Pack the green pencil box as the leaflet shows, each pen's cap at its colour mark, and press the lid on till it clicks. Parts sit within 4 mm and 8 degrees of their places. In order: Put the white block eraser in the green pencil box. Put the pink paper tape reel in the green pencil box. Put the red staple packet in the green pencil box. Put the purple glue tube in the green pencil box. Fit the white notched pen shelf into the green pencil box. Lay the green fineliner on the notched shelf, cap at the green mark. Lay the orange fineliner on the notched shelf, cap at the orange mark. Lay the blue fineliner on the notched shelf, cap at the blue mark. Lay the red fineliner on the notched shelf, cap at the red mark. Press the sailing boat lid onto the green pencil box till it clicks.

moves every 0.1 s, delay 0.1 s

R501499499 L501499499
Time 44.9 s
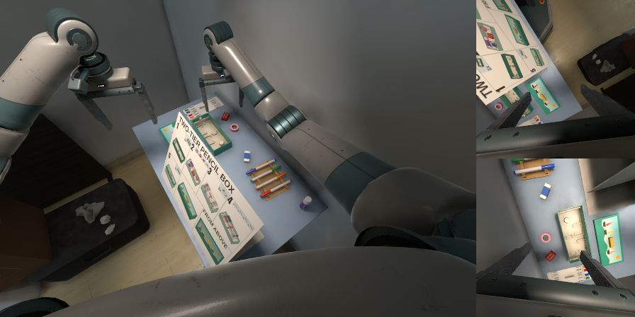C558 R485637401500600500402500481128e535599338 L415614356500600500402500481128e366580295

R501497499 L501496499
R501490499e499489501 L501490499e501492501
R501482499e499481501 L501481499e502483502
R502472499e499473501 L501472499e502475502
R502467498e498469502 L502467499e502471503
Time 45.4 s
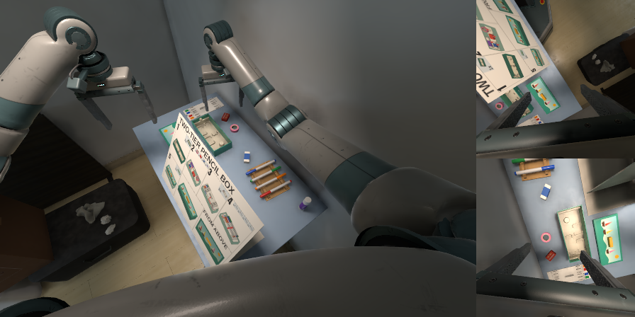C558 R485637401500600500402500481128e535599338 L415614355500600500402500481128e366580295

R501468498e498469501 L502468499e502471502
R501469499e498468501 L502469499e502471502
R501471499e498469501 L501471499e502472501
R501471499e499469501 L501471499e501472501
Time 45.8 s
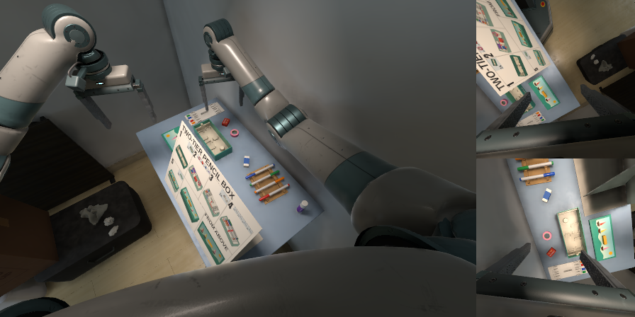C558 R485636401500600500402500481128e535597339 L415612356500600500402500481128e366578295

R501471499e499470501 L501471499e501472501
R501475499e499472500 L501474499e501474501
R502482499e499477500 L501482499e501480500
hold
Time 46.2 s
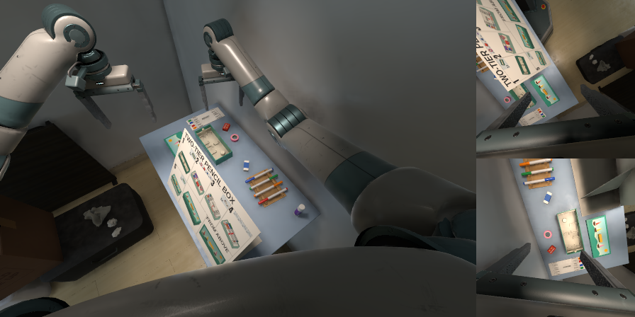C558 R485636401500600500402500481128e535599339 L415612356500600500402500481128e366579295

hold
R501498499
hold
hold
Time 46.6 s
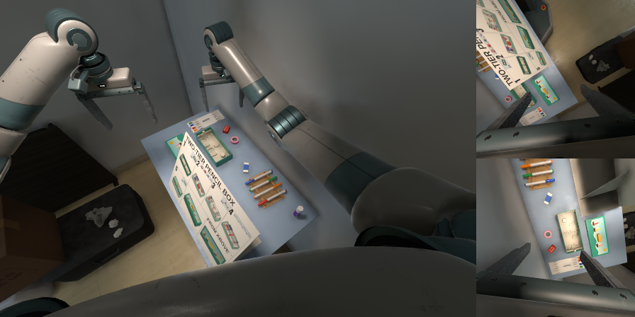C558 R485637401500600500402500481128e535599338 L415614356500600500402500481128e366580295

hold
hold
B498506495
B495517486
B491529476
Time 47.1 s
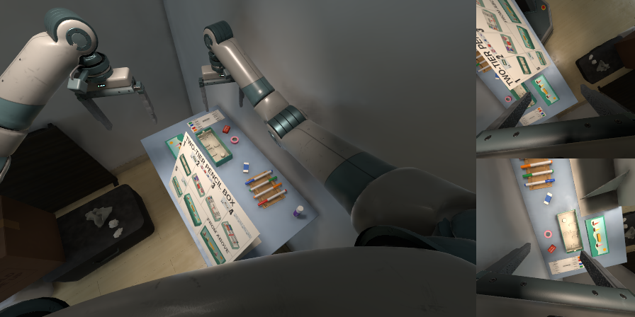C558 R485637401500600500402500481128e534599338 L415614355500600500402500481128e365580294

B489539468
B486548461
L498499498 B485555455
B484560451
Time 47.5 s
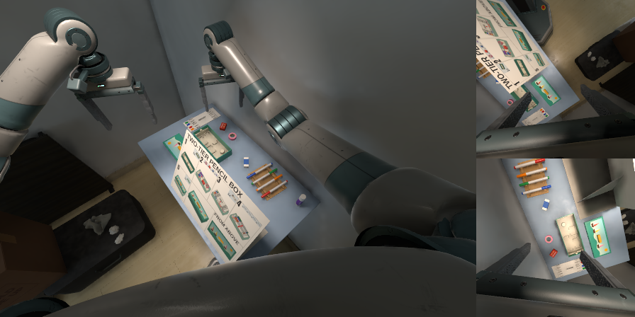C558 R485637401500600500402500481128e534599338 L415614355500600500402500481128e365580294

B484562449
B484561450
B485557452
B486552457
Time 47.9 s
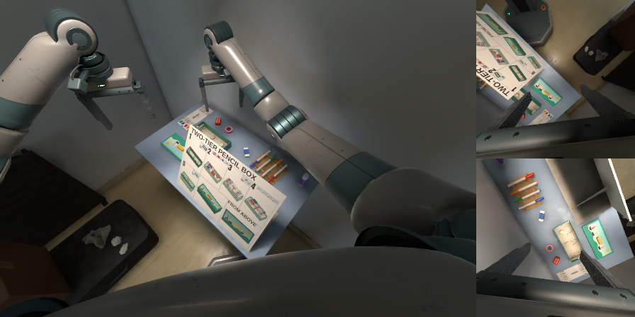C558 R485637401500600500402500481128e535599339 L415614356500600500402500481128e366580295

B487544463
B490535471
B493524480
B496512489
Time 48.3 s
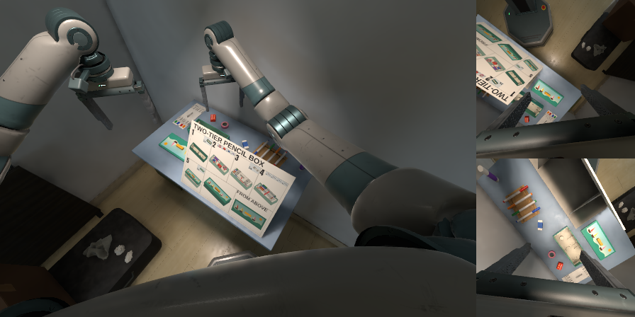C558 R486637401501600500402501481128e536599339 L416614356500600500402500481128e367580296

hold
hold
hold
hold
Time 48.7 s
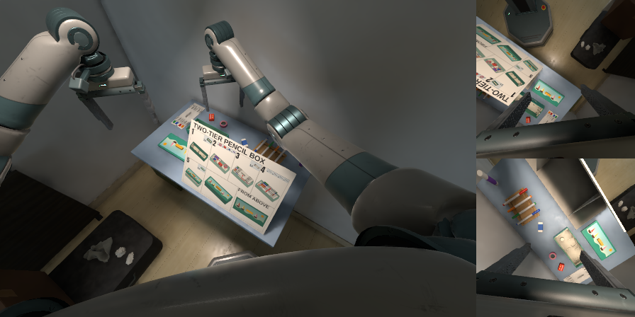C558 R485637401500600500402500481128e535599338 L416614356500600500402500481128e367580295

hold
hold
hold
hold
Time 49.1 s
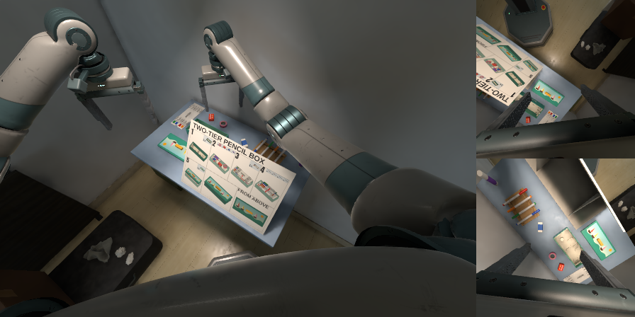C558 R485637401500600500402501481128e535599338 L415614356500600500402500481128e366580295

R503498498 L502499497500500500460
R509495492502500501500e523498506 L498499486500502500460e489491492
R517492483503500501500e544500508 L494498472500505500460e476482481
R529489472505500501500e565501509 L491498454500507500477e463471468
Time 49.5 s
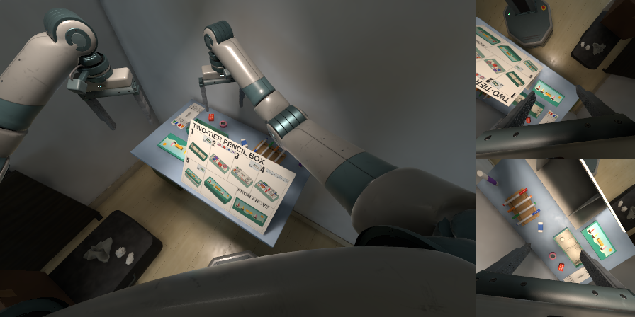C558 R485637400500600501402500481128e537599338 L415614354500600500402500481089e365579294

R537487462505500501500e575501505 L489498441500509500500e457464458
R543486456506500501500e578500501 L488498433500511500500e456459451
R545485453506500502500e576498497 L487499429499512500500e460463448
R546484452506500502500e574492495 L487499430499511499500e466474448
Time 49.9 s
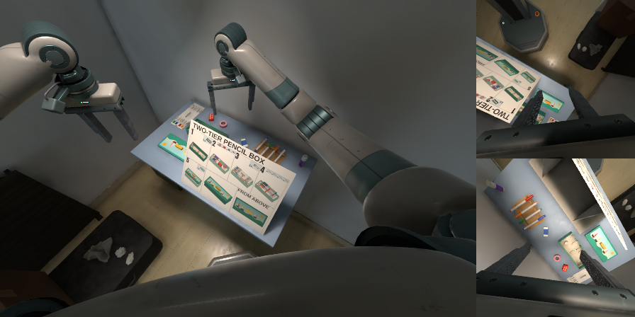C558 R495633391499600508402501481128e559600340 L411614338499600501400499491066e352569281

R545484453505500502500e574483495 L487499435499510499500
R544485456505500501500e570475496 L489499445499509499500
R541486459504500501500e564471495 L492499457499507500500
R534488465503500501500e554471495 L496499472498505500500
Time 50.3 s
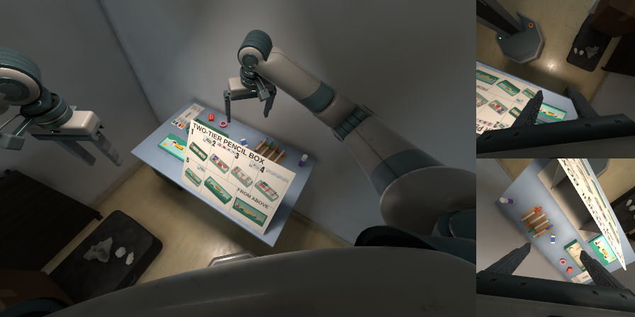C558 R509628377497599517402501481128e584597339 L406614318500600501400500503066e342562265

R527491472502500501500e542475495
R517494483e527483497 L500500494499501500500
R509497491e513490499
hold
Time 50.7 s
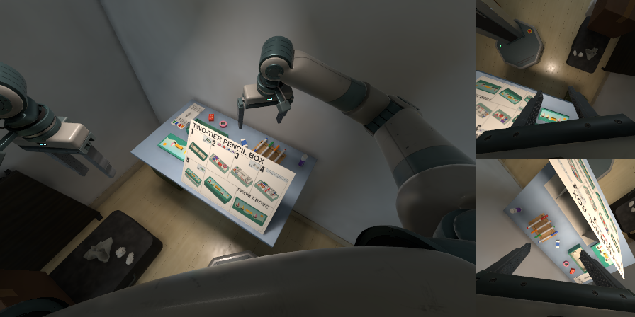C558 R519625367496598521402500481128e599589338 L405614311500600500400500507066e339561260

R502499498500500500500 L500499499
R501499498
hold
hold
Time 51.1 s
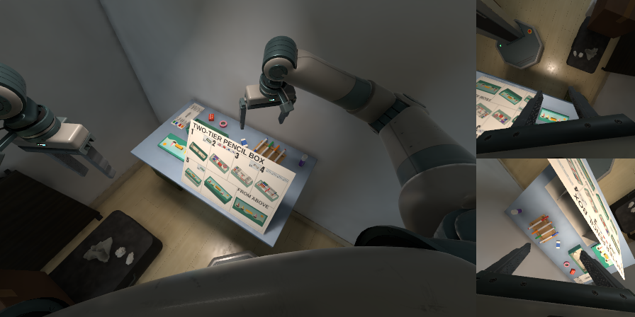C558 R519624366496598521402500481128e600587337 L405614311500600500400500507066e339561259

hold
hold
R501498498 L501498499
hold
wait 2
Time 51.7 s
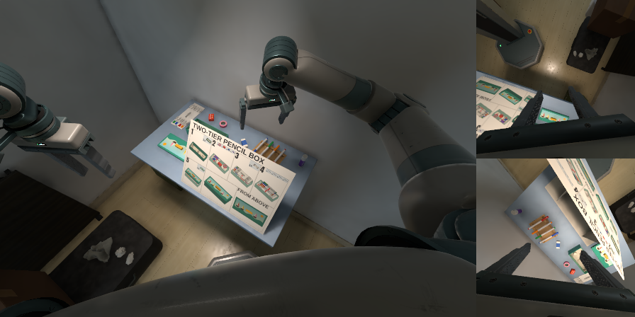C558 R519624366496598521402500481128e600587337 L405614311500600500400500507066e339561259

hold
B500501498
B502503492
B504506484
B505508475
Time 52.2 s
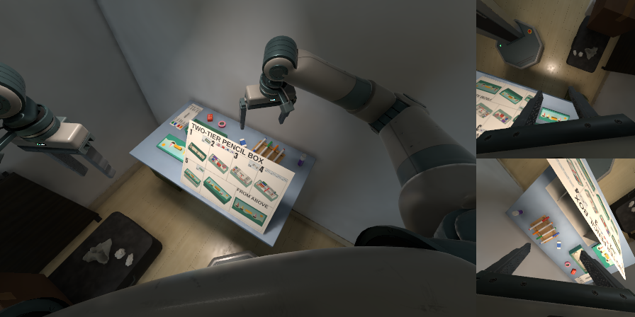C557 R519624366496598521402500481128e600587338 L405614311500600500400500507066e339561258

B507511466
B509514458
B510517450
L501499499 B512519443
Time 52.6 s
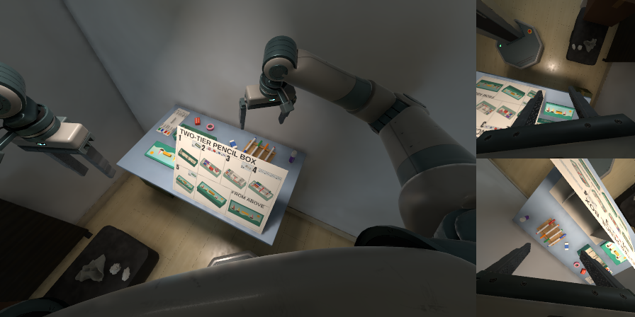C558 R519624366496598521402500481128e599587339 L405614311500600500400500507066e339561256

B514520438
L501499499 B515522433
B515524428
B516525423
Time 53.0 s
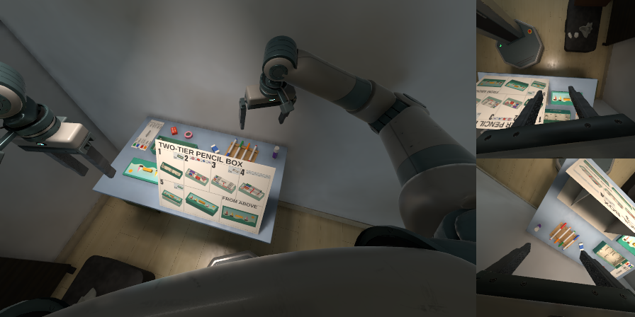C558 R519624366496598521402500481128e598587340 L405614311500600500400500507066e340561254

B517525421
B518526420
B518526419
B518526419
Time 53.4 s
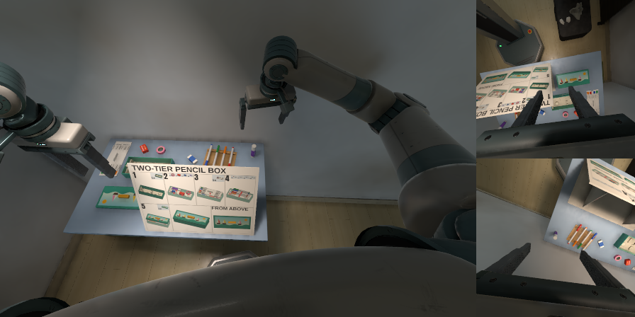C558 R519624366496598521402500481128e598587340 L405614311500600500400500507066e340561254

B518526421
B517525423
B516524426
B515523430
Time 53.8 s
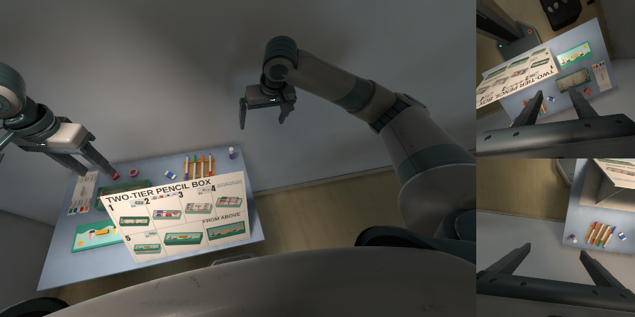C558 R520624366496598521402500481128e599587340 L405614311500600500400500507066e340561254

B514521435
B513519441
B511517448
B509515455
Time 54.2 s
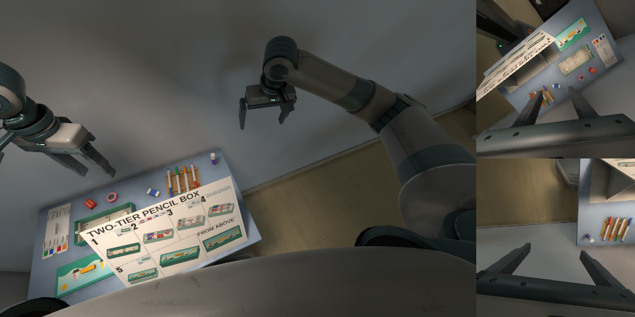C558 R520624366496598521402500481128e601587337 L405614311500600500400500507066e340561259

B508512462
B506510471
B504507480
B502504488
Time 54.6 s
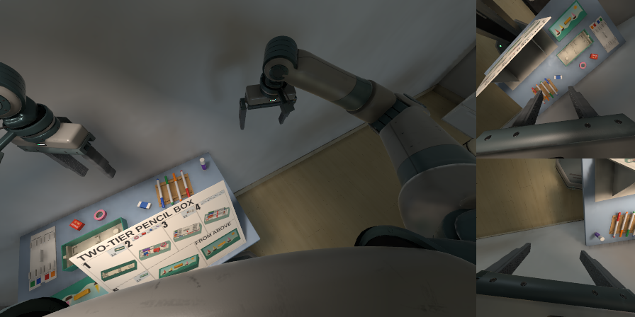C558 R520624366496598521402500481128e600587338 L405614311500600500400500507066e340561258

hold
hold
hold
hold
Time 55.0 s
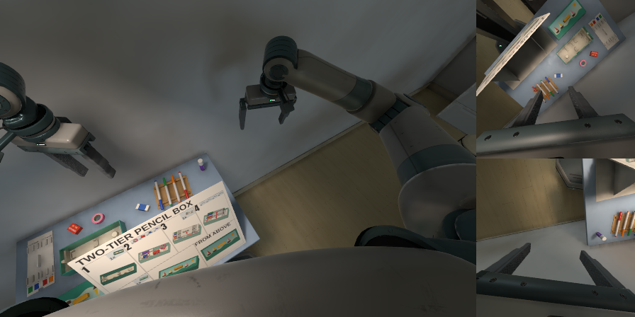C558 R519624366496598521402500481128e600587337 L405614311500600500400500507066e339561259

hold
L500512500
L499526500500501500500
L498543501500502500500
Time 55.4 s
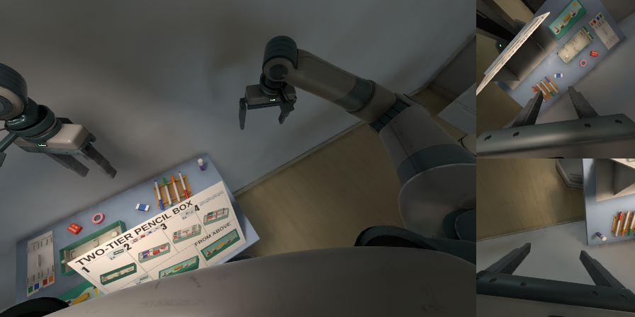C558 R519624366496598521402500481128e600587337 L405616311500600500400500507066e339561259

L497554502
L496561502500502500500
L496564502501502500500
L496564502501503500500
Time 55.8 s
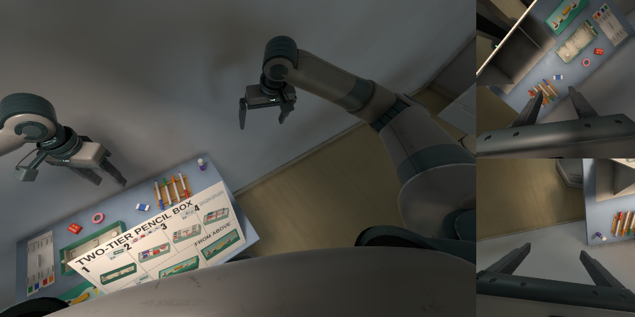C558 R519624366496598521402500481128e600587337 L404633312500600499400500509066e340568257

L496565502501503500500
L496564502501503500500e506523498
L496564502
L496562502501502500500
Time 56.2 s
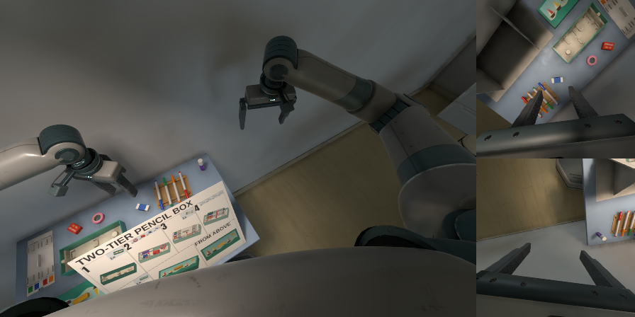C558 R519624366496598521402500481128e600587337 L402655313500600499401501512066e341577255

L497559502501502500500
L498550502501502500500
L499539501501502501500
L499524500
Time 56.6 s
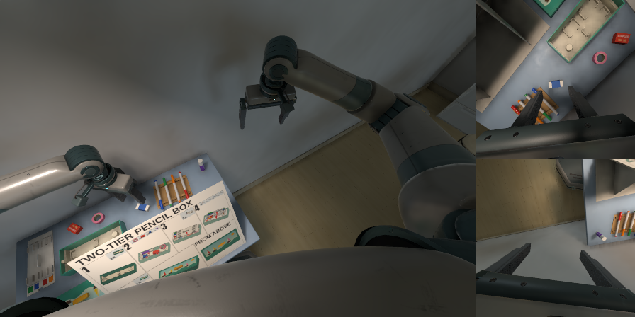C558 R520624366496598521402500481128e600587337 L401674314501600499401501515066e344584255

hold
hold
hold
L501499499
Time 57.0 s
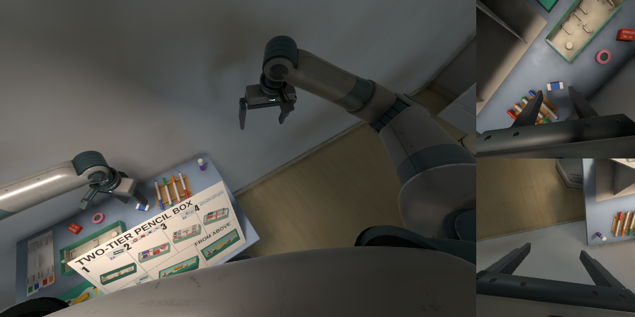C558 R519624366496598521402500481128e600587337 L401678314500600500401500515066e345587255

hold
L501504499
L501513499
L501523499
L501529499
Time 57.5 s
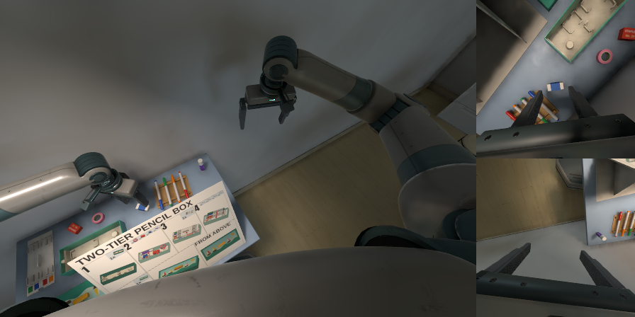C558 R519624366496598521402500481128e600587337 L401681314500600500401500515066e345588255

L502530499
L501528499
L501521499
L500512499500500500500
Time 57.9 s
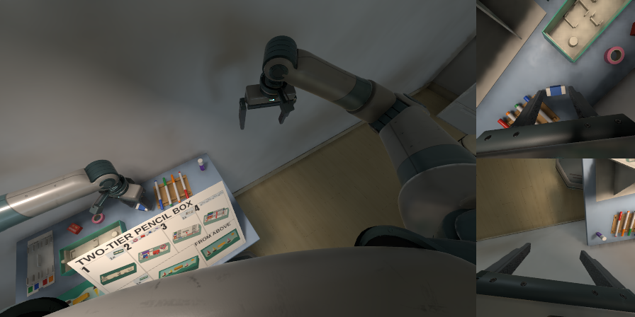C558 R519624366496598521402500481128e600587337 L401691314500600500401500516066e347593255

L501505499
hold
L501500499500500500460
L501499499500500500460
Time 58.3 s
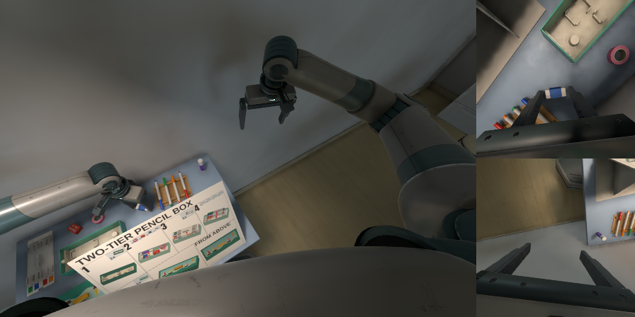C558 R519624366496598521402500481128e600587337 L401693314500600500401500516066e348594255

L501499499500500500460
L501499499500500500490
L501499499500500500490
L501499499500500500490
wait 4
L500484499501498500500
L499469497502496499500
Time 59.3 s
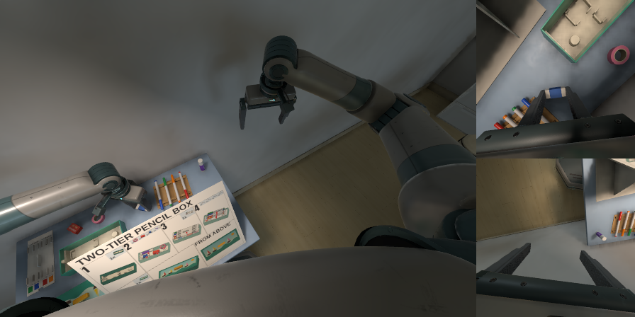C558 R519624366496598521402500481128e600587337 L401693314500600500401500515051e348594255

L493452491503491498500e483472484
L485445481503487498500
L476447469504484498500
L469455459504483498500
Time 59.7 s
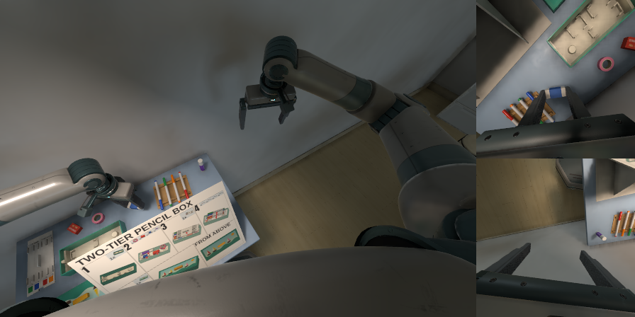C558 R519624366496598521402500481128e600587337 L398678310502600503400501505051e343587250

L463466451505483498500
L459475447505483498500
L456482445505483498500
L456488444505482498500
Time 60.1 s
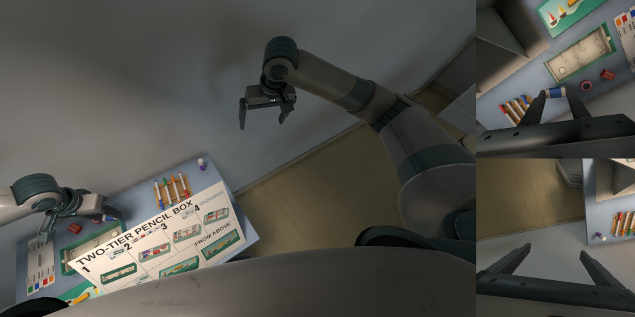C558 R520624366496598521402500481128e600587338 L386668295503600510401504486051e335572230

L455495443505482499500
L456502443505482500500
L458512446505483500500
L462521451504484500500
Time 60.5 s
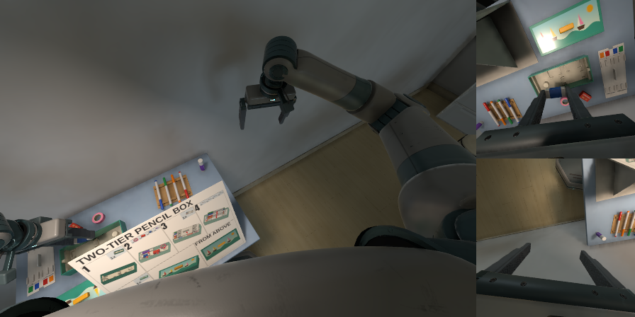C558 R520624366496598521402500481128e600587338 L373666280502599515405506468051e334553209

L471527463504486500500
L480528474503489500500
L489520485502493501500
L496511492
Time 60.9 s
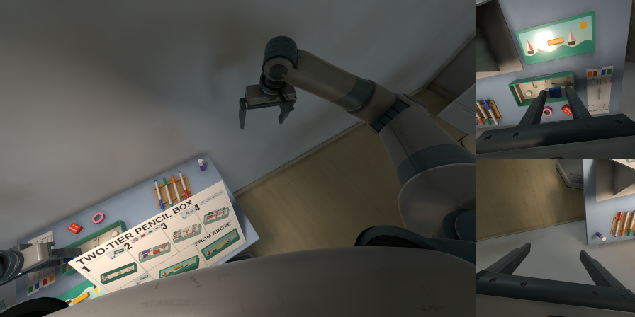C557 R519624366496598521402500481128e600587338 L362676266499598520413509452051e335545203

hold
L501500498
hold
hold
L502508500500500500506
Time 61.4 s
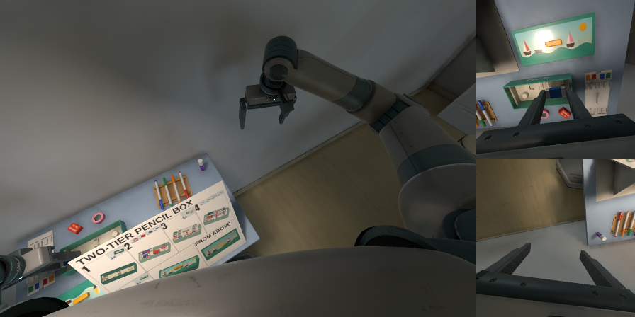C558 R520624366496598521402500481128e600587338 L361677265498598521413508451051e335546203

L503516502
L504523502
L502524502500499500500
L502523501
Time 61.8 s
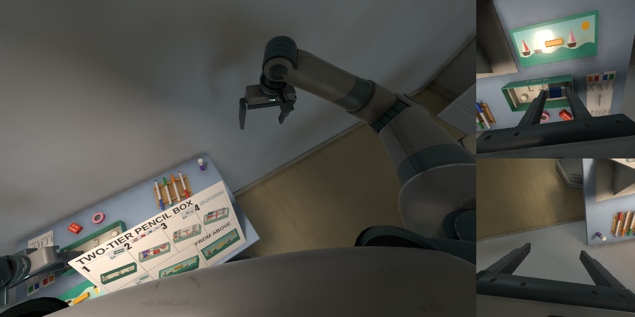C558 R520624366496598521402500481128e600587338 L361682265498598521413509451051e334550205

L501520500
L501513496
L500506493
L500503493
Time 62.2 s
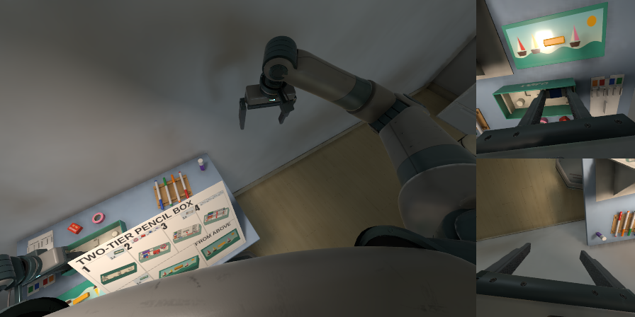C558 R520624366496598521402500481128e600587338 L362689265498598520414509450051e334555208

L500503495
L500504498495500500500
L500504500489499499500
L501503502484499498500
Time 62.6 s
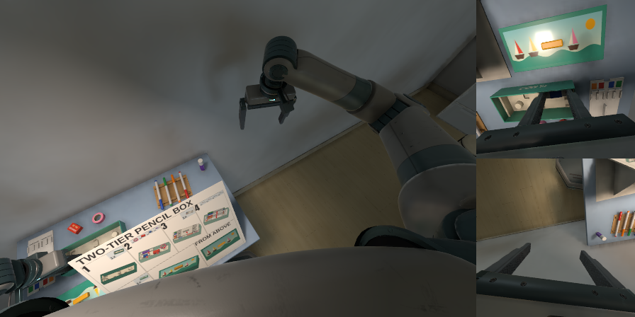C557 R520624366496598521402500481128e600587338 L361690264498598519414508450051e334556208

L502502502483500498500
L503501501487500498500
L503500500
hold
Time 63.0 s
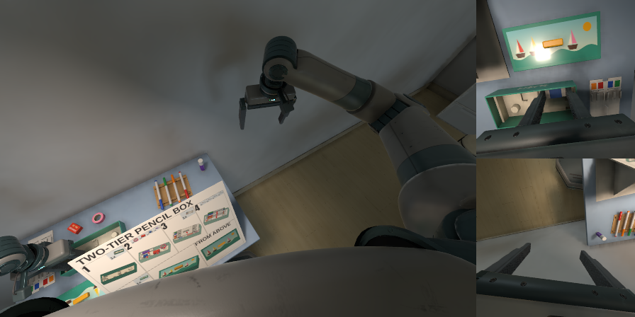C558 R520624366496598521402501481128e600587338 L361692264500600502414501449051e334561212

hold
hold
hold
L501499499500500500514
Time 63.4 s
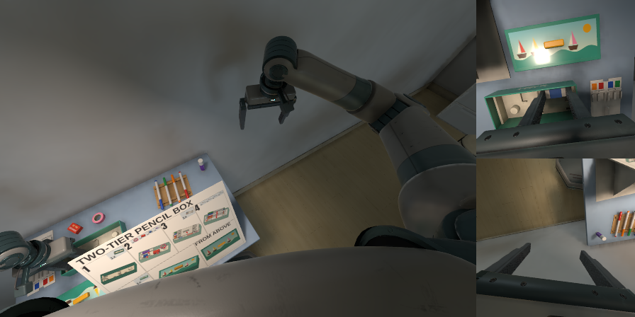C558 R520624366496598521402500481128e600587338 L362692265500600500414500448051e334562213

L501499499500500500504
L500493499500500500496
L501482500
L501467501501502500500
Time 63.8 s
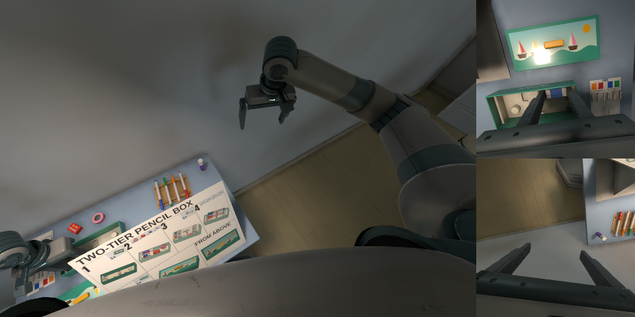C558 R520624366496598521402500481128e600587338 L361691264500600500414500448058e334562213

L501453504501504500497
L500454517500508500500
L499468536500513500500
L499484553500516500500
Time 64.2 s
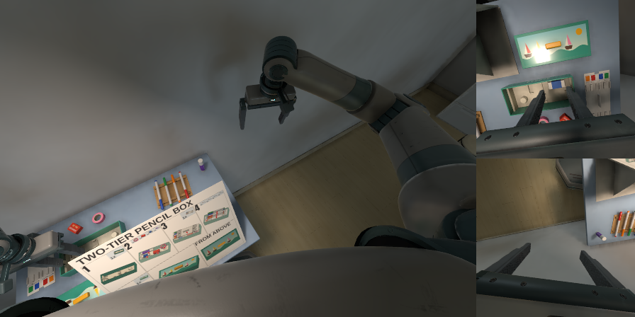C557 R520624366496598521402500481128e600587338 L361678268500600500412500453055e334554209

L499494563500518500500e499529537
L499497566500518500500
L499497564500518500505
L499501554500516500500
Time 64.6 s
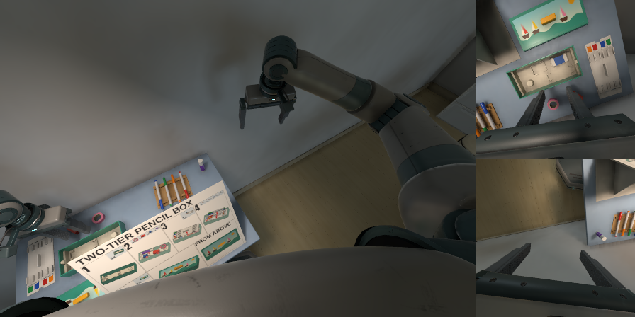C558 R520624366497598521402501481128e600587338 L360675288501600500404501472055e334561218

L500508540500513501500
L500511525501509501497
hold
hold
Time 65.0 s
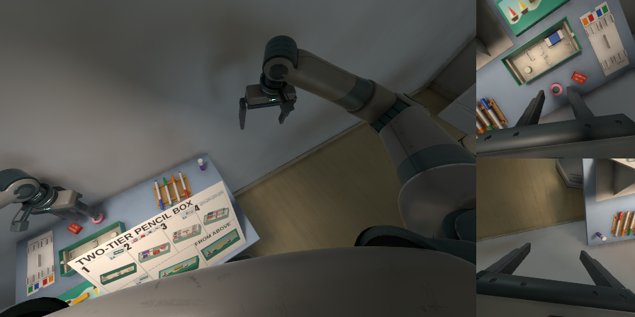C558 R520624366496598521402500481128e600587337 L360678300501600500401501486057e335569229

hold
hold
hold
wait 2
L501509499500501500500
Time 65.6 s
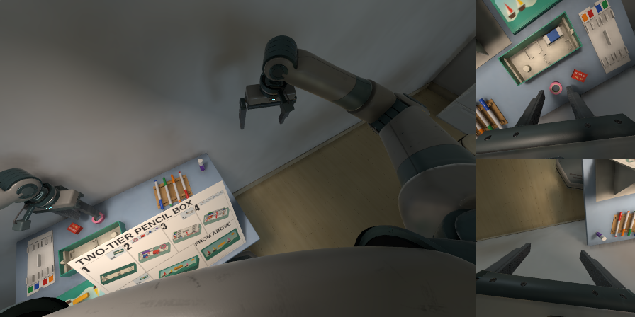C558 R520624366496598521402500481128e600587338 L360678301500600500401500486057e335569230

L501520499
L502529499
L502532499
L501531499
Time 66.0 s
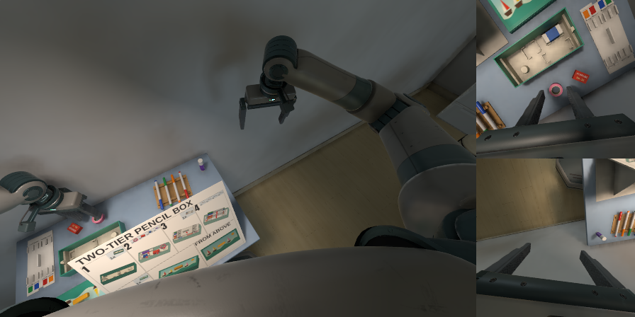C558 R520624366496598521402500481128e600587338 L360684301501600500401501487057e336572232

L501526499
L501517499500500501500
hold
hold
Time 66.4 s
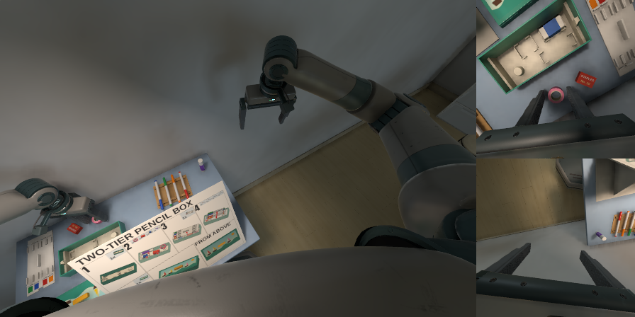C558 R520624366496598521402500481128e600587337 L360693301501600500401500487057e337577234

L500499499500500500460
L500499499500500500460
L500499499500500500460
hold
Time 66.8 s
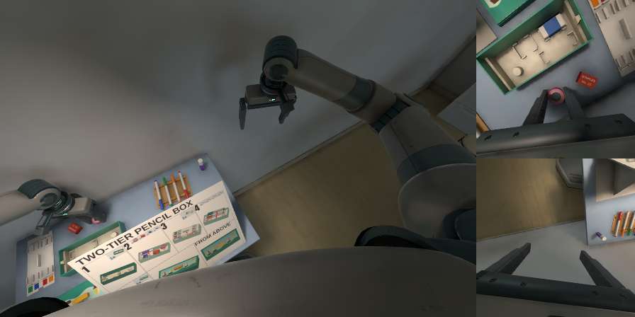C558 R520624366496598521402500481128e600587338 L360694301500600500401500487040e337577235

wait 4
L502498500
hold
hold
hold
L501486500501502500500
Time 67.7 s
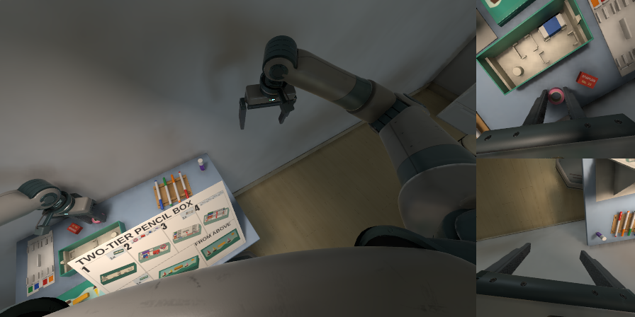C558 R520624366496598521402500481128e600587338 L360694301500600500401500487040e337578235

L503473499502504499500
L508459495503508497500
L517453489504512495500
L529457479505515494500
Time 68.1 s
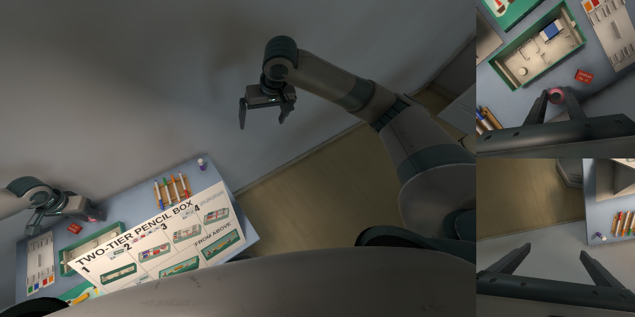C558 R520624366496598521402500481128e600587337 L361685301502600502400502493040e336574232

L539466471506516493500
L546478466506516493500
L546489466505515493500
L538502472504512493500
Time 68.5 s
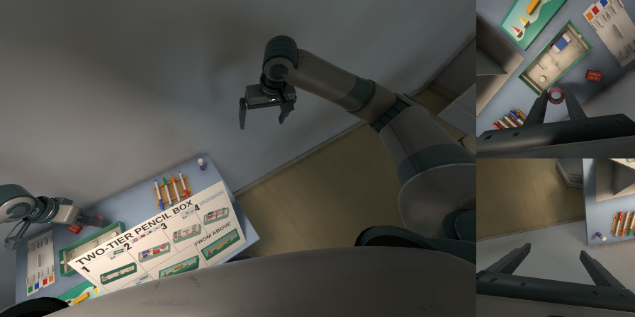C558 R520624366496598521402500481128e600587338 L373675292509599508401509511040e334565222

L527511481503510494500
L516512489
hold
hold
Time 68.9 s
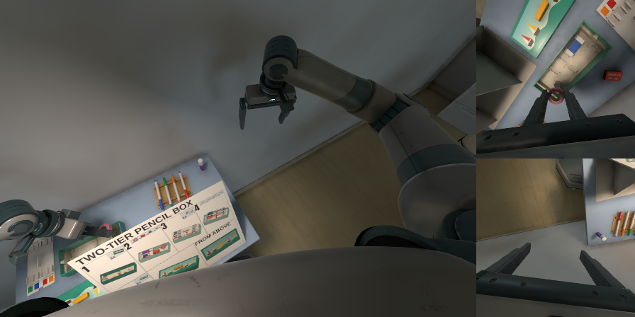C558 R519624366496598521402500481128e600587338 L382678286516598510403514522040e334564219

hold
hold
L500507498500500500506
L498516497
L498522495
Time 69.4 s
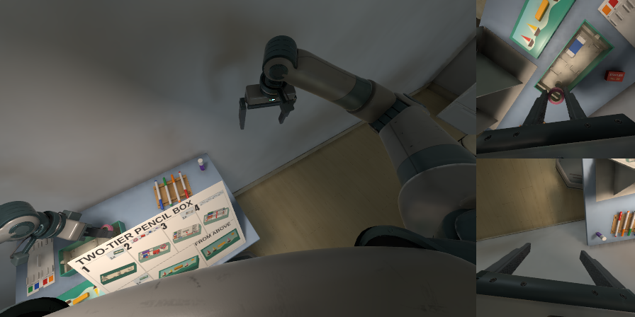C558 R519624366496598521402500481128e600587338 L382679286517598510404514522040e334564219

L498523495500500501500
L499522496
L500519498
L503513500
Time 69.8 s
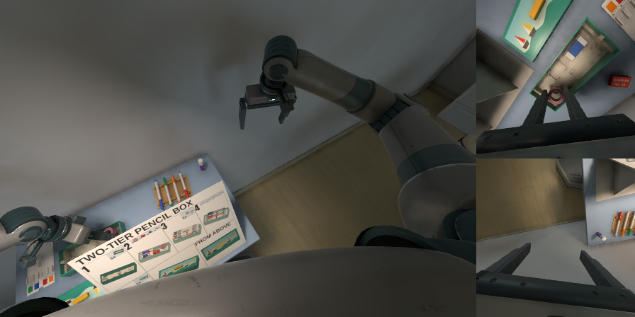C558 R520624366496598521402500481128e600587338 L381685285517598510404514522040e335568220

L504506502
L504503501
L503503500
L502504500e500501506
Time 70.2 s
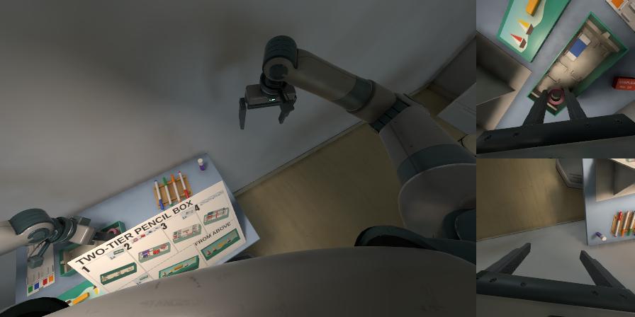C558 R520624366496598521402500481128e600587338 L382690285516598510403514522040e335571222

L502504499500500501500
L502503500497500504500
L502503499494500509500
L501502500493500512500
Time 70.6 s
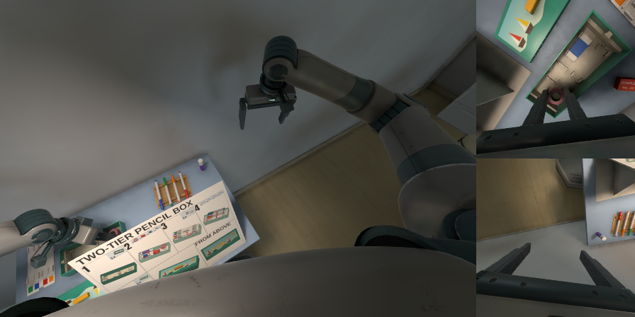C558 R520624366496598521402501481128e600587338 L382692285515598509403513522040e335571224

L501501500492500514500
hold
L500499499497500506500
L500499499
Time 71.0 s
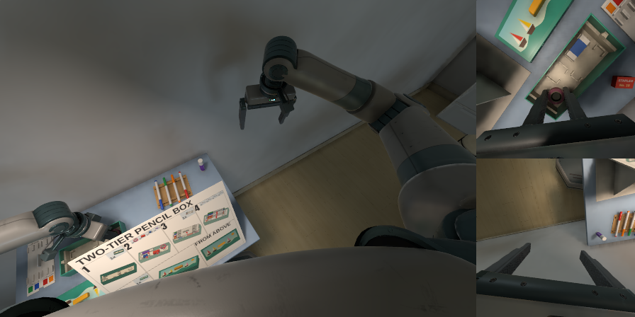C558 R520624366496598521402501481128e600587337 L382692285502600501402502522040e337577230

hold
hold
hold
L501499500500500500514
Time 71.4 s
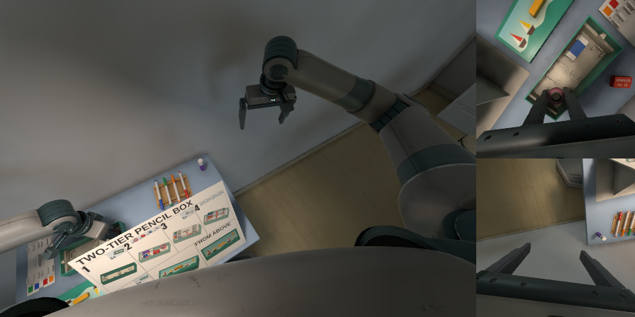C558 R519624366496598521402500481128e600587338 L382693285500600500402500522040e337577231

L501499500500500500504
L501492499
L501480499500500500496
L498465500501501500500
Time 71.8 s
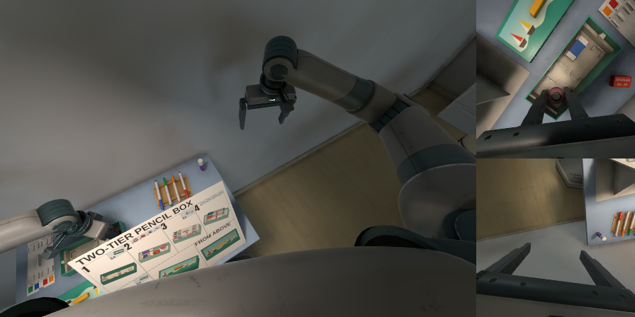C558 R519624366496598521402500481128e600587338 L382691285500600500402500522044e337577230

L494450501501502500500
L480451504503504500500
L460465508504505499500
L443482511505507498503
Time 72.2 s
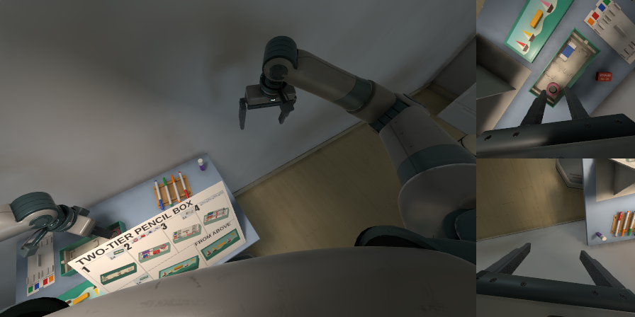C558 R519624366496598521402500481128e600587338 L378677286500600502403500524046e335569226

L433491513506507498500
L430494514506508498508
L431495514506508499500
L440499512506507499500
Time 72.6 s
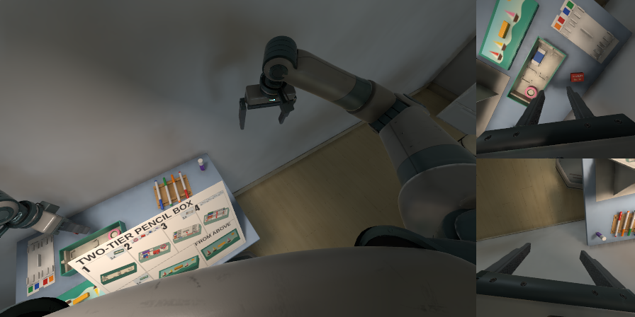C558 R520624366496598521402500481128e600587338 L360675290503600507405501531057e334560218

L455507509505506499500
L471510505
L485508503
L494503501501501501500
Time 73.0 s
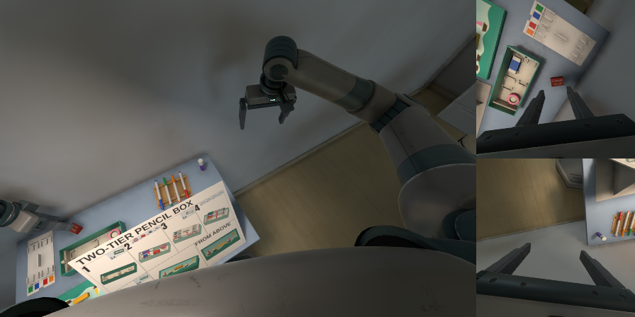C558 R520624366496598521402500481128e601587338 L342677293506599512408501538057e334559216

hold
hold
hold
L501509499
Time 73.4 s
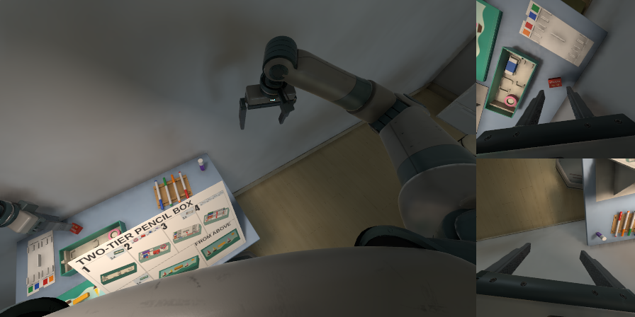C558 R520624366496598521402500481128e601587338 L341677294505599512408500539057e334559217

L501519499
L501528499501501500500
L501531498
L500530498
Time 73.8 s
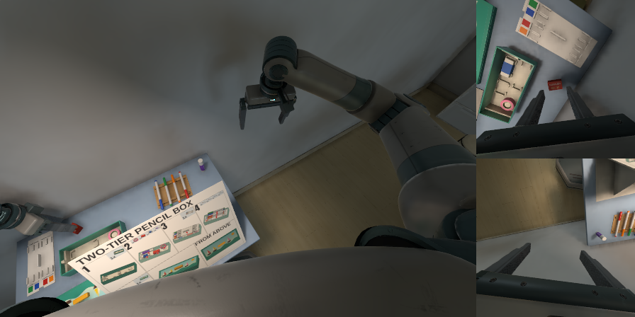C558 R520624366496598521402500481128e600587338 L341682294505599513408500539057e334562218

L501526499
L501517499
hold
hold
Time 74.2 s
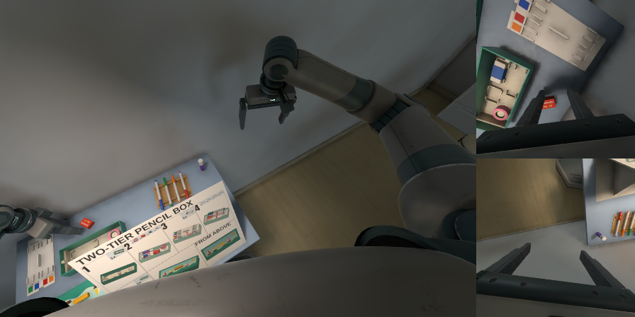C558 R520624366496598521402500481128e601587338 L341692293506599513408500540057e335567221

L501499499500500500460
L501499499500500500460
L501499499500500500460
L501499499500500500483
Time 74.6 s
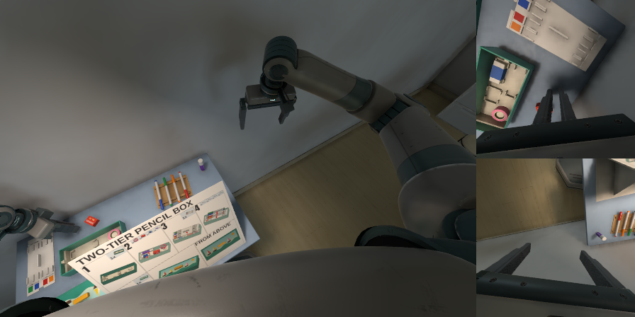C558 R520624366496598521402500481128e601587338 L341692293506599513408500540003e335568222

hold
hold
L507490501500500500540
L513481504500500500540
L520469508500499500540
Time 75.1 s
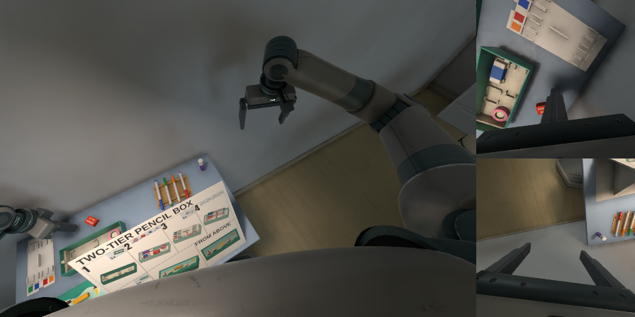C558 R520624366496598521402501481128e601587338 L342692293506599513408500540002e335567222

L525462511500499501524
L526460513
L525464513499499500500
L520478512
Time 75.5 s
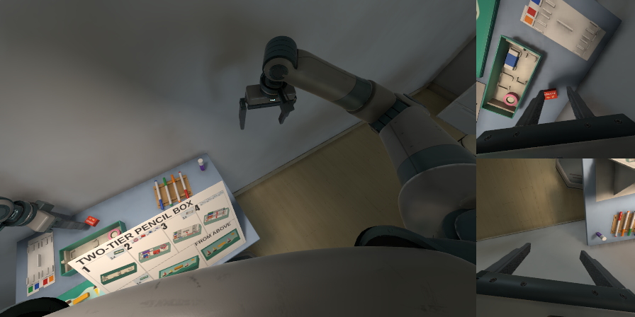C558 R520624366496598521402501481128e601587338 L348681297505599513408499539057e334564220

L516494509
L510502506
hold
hold
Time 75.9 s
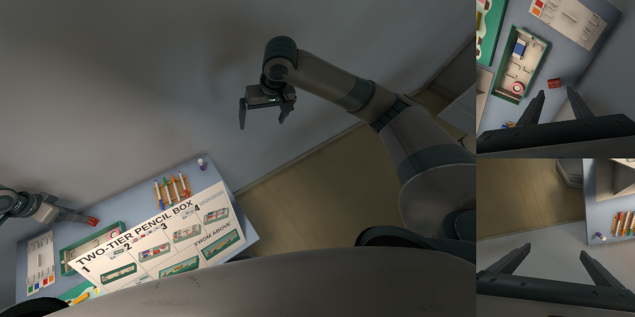C558 R520624366496598521402500481128e600587338 L354677300505599512408500538057e334564222

hold
hold
L502509499501499500500e500502506
L503519499501498500500
L503528499
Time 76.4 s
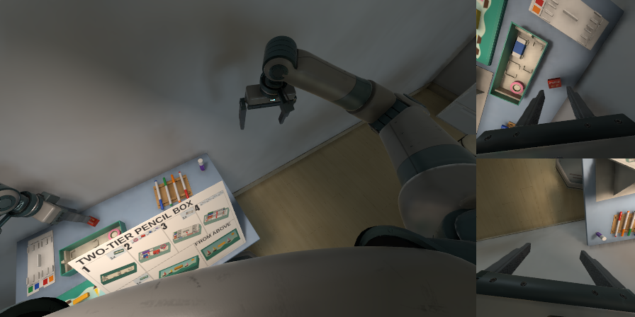C558 R520624366496598521402500481128e600587338 L354678300505599513407500538057e334564222

L502531499500498500500
L502530499
L502526499
L501517499
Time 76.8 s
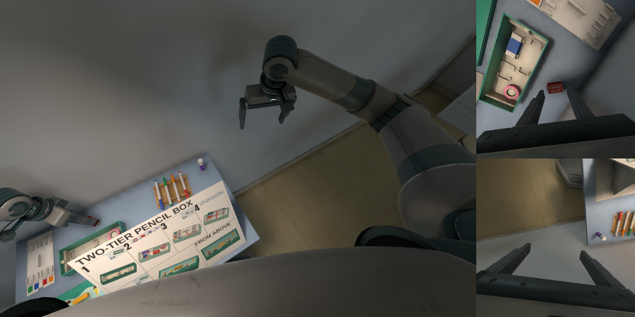C558 R520624366496598521402500481128e600587338 L355688300505599513407500536057e335569226

hold
hold
L501499499501500501460
L501498499501500501460
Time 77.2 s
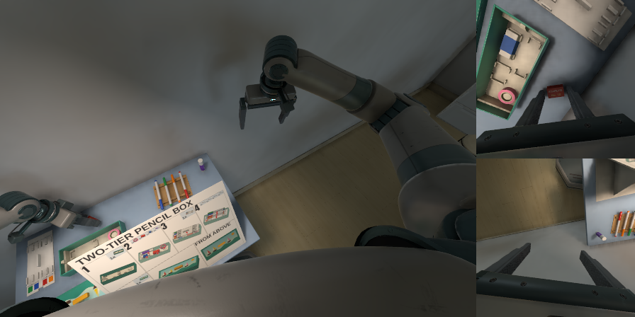C558 R520624366496598521402500481128e600587338 L355692300505599513407500536057e335571227

L501498499500500500460
L500499499500500500490
L500499500500500500490
L501499500500500500490
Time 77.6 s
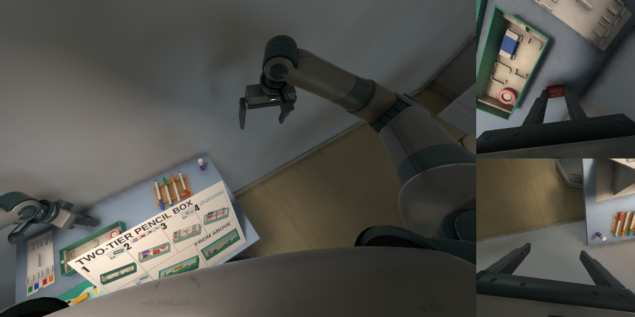C558 R520624366496598521402500481128e600587338 L355692300505599513407500536041e335571227

hold
hold
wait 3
L501485498
L502472498500501500500
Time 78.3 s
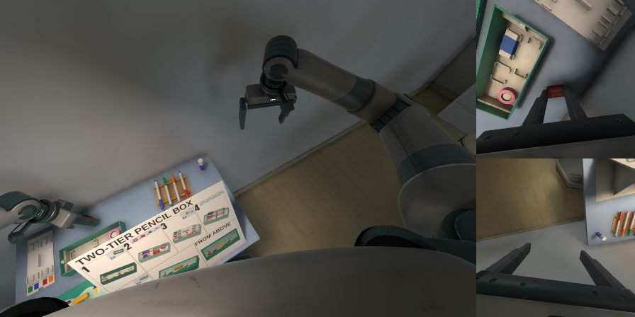C558 R520624366496598521402500481128e600587338 L355692300505599513407500536041e335571227

L504466496501507500500
L508471495501515499500
L508478493501521498500
L508483494501523498500
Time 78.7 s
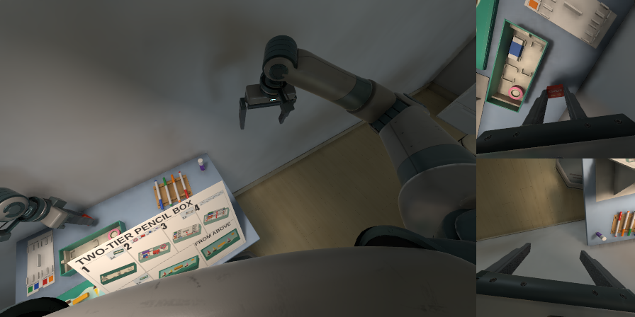C558 R520624366496598521402500481128e600587338 L356683299507599513410500545041e334566224

L509486493501524498500
L510488492501525498500
L511489490500525498500
L511490489500524497500
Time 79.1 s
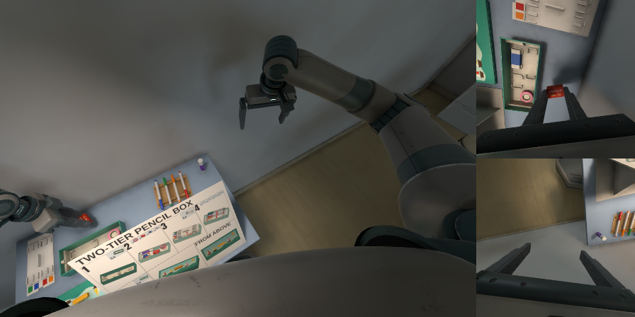C558 R520624366496598521402501481128e600587338 L358678297512599512426501567041e334563221

L511491489500524497500
L511492489500525497500
L512493488500525498500
L512493488500525498500
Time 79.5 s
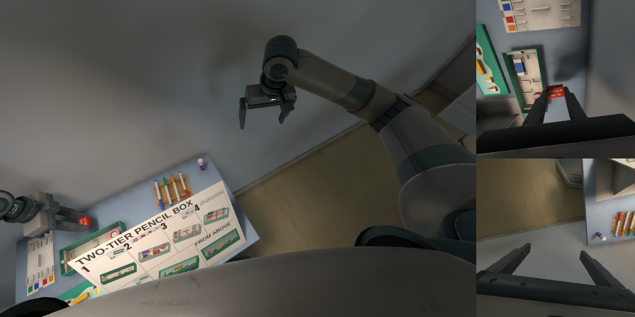C558 R520624366496598521402500481128e600587338 L362676294518598507448503585041e334562220

L511493488500524498500
L510493487499524498500
L509493486499524498500
L508493486499525498500
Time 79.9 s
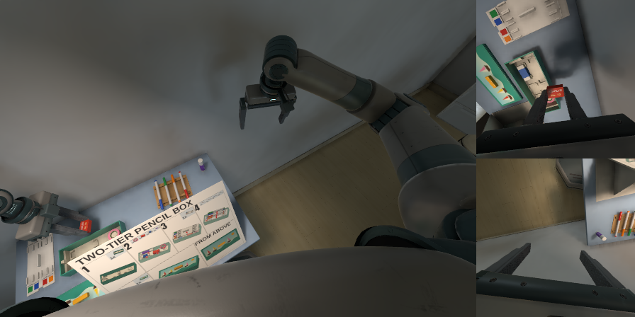C558 R520624366496598521402500481128e600587338 L365674290522598501473504596041e334561220

L508494486499525498500
L508496485499525498500
L509497485499524498500
L509497485499524499500
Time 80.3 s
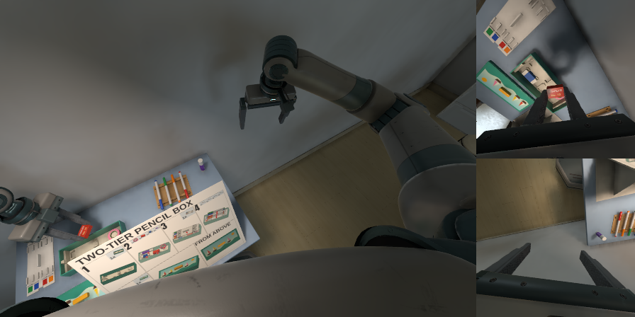C558 R520624366496598521402500481128e600587338 L367673285523597494502506600041e334561220

L510498486498525499500
L511498487498525499500
L512498488498525499500
L511498488498524499500
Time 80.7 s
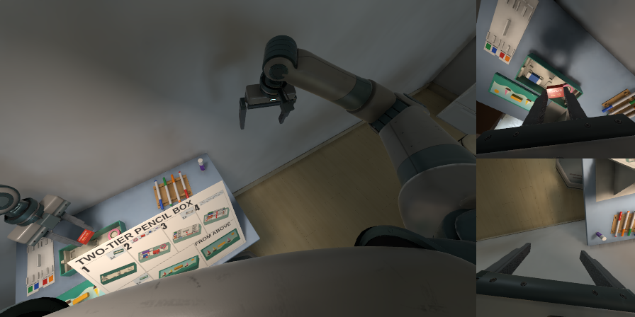C558 R520624366496598521402501481128e600587338 L370672281522597486529507595041e334562221

L511499488498524499500e500503511
L511500488498524499500
L511500489499525499500
L511501489498525500500
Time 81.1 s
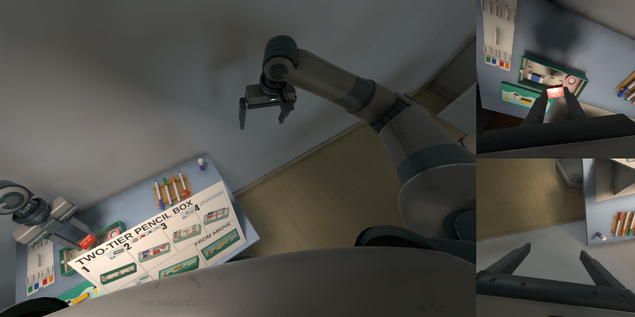C558 R520624366496598521402501481128e600587338 L374672277518596479554508583041e334563224

L510502490498525500500
L509504490498525500500
L507508492498524500500
L504510494499523500500
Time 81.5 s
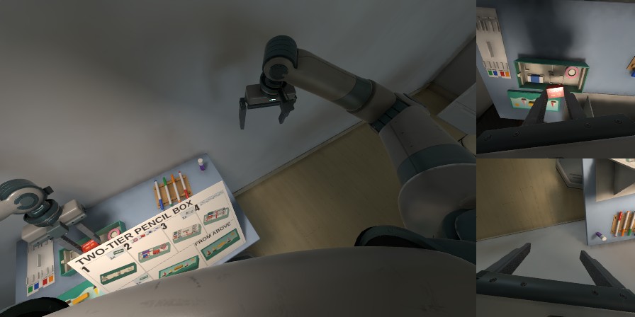C558 R520624366496598521402501481128e600587338 L376673275512596473574510567041e334566227

L503508496499517500500
hold
hold
L501499499
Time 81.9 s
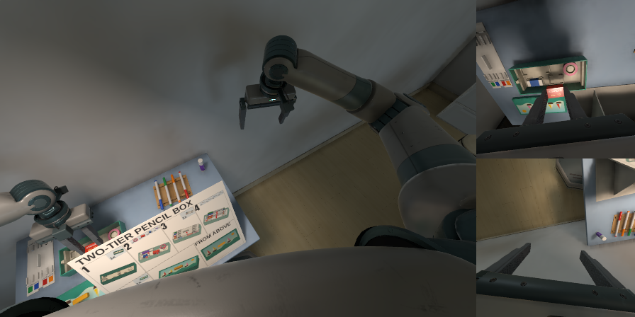C558 R520624366496598521402500481128e600587338 L377676273506595470586510550041e335569230

hold
hold
L500507499500500500506
L500516498
L500523497
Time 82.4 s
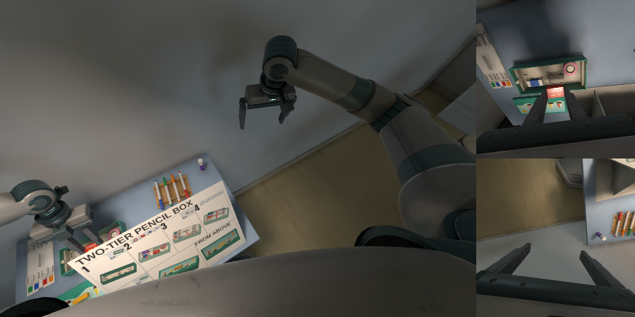C558 R519624366496598521402500481128e600587338 L377677273506595470586510549041e335569231

L500525497
L500523498
L500520499
L502513503
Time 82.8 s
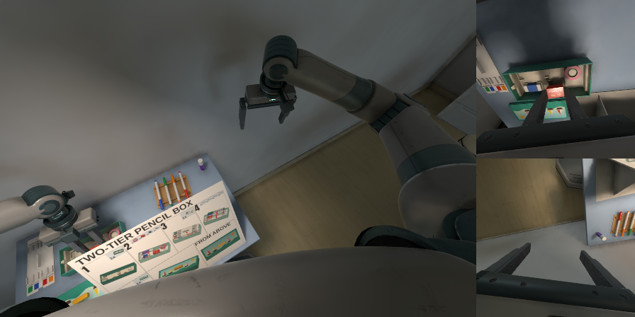C558 R520624366496598521402500481128e600587338 L377685273506595469586510549041e336573233

L502506506
L502503505
L502503503501500500500
L501504501506500500500
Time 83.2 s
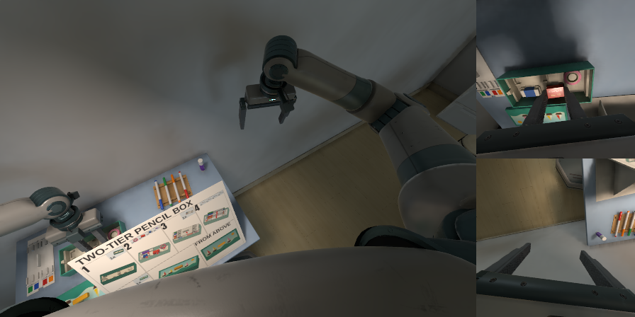C558 R520624366496598521402500481128e600587338 L377688274506595470586510549041e337576235

L501504499511499500500
L500504497515499499500
L500502496515499499500
L501501497511500499500
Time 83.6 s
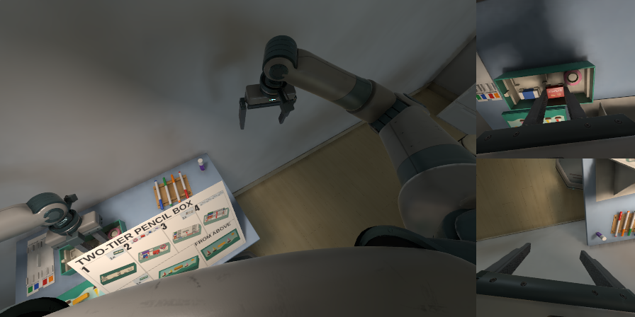C558 R520624366496598521402500481128e600587337 L377690274506597479586506551041e336574230

hold
hold
hold
hold
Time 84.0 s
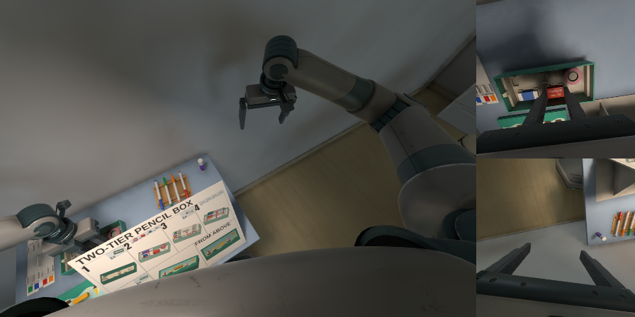C557 R520624366496598521402500481128e600587338 L377691274507599488586500551041e335571226

hold
L501499499500500500515
L501499499500500500503
L501492499
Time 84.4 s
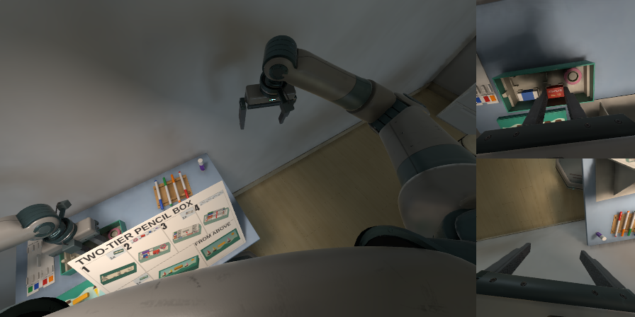C558 R519624366496598521402500481128e600587338 L377691274507599488586500551054e335571226

L501480499500500500496
L504467501499498500500
L509457503497494499496
L518458507495489497500
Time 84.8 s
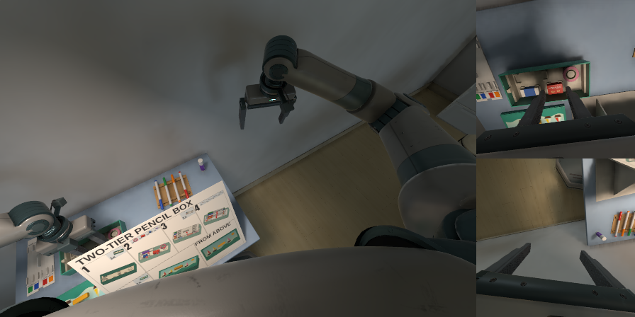C558 R520624366496598521402501481128e600587338 L377686274507599488586500551052e335569224

L528467513493483495496
L537479517492480493500
L541487521491478492500
L543492523492478491497
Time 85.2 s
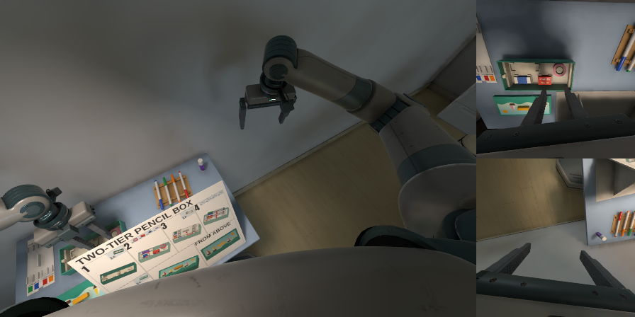C558 R519624366496598521402501481128e600587338 L386674278516597483574500567045e334567226

L543493525492478491500e506516530
L543494526493478490500
L542495528493478490500
L540496531494478490500
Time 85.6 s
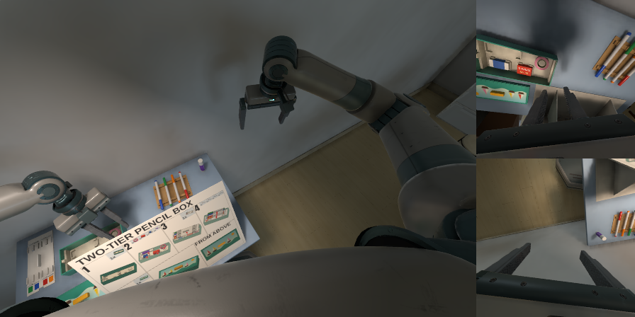C558 R519624366496598521402501481128e600587338 L400673286531593480555500583042e336573235

L538497534495478489500
L535497536496478489500
L534497537497478489500
L534497538497478488500
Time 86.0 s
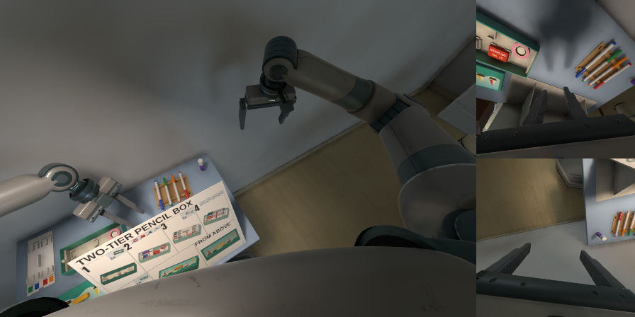C558 R519624366496598521402500481128e600587337 L412672298546587484533500594042e338578242

L533497538498478488500
L533496539499478488500
L532496540500477488500e508514512
L531496540500477488500
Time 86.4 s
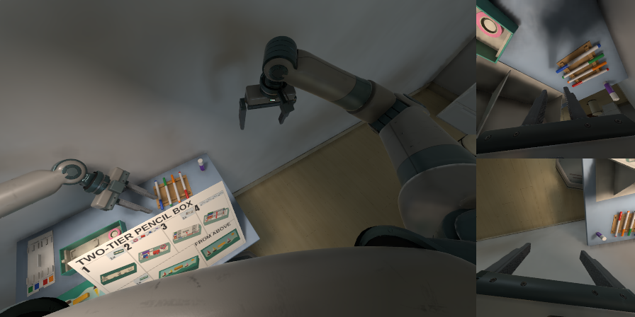C558 R520624366496598521402500481128e600587337 L422671311560580495509500600042e341584246

L530496541501477488500
L529497542502478488500
L528498543503478488500
L527499543503478488500
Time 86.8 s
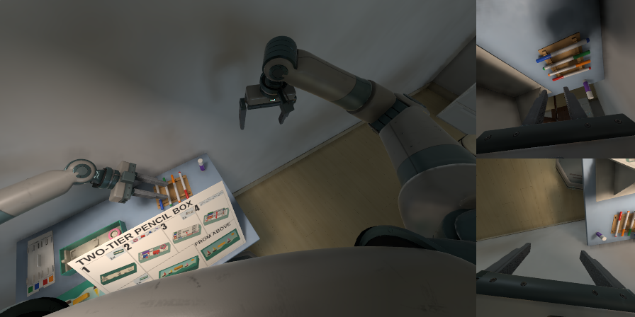C558 R519624366496598521402500481128e600587337 L432670324570571512483500599042e344588249

L524500544504478489500
L524502544505477489500
L524505544506477489500e515524509
L524508539506478490500
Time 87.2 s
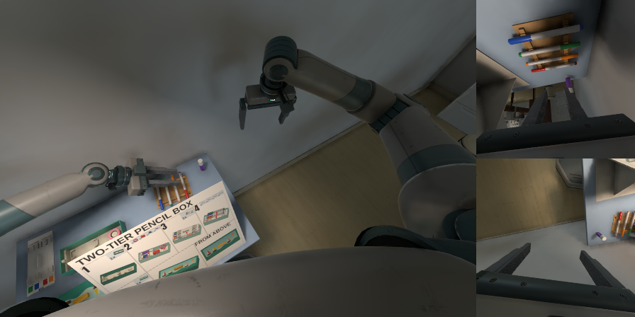C558 R519624366496598521402500481128e600587337 L440671339573561532459500591042e348596251

L522511534506480491500
L518510524505485493500
L512507513503491496500
L505502505502495498500
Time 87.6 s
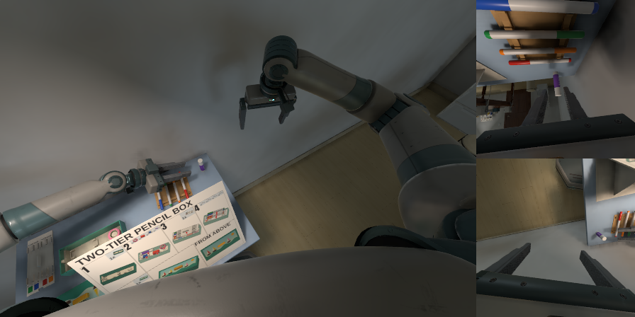C558 R519624366496598521402500481128e600587337 L447674350570551550441500581042e352603254

hold
hold
hold
L508507505
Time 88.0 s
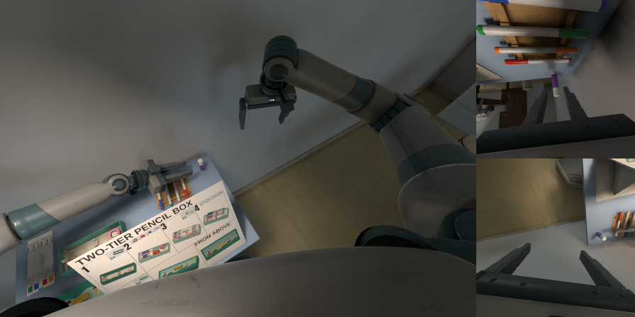C558 R519624366496598521402500481128e600587337 L447675351569550553439500579042e353604255

L516515510
L523521515
L525524517
L523523516500500501500
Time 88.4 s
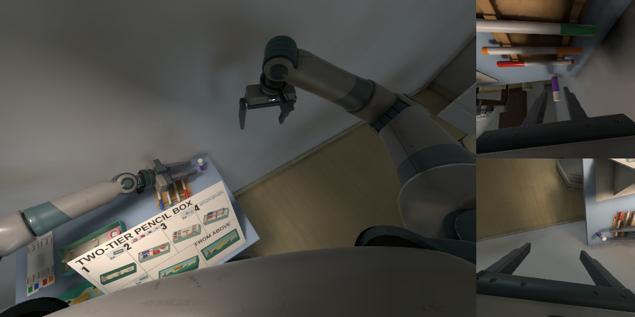C558 R519624366496598521402500481128e600587337 L452680354569550553439500579042e357608258

L520519514
L513512510
L507506505
hold
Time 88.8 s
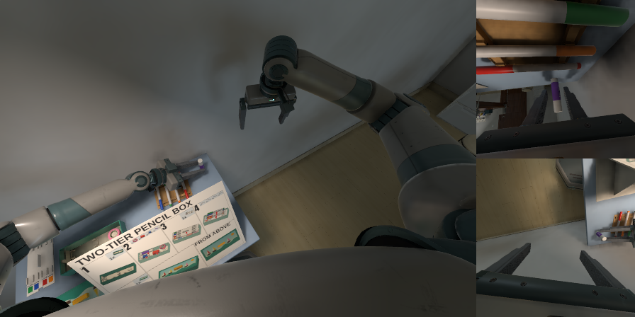C558 R519624366496598521402500481128e600587337 L458686359569550553439500580042e364614263

L501500499500500500460
L501499499500500500460
L501499499500500500460
hold
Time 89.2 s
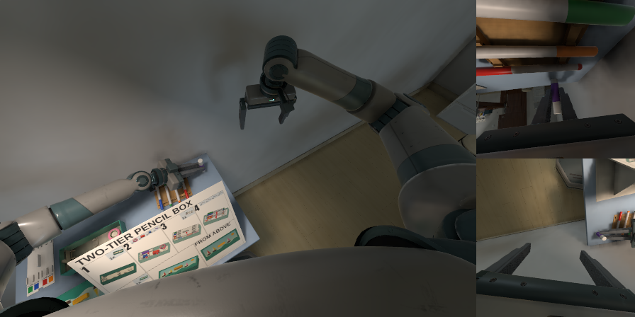C558 R519624366496598521402500481128e600587337 L458686359569550552439500579019e365615263

hold
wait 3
L500489498499500502500e494488508
L499480497498501504500e490482508
L494471493495501507500e486480503
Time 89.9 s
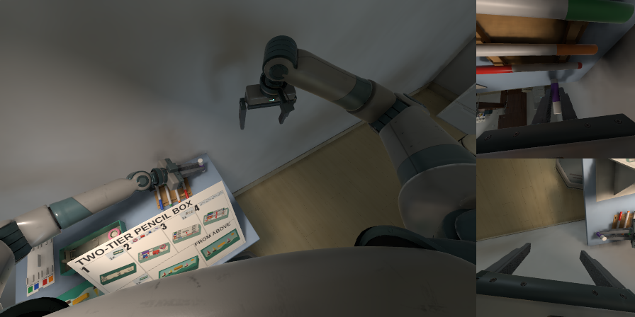C558 R519624366496598521402500481128e600587337 L458685359568551552439500579019e365614264

L486468484492501512500
L474470475490501516500
L463477467488501519500
L457485462488501520500
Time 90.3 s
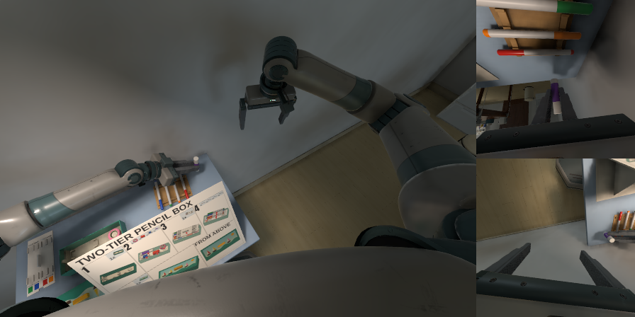C558 R519624366496598521402500481128e600587337 L454677355563562547441499580019e359608262

L454492459487501521500
L453495457487501521500
L453497456487501521500
L453497455487502520500
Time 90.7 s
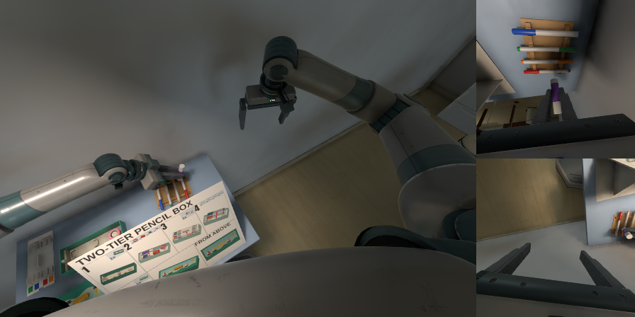C558 R519624366496598521402500481128e600587337 L440673343547580537441496581019e351598258

L452498455487501521500
L451498455486501521500
L451498455486501521500
L452498455486501521500
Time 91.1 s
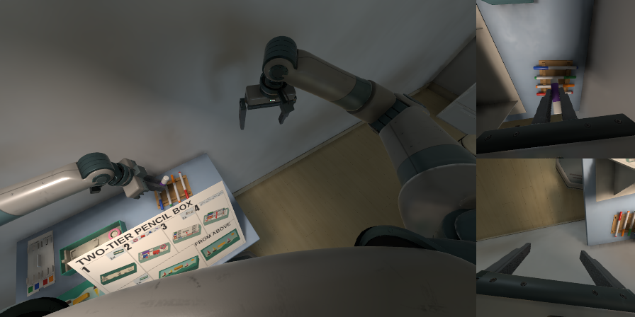C558 R519624366496598521402500481128e600587337 L422672327524594523443494582019e346590255

L452498455487501521500e492483498
L452498455487501521500
L451497455487501521500
L451497454487501521500
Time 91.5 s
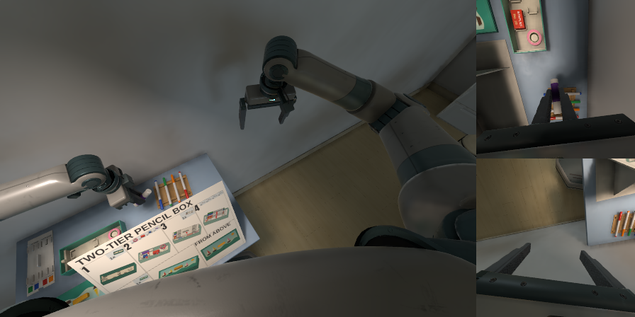C558 R519624366496598521402500481128e600587337 L406671313502599510445493583019e343584253

L451497454487500522500
L451498454487500522500
L452498455487500522500e498494500
L452499455488500521500e499495499
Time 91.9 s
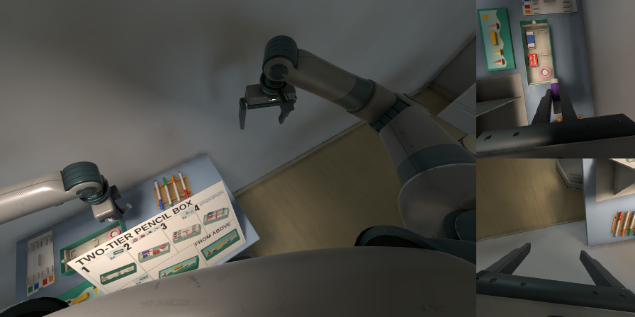C558 R519624366496598521402500481128e600587338 L390671299478597497447491584019e341582250

L453501456488500521500e499498498
L457504459489500520500e501504498
L465509467490500518500e503509502
L475510476493500513500
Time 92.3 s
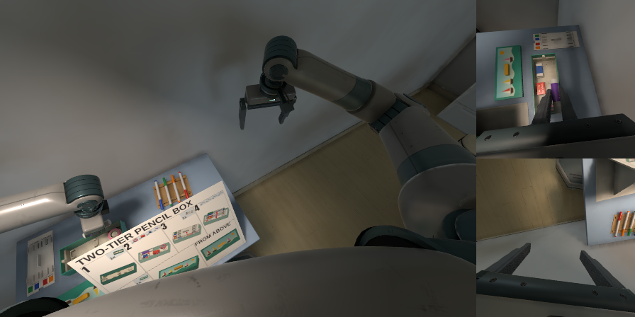C558 R519624366496598521402500481128e600587337 L375672286456589485449489585019e340580249

L486508486495500508500
hold
hold
hold
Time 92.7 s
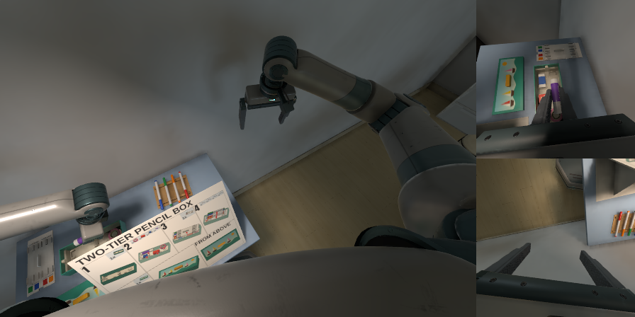C558 R519624366496598521402500481128e600587337 L370674281449584481450489586019e341583249

hold
hold
L494505495500500500506
L485512491
L476519485
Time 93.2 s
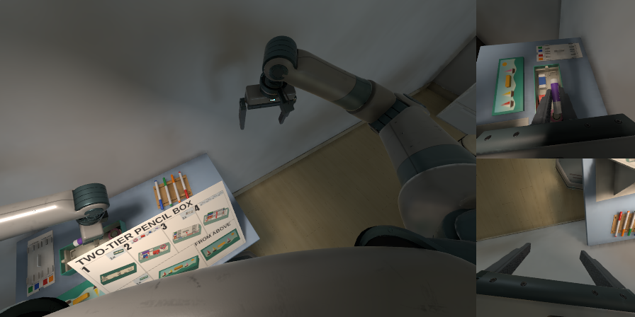C558 R519624366496598521402500481128e600587337 L369675280448583480450490586019e341583249

L471523483
L471524482
L475523485
L483521490
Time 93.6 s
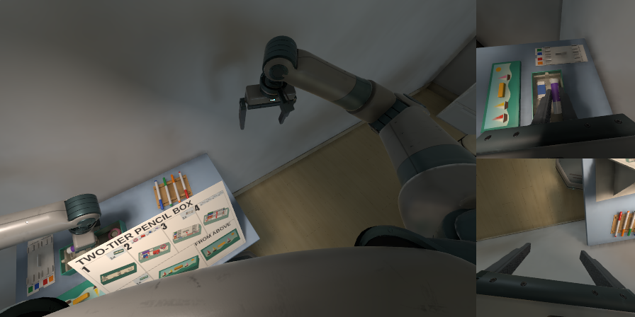C558 R520624366496598521402500481128e600587338 L360683276448583480450490586019e340582243

L491519495
L499513499
L504507501
L505504501
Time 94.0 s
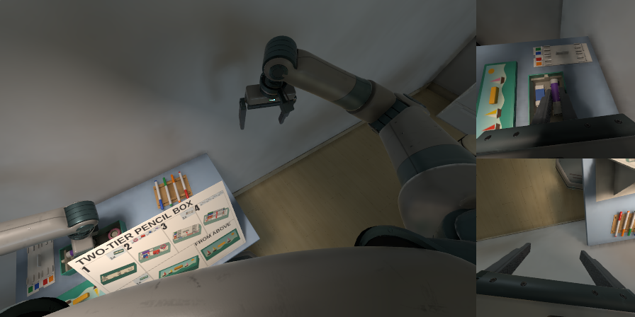C558 R520624366496598521402500481128e600587338 L356689274448583480450490586019e340583241

L503503500
L501504499502500498500
L500504499503500495500
L500503499
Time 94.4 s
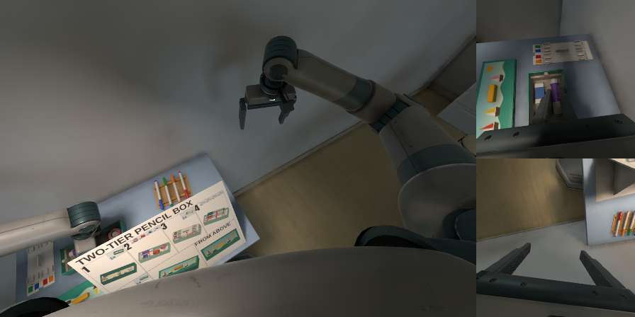C558 R519624366496598521402500481128e600587337 L357690274449584480450490586019e340584241

hold
L501501499501500499500
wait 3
L501499499500500500500
hold
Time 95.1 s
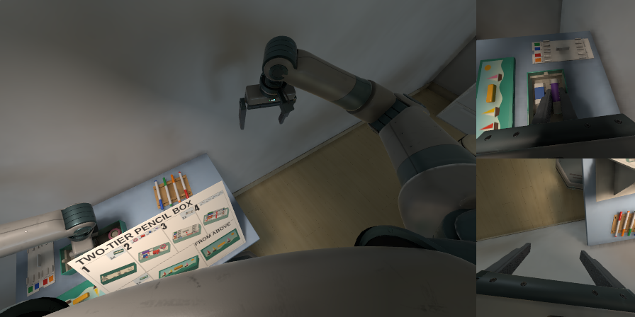C558 R519624366496598521402500481128e600587338 L357691274452586483450489586019e339583239

hold
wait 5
L501499499500500500514
L501499499500500500503
L501496500500500500496
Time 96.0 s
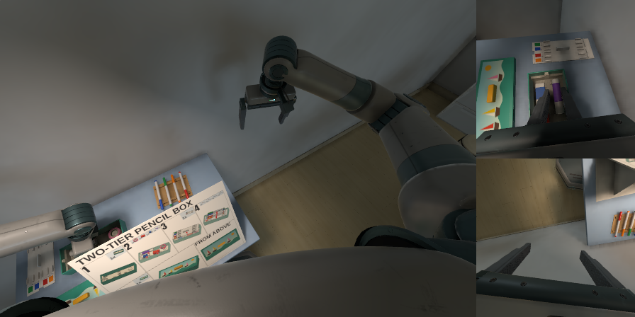C558 R519624366496598521402500481128e600587338 L357691274452586482450490586030e339583239

L501487500
L500473500501500499500
L497457499502500496497
L491450497503501492500
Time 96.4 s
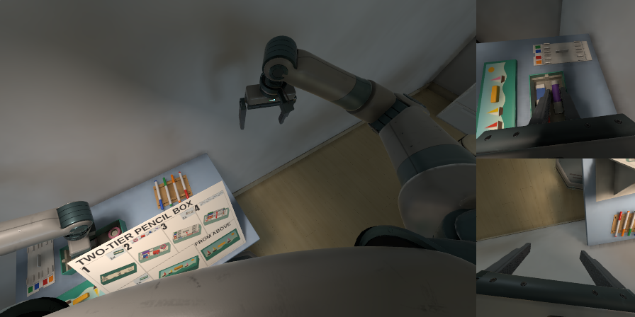C558 R520624366496598521402500481128e600587337 L357686274453586483450490586023e339581238

L474461492504501487500
L456479487506502482500
L443492484507501479500
L438497483508501478539
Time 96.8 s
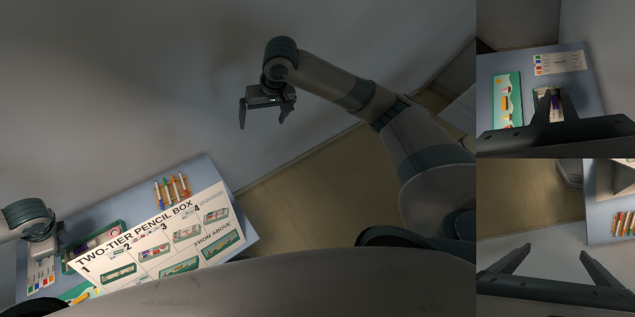C558 R519624366496598521402500481128e600587338 L348675272466593487450494586023e334566224

L438497485509501478500
L442499486509501479500
L454504490508501483500
L468510493507501487500
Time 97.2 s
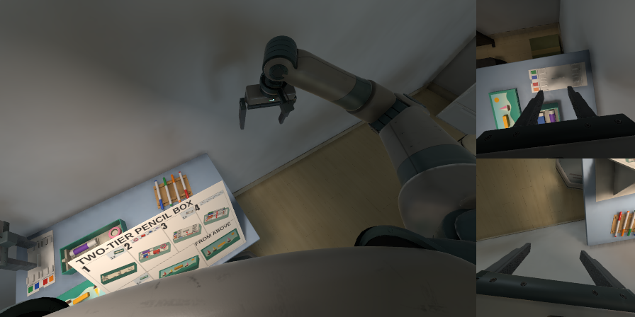C557 R520624366496598521402500481128e601587338 L331676267488599494449499586062e334552208

L483509497
L492505498503500496500
L499501499501500499500
hold
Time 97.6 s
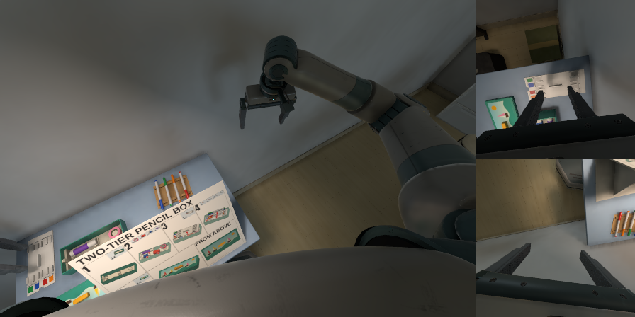C558 R520624366496598521402500481128e601587338 L322679266500600500450500587062e335551206

hold
L501500499
L501509499
L501518499
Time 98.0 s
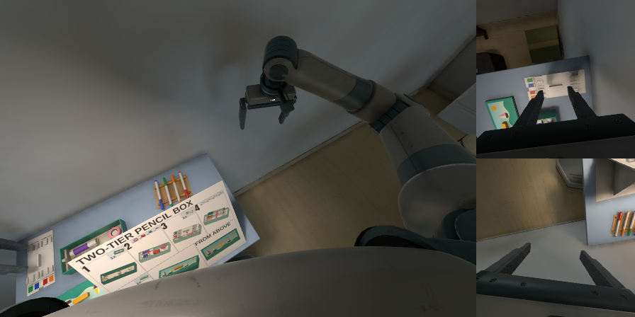C558 R520624366496598521402500481128e601587338 L322679265500600500450500587062e334551206

L501527499
L501531500
L501530500
L501526499
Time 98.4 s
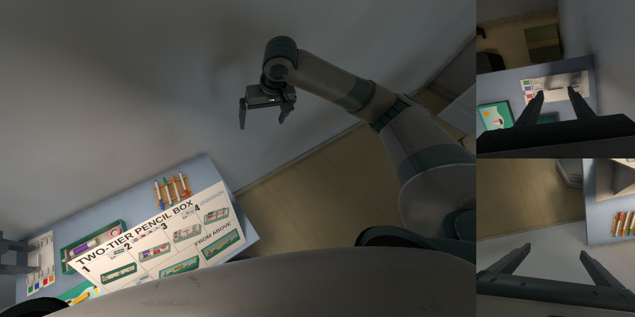C558 R520624366496598521402500481128e601587338 L322688265500600500450500587062e334555210

L501516499
hold
L501502499
L501501499500500501460
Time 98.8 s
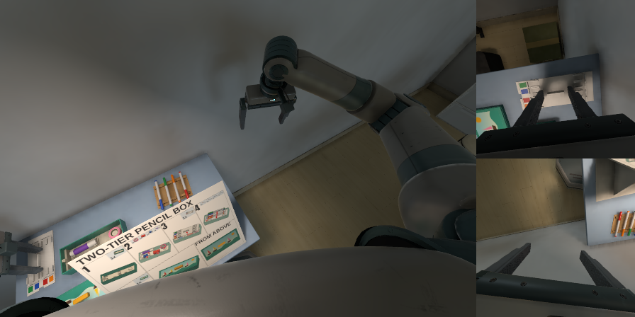C558 R520624366496598521402500481128e601587338 L322693265500600500450500587061e334559213

L501501499500500500460
L501501499501500500460
L501501500501500500490
L501501500501500500490
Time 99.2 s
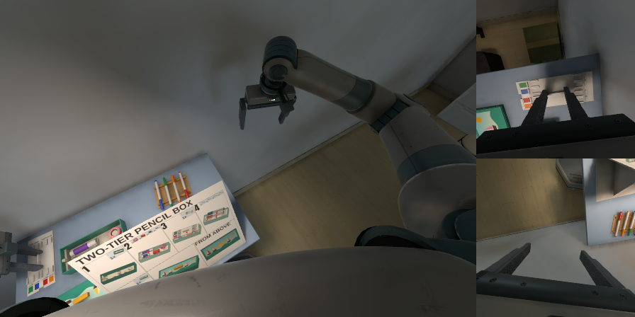C558 R519624366496598521402500481128e600587338 L322693265500600500450500587043e334559213

L501501500500500501490
hold
hold
hold
hold
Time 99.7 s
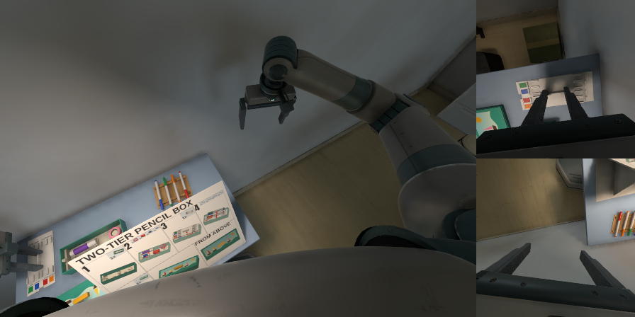C557 R519624366496598521402500481128e600587338 L322693265500600500450500587043e334559213

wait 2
L501488499501501500500
L502476499500503500500
L504468497500510500500
L507468495499516500500
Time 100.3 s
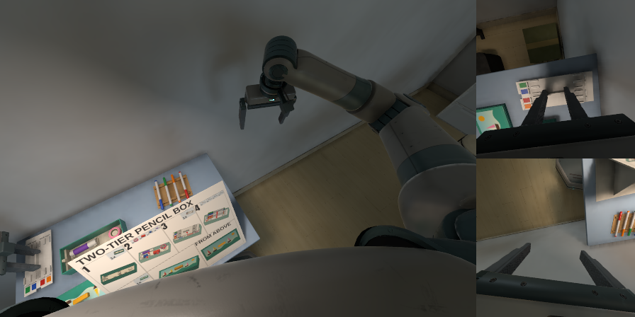C558 R520624366497598521402501481128e601587338 L322689265500600500452500588043e334557212

L510473493499522501500
L512476493499524501500
L514480491499524501500
L516482490499524501500
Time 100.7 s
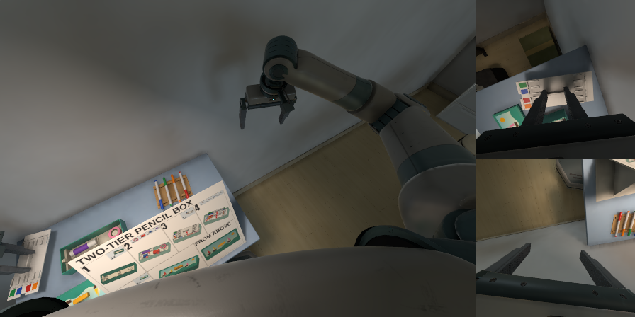C558 R520624366496598521402500481128e601587338 L325681263498600499474501596043e334551207

L517483488500524501500
L519484488500525501500e502490486
L520485489500525501500e503491486
L521486490499525501500
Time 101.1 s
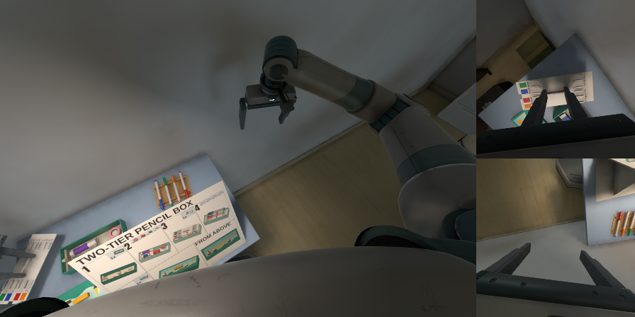C558 R520624366496598521402501481128e601587338 L330675260497600499501501600043e335547202

L521486492499524501500
L521487493499524501500
L522487496500524501500
L523488499500525501500
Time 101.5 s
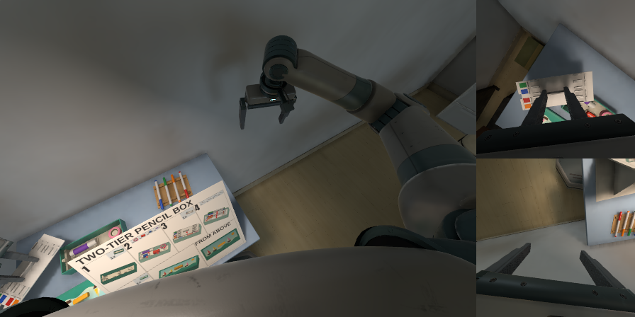C558 R520624366496598521402500481128e601587338 L337671258495600499529502596043e336544198

L524490502500525501500
L523493506500525501500
L522496510500524501500
L521499514500524500500
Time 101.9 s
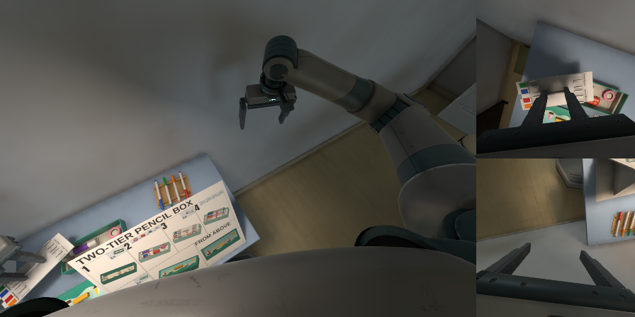C557 R520624366496598521402500481128e600587338 L344669259494600501555503584043e336542197

L521501516500524500500
L520503515501524501500
L518507514501524501500
L515510511501523501500
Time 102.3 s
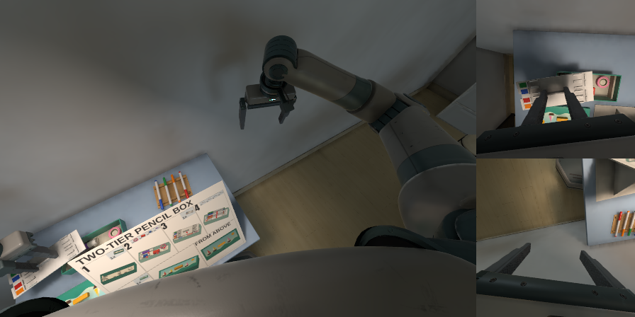C558 R520624366496598521402501481128e600587338 L350669264494600503575503566043e336545201

L510509507501517501500
hold
hold
hold
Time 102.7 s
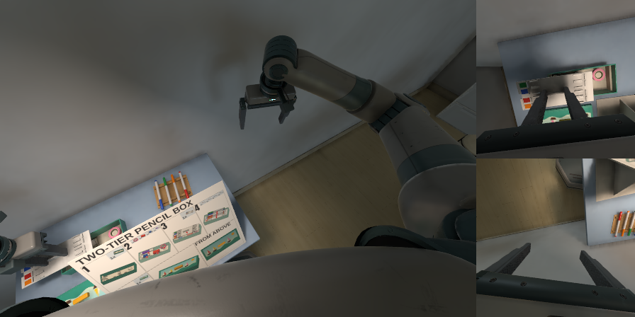C558 R520624366496598521402500481128e600587338 L353672266494600505586503551043e335548204

hold
L509501505500499500506
L518504512
L530507519499499500500
L536508524
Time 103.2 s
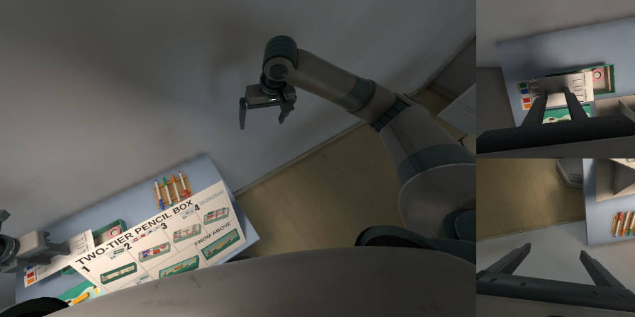C557 R520624366496598521402500481128e600587338 L355673268494600505586503551043e334550206

L537509524
L532510521500499500500
L522513514
L514515507
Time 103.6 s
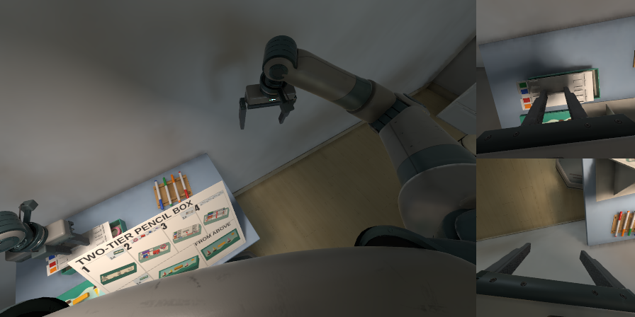C558 R520624366496598521402501481128e600587338 L366676275494600504586504552043e334559214

L510512501
L509507499e500505509
L507503498
L505503499
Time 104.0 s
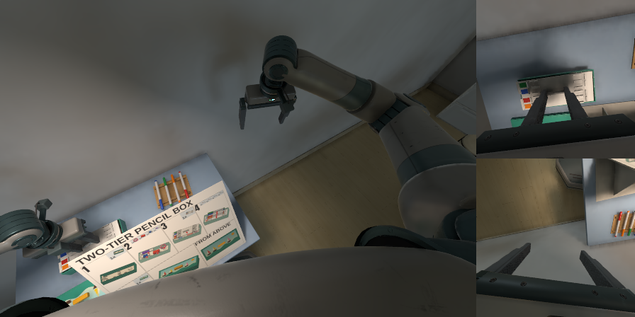C558 R520624366496598521402501481128e600587338 L370681277494600504585503552043e334563218

L503505499
L502507499
L501507499499500498500
L501507499498500496500
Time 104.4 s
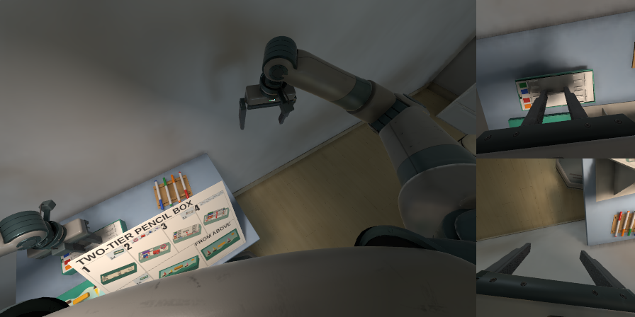C558 R520624366496598521402500481128e600587338 L371683277494600504585503552043e334564220

L500507499497500495500
L499507500497500495500
hold
hold
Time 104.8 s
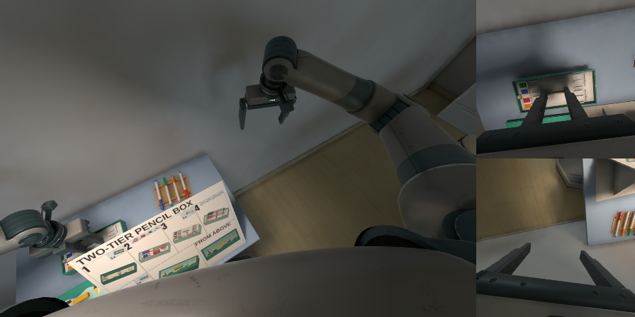C558 R520624366496598521402500481128e600587338 L371686277499600501585501552043e334565221

hold
hold
L501499499499500500515
L501499499499500500508
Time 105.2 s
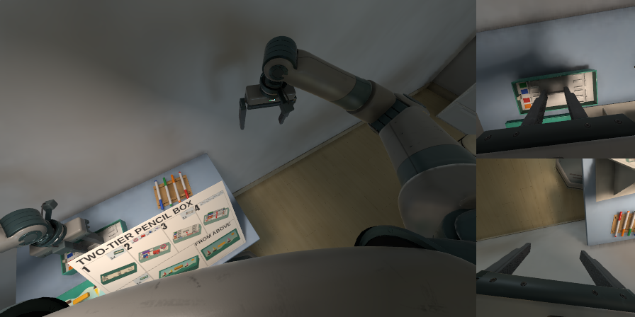C558 R520624366496598521402500481128e600587338 L371686277500600500585500552043e334566221

hold
hold
L501497499
L501486499
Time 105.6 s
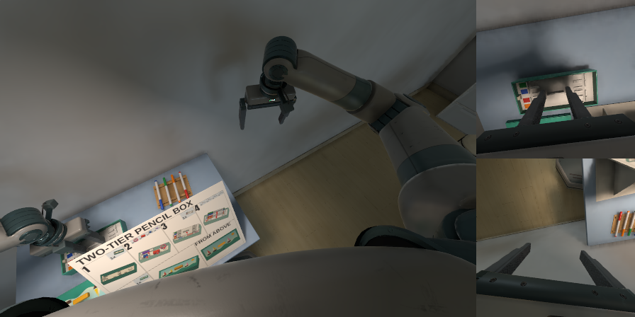C558 R520624366496598521402500481128e600587338 L371686277500600499585500552051e334566222

L504474501
L517468510501501500500
L532470520501502500500
L547479530500503500500
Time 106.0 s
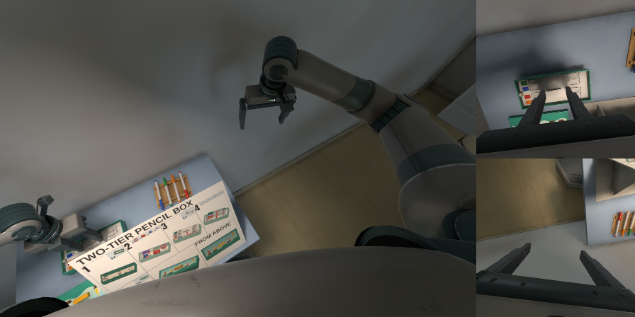C558 R520624366496598521402501481128e600587338 L373679279500600500586500552051e334563220

L555487536500503500496
L559493538500504500500
L560495539500504500496e515534562
L561496539
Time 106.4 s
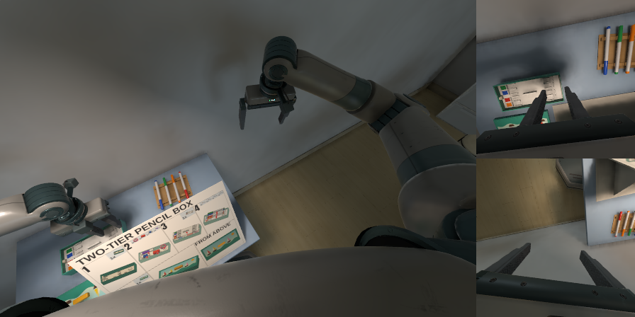C558 R519624366497598521402501481128e600587337 L390675290500600500588500548044e335571232

L561496539500503500496
L561496538500503500500
L561496539500504500496
L559497538
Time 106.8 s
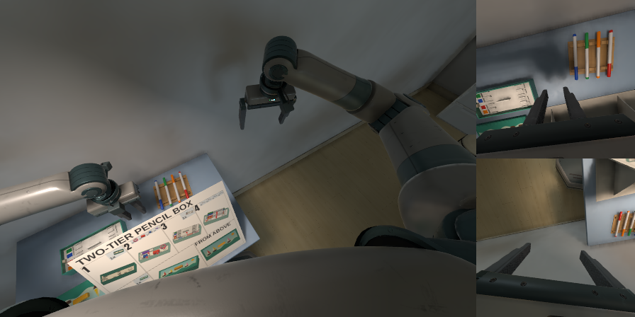C558 R519624366497598521402501481128e600587337 L410674303500600500589500545036e342582253

L556498535500503500496
L546504528500503500500
L534510520500502500496
L519510511
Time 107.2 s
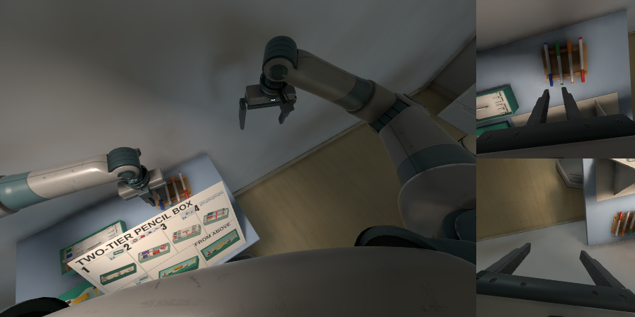C558 R519624366496598521402500481128e600587337 L427674314500600499591501542028e353590272

L509506504501501500496
hold
hold
hold
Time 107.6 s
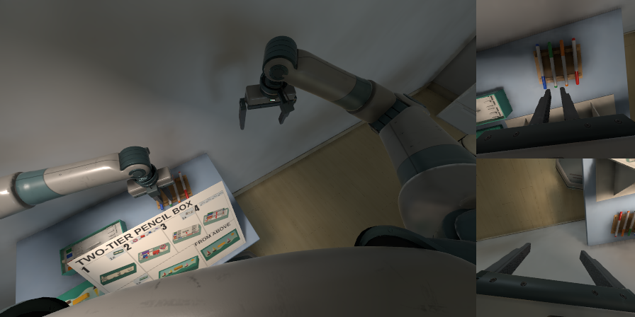C558 R519624366496598521402500481128e600587337 L430676316500600499591501541024e357593276

hold
hold
hold
L499500499
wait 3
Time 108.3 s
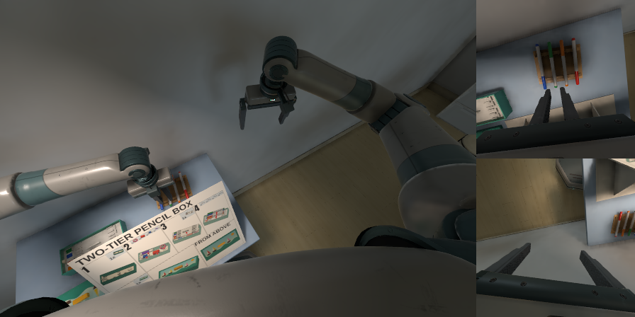C558 R519624366496598521402500481128e600587337 L430677316500600500591500541024e357593276

L500509500
L500519500
L500528500
L500531500
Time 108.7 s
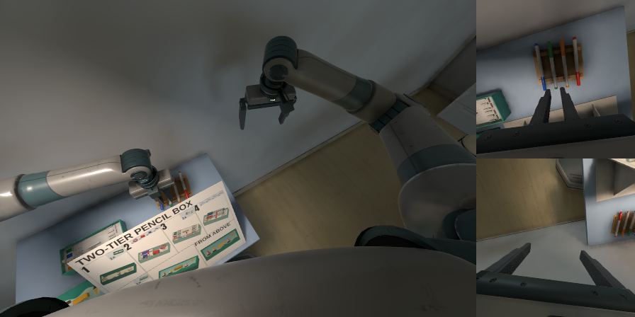C558 R519624366496598521402500481128e600587337 L430680317500600499591501541024e358594276

L500530499
L500526499
L500517499501500499500
hold
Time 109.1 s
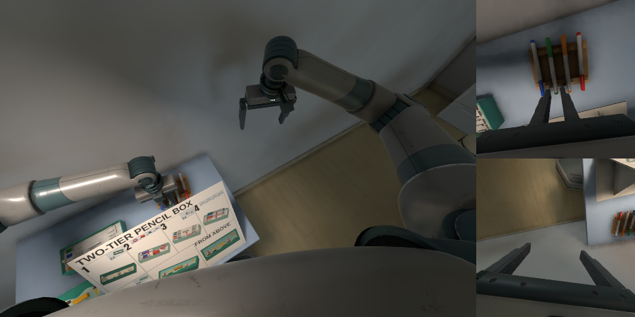C558 R519624366496598521402500481128e600587337 L430690316500600499591500541024e360599275

hold
L500500499500500500476
hold
hold
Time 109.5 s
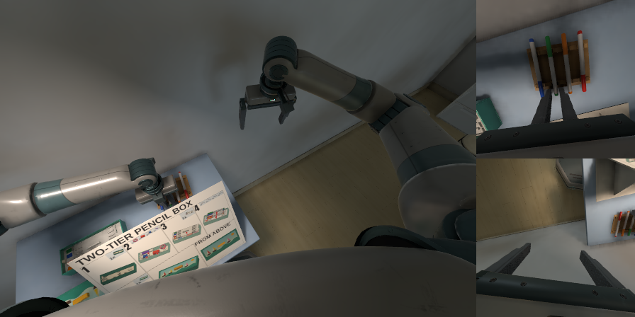C558 R519624366496598521402500481128e600587337 L429692317501600500591500541010e360600274

hold
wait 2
L501489500500497500500
L500479500500493499500
L499472499501486499500
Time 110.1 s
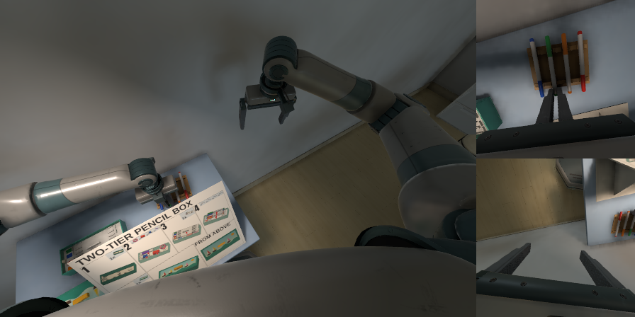C558 R519624366496598521402500481128e600587337 L430690317500600500590500543009e360600274

L497471497500481498500
L494472495500478498500
L490474493500477497500
L486479492501476497500
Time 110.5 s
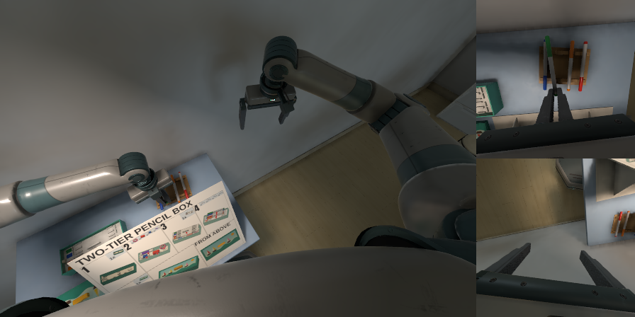C558 R519624366496598521402500481128e600587337 L428681316503600501580498560009e357596272

L482483489501476498500
L479486488501476498500
L477488487501476498500
L476490487501476498500
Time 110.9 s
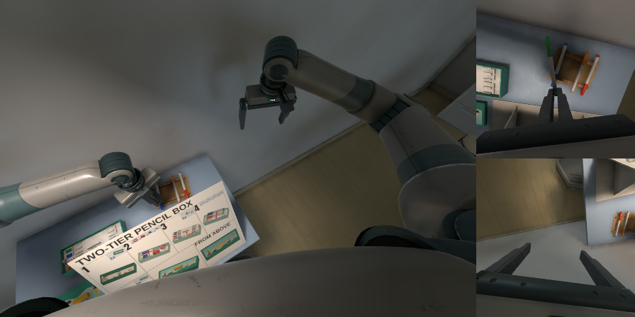C558 R519624366496598521402500481128e600587337 L422675313505600503560495580009e351593264

L476491488502477498500
L476492487502477498500
L476493487502476498500
L476493487502476498500
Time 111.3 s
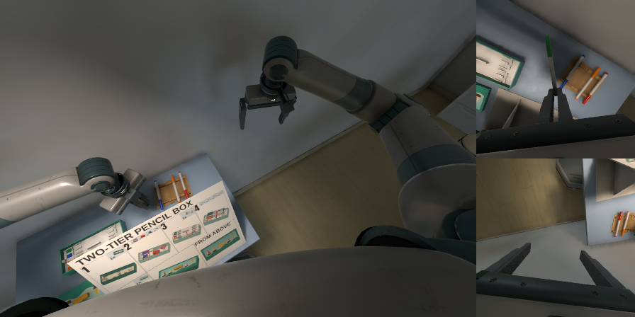C558 R519624366496598521402500481128e600587337 L414673309506600506537492593009e345589254

L475493487502476498500
L475493487502476499500
L475494487502477499500
L475494487502477499500
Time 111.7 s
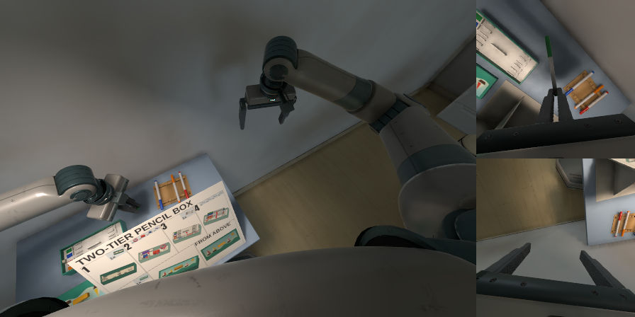C558 R519624366496598521402500481128e600587337 L406671305506599510510489599009e341585244

L474495487502476499500
L474495487503476499500
L474496487503476500500
L474498487503476500500
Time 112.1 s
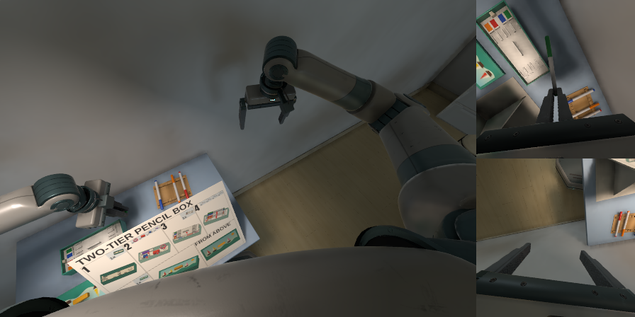C558 R519624366496598521402500481128e600587337 L397669301504599514483487598009e338579235

L475502486502476500500
L478507488503477500500
L482512490503479500500
L489510494502485500500
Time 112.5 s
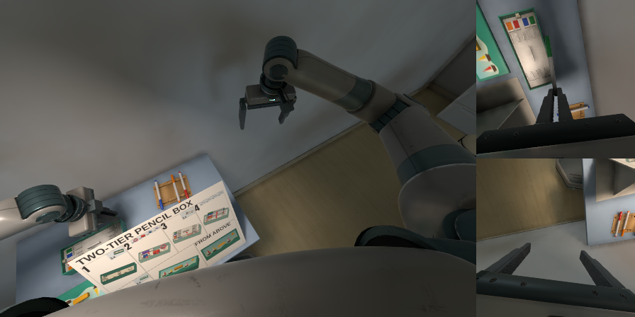C558 R519624366496598521402500481128e600587338 L389671297500598518457484589009e336574227

L495506497
hold
L500500499500499501500
L501499499
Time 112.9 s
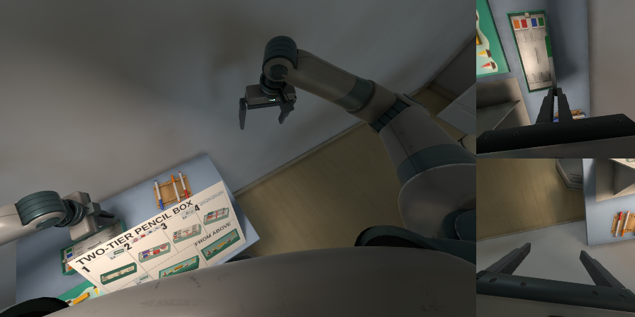C558 R519624366496598521402500481128e600587338 L387673296498598519449483584009e336574225

hold
hold
L494505494500500500506
L487511490
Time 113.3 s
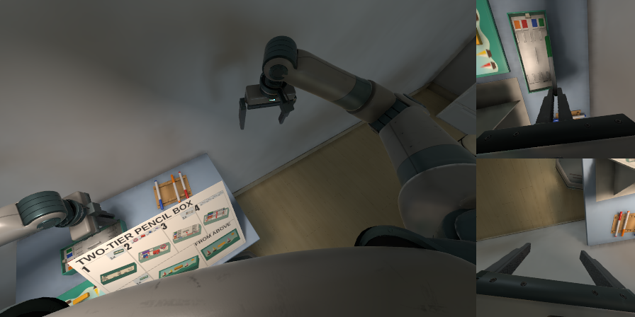C558 R519624366496598521402500481128e600587338 L387673296498598519449483584009e336575225

L484517488
L485519489
L491521492
L496520495500499500500
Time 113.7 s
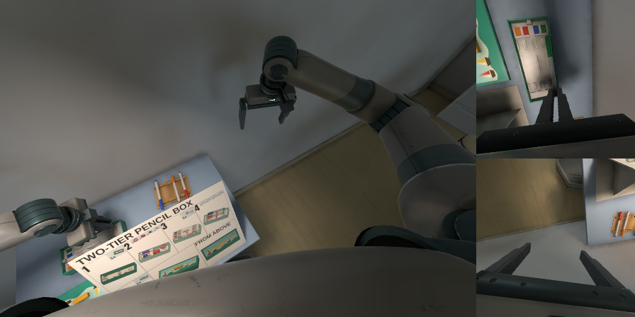C558 R519624366496598521402500481128e600587338 L383678293498598519449483584010e336573222

L499515497
hold
hold
hold
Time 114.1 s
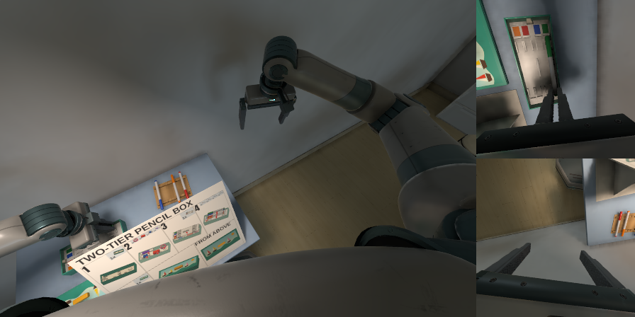C558 R519624366496598521402500481128e600587338 L381684292498598519448483584010e336575222

hold
hold
hold
L502498499
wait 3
L501499500500500500514
L501499500500500500504
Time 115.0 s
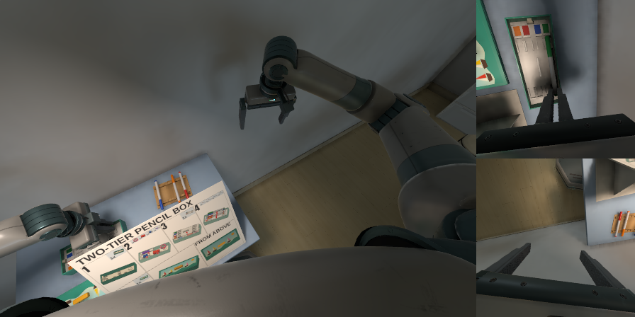C558 R519624366496598521402500481128e600587338 L382684292498598519448483584010e336575222

hold
L501499499
L501497499
L502488499500503500500
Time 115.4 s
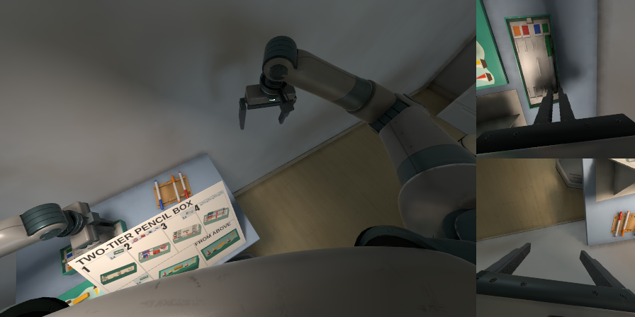C558 R519624366496598521402500481128e600587338 L382684292498598519448483584014e336575222

L503477500500506500500
L508470502499512500500
L514468505498518500500
L521472508498522500500e499495513
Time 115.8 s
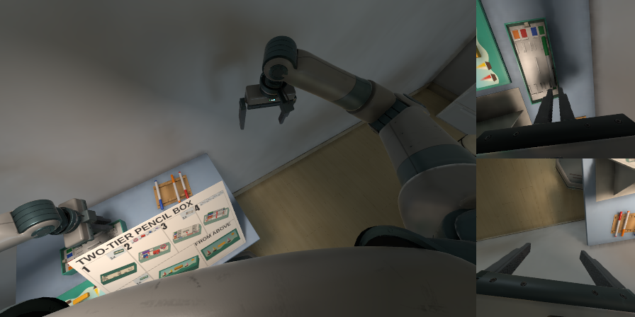C558 R519624366496598521402501481128e600587338 L383677293500598518455484588014e335572222

L526477512498524500510e501503519
L530482513497524501500
L532486514497524501500
L533489514497524501500
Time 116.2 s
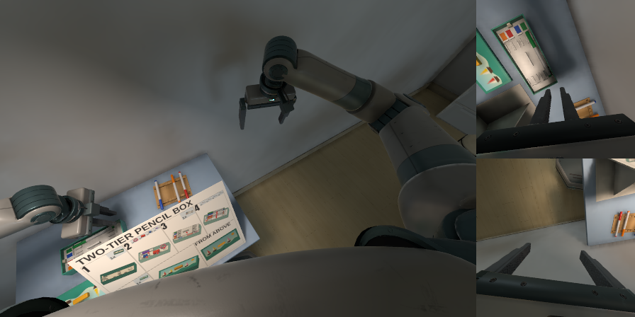C558 R519624366496598521402501481128e600587338 L391670297504599515480486597024e335572226

L533492515497524501500
L534494515498525501500
L534495515498525501500
L534496515498524501500
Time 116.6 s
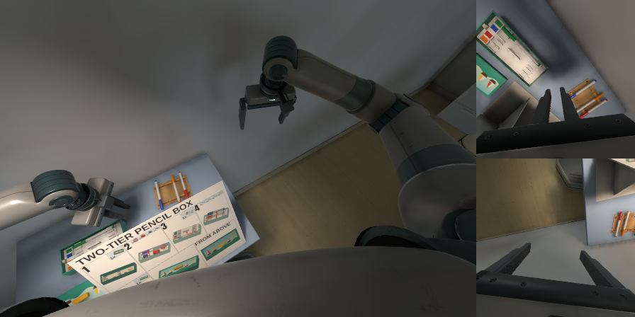C558 R519624366496598521402501481128e600587338 L401667302506599511508489599024e338578236

L533496515498524502500
L533497516498524502500
L533498516498524502500
L534499515498524502500
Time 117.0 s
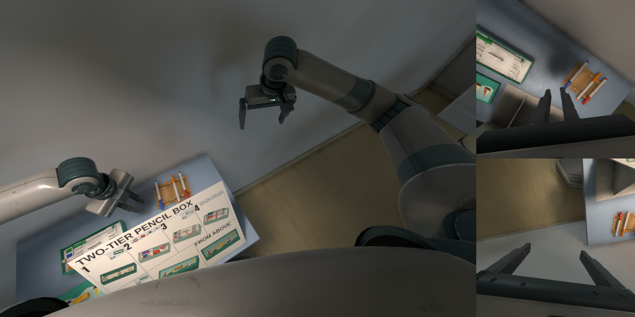C558 R519624366496598521402501481128e600587337 L412666307507600506535492593024e342584248

L533500515499524502500
L533501515499524502500
L533502516499524502500
L533504515499524503500
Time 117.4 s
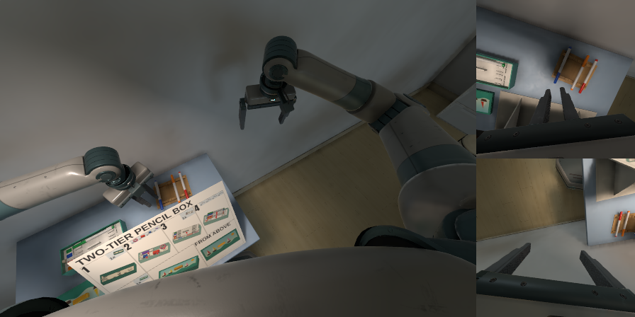C558 R519624366496598521402501481128e600587337 L423667312505600503559494581024e348590261

L532507515499524503500
L531510514499524503500
L528514514500524503500
L523519511500523502500
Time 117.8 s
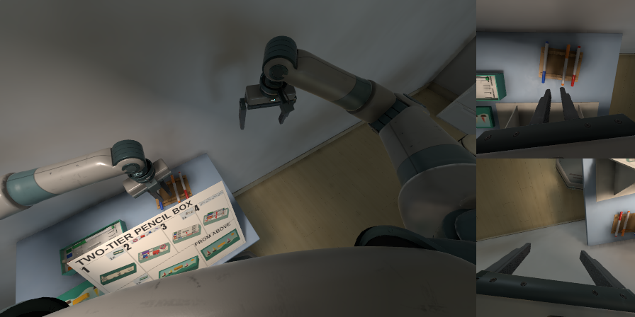C558 R519624366496598521402500481128e600587337 L433670317503600500579498562024e356594274

L517521508500521502500
L510516505500515501500
L505509502
hold
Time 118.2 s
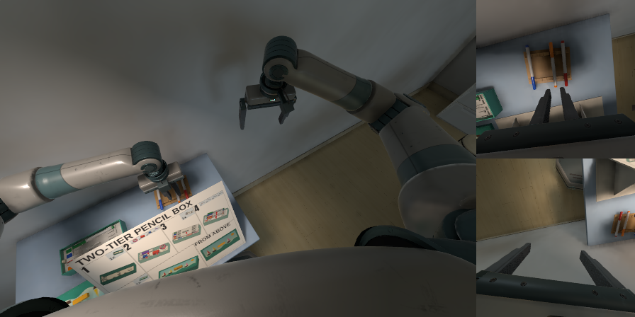C558 R519624366496598521402500481128e600587337 L438676320500600499590500543024e363597281

L501500499501501500500
hold
hold
hold
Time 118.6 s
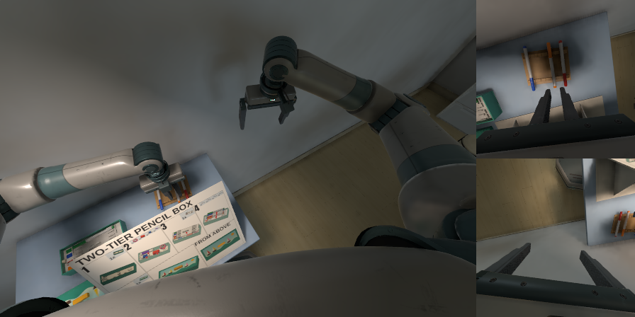C558 R519624366496598521402500481128e600587337 L438676320500600500591500541024e363597281

L499509499
L498520499
L498529499500501501500
L498533499
L499531500
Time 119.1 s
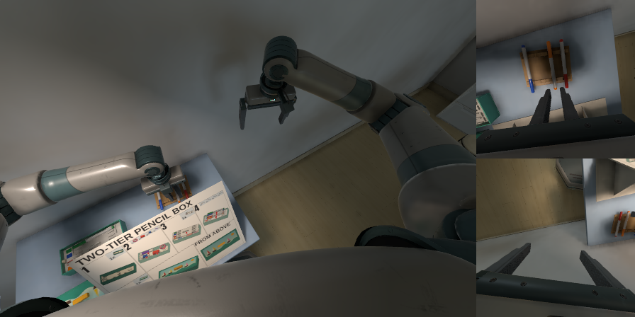C558 R519624366496598521402500481128e600587337 L438681320500600500591500541024e364599280

L499527499
L500517499
hold
L500503499
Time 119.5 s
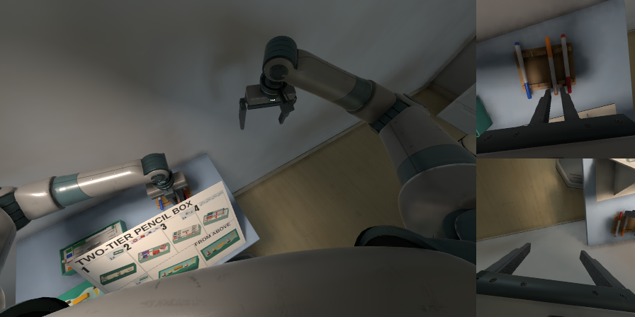C558 R519624366496598521402500481128e600587337 L438690320499600500591501541024e366603279

L500501499500500500476
hold
hold
hold
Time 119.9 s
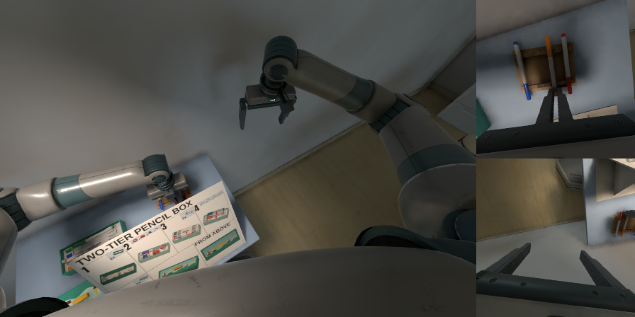C558 R519624366496598521402500481128e600587337 L437692320500600500591500541009e366604279

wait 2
L500488499500496500500
L499477498499492501500
L497468497499486502500
L495466494498481502500
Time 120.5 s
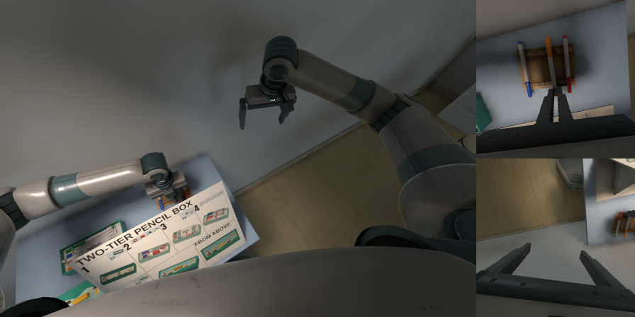C558 R519624366496598521402500481128e600587337 L437688320499600500589501546009e366603279

L491467491497478502500
L487470488497476502500
L482475484496476503500e487488493
L480479481496476503500
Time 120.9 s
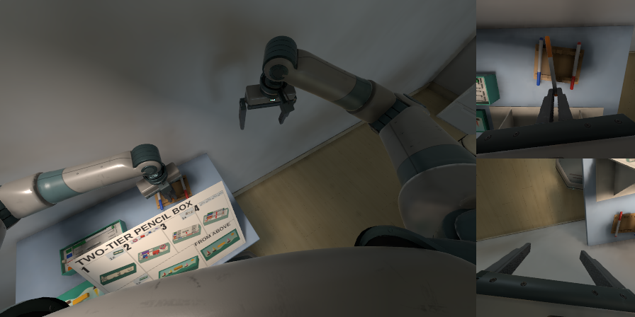C558 R519624366496598521402500481128e600587337 L434677317498600496575504566009e363600279

L478482479496476502500
L476485478496476502500
L475487476496476501500
L475489476496476501500
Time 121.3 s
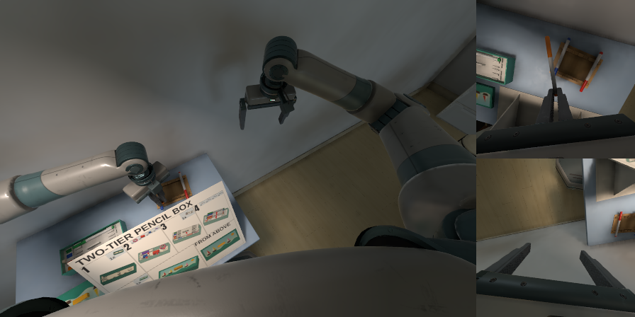C558 R519624366496598521402500481128e600587337 L427672311497600491554509584009e358596274

L475490476496476501500
L475491477496476501500
L475493477496476501500
L475494476496476500500
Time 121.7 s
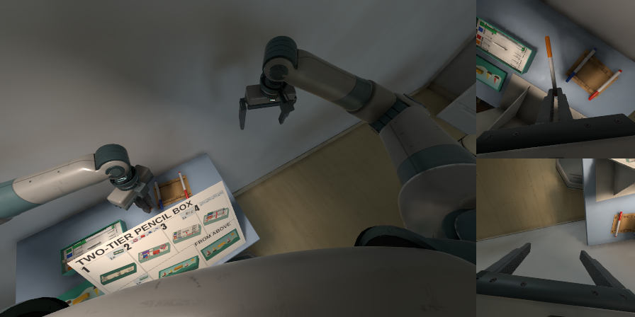C558 R519624366496598521402500481128e600587337 L419669304499599487529513595009e351593265

L475494476496476500500
L475495476496476499500
L475495477496476499500
L475497477496476499500
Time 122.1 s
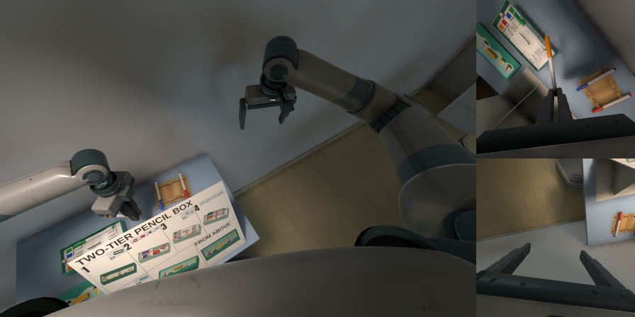C558 R519624366496598521402500481128e600587337 L410667296504598483503517598009e345588254

L475499477497476499500
L476501477497476499500
L476505477497476498500
L478508479497476498500
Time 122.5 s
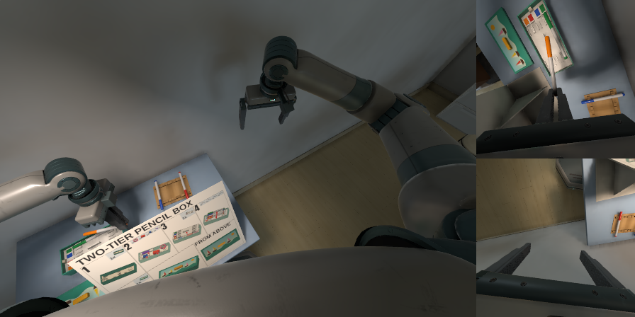C558 R519624366496598521402500481128e600587337 L402667289511598481476521595009e340582242

L481514482497477498500
L486517486497478498500
L491514491498485499500
hold
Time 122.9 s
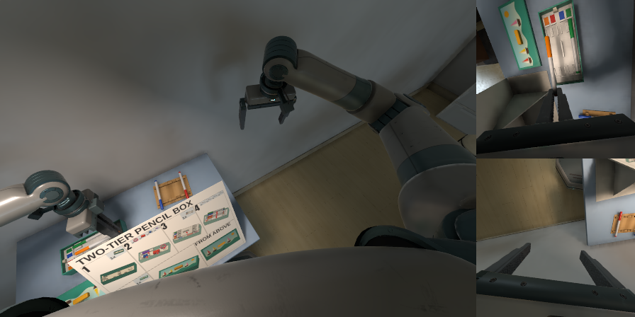C558 R520624366496598521402500481128e600587338 L396672284518596481453525585009e337578232

L499502498500497500500
hold
hold
hold
L494506494500500500506
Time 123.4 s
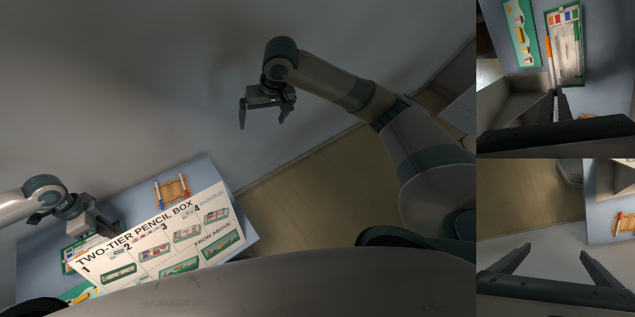C558 R519624366496598521402500481128e600587337 L395673283519596481450526582009e337577230

L487512490
L483518488
L485520489
L490521493501499501500
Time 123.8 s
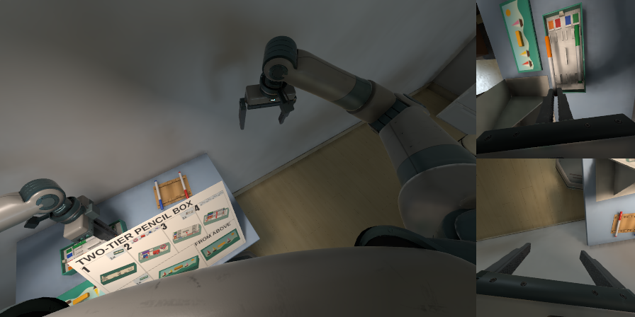C558 R519624366496598521402500481128e600587337 L392677281520596481450526582010e336576228

L495520496
L498514499
L500508499
hold
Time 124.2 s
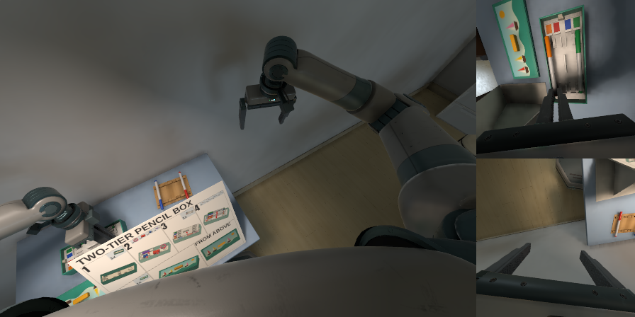C558 R520624366496598521402500481128e600587338 L389683279519596482449526582010e337578227

hold
hold
L501499499500500500515
L501499499500500500504
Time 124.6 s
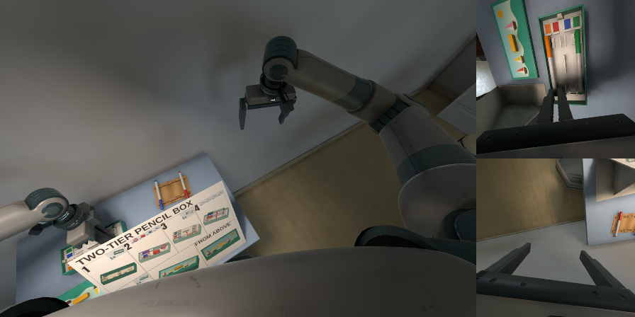C558 R519624366496598521402500481128e600587338 L389684279519597482449525582010e337578228

hold
hold
L501497499
L501488499500502500500
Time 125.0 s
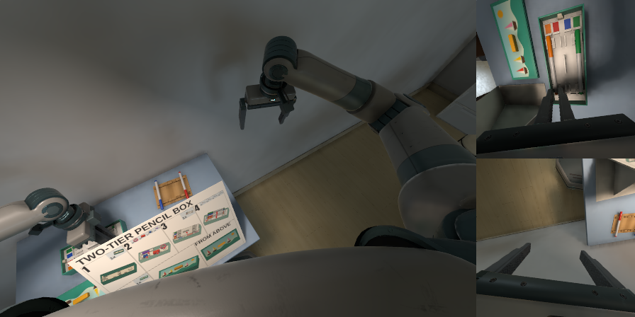C558 R519624366496598521402500481128e600587338 L389684279519597482449525582014e337578228

L501477500500505500500
L503472502501511501500
L505472504502517502500
L509477508503522502500
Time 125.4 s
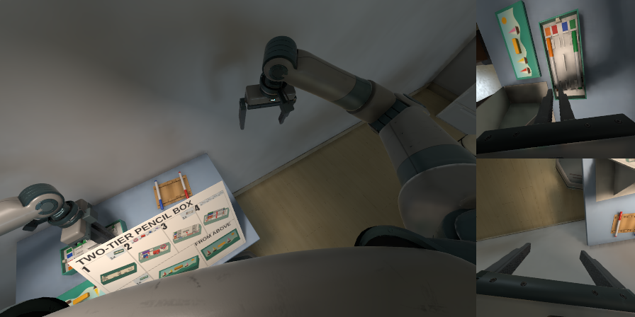C558 R520624366496598521402501481128e600587338 L389678279517597481455525586014e336576227

L512482512503524502510
L515487515503524502500
L517490517503525502500e506513528
L518493517503525502500
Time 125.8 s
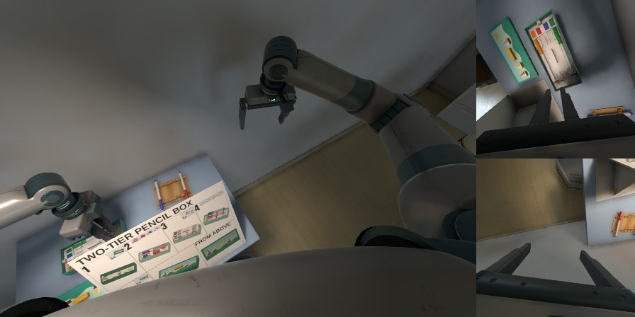C558 R519624366496598521402501481128e600587338 L393672283510598481479521595024e337577232

L519494518504525502500
L520496518504524501500
L519496519504524501500
L520497519504524501500
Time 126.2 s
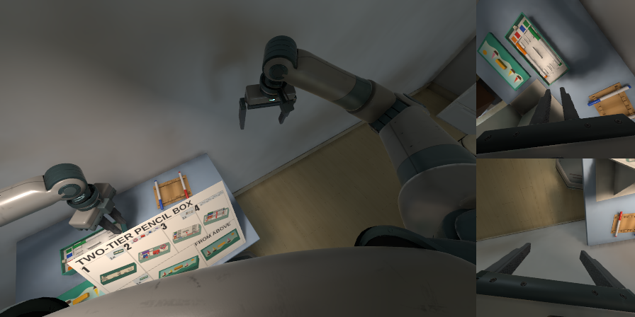C558 R519624366496598521402500481128e600587338 L399671290503599483506516598024e339582240

L520497519504524500500
L520498519504524500500
L520498519504524500500
L520499520504525499500
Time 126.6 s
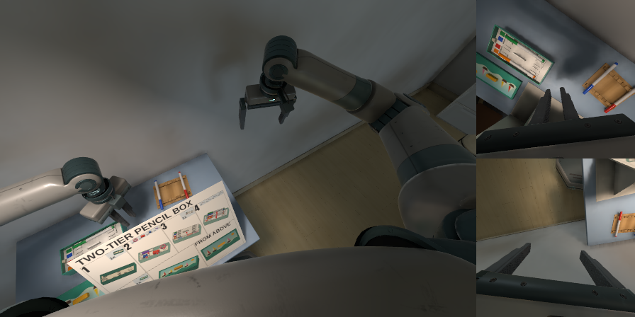C558 R519624366496598521402500481128e600587337 L405670296499599487533512594024e342586249

L520499519504525499500
L520500519504525499500
L520500519504524499500
L521501519504524498500
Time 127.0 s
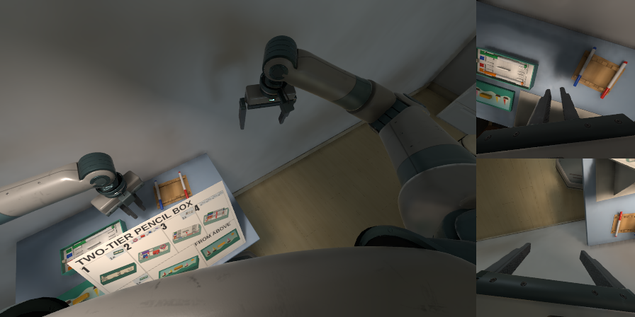C558 R519624366496598521402500481128e600587337 L410670302497600492555509583024e346589256

L521502519503524498500
L521505519503524498500
L519508518503524498500
L516513514503524498500
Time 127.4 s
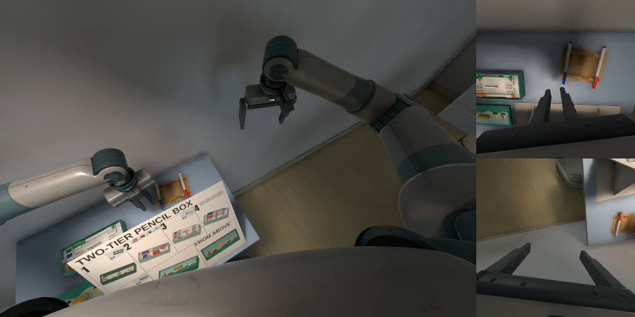C558 R519624366496598521402500481128e600587337 L418671309498600496578504563024e350592263

L512516510503523497500
L508513506503516498500
L504507502502509499500
hold
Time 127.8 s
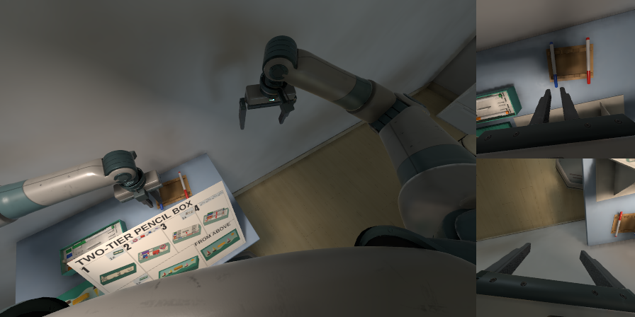C558 R519624366496598521402500481128e600587337 L421676313499600500590501543024e352594266

hold
hold
L500509500
L500519500500500499500
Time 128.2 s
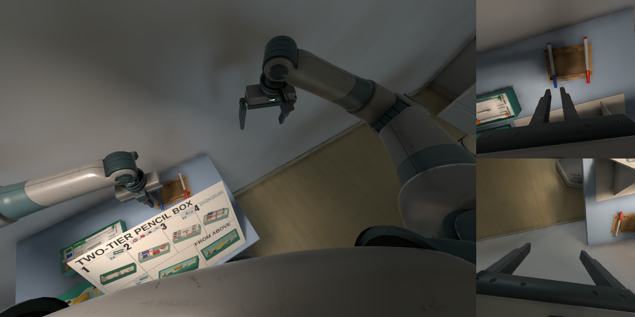C558 R519624366496598521402500481128e600587337 L422676313500600500591500541024e352594266

L500529500
L500532500
L500530500
L500526499
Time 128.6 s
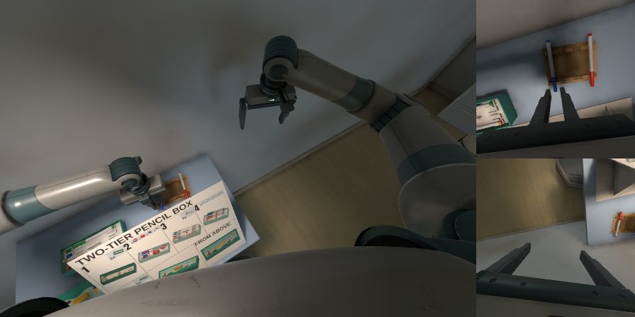C558 R519624366496598521402500481128e600587337 L422686313500600500591500541024e354597265

L500517500
L500509499
hold
L501500499500500500476
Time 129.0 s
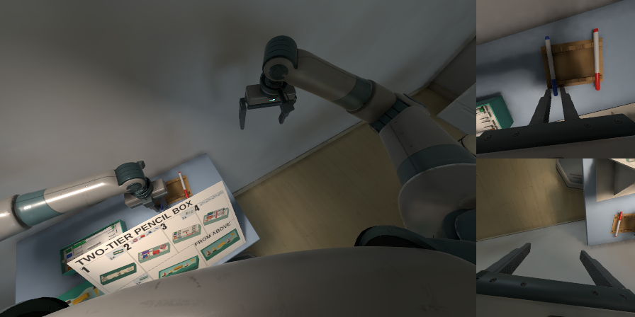C558 R519624366496598521402500481128e600587337 L421691313500600500591500541024e355600265

hold
hold
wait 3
L499486499500497500500
L498475499500494500500
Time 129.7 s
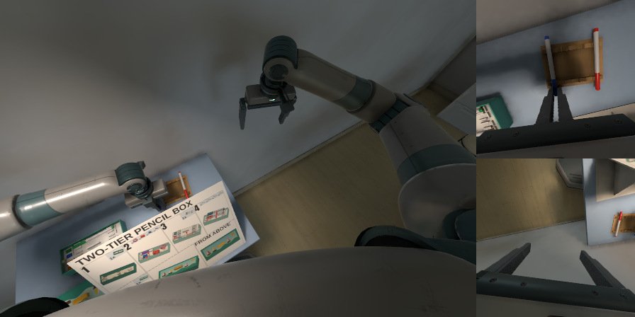C558 R519624366496598521402500481128e600587337 L422692313500600500591500541009e355600265

L496472499500487500500
L495477497499481501500
L494481498499477501500
L493484498499475501500
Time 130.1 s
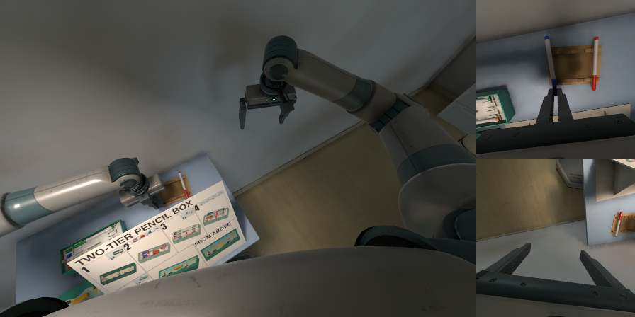C558 R519624366496598521402500481128e600587337 L420684313500600500585500552009e353598264

L493485497499475500500
L491486497499474500500
L491486497499474500500
L490487497499474500500
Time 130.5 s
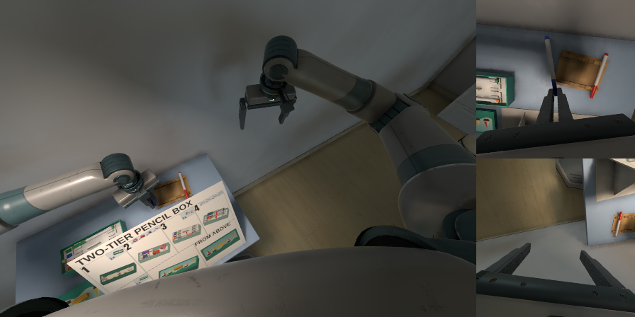C558 R519624366496598521402500481128e600587337 L418679312500600499567501574009e352596262

L490487497499475501500
L489488497499475501500
L489488497499475501500
L488489497499475500500
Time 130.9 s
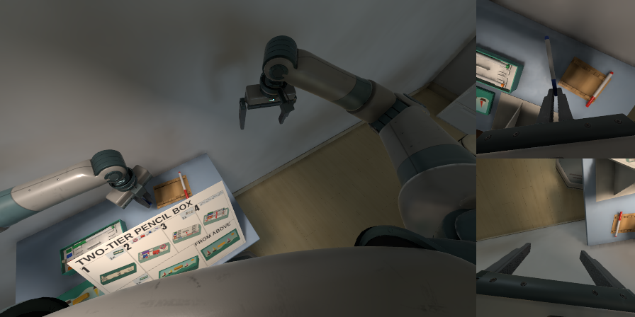C558 R519624366496598521402500481128e600587337 L415676312500600498546502589009e350595259

L488489497500475500500
L488489496500474500500
L488489496499474500500
L488490496499474500500e493491492
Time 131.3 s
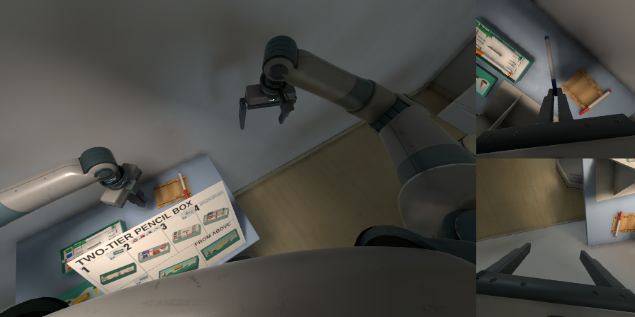C558 R519624366496598521402500481128e600587337 L411672311501600497515502599009e348593256

L488490497499475500500
L488490497500475500500
L488491497500475500500
L487491496499474500500
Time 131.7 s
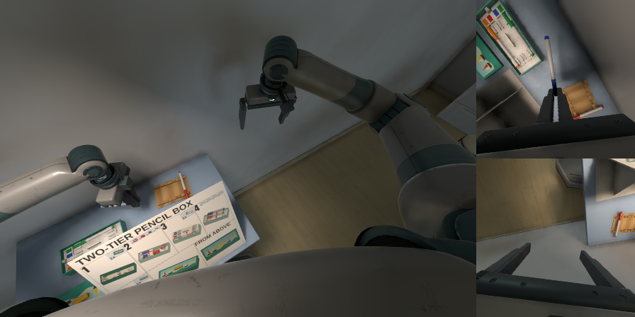C558 R519624366496598521402500481128e600587337 L406669310502600497486503599009e345591252

L487491496499474500500
L487492496499475500500
L486492496500475500500
L487493496500475499500
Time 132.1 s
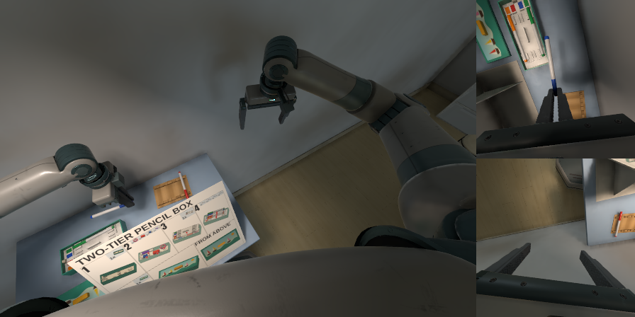C558 R519624366496598521402500481128e600587337 L402666309503600497458504591009e343588248

L486493495500474499500
L486493495500474499500
L486494495500474500500
L486494496500475500500
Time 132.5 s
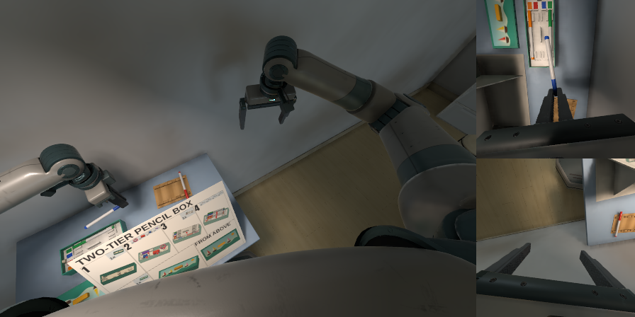C558 R519624366496598521402500481128e600587337 L397664308505600498434505575009e341586243

L487495496499475500500
L486495495500475499500
L486496495500475499500
L486496495500476500500
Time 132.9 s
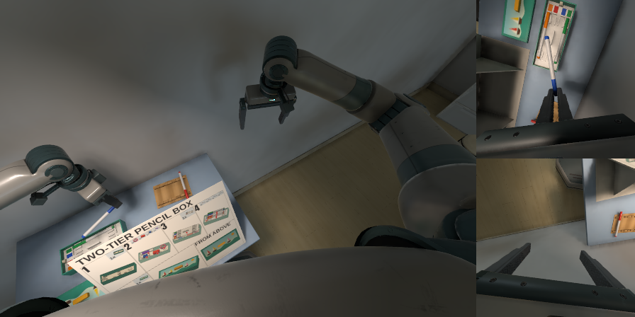C558 R519624366496598521402500481128e600587337 L393663307506600499415505553009e339583239

L490497496500482500500
hold
hold
hold
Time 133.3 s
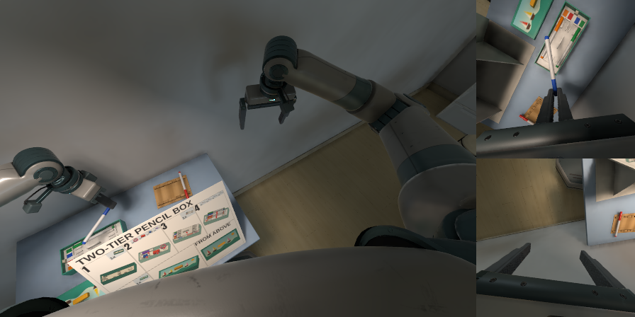C558 R520624366496598521402500481128e600587338 L389662306506600500406506534009e338581235

hold
L496498498500492500500
L491498496500484500500
L487498495500478500500
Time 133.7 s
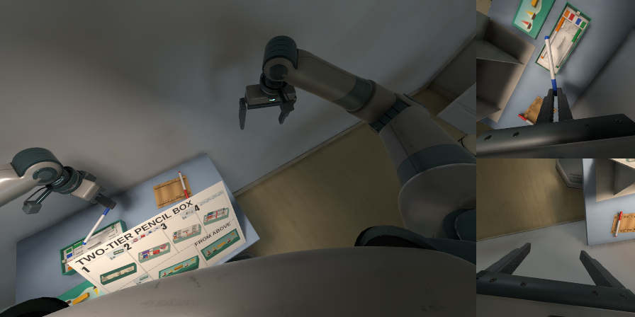C558 R519624366496598521402500481128e600587337 L388662306506600501405506530009e338580235

L486498494500475499500
L486498494500475499500
L486499494500474500500
L486499494501475500500
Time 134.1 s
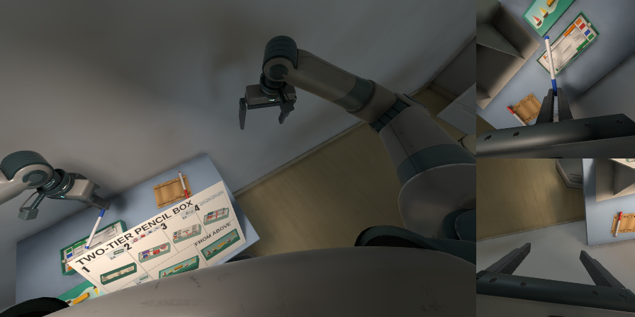C558 R519624366496598521402500481128e600587338 L384662304507600502400507504009e337577231

L485500493501474500500
L486500492501475500500
L486500492500475500500
L487500492500475500500
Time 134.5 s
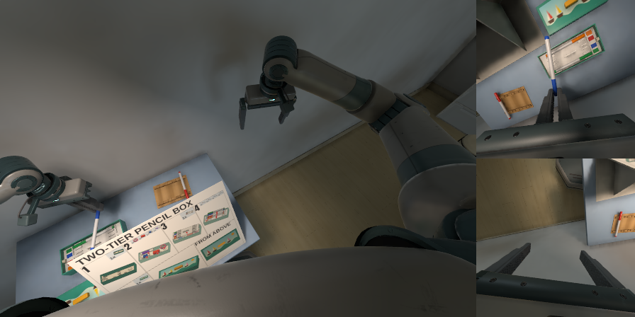C558 R519624366496598521402500481128e600587338 L379662303506600505403507479009e336574226

L487500491500474500500
L488501490501474500500
L488501490501474500500
L489501489501475500500
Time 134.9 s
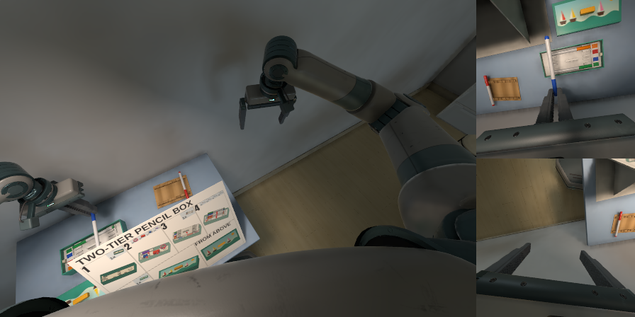C558 R520624366496598521402500481128e600587338 L375662300505600506413507452009e335570222

L489501488501475499500
L490502487500475500500
L491502487500475500500
L492503487500474500500
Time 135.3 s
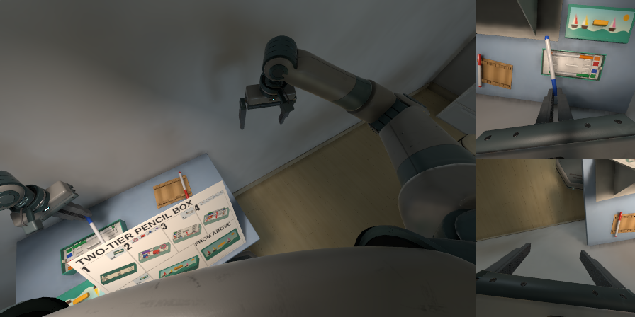C558 R520624366496598521402500481128e600587338 L370663296503600508433508426009e334566218

L492503486501474500500
L493503485501474500500
L494503485501475500500
L494504485500475500500
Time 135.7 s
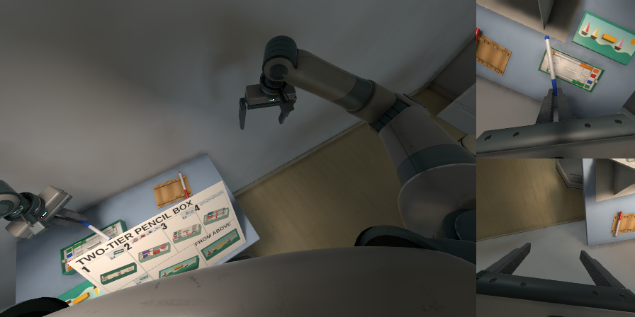C558 R520624366496598521402500481128e600587338 L367665292500600509458509410009e334563215

L495504485500475500500
L495504485500475500500
L495504485501475501500
L496504484501474501500
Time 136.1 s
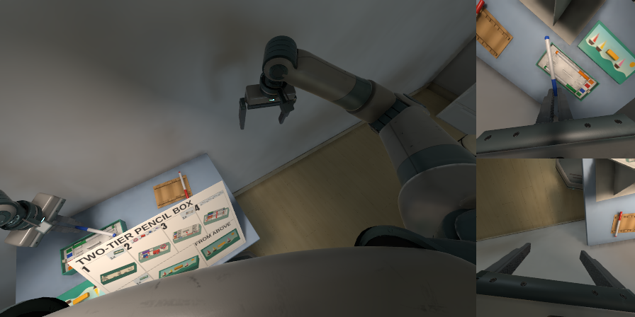C558 R520624366496598521402500481128e600587338 L365666287498600509485509402009e334560213

L497505484501474501500
L497505484500474500500
L498506484500475500500
L499506485500475500500
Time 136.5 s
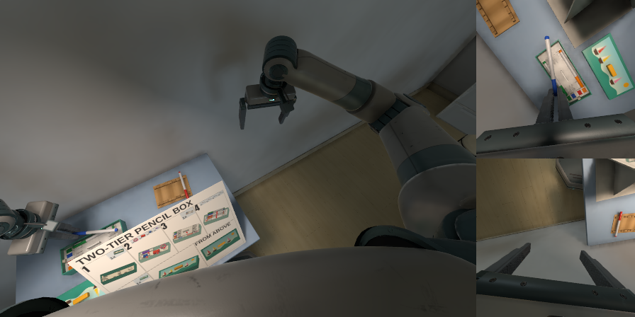C558 R520624366496598521402500481128e600587338 L364668283495599509511510401009e334557212

L500508485500475501500
L500511487500477501500
L500513489500480501500
L500510492501486501500
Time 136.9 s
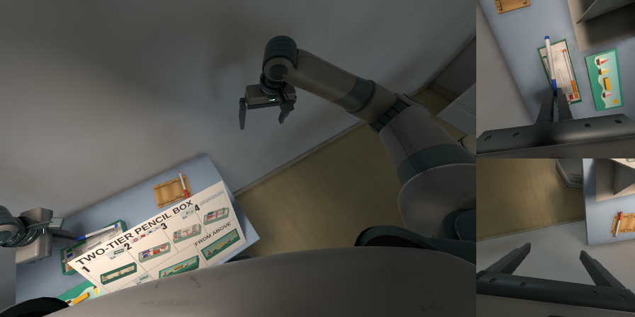C558 R520624366496598521402500481128e600587338 L363671278492599507541509409009e334557211

L500506495
hold
L501500499500499500500
hold
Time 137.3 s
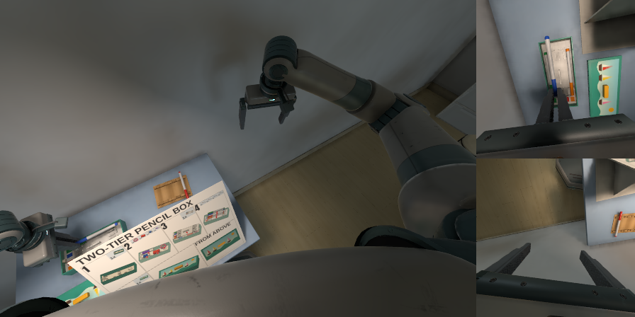C558 R520624366496598521402500481128e600587338 L363674276490599506552510415009e334559211

hold
L494504494500500500506
L487510490
L484516487
L485519489500499500500
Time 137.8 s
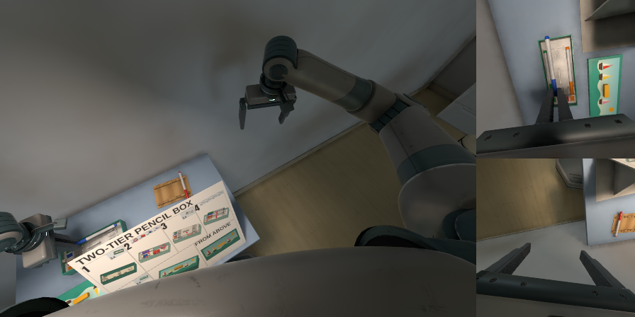C558 R519624366496598521402500481128e600587338 L361676275491599506552510415010e334558211

L491520492
L496520496
L499514498
hold
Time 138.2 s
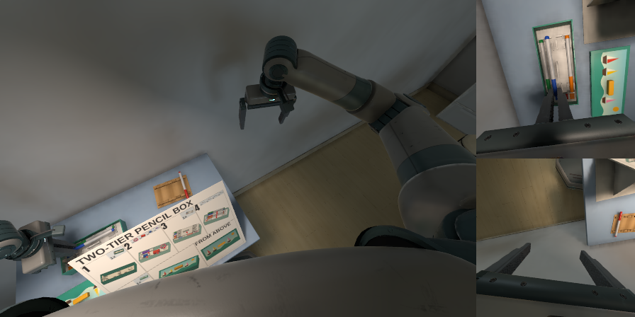C558 R520624366496598521402500481128e600587338 L357683272491599506553510416010e334560211

L501502499
hold
hold
hold
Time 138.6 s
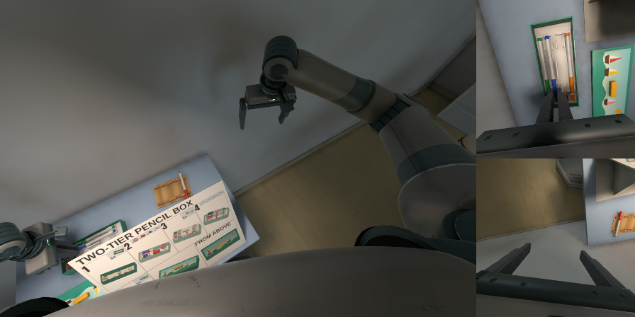C558 R520624366496598521402500481128e600587338 L357685272491599506553510416010e334561211

L501498499500500500514
L501498499501500500504
hold
L501499499500500500496
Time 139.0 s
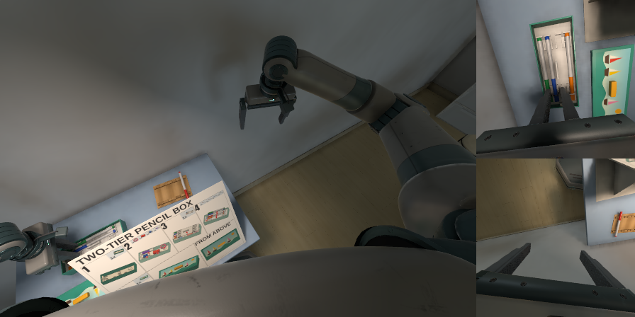C558 R520624366496598521402501481128e600587338 L357685272491599506553510416019e334561211

L501492500500501500500
L502479501500503500500
L508469508500508500500
L520467519499515500500
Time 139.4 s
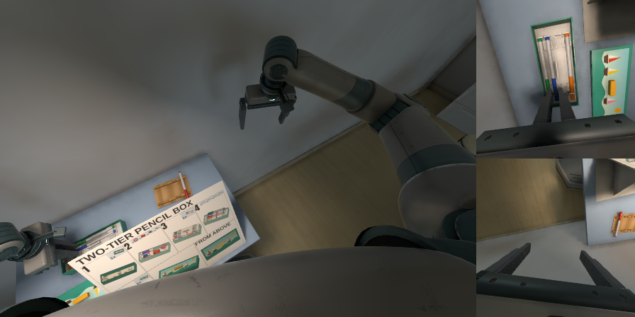C558 R520624366496598521402501481128e600587338 L357683272491599506552510415015e334559210

L530472529499520499500
L538480537498524499503
L540487540498525499508e504541525
L542491542498525500500e506547532
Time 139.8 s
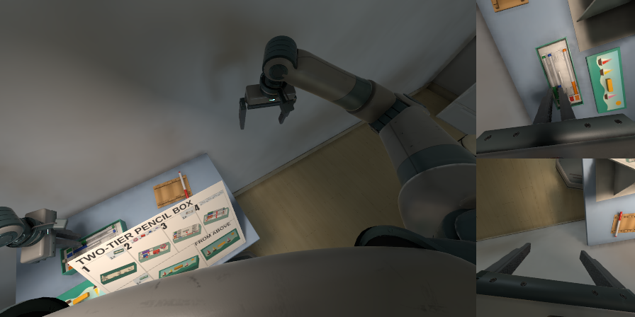C557 R520624366496598521402500481128e600587338 L363674279492599507538509408015e334561212

L543493543499525500500e508546537
L544494543499525500500
L543495543499525500500
L543496543499525500500
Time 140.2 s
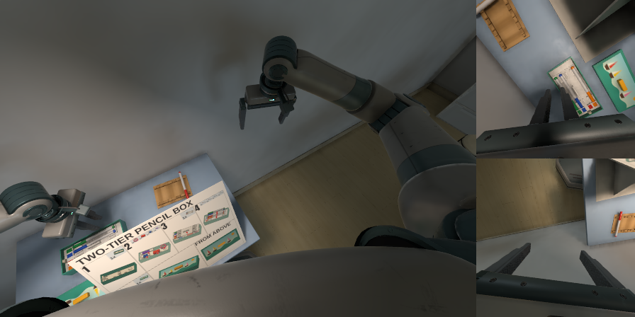C558 R520624366497598521402501481128e600587338 L378671294495600507507507400023e336576223

L542497543499525500500
L543497542499525501500
L543497542499526501500
L543498542499525501500
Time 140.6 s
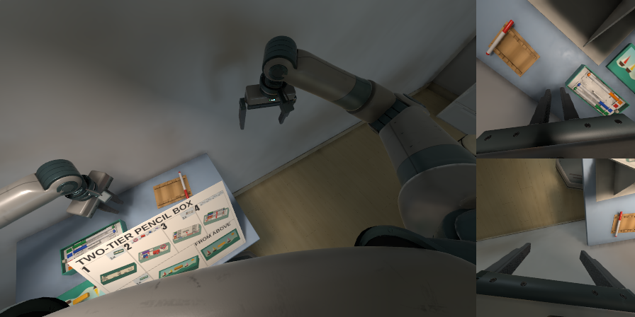C558 R519624366497598521402501481128e600587338 L392670308497600506478506403023e342589238

L543498542499525501500
L542498543499525501500
L542498543499525501500
L542499543499525501500e531512555
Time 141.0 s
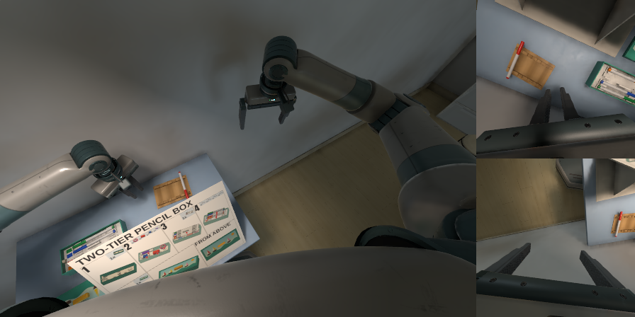C558 R519624366497598521402501481128e600587337 L405670322498600505451504413023e350599255

L543500542499525501500e533508554
L542501542500525501500
L542503542500525501500
L541505542500525501500
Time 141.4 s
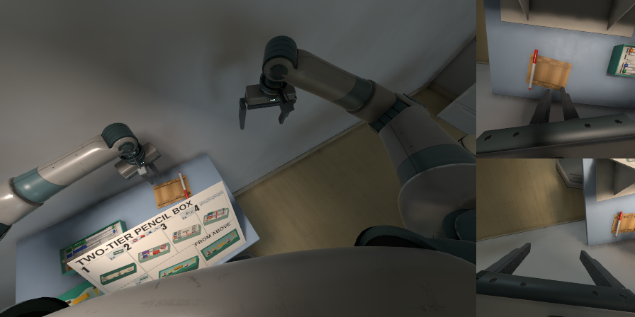C558 R519624366496598521402501481128e600587337 L419671337498600504428502430023e361602272

L537509537500524501500
L530514529500521501500
L520514520501515501500
L510510510
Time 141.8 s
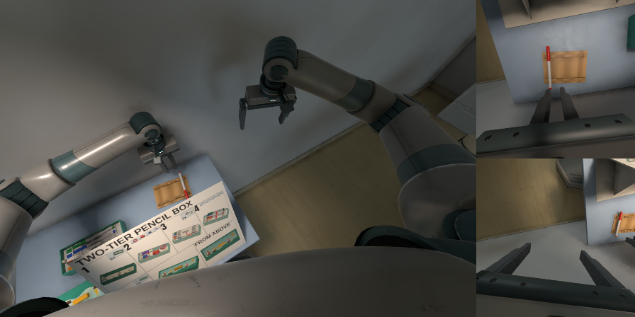C558 R519624366496598521402500481128e600587337 L431674349498600504412500452023e372604286

L504504504501504500500
hold
hold
hold
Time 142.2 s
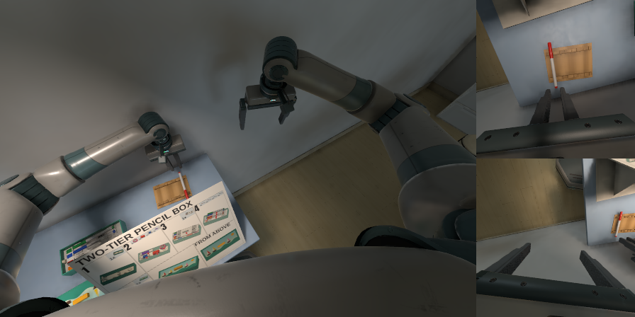C558 R519624366496598521402500481128e600587337 L434676352498600505409500459023e375605288

hold
hold
hold
L499499499
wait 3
L500509499
L500520498
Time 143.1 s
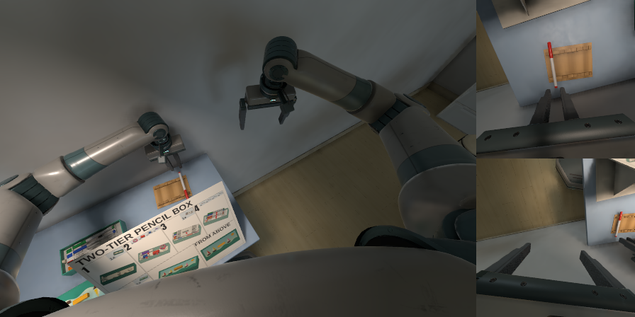C558 R519624366496598521402500481128e600587337 L433676352498600505409500459023e375605288

L500529498
L500533498
L499531498
L499527499
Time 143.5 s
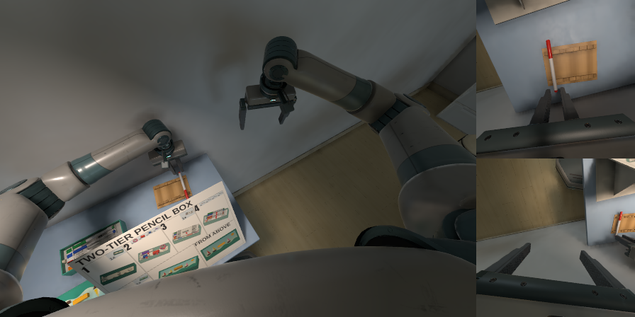C558 R519624366496598521402500481128e600587337 L433686352498600504409500459023e377608287

L499518499e505505501
hold
hold
L500499499500500500476
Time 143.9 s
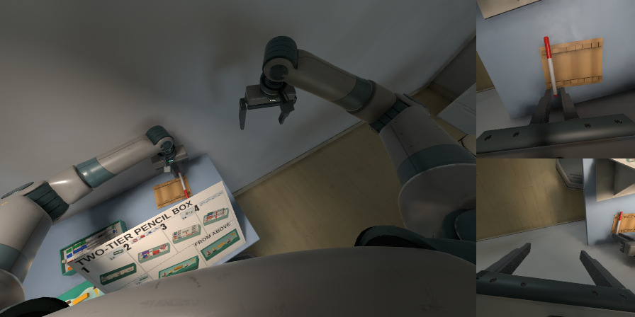C558 R519624366496598521402500481128e600587337 L433692352498600504409500459023e378610286

hold
hold
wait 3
L500486499501503500500
L500473497501508500500
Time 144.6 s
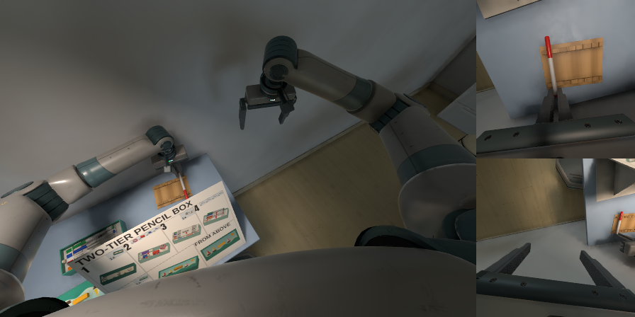C558 R519624366496598521402500481128e600587337 L433691352498600504409500459009e378610286

L496463492501514499500
L492462484501519499500
L487467475501523499500
L483475467501524499500
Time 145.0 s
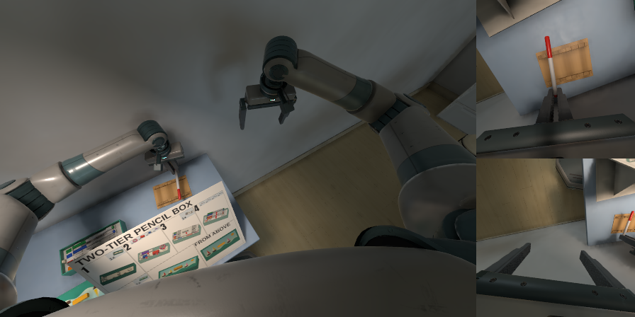C558 R519624366496598521402500481128e600587337 L431680349500600507403501474009e373606285

L479482462500525498500
L478486459500525498500
L478488458500525498500
L478490458500524498500
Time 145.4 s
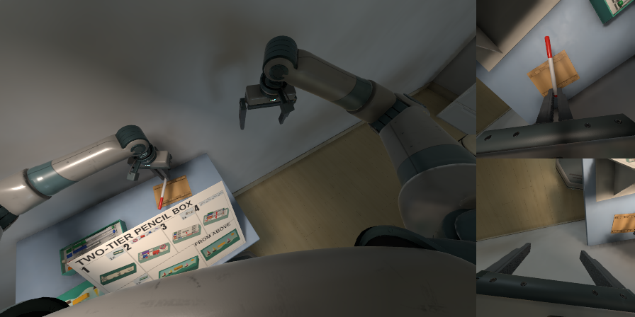C558 R519624366496598521402500481128e600587337 L425674337503600507400503502009e362600277

L478491458500524498500e469478466
L478492458500524498500
L478492457500525498500
L478493457500525498500
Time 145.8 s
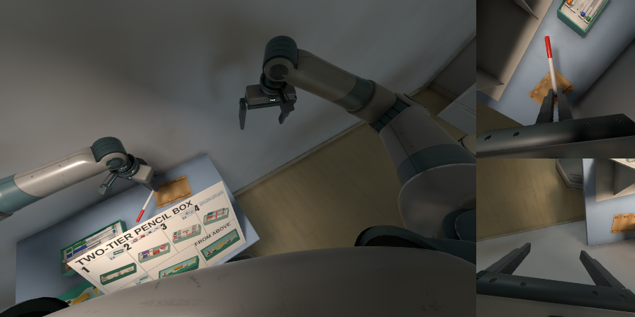C558 R519624366496598521402500481128e600587337 L418672324507600506405505530009e351593265

L477493456499525498500
L477494457499525498500
L477494457499524498500
L477496457499524498500
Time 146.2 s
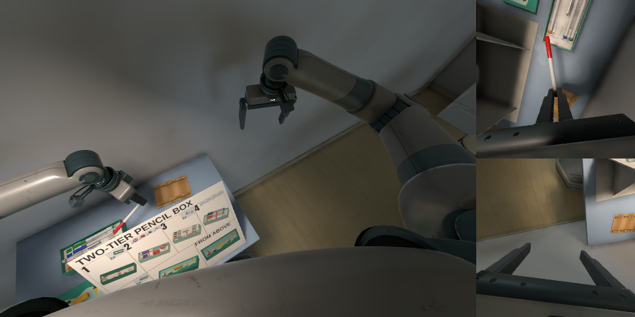C558 R519624366496598521402500481128e600587337 L410670310511599503417507556009e343585252

L478498456499524498500
L478501457499524498500
L481507462499523498500
L485511470499520498500
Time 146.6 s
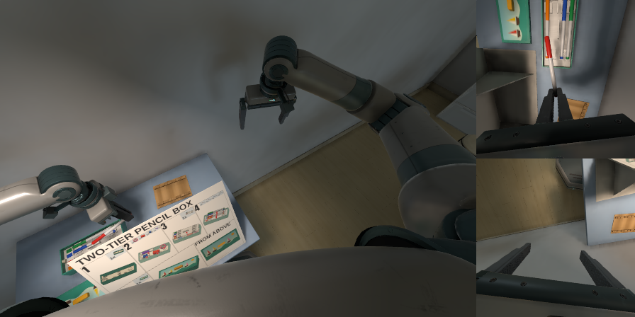C558 R519624366496598521402500481128e600587338 L403670296513599499435509576009e338578240

L491511481499513499500
hold
hold
hold
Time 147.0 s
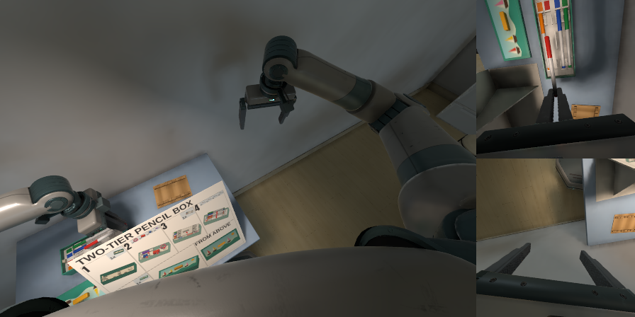C558 R519624366496598521402500481128e600587338 L399673290515599496447511584009e337575234

hold
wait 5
L493502494501501500506
L484507489
L474511484
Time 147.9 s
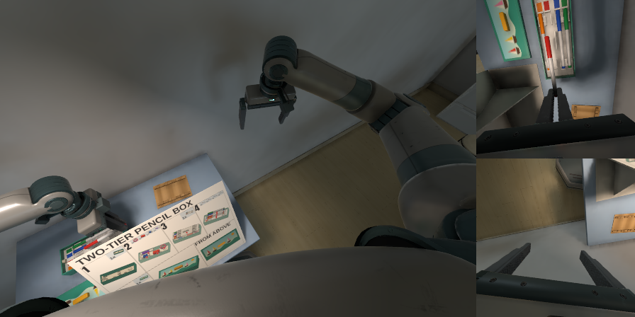C558 R519624366496598521402500481128e600587338 L399673290514599496447511584009e336575234

L470514481
L472515482
L478517486
L487518491
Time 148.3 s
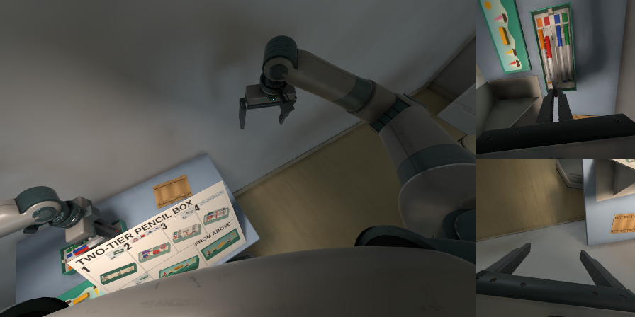C558 R520624366496598521402500481128e600587338 L391677286515599497448510585010e335571227

L494518496
L498514498
hold
L501502499
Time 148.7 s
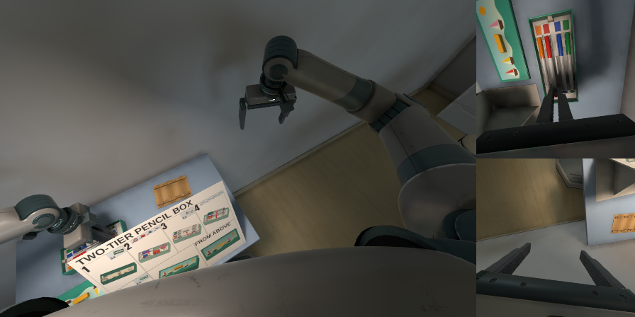C558 R520624366496598521402500481128e600587338 L386684283515599497448510585010e335572226

hold
hold
L501499499500500500515
L501499499500500500504
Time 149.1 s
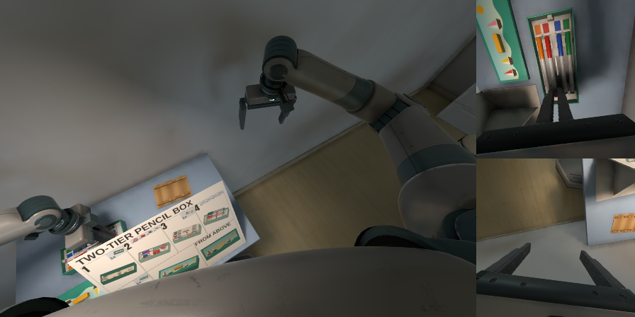C558 R519624366496598521402500481128e600587338 L386685283515599497448510585010e335572226

hold
hold
L501492499
L501480499
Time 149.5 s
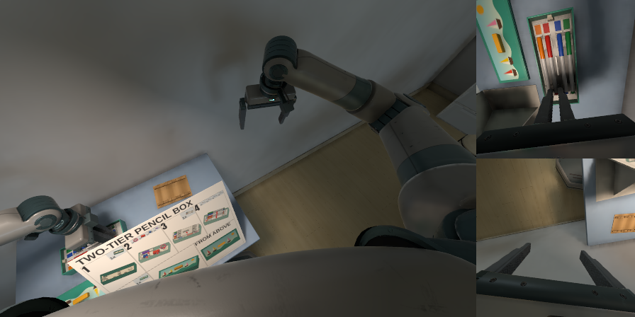C558 R519624366496598521402500481128e600587338 L387685283515599497448510585014e335572226

L499464496500500501500
L498451490501501502500
L495444481501501503500
L493442471501501504500
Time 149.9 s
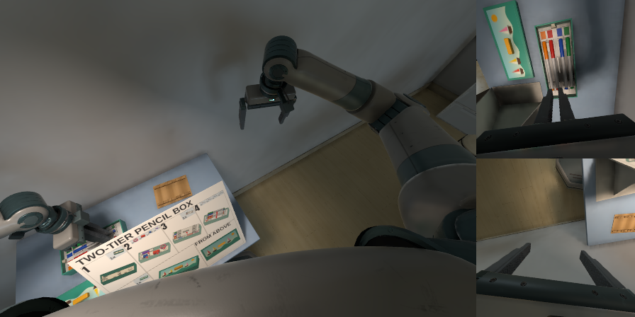C558 R520624366496598521402500481128e600587337 L386673281513599497448509585014e334567223

L490449461500500504518
L487459450500500504500
L485473442500500504500
L483486437501501504500e511452450
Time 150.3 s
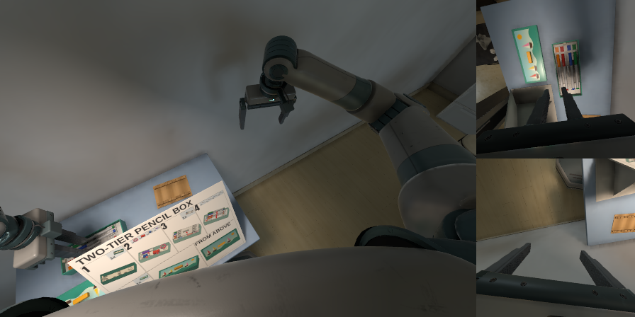C558 R519624366496598521402500481128e600587338 L382657269509600499448506585032e334552210

L483502437501501504500e512461458
L484517440
L487531448500500503500
L489542458500500503500
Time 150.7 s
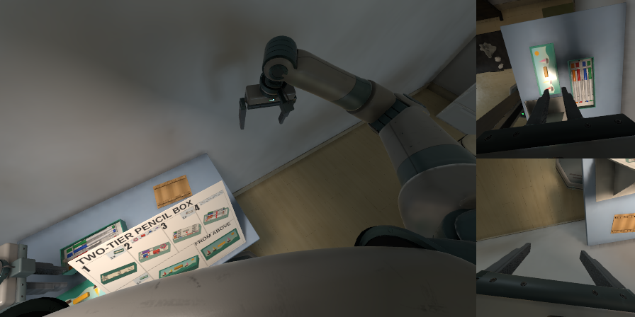C557 R519624367496598521402500481128e600587338 L376659249504600500449503586032e337538195

L492545470500500504500
L496542480
L498531488501500502500
L500517493
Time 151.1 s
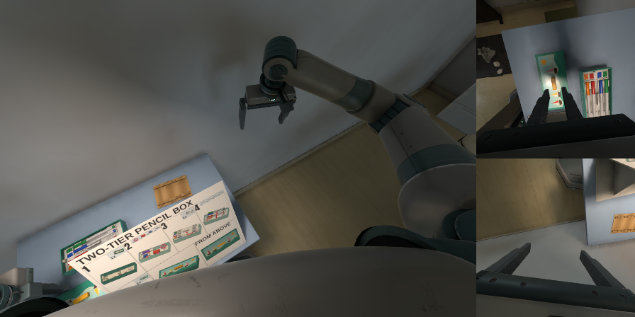C558 R519624367496598521402500481128e600587338 L373673240501600500448501586032e337541197

hold
L501501498500500501500
hold
hold
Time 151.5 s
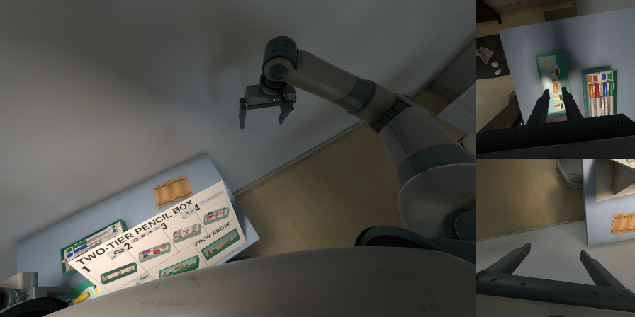C557 R520624366496598521402500481128e600587338 L373676238500600500448500586032e336543198

L501509499
L501519499
L501528499
L502532500
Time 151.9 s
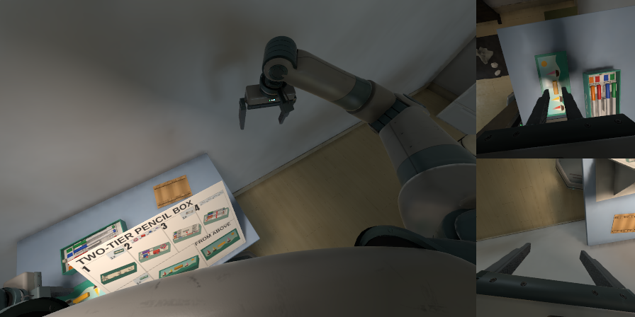C557 R519624366496598521402500481128e600587338 L373680238500600500448500586032e336546200

L501531499
L501526498
L501517499
hold
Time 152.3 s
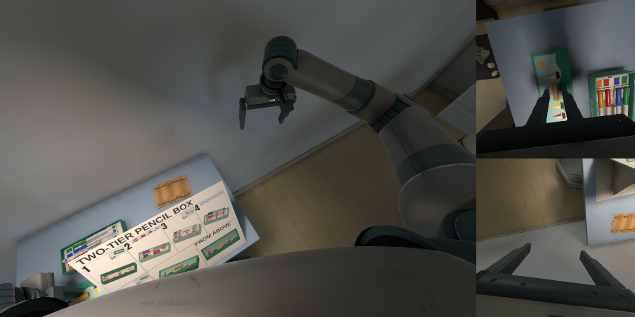C558 R520624366496598521402500481128e600587338 L373690238500600500448500586032e335554205

hold
L501500499499500500468
hold
hold
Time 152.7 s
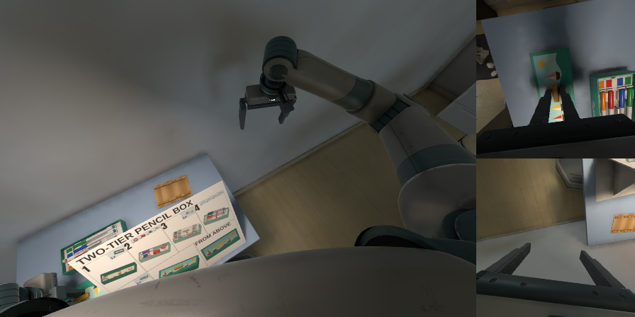C557 R520624366496598521402500481128e600587338 L373692238500600500448500586013e334555206

hold
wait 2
L500484499
L499470499500499501500
L496462499500493501500
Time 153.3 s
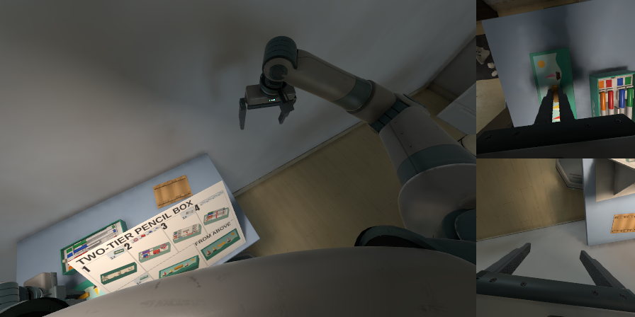C558 R520624366496598521402501481128e600587338 L373691238500600499449501586013e335555206

L493463499500486500500
L490469499500480499500
L489476499500476499500e505478482
L488481499500475500500e505483483
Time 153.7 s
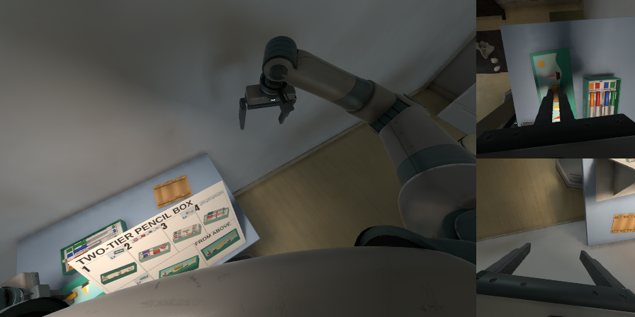C557 R519624366496598521402500481128e600587338 L371679238500600499438501579013e336545200

L487484499500474500500
L487485500500474500500
L486485501500474500500
L487486503500475499500
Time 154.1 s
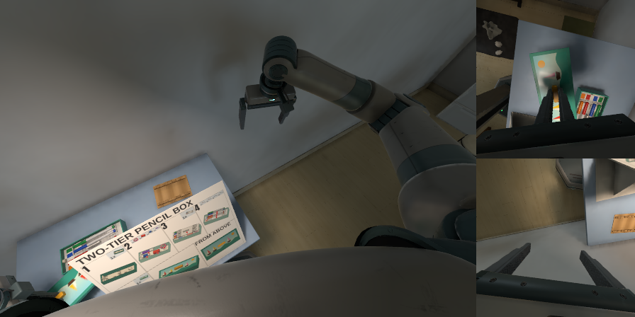C557 R520624366496598521402500481128e600587338 L366673238501600499418501557013e337539194

L487486505501475499500
L487487508501475500500
L487488509500474500500
L488489512500474500500
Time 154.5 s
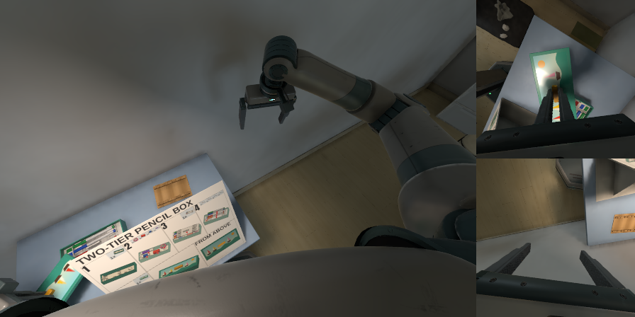C557 R520624366496598521402500481128e600587338 L362669240502600500405502532013e339535191

L490490514500474500500
L491491515501475500500e501505496
L491491516501475500500
L492492517501474499500
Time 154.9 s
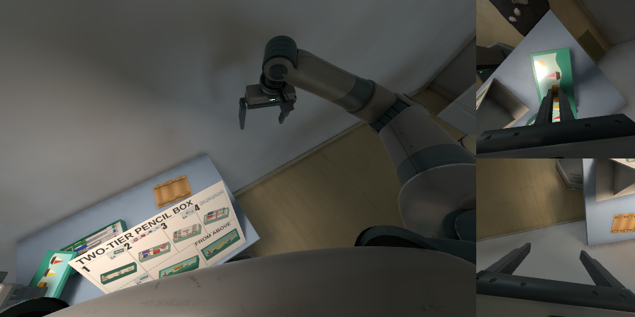C557 R520624366496598521402500481128e600587338 L358666244502600500400502503013e339535190

L493493517501474499500
L494494518501474499500
L494494519501475500500
L495495518500475500500
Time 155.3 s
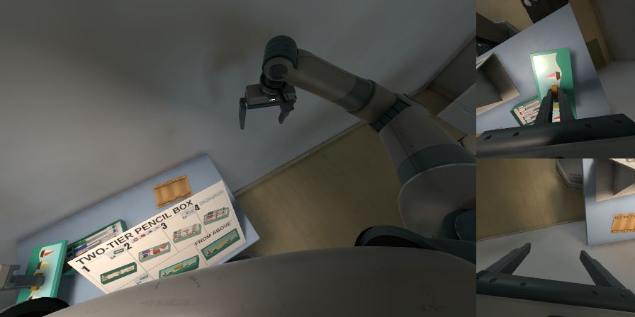C557 R520624366496598521402500481128e600587338 L355664250503600502404503473013e339537190

L496496519500475500500
L497497520501474500500
L498497520501474500500
L499498519501474500500
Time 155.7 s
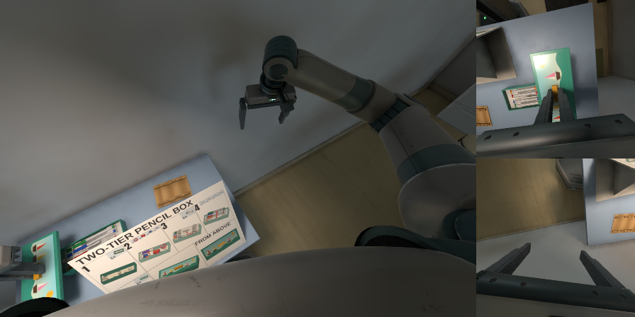C557 R520624366496598521402500481128e600587338 L353663256502600503415503447013e338539192

L500499520501474500500
L501499520501475500500
L503500520501475500500
L504501519501475500500
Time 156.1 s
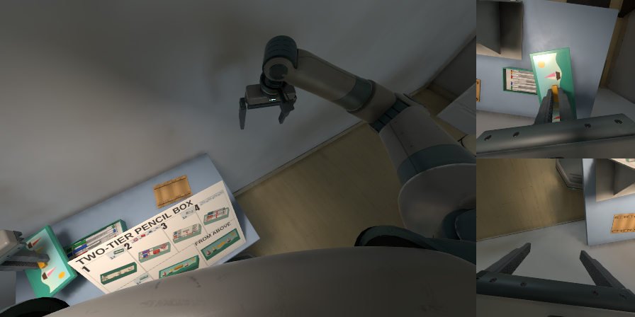C557 R520624366496598521402500481128e600587338 L353663263501600504435504424013e337542196

L505501519501474500500
L506502519501474500500
L507502519501474500500
L508502519501475500500
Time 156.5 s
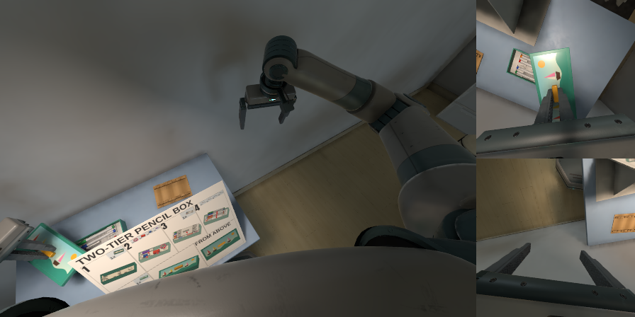C558 R520624366496598521402501481128e600587338 L354664270500600505459505409013e336546200

L508502518501475501500
L509502518501474501500
L510503517501474501500
L510503517501474500500
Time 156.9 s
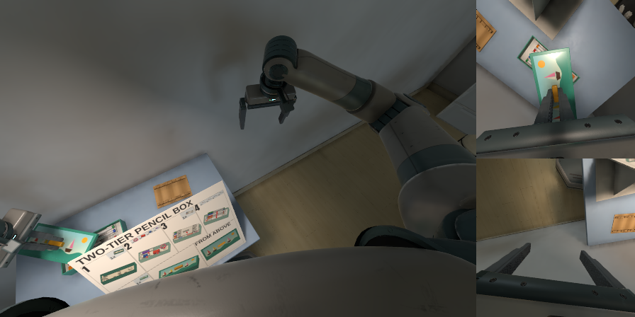C558 R520624366496598521402501481128e600587338 L356665276498600506487505401013e335550205

L510503517501474500500
L510504517501475500500
L510504516501475501500
L510505516501475501500
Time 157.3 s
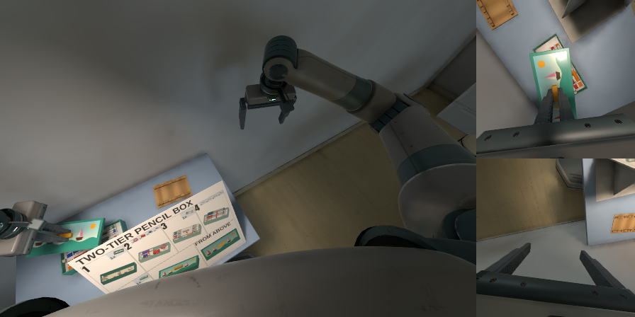C558 R520624366496598521402501481128e600587338 L359666282496600505517506402013e334554211

L510506515501475501500
L510509515500478500500
L510511514500483500500e500513524
L507509510500489500500
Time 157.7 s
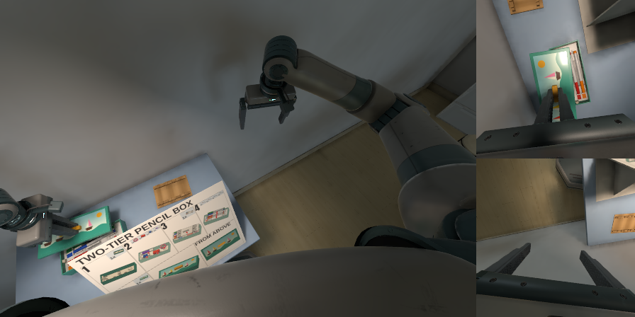C558 R520624366496598521402501481128e600587338 L362669287494600505543507410013e333558218

hold
L502501502
hold
hold
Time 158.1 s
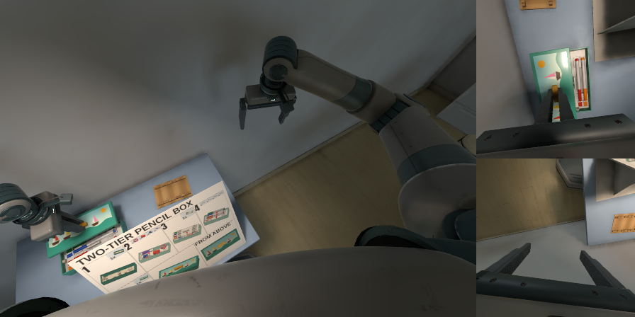C558 R520624366496598521402500481128e600587337 L363672290494600504552507415013e334561222

hold
L508502488
L516505476
L523508465
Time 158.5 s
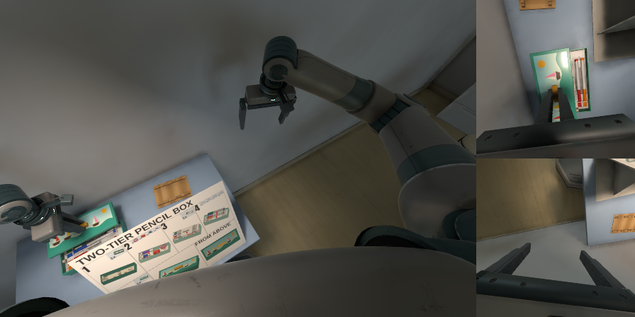C558 R520624366496598521402500481128e600587337 L364672288494600504552507415013e334561222

L524510463501500501500
L519514471
L512517481500499500500
L503514492
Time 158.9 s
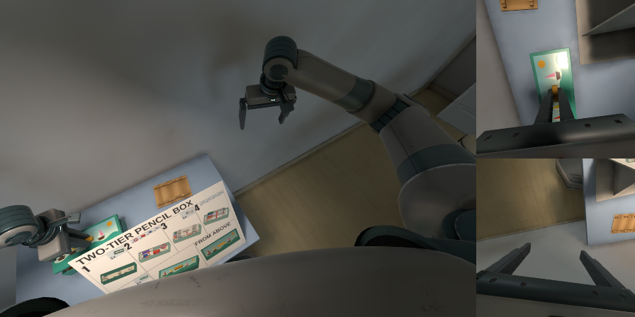C557 R520624366496598521402500481128e600587338 L371676278493600505552508415013e334561218

L497508498
L496504500
L498503499
L499504499499500499500
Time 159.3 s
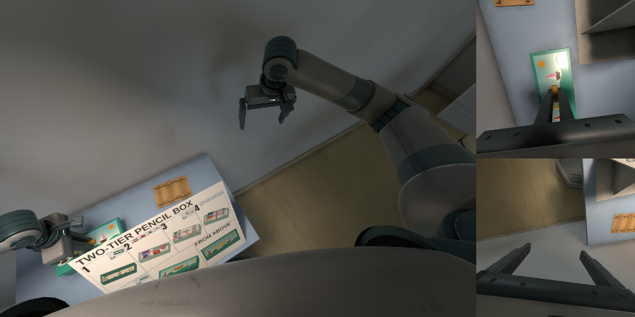C558 R519624366496598521402500481128e600587338 L370680277494600504552507415013e334562219

L499504499498500497500
L500504499496500496500
L501503500496500495500
hold
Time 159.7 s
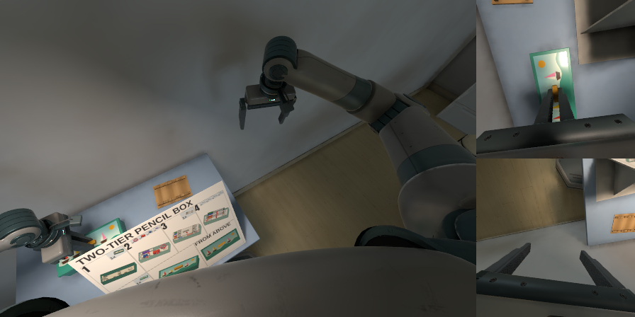C558 R519624366496598521402500481128e600587338 L370681277497600502553503415013e334562219

hold
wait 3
L501502499
L501505499
L501508499
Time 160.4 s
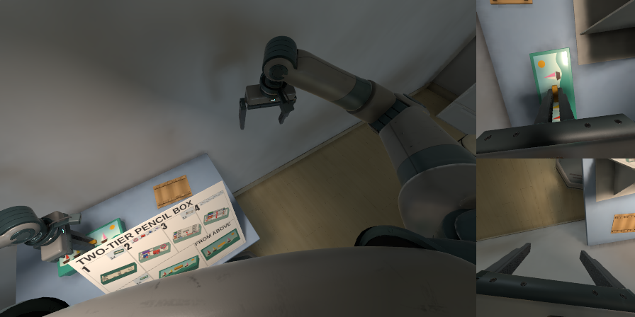C558 R520624366496598521402500481128e600587338 L370682277500600500553500415013e334563220

L501511499
L501511499
hold
L501507499
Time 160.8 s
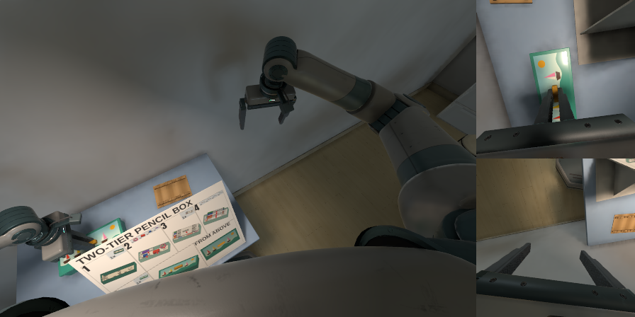C557 R519624367496598521402500481128e600588338 L369682277499600500553500415013e333563221

L501504499
L501501499
L501499499
hold
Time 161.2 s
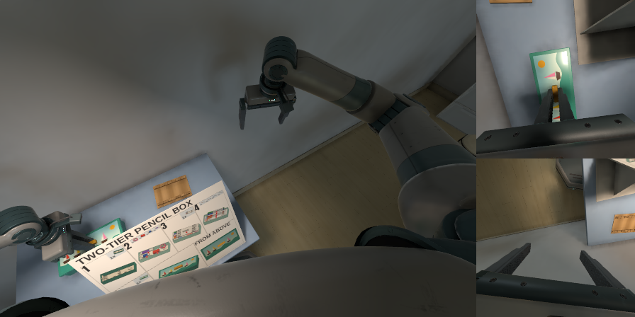C557 R519625367496598521402500481128e600587338 L370682277499600500553500415013e333563221

hold
hold
L501499500500500500515
L501499500500500500508
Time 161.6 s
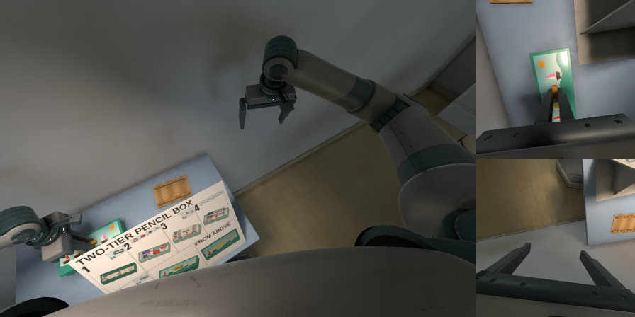C558 R519624366496598521402500481128e600587338 L370682277499600500553500415015e334563220

L501497500500500500496
L502489499
L502477499500500500497
L502463498
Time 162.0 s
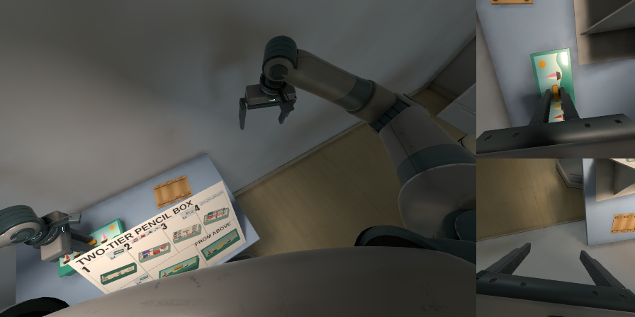C558 R520624366496598521402501481128e600587338 L370681277499600500553500415023e334563220

L504454495
L508453487
L513457479
L515465476
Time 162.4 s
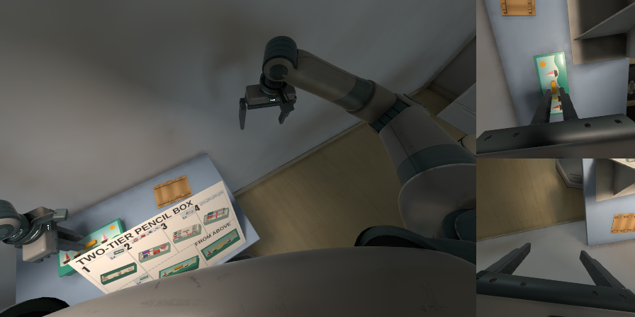C558 R520624366496598521402500481128e600587338 L371667275499600500553500415021e334556214

L514473478
L510483485
hold
hold
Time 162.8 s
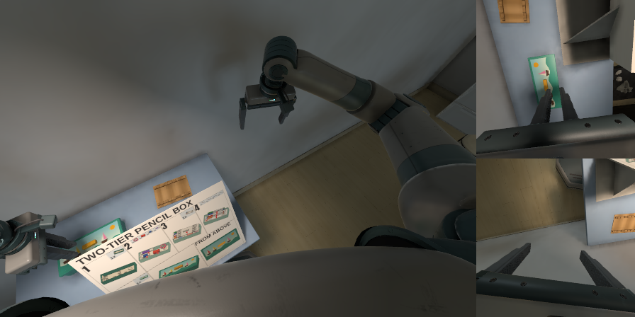C557 R519624366496598521402500481128e600587338 L375659269499600500553500415021e334551207

hold
hold
hold
hold
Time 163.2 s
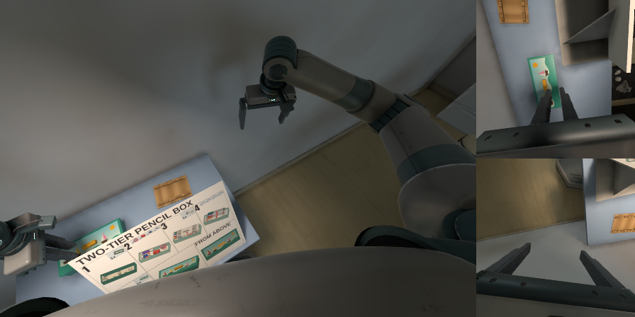C558 R519624366496598521402500481128e600587338 L375658268500600500553500415021e334550206

hold
hold
hold
hold
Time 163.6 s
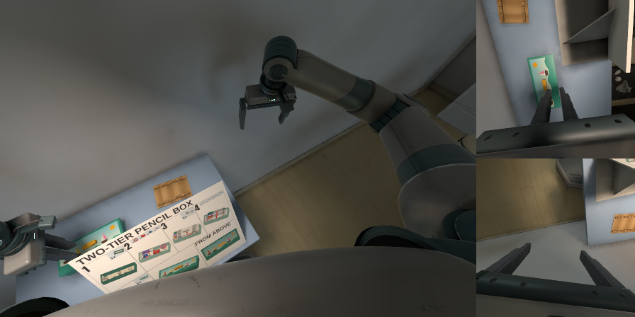C558 R519624366496598521402500481128e600587338 L375658268500600500553500415021e334550206

hold
hold
hold
hold
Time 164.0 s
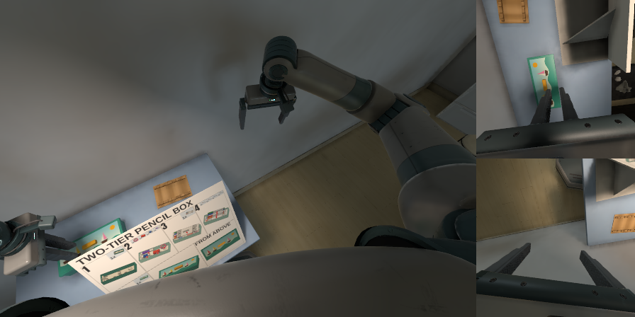C558 R519624366496598521402500481128e600587338 L375658268500600500553500415021e334550206

done
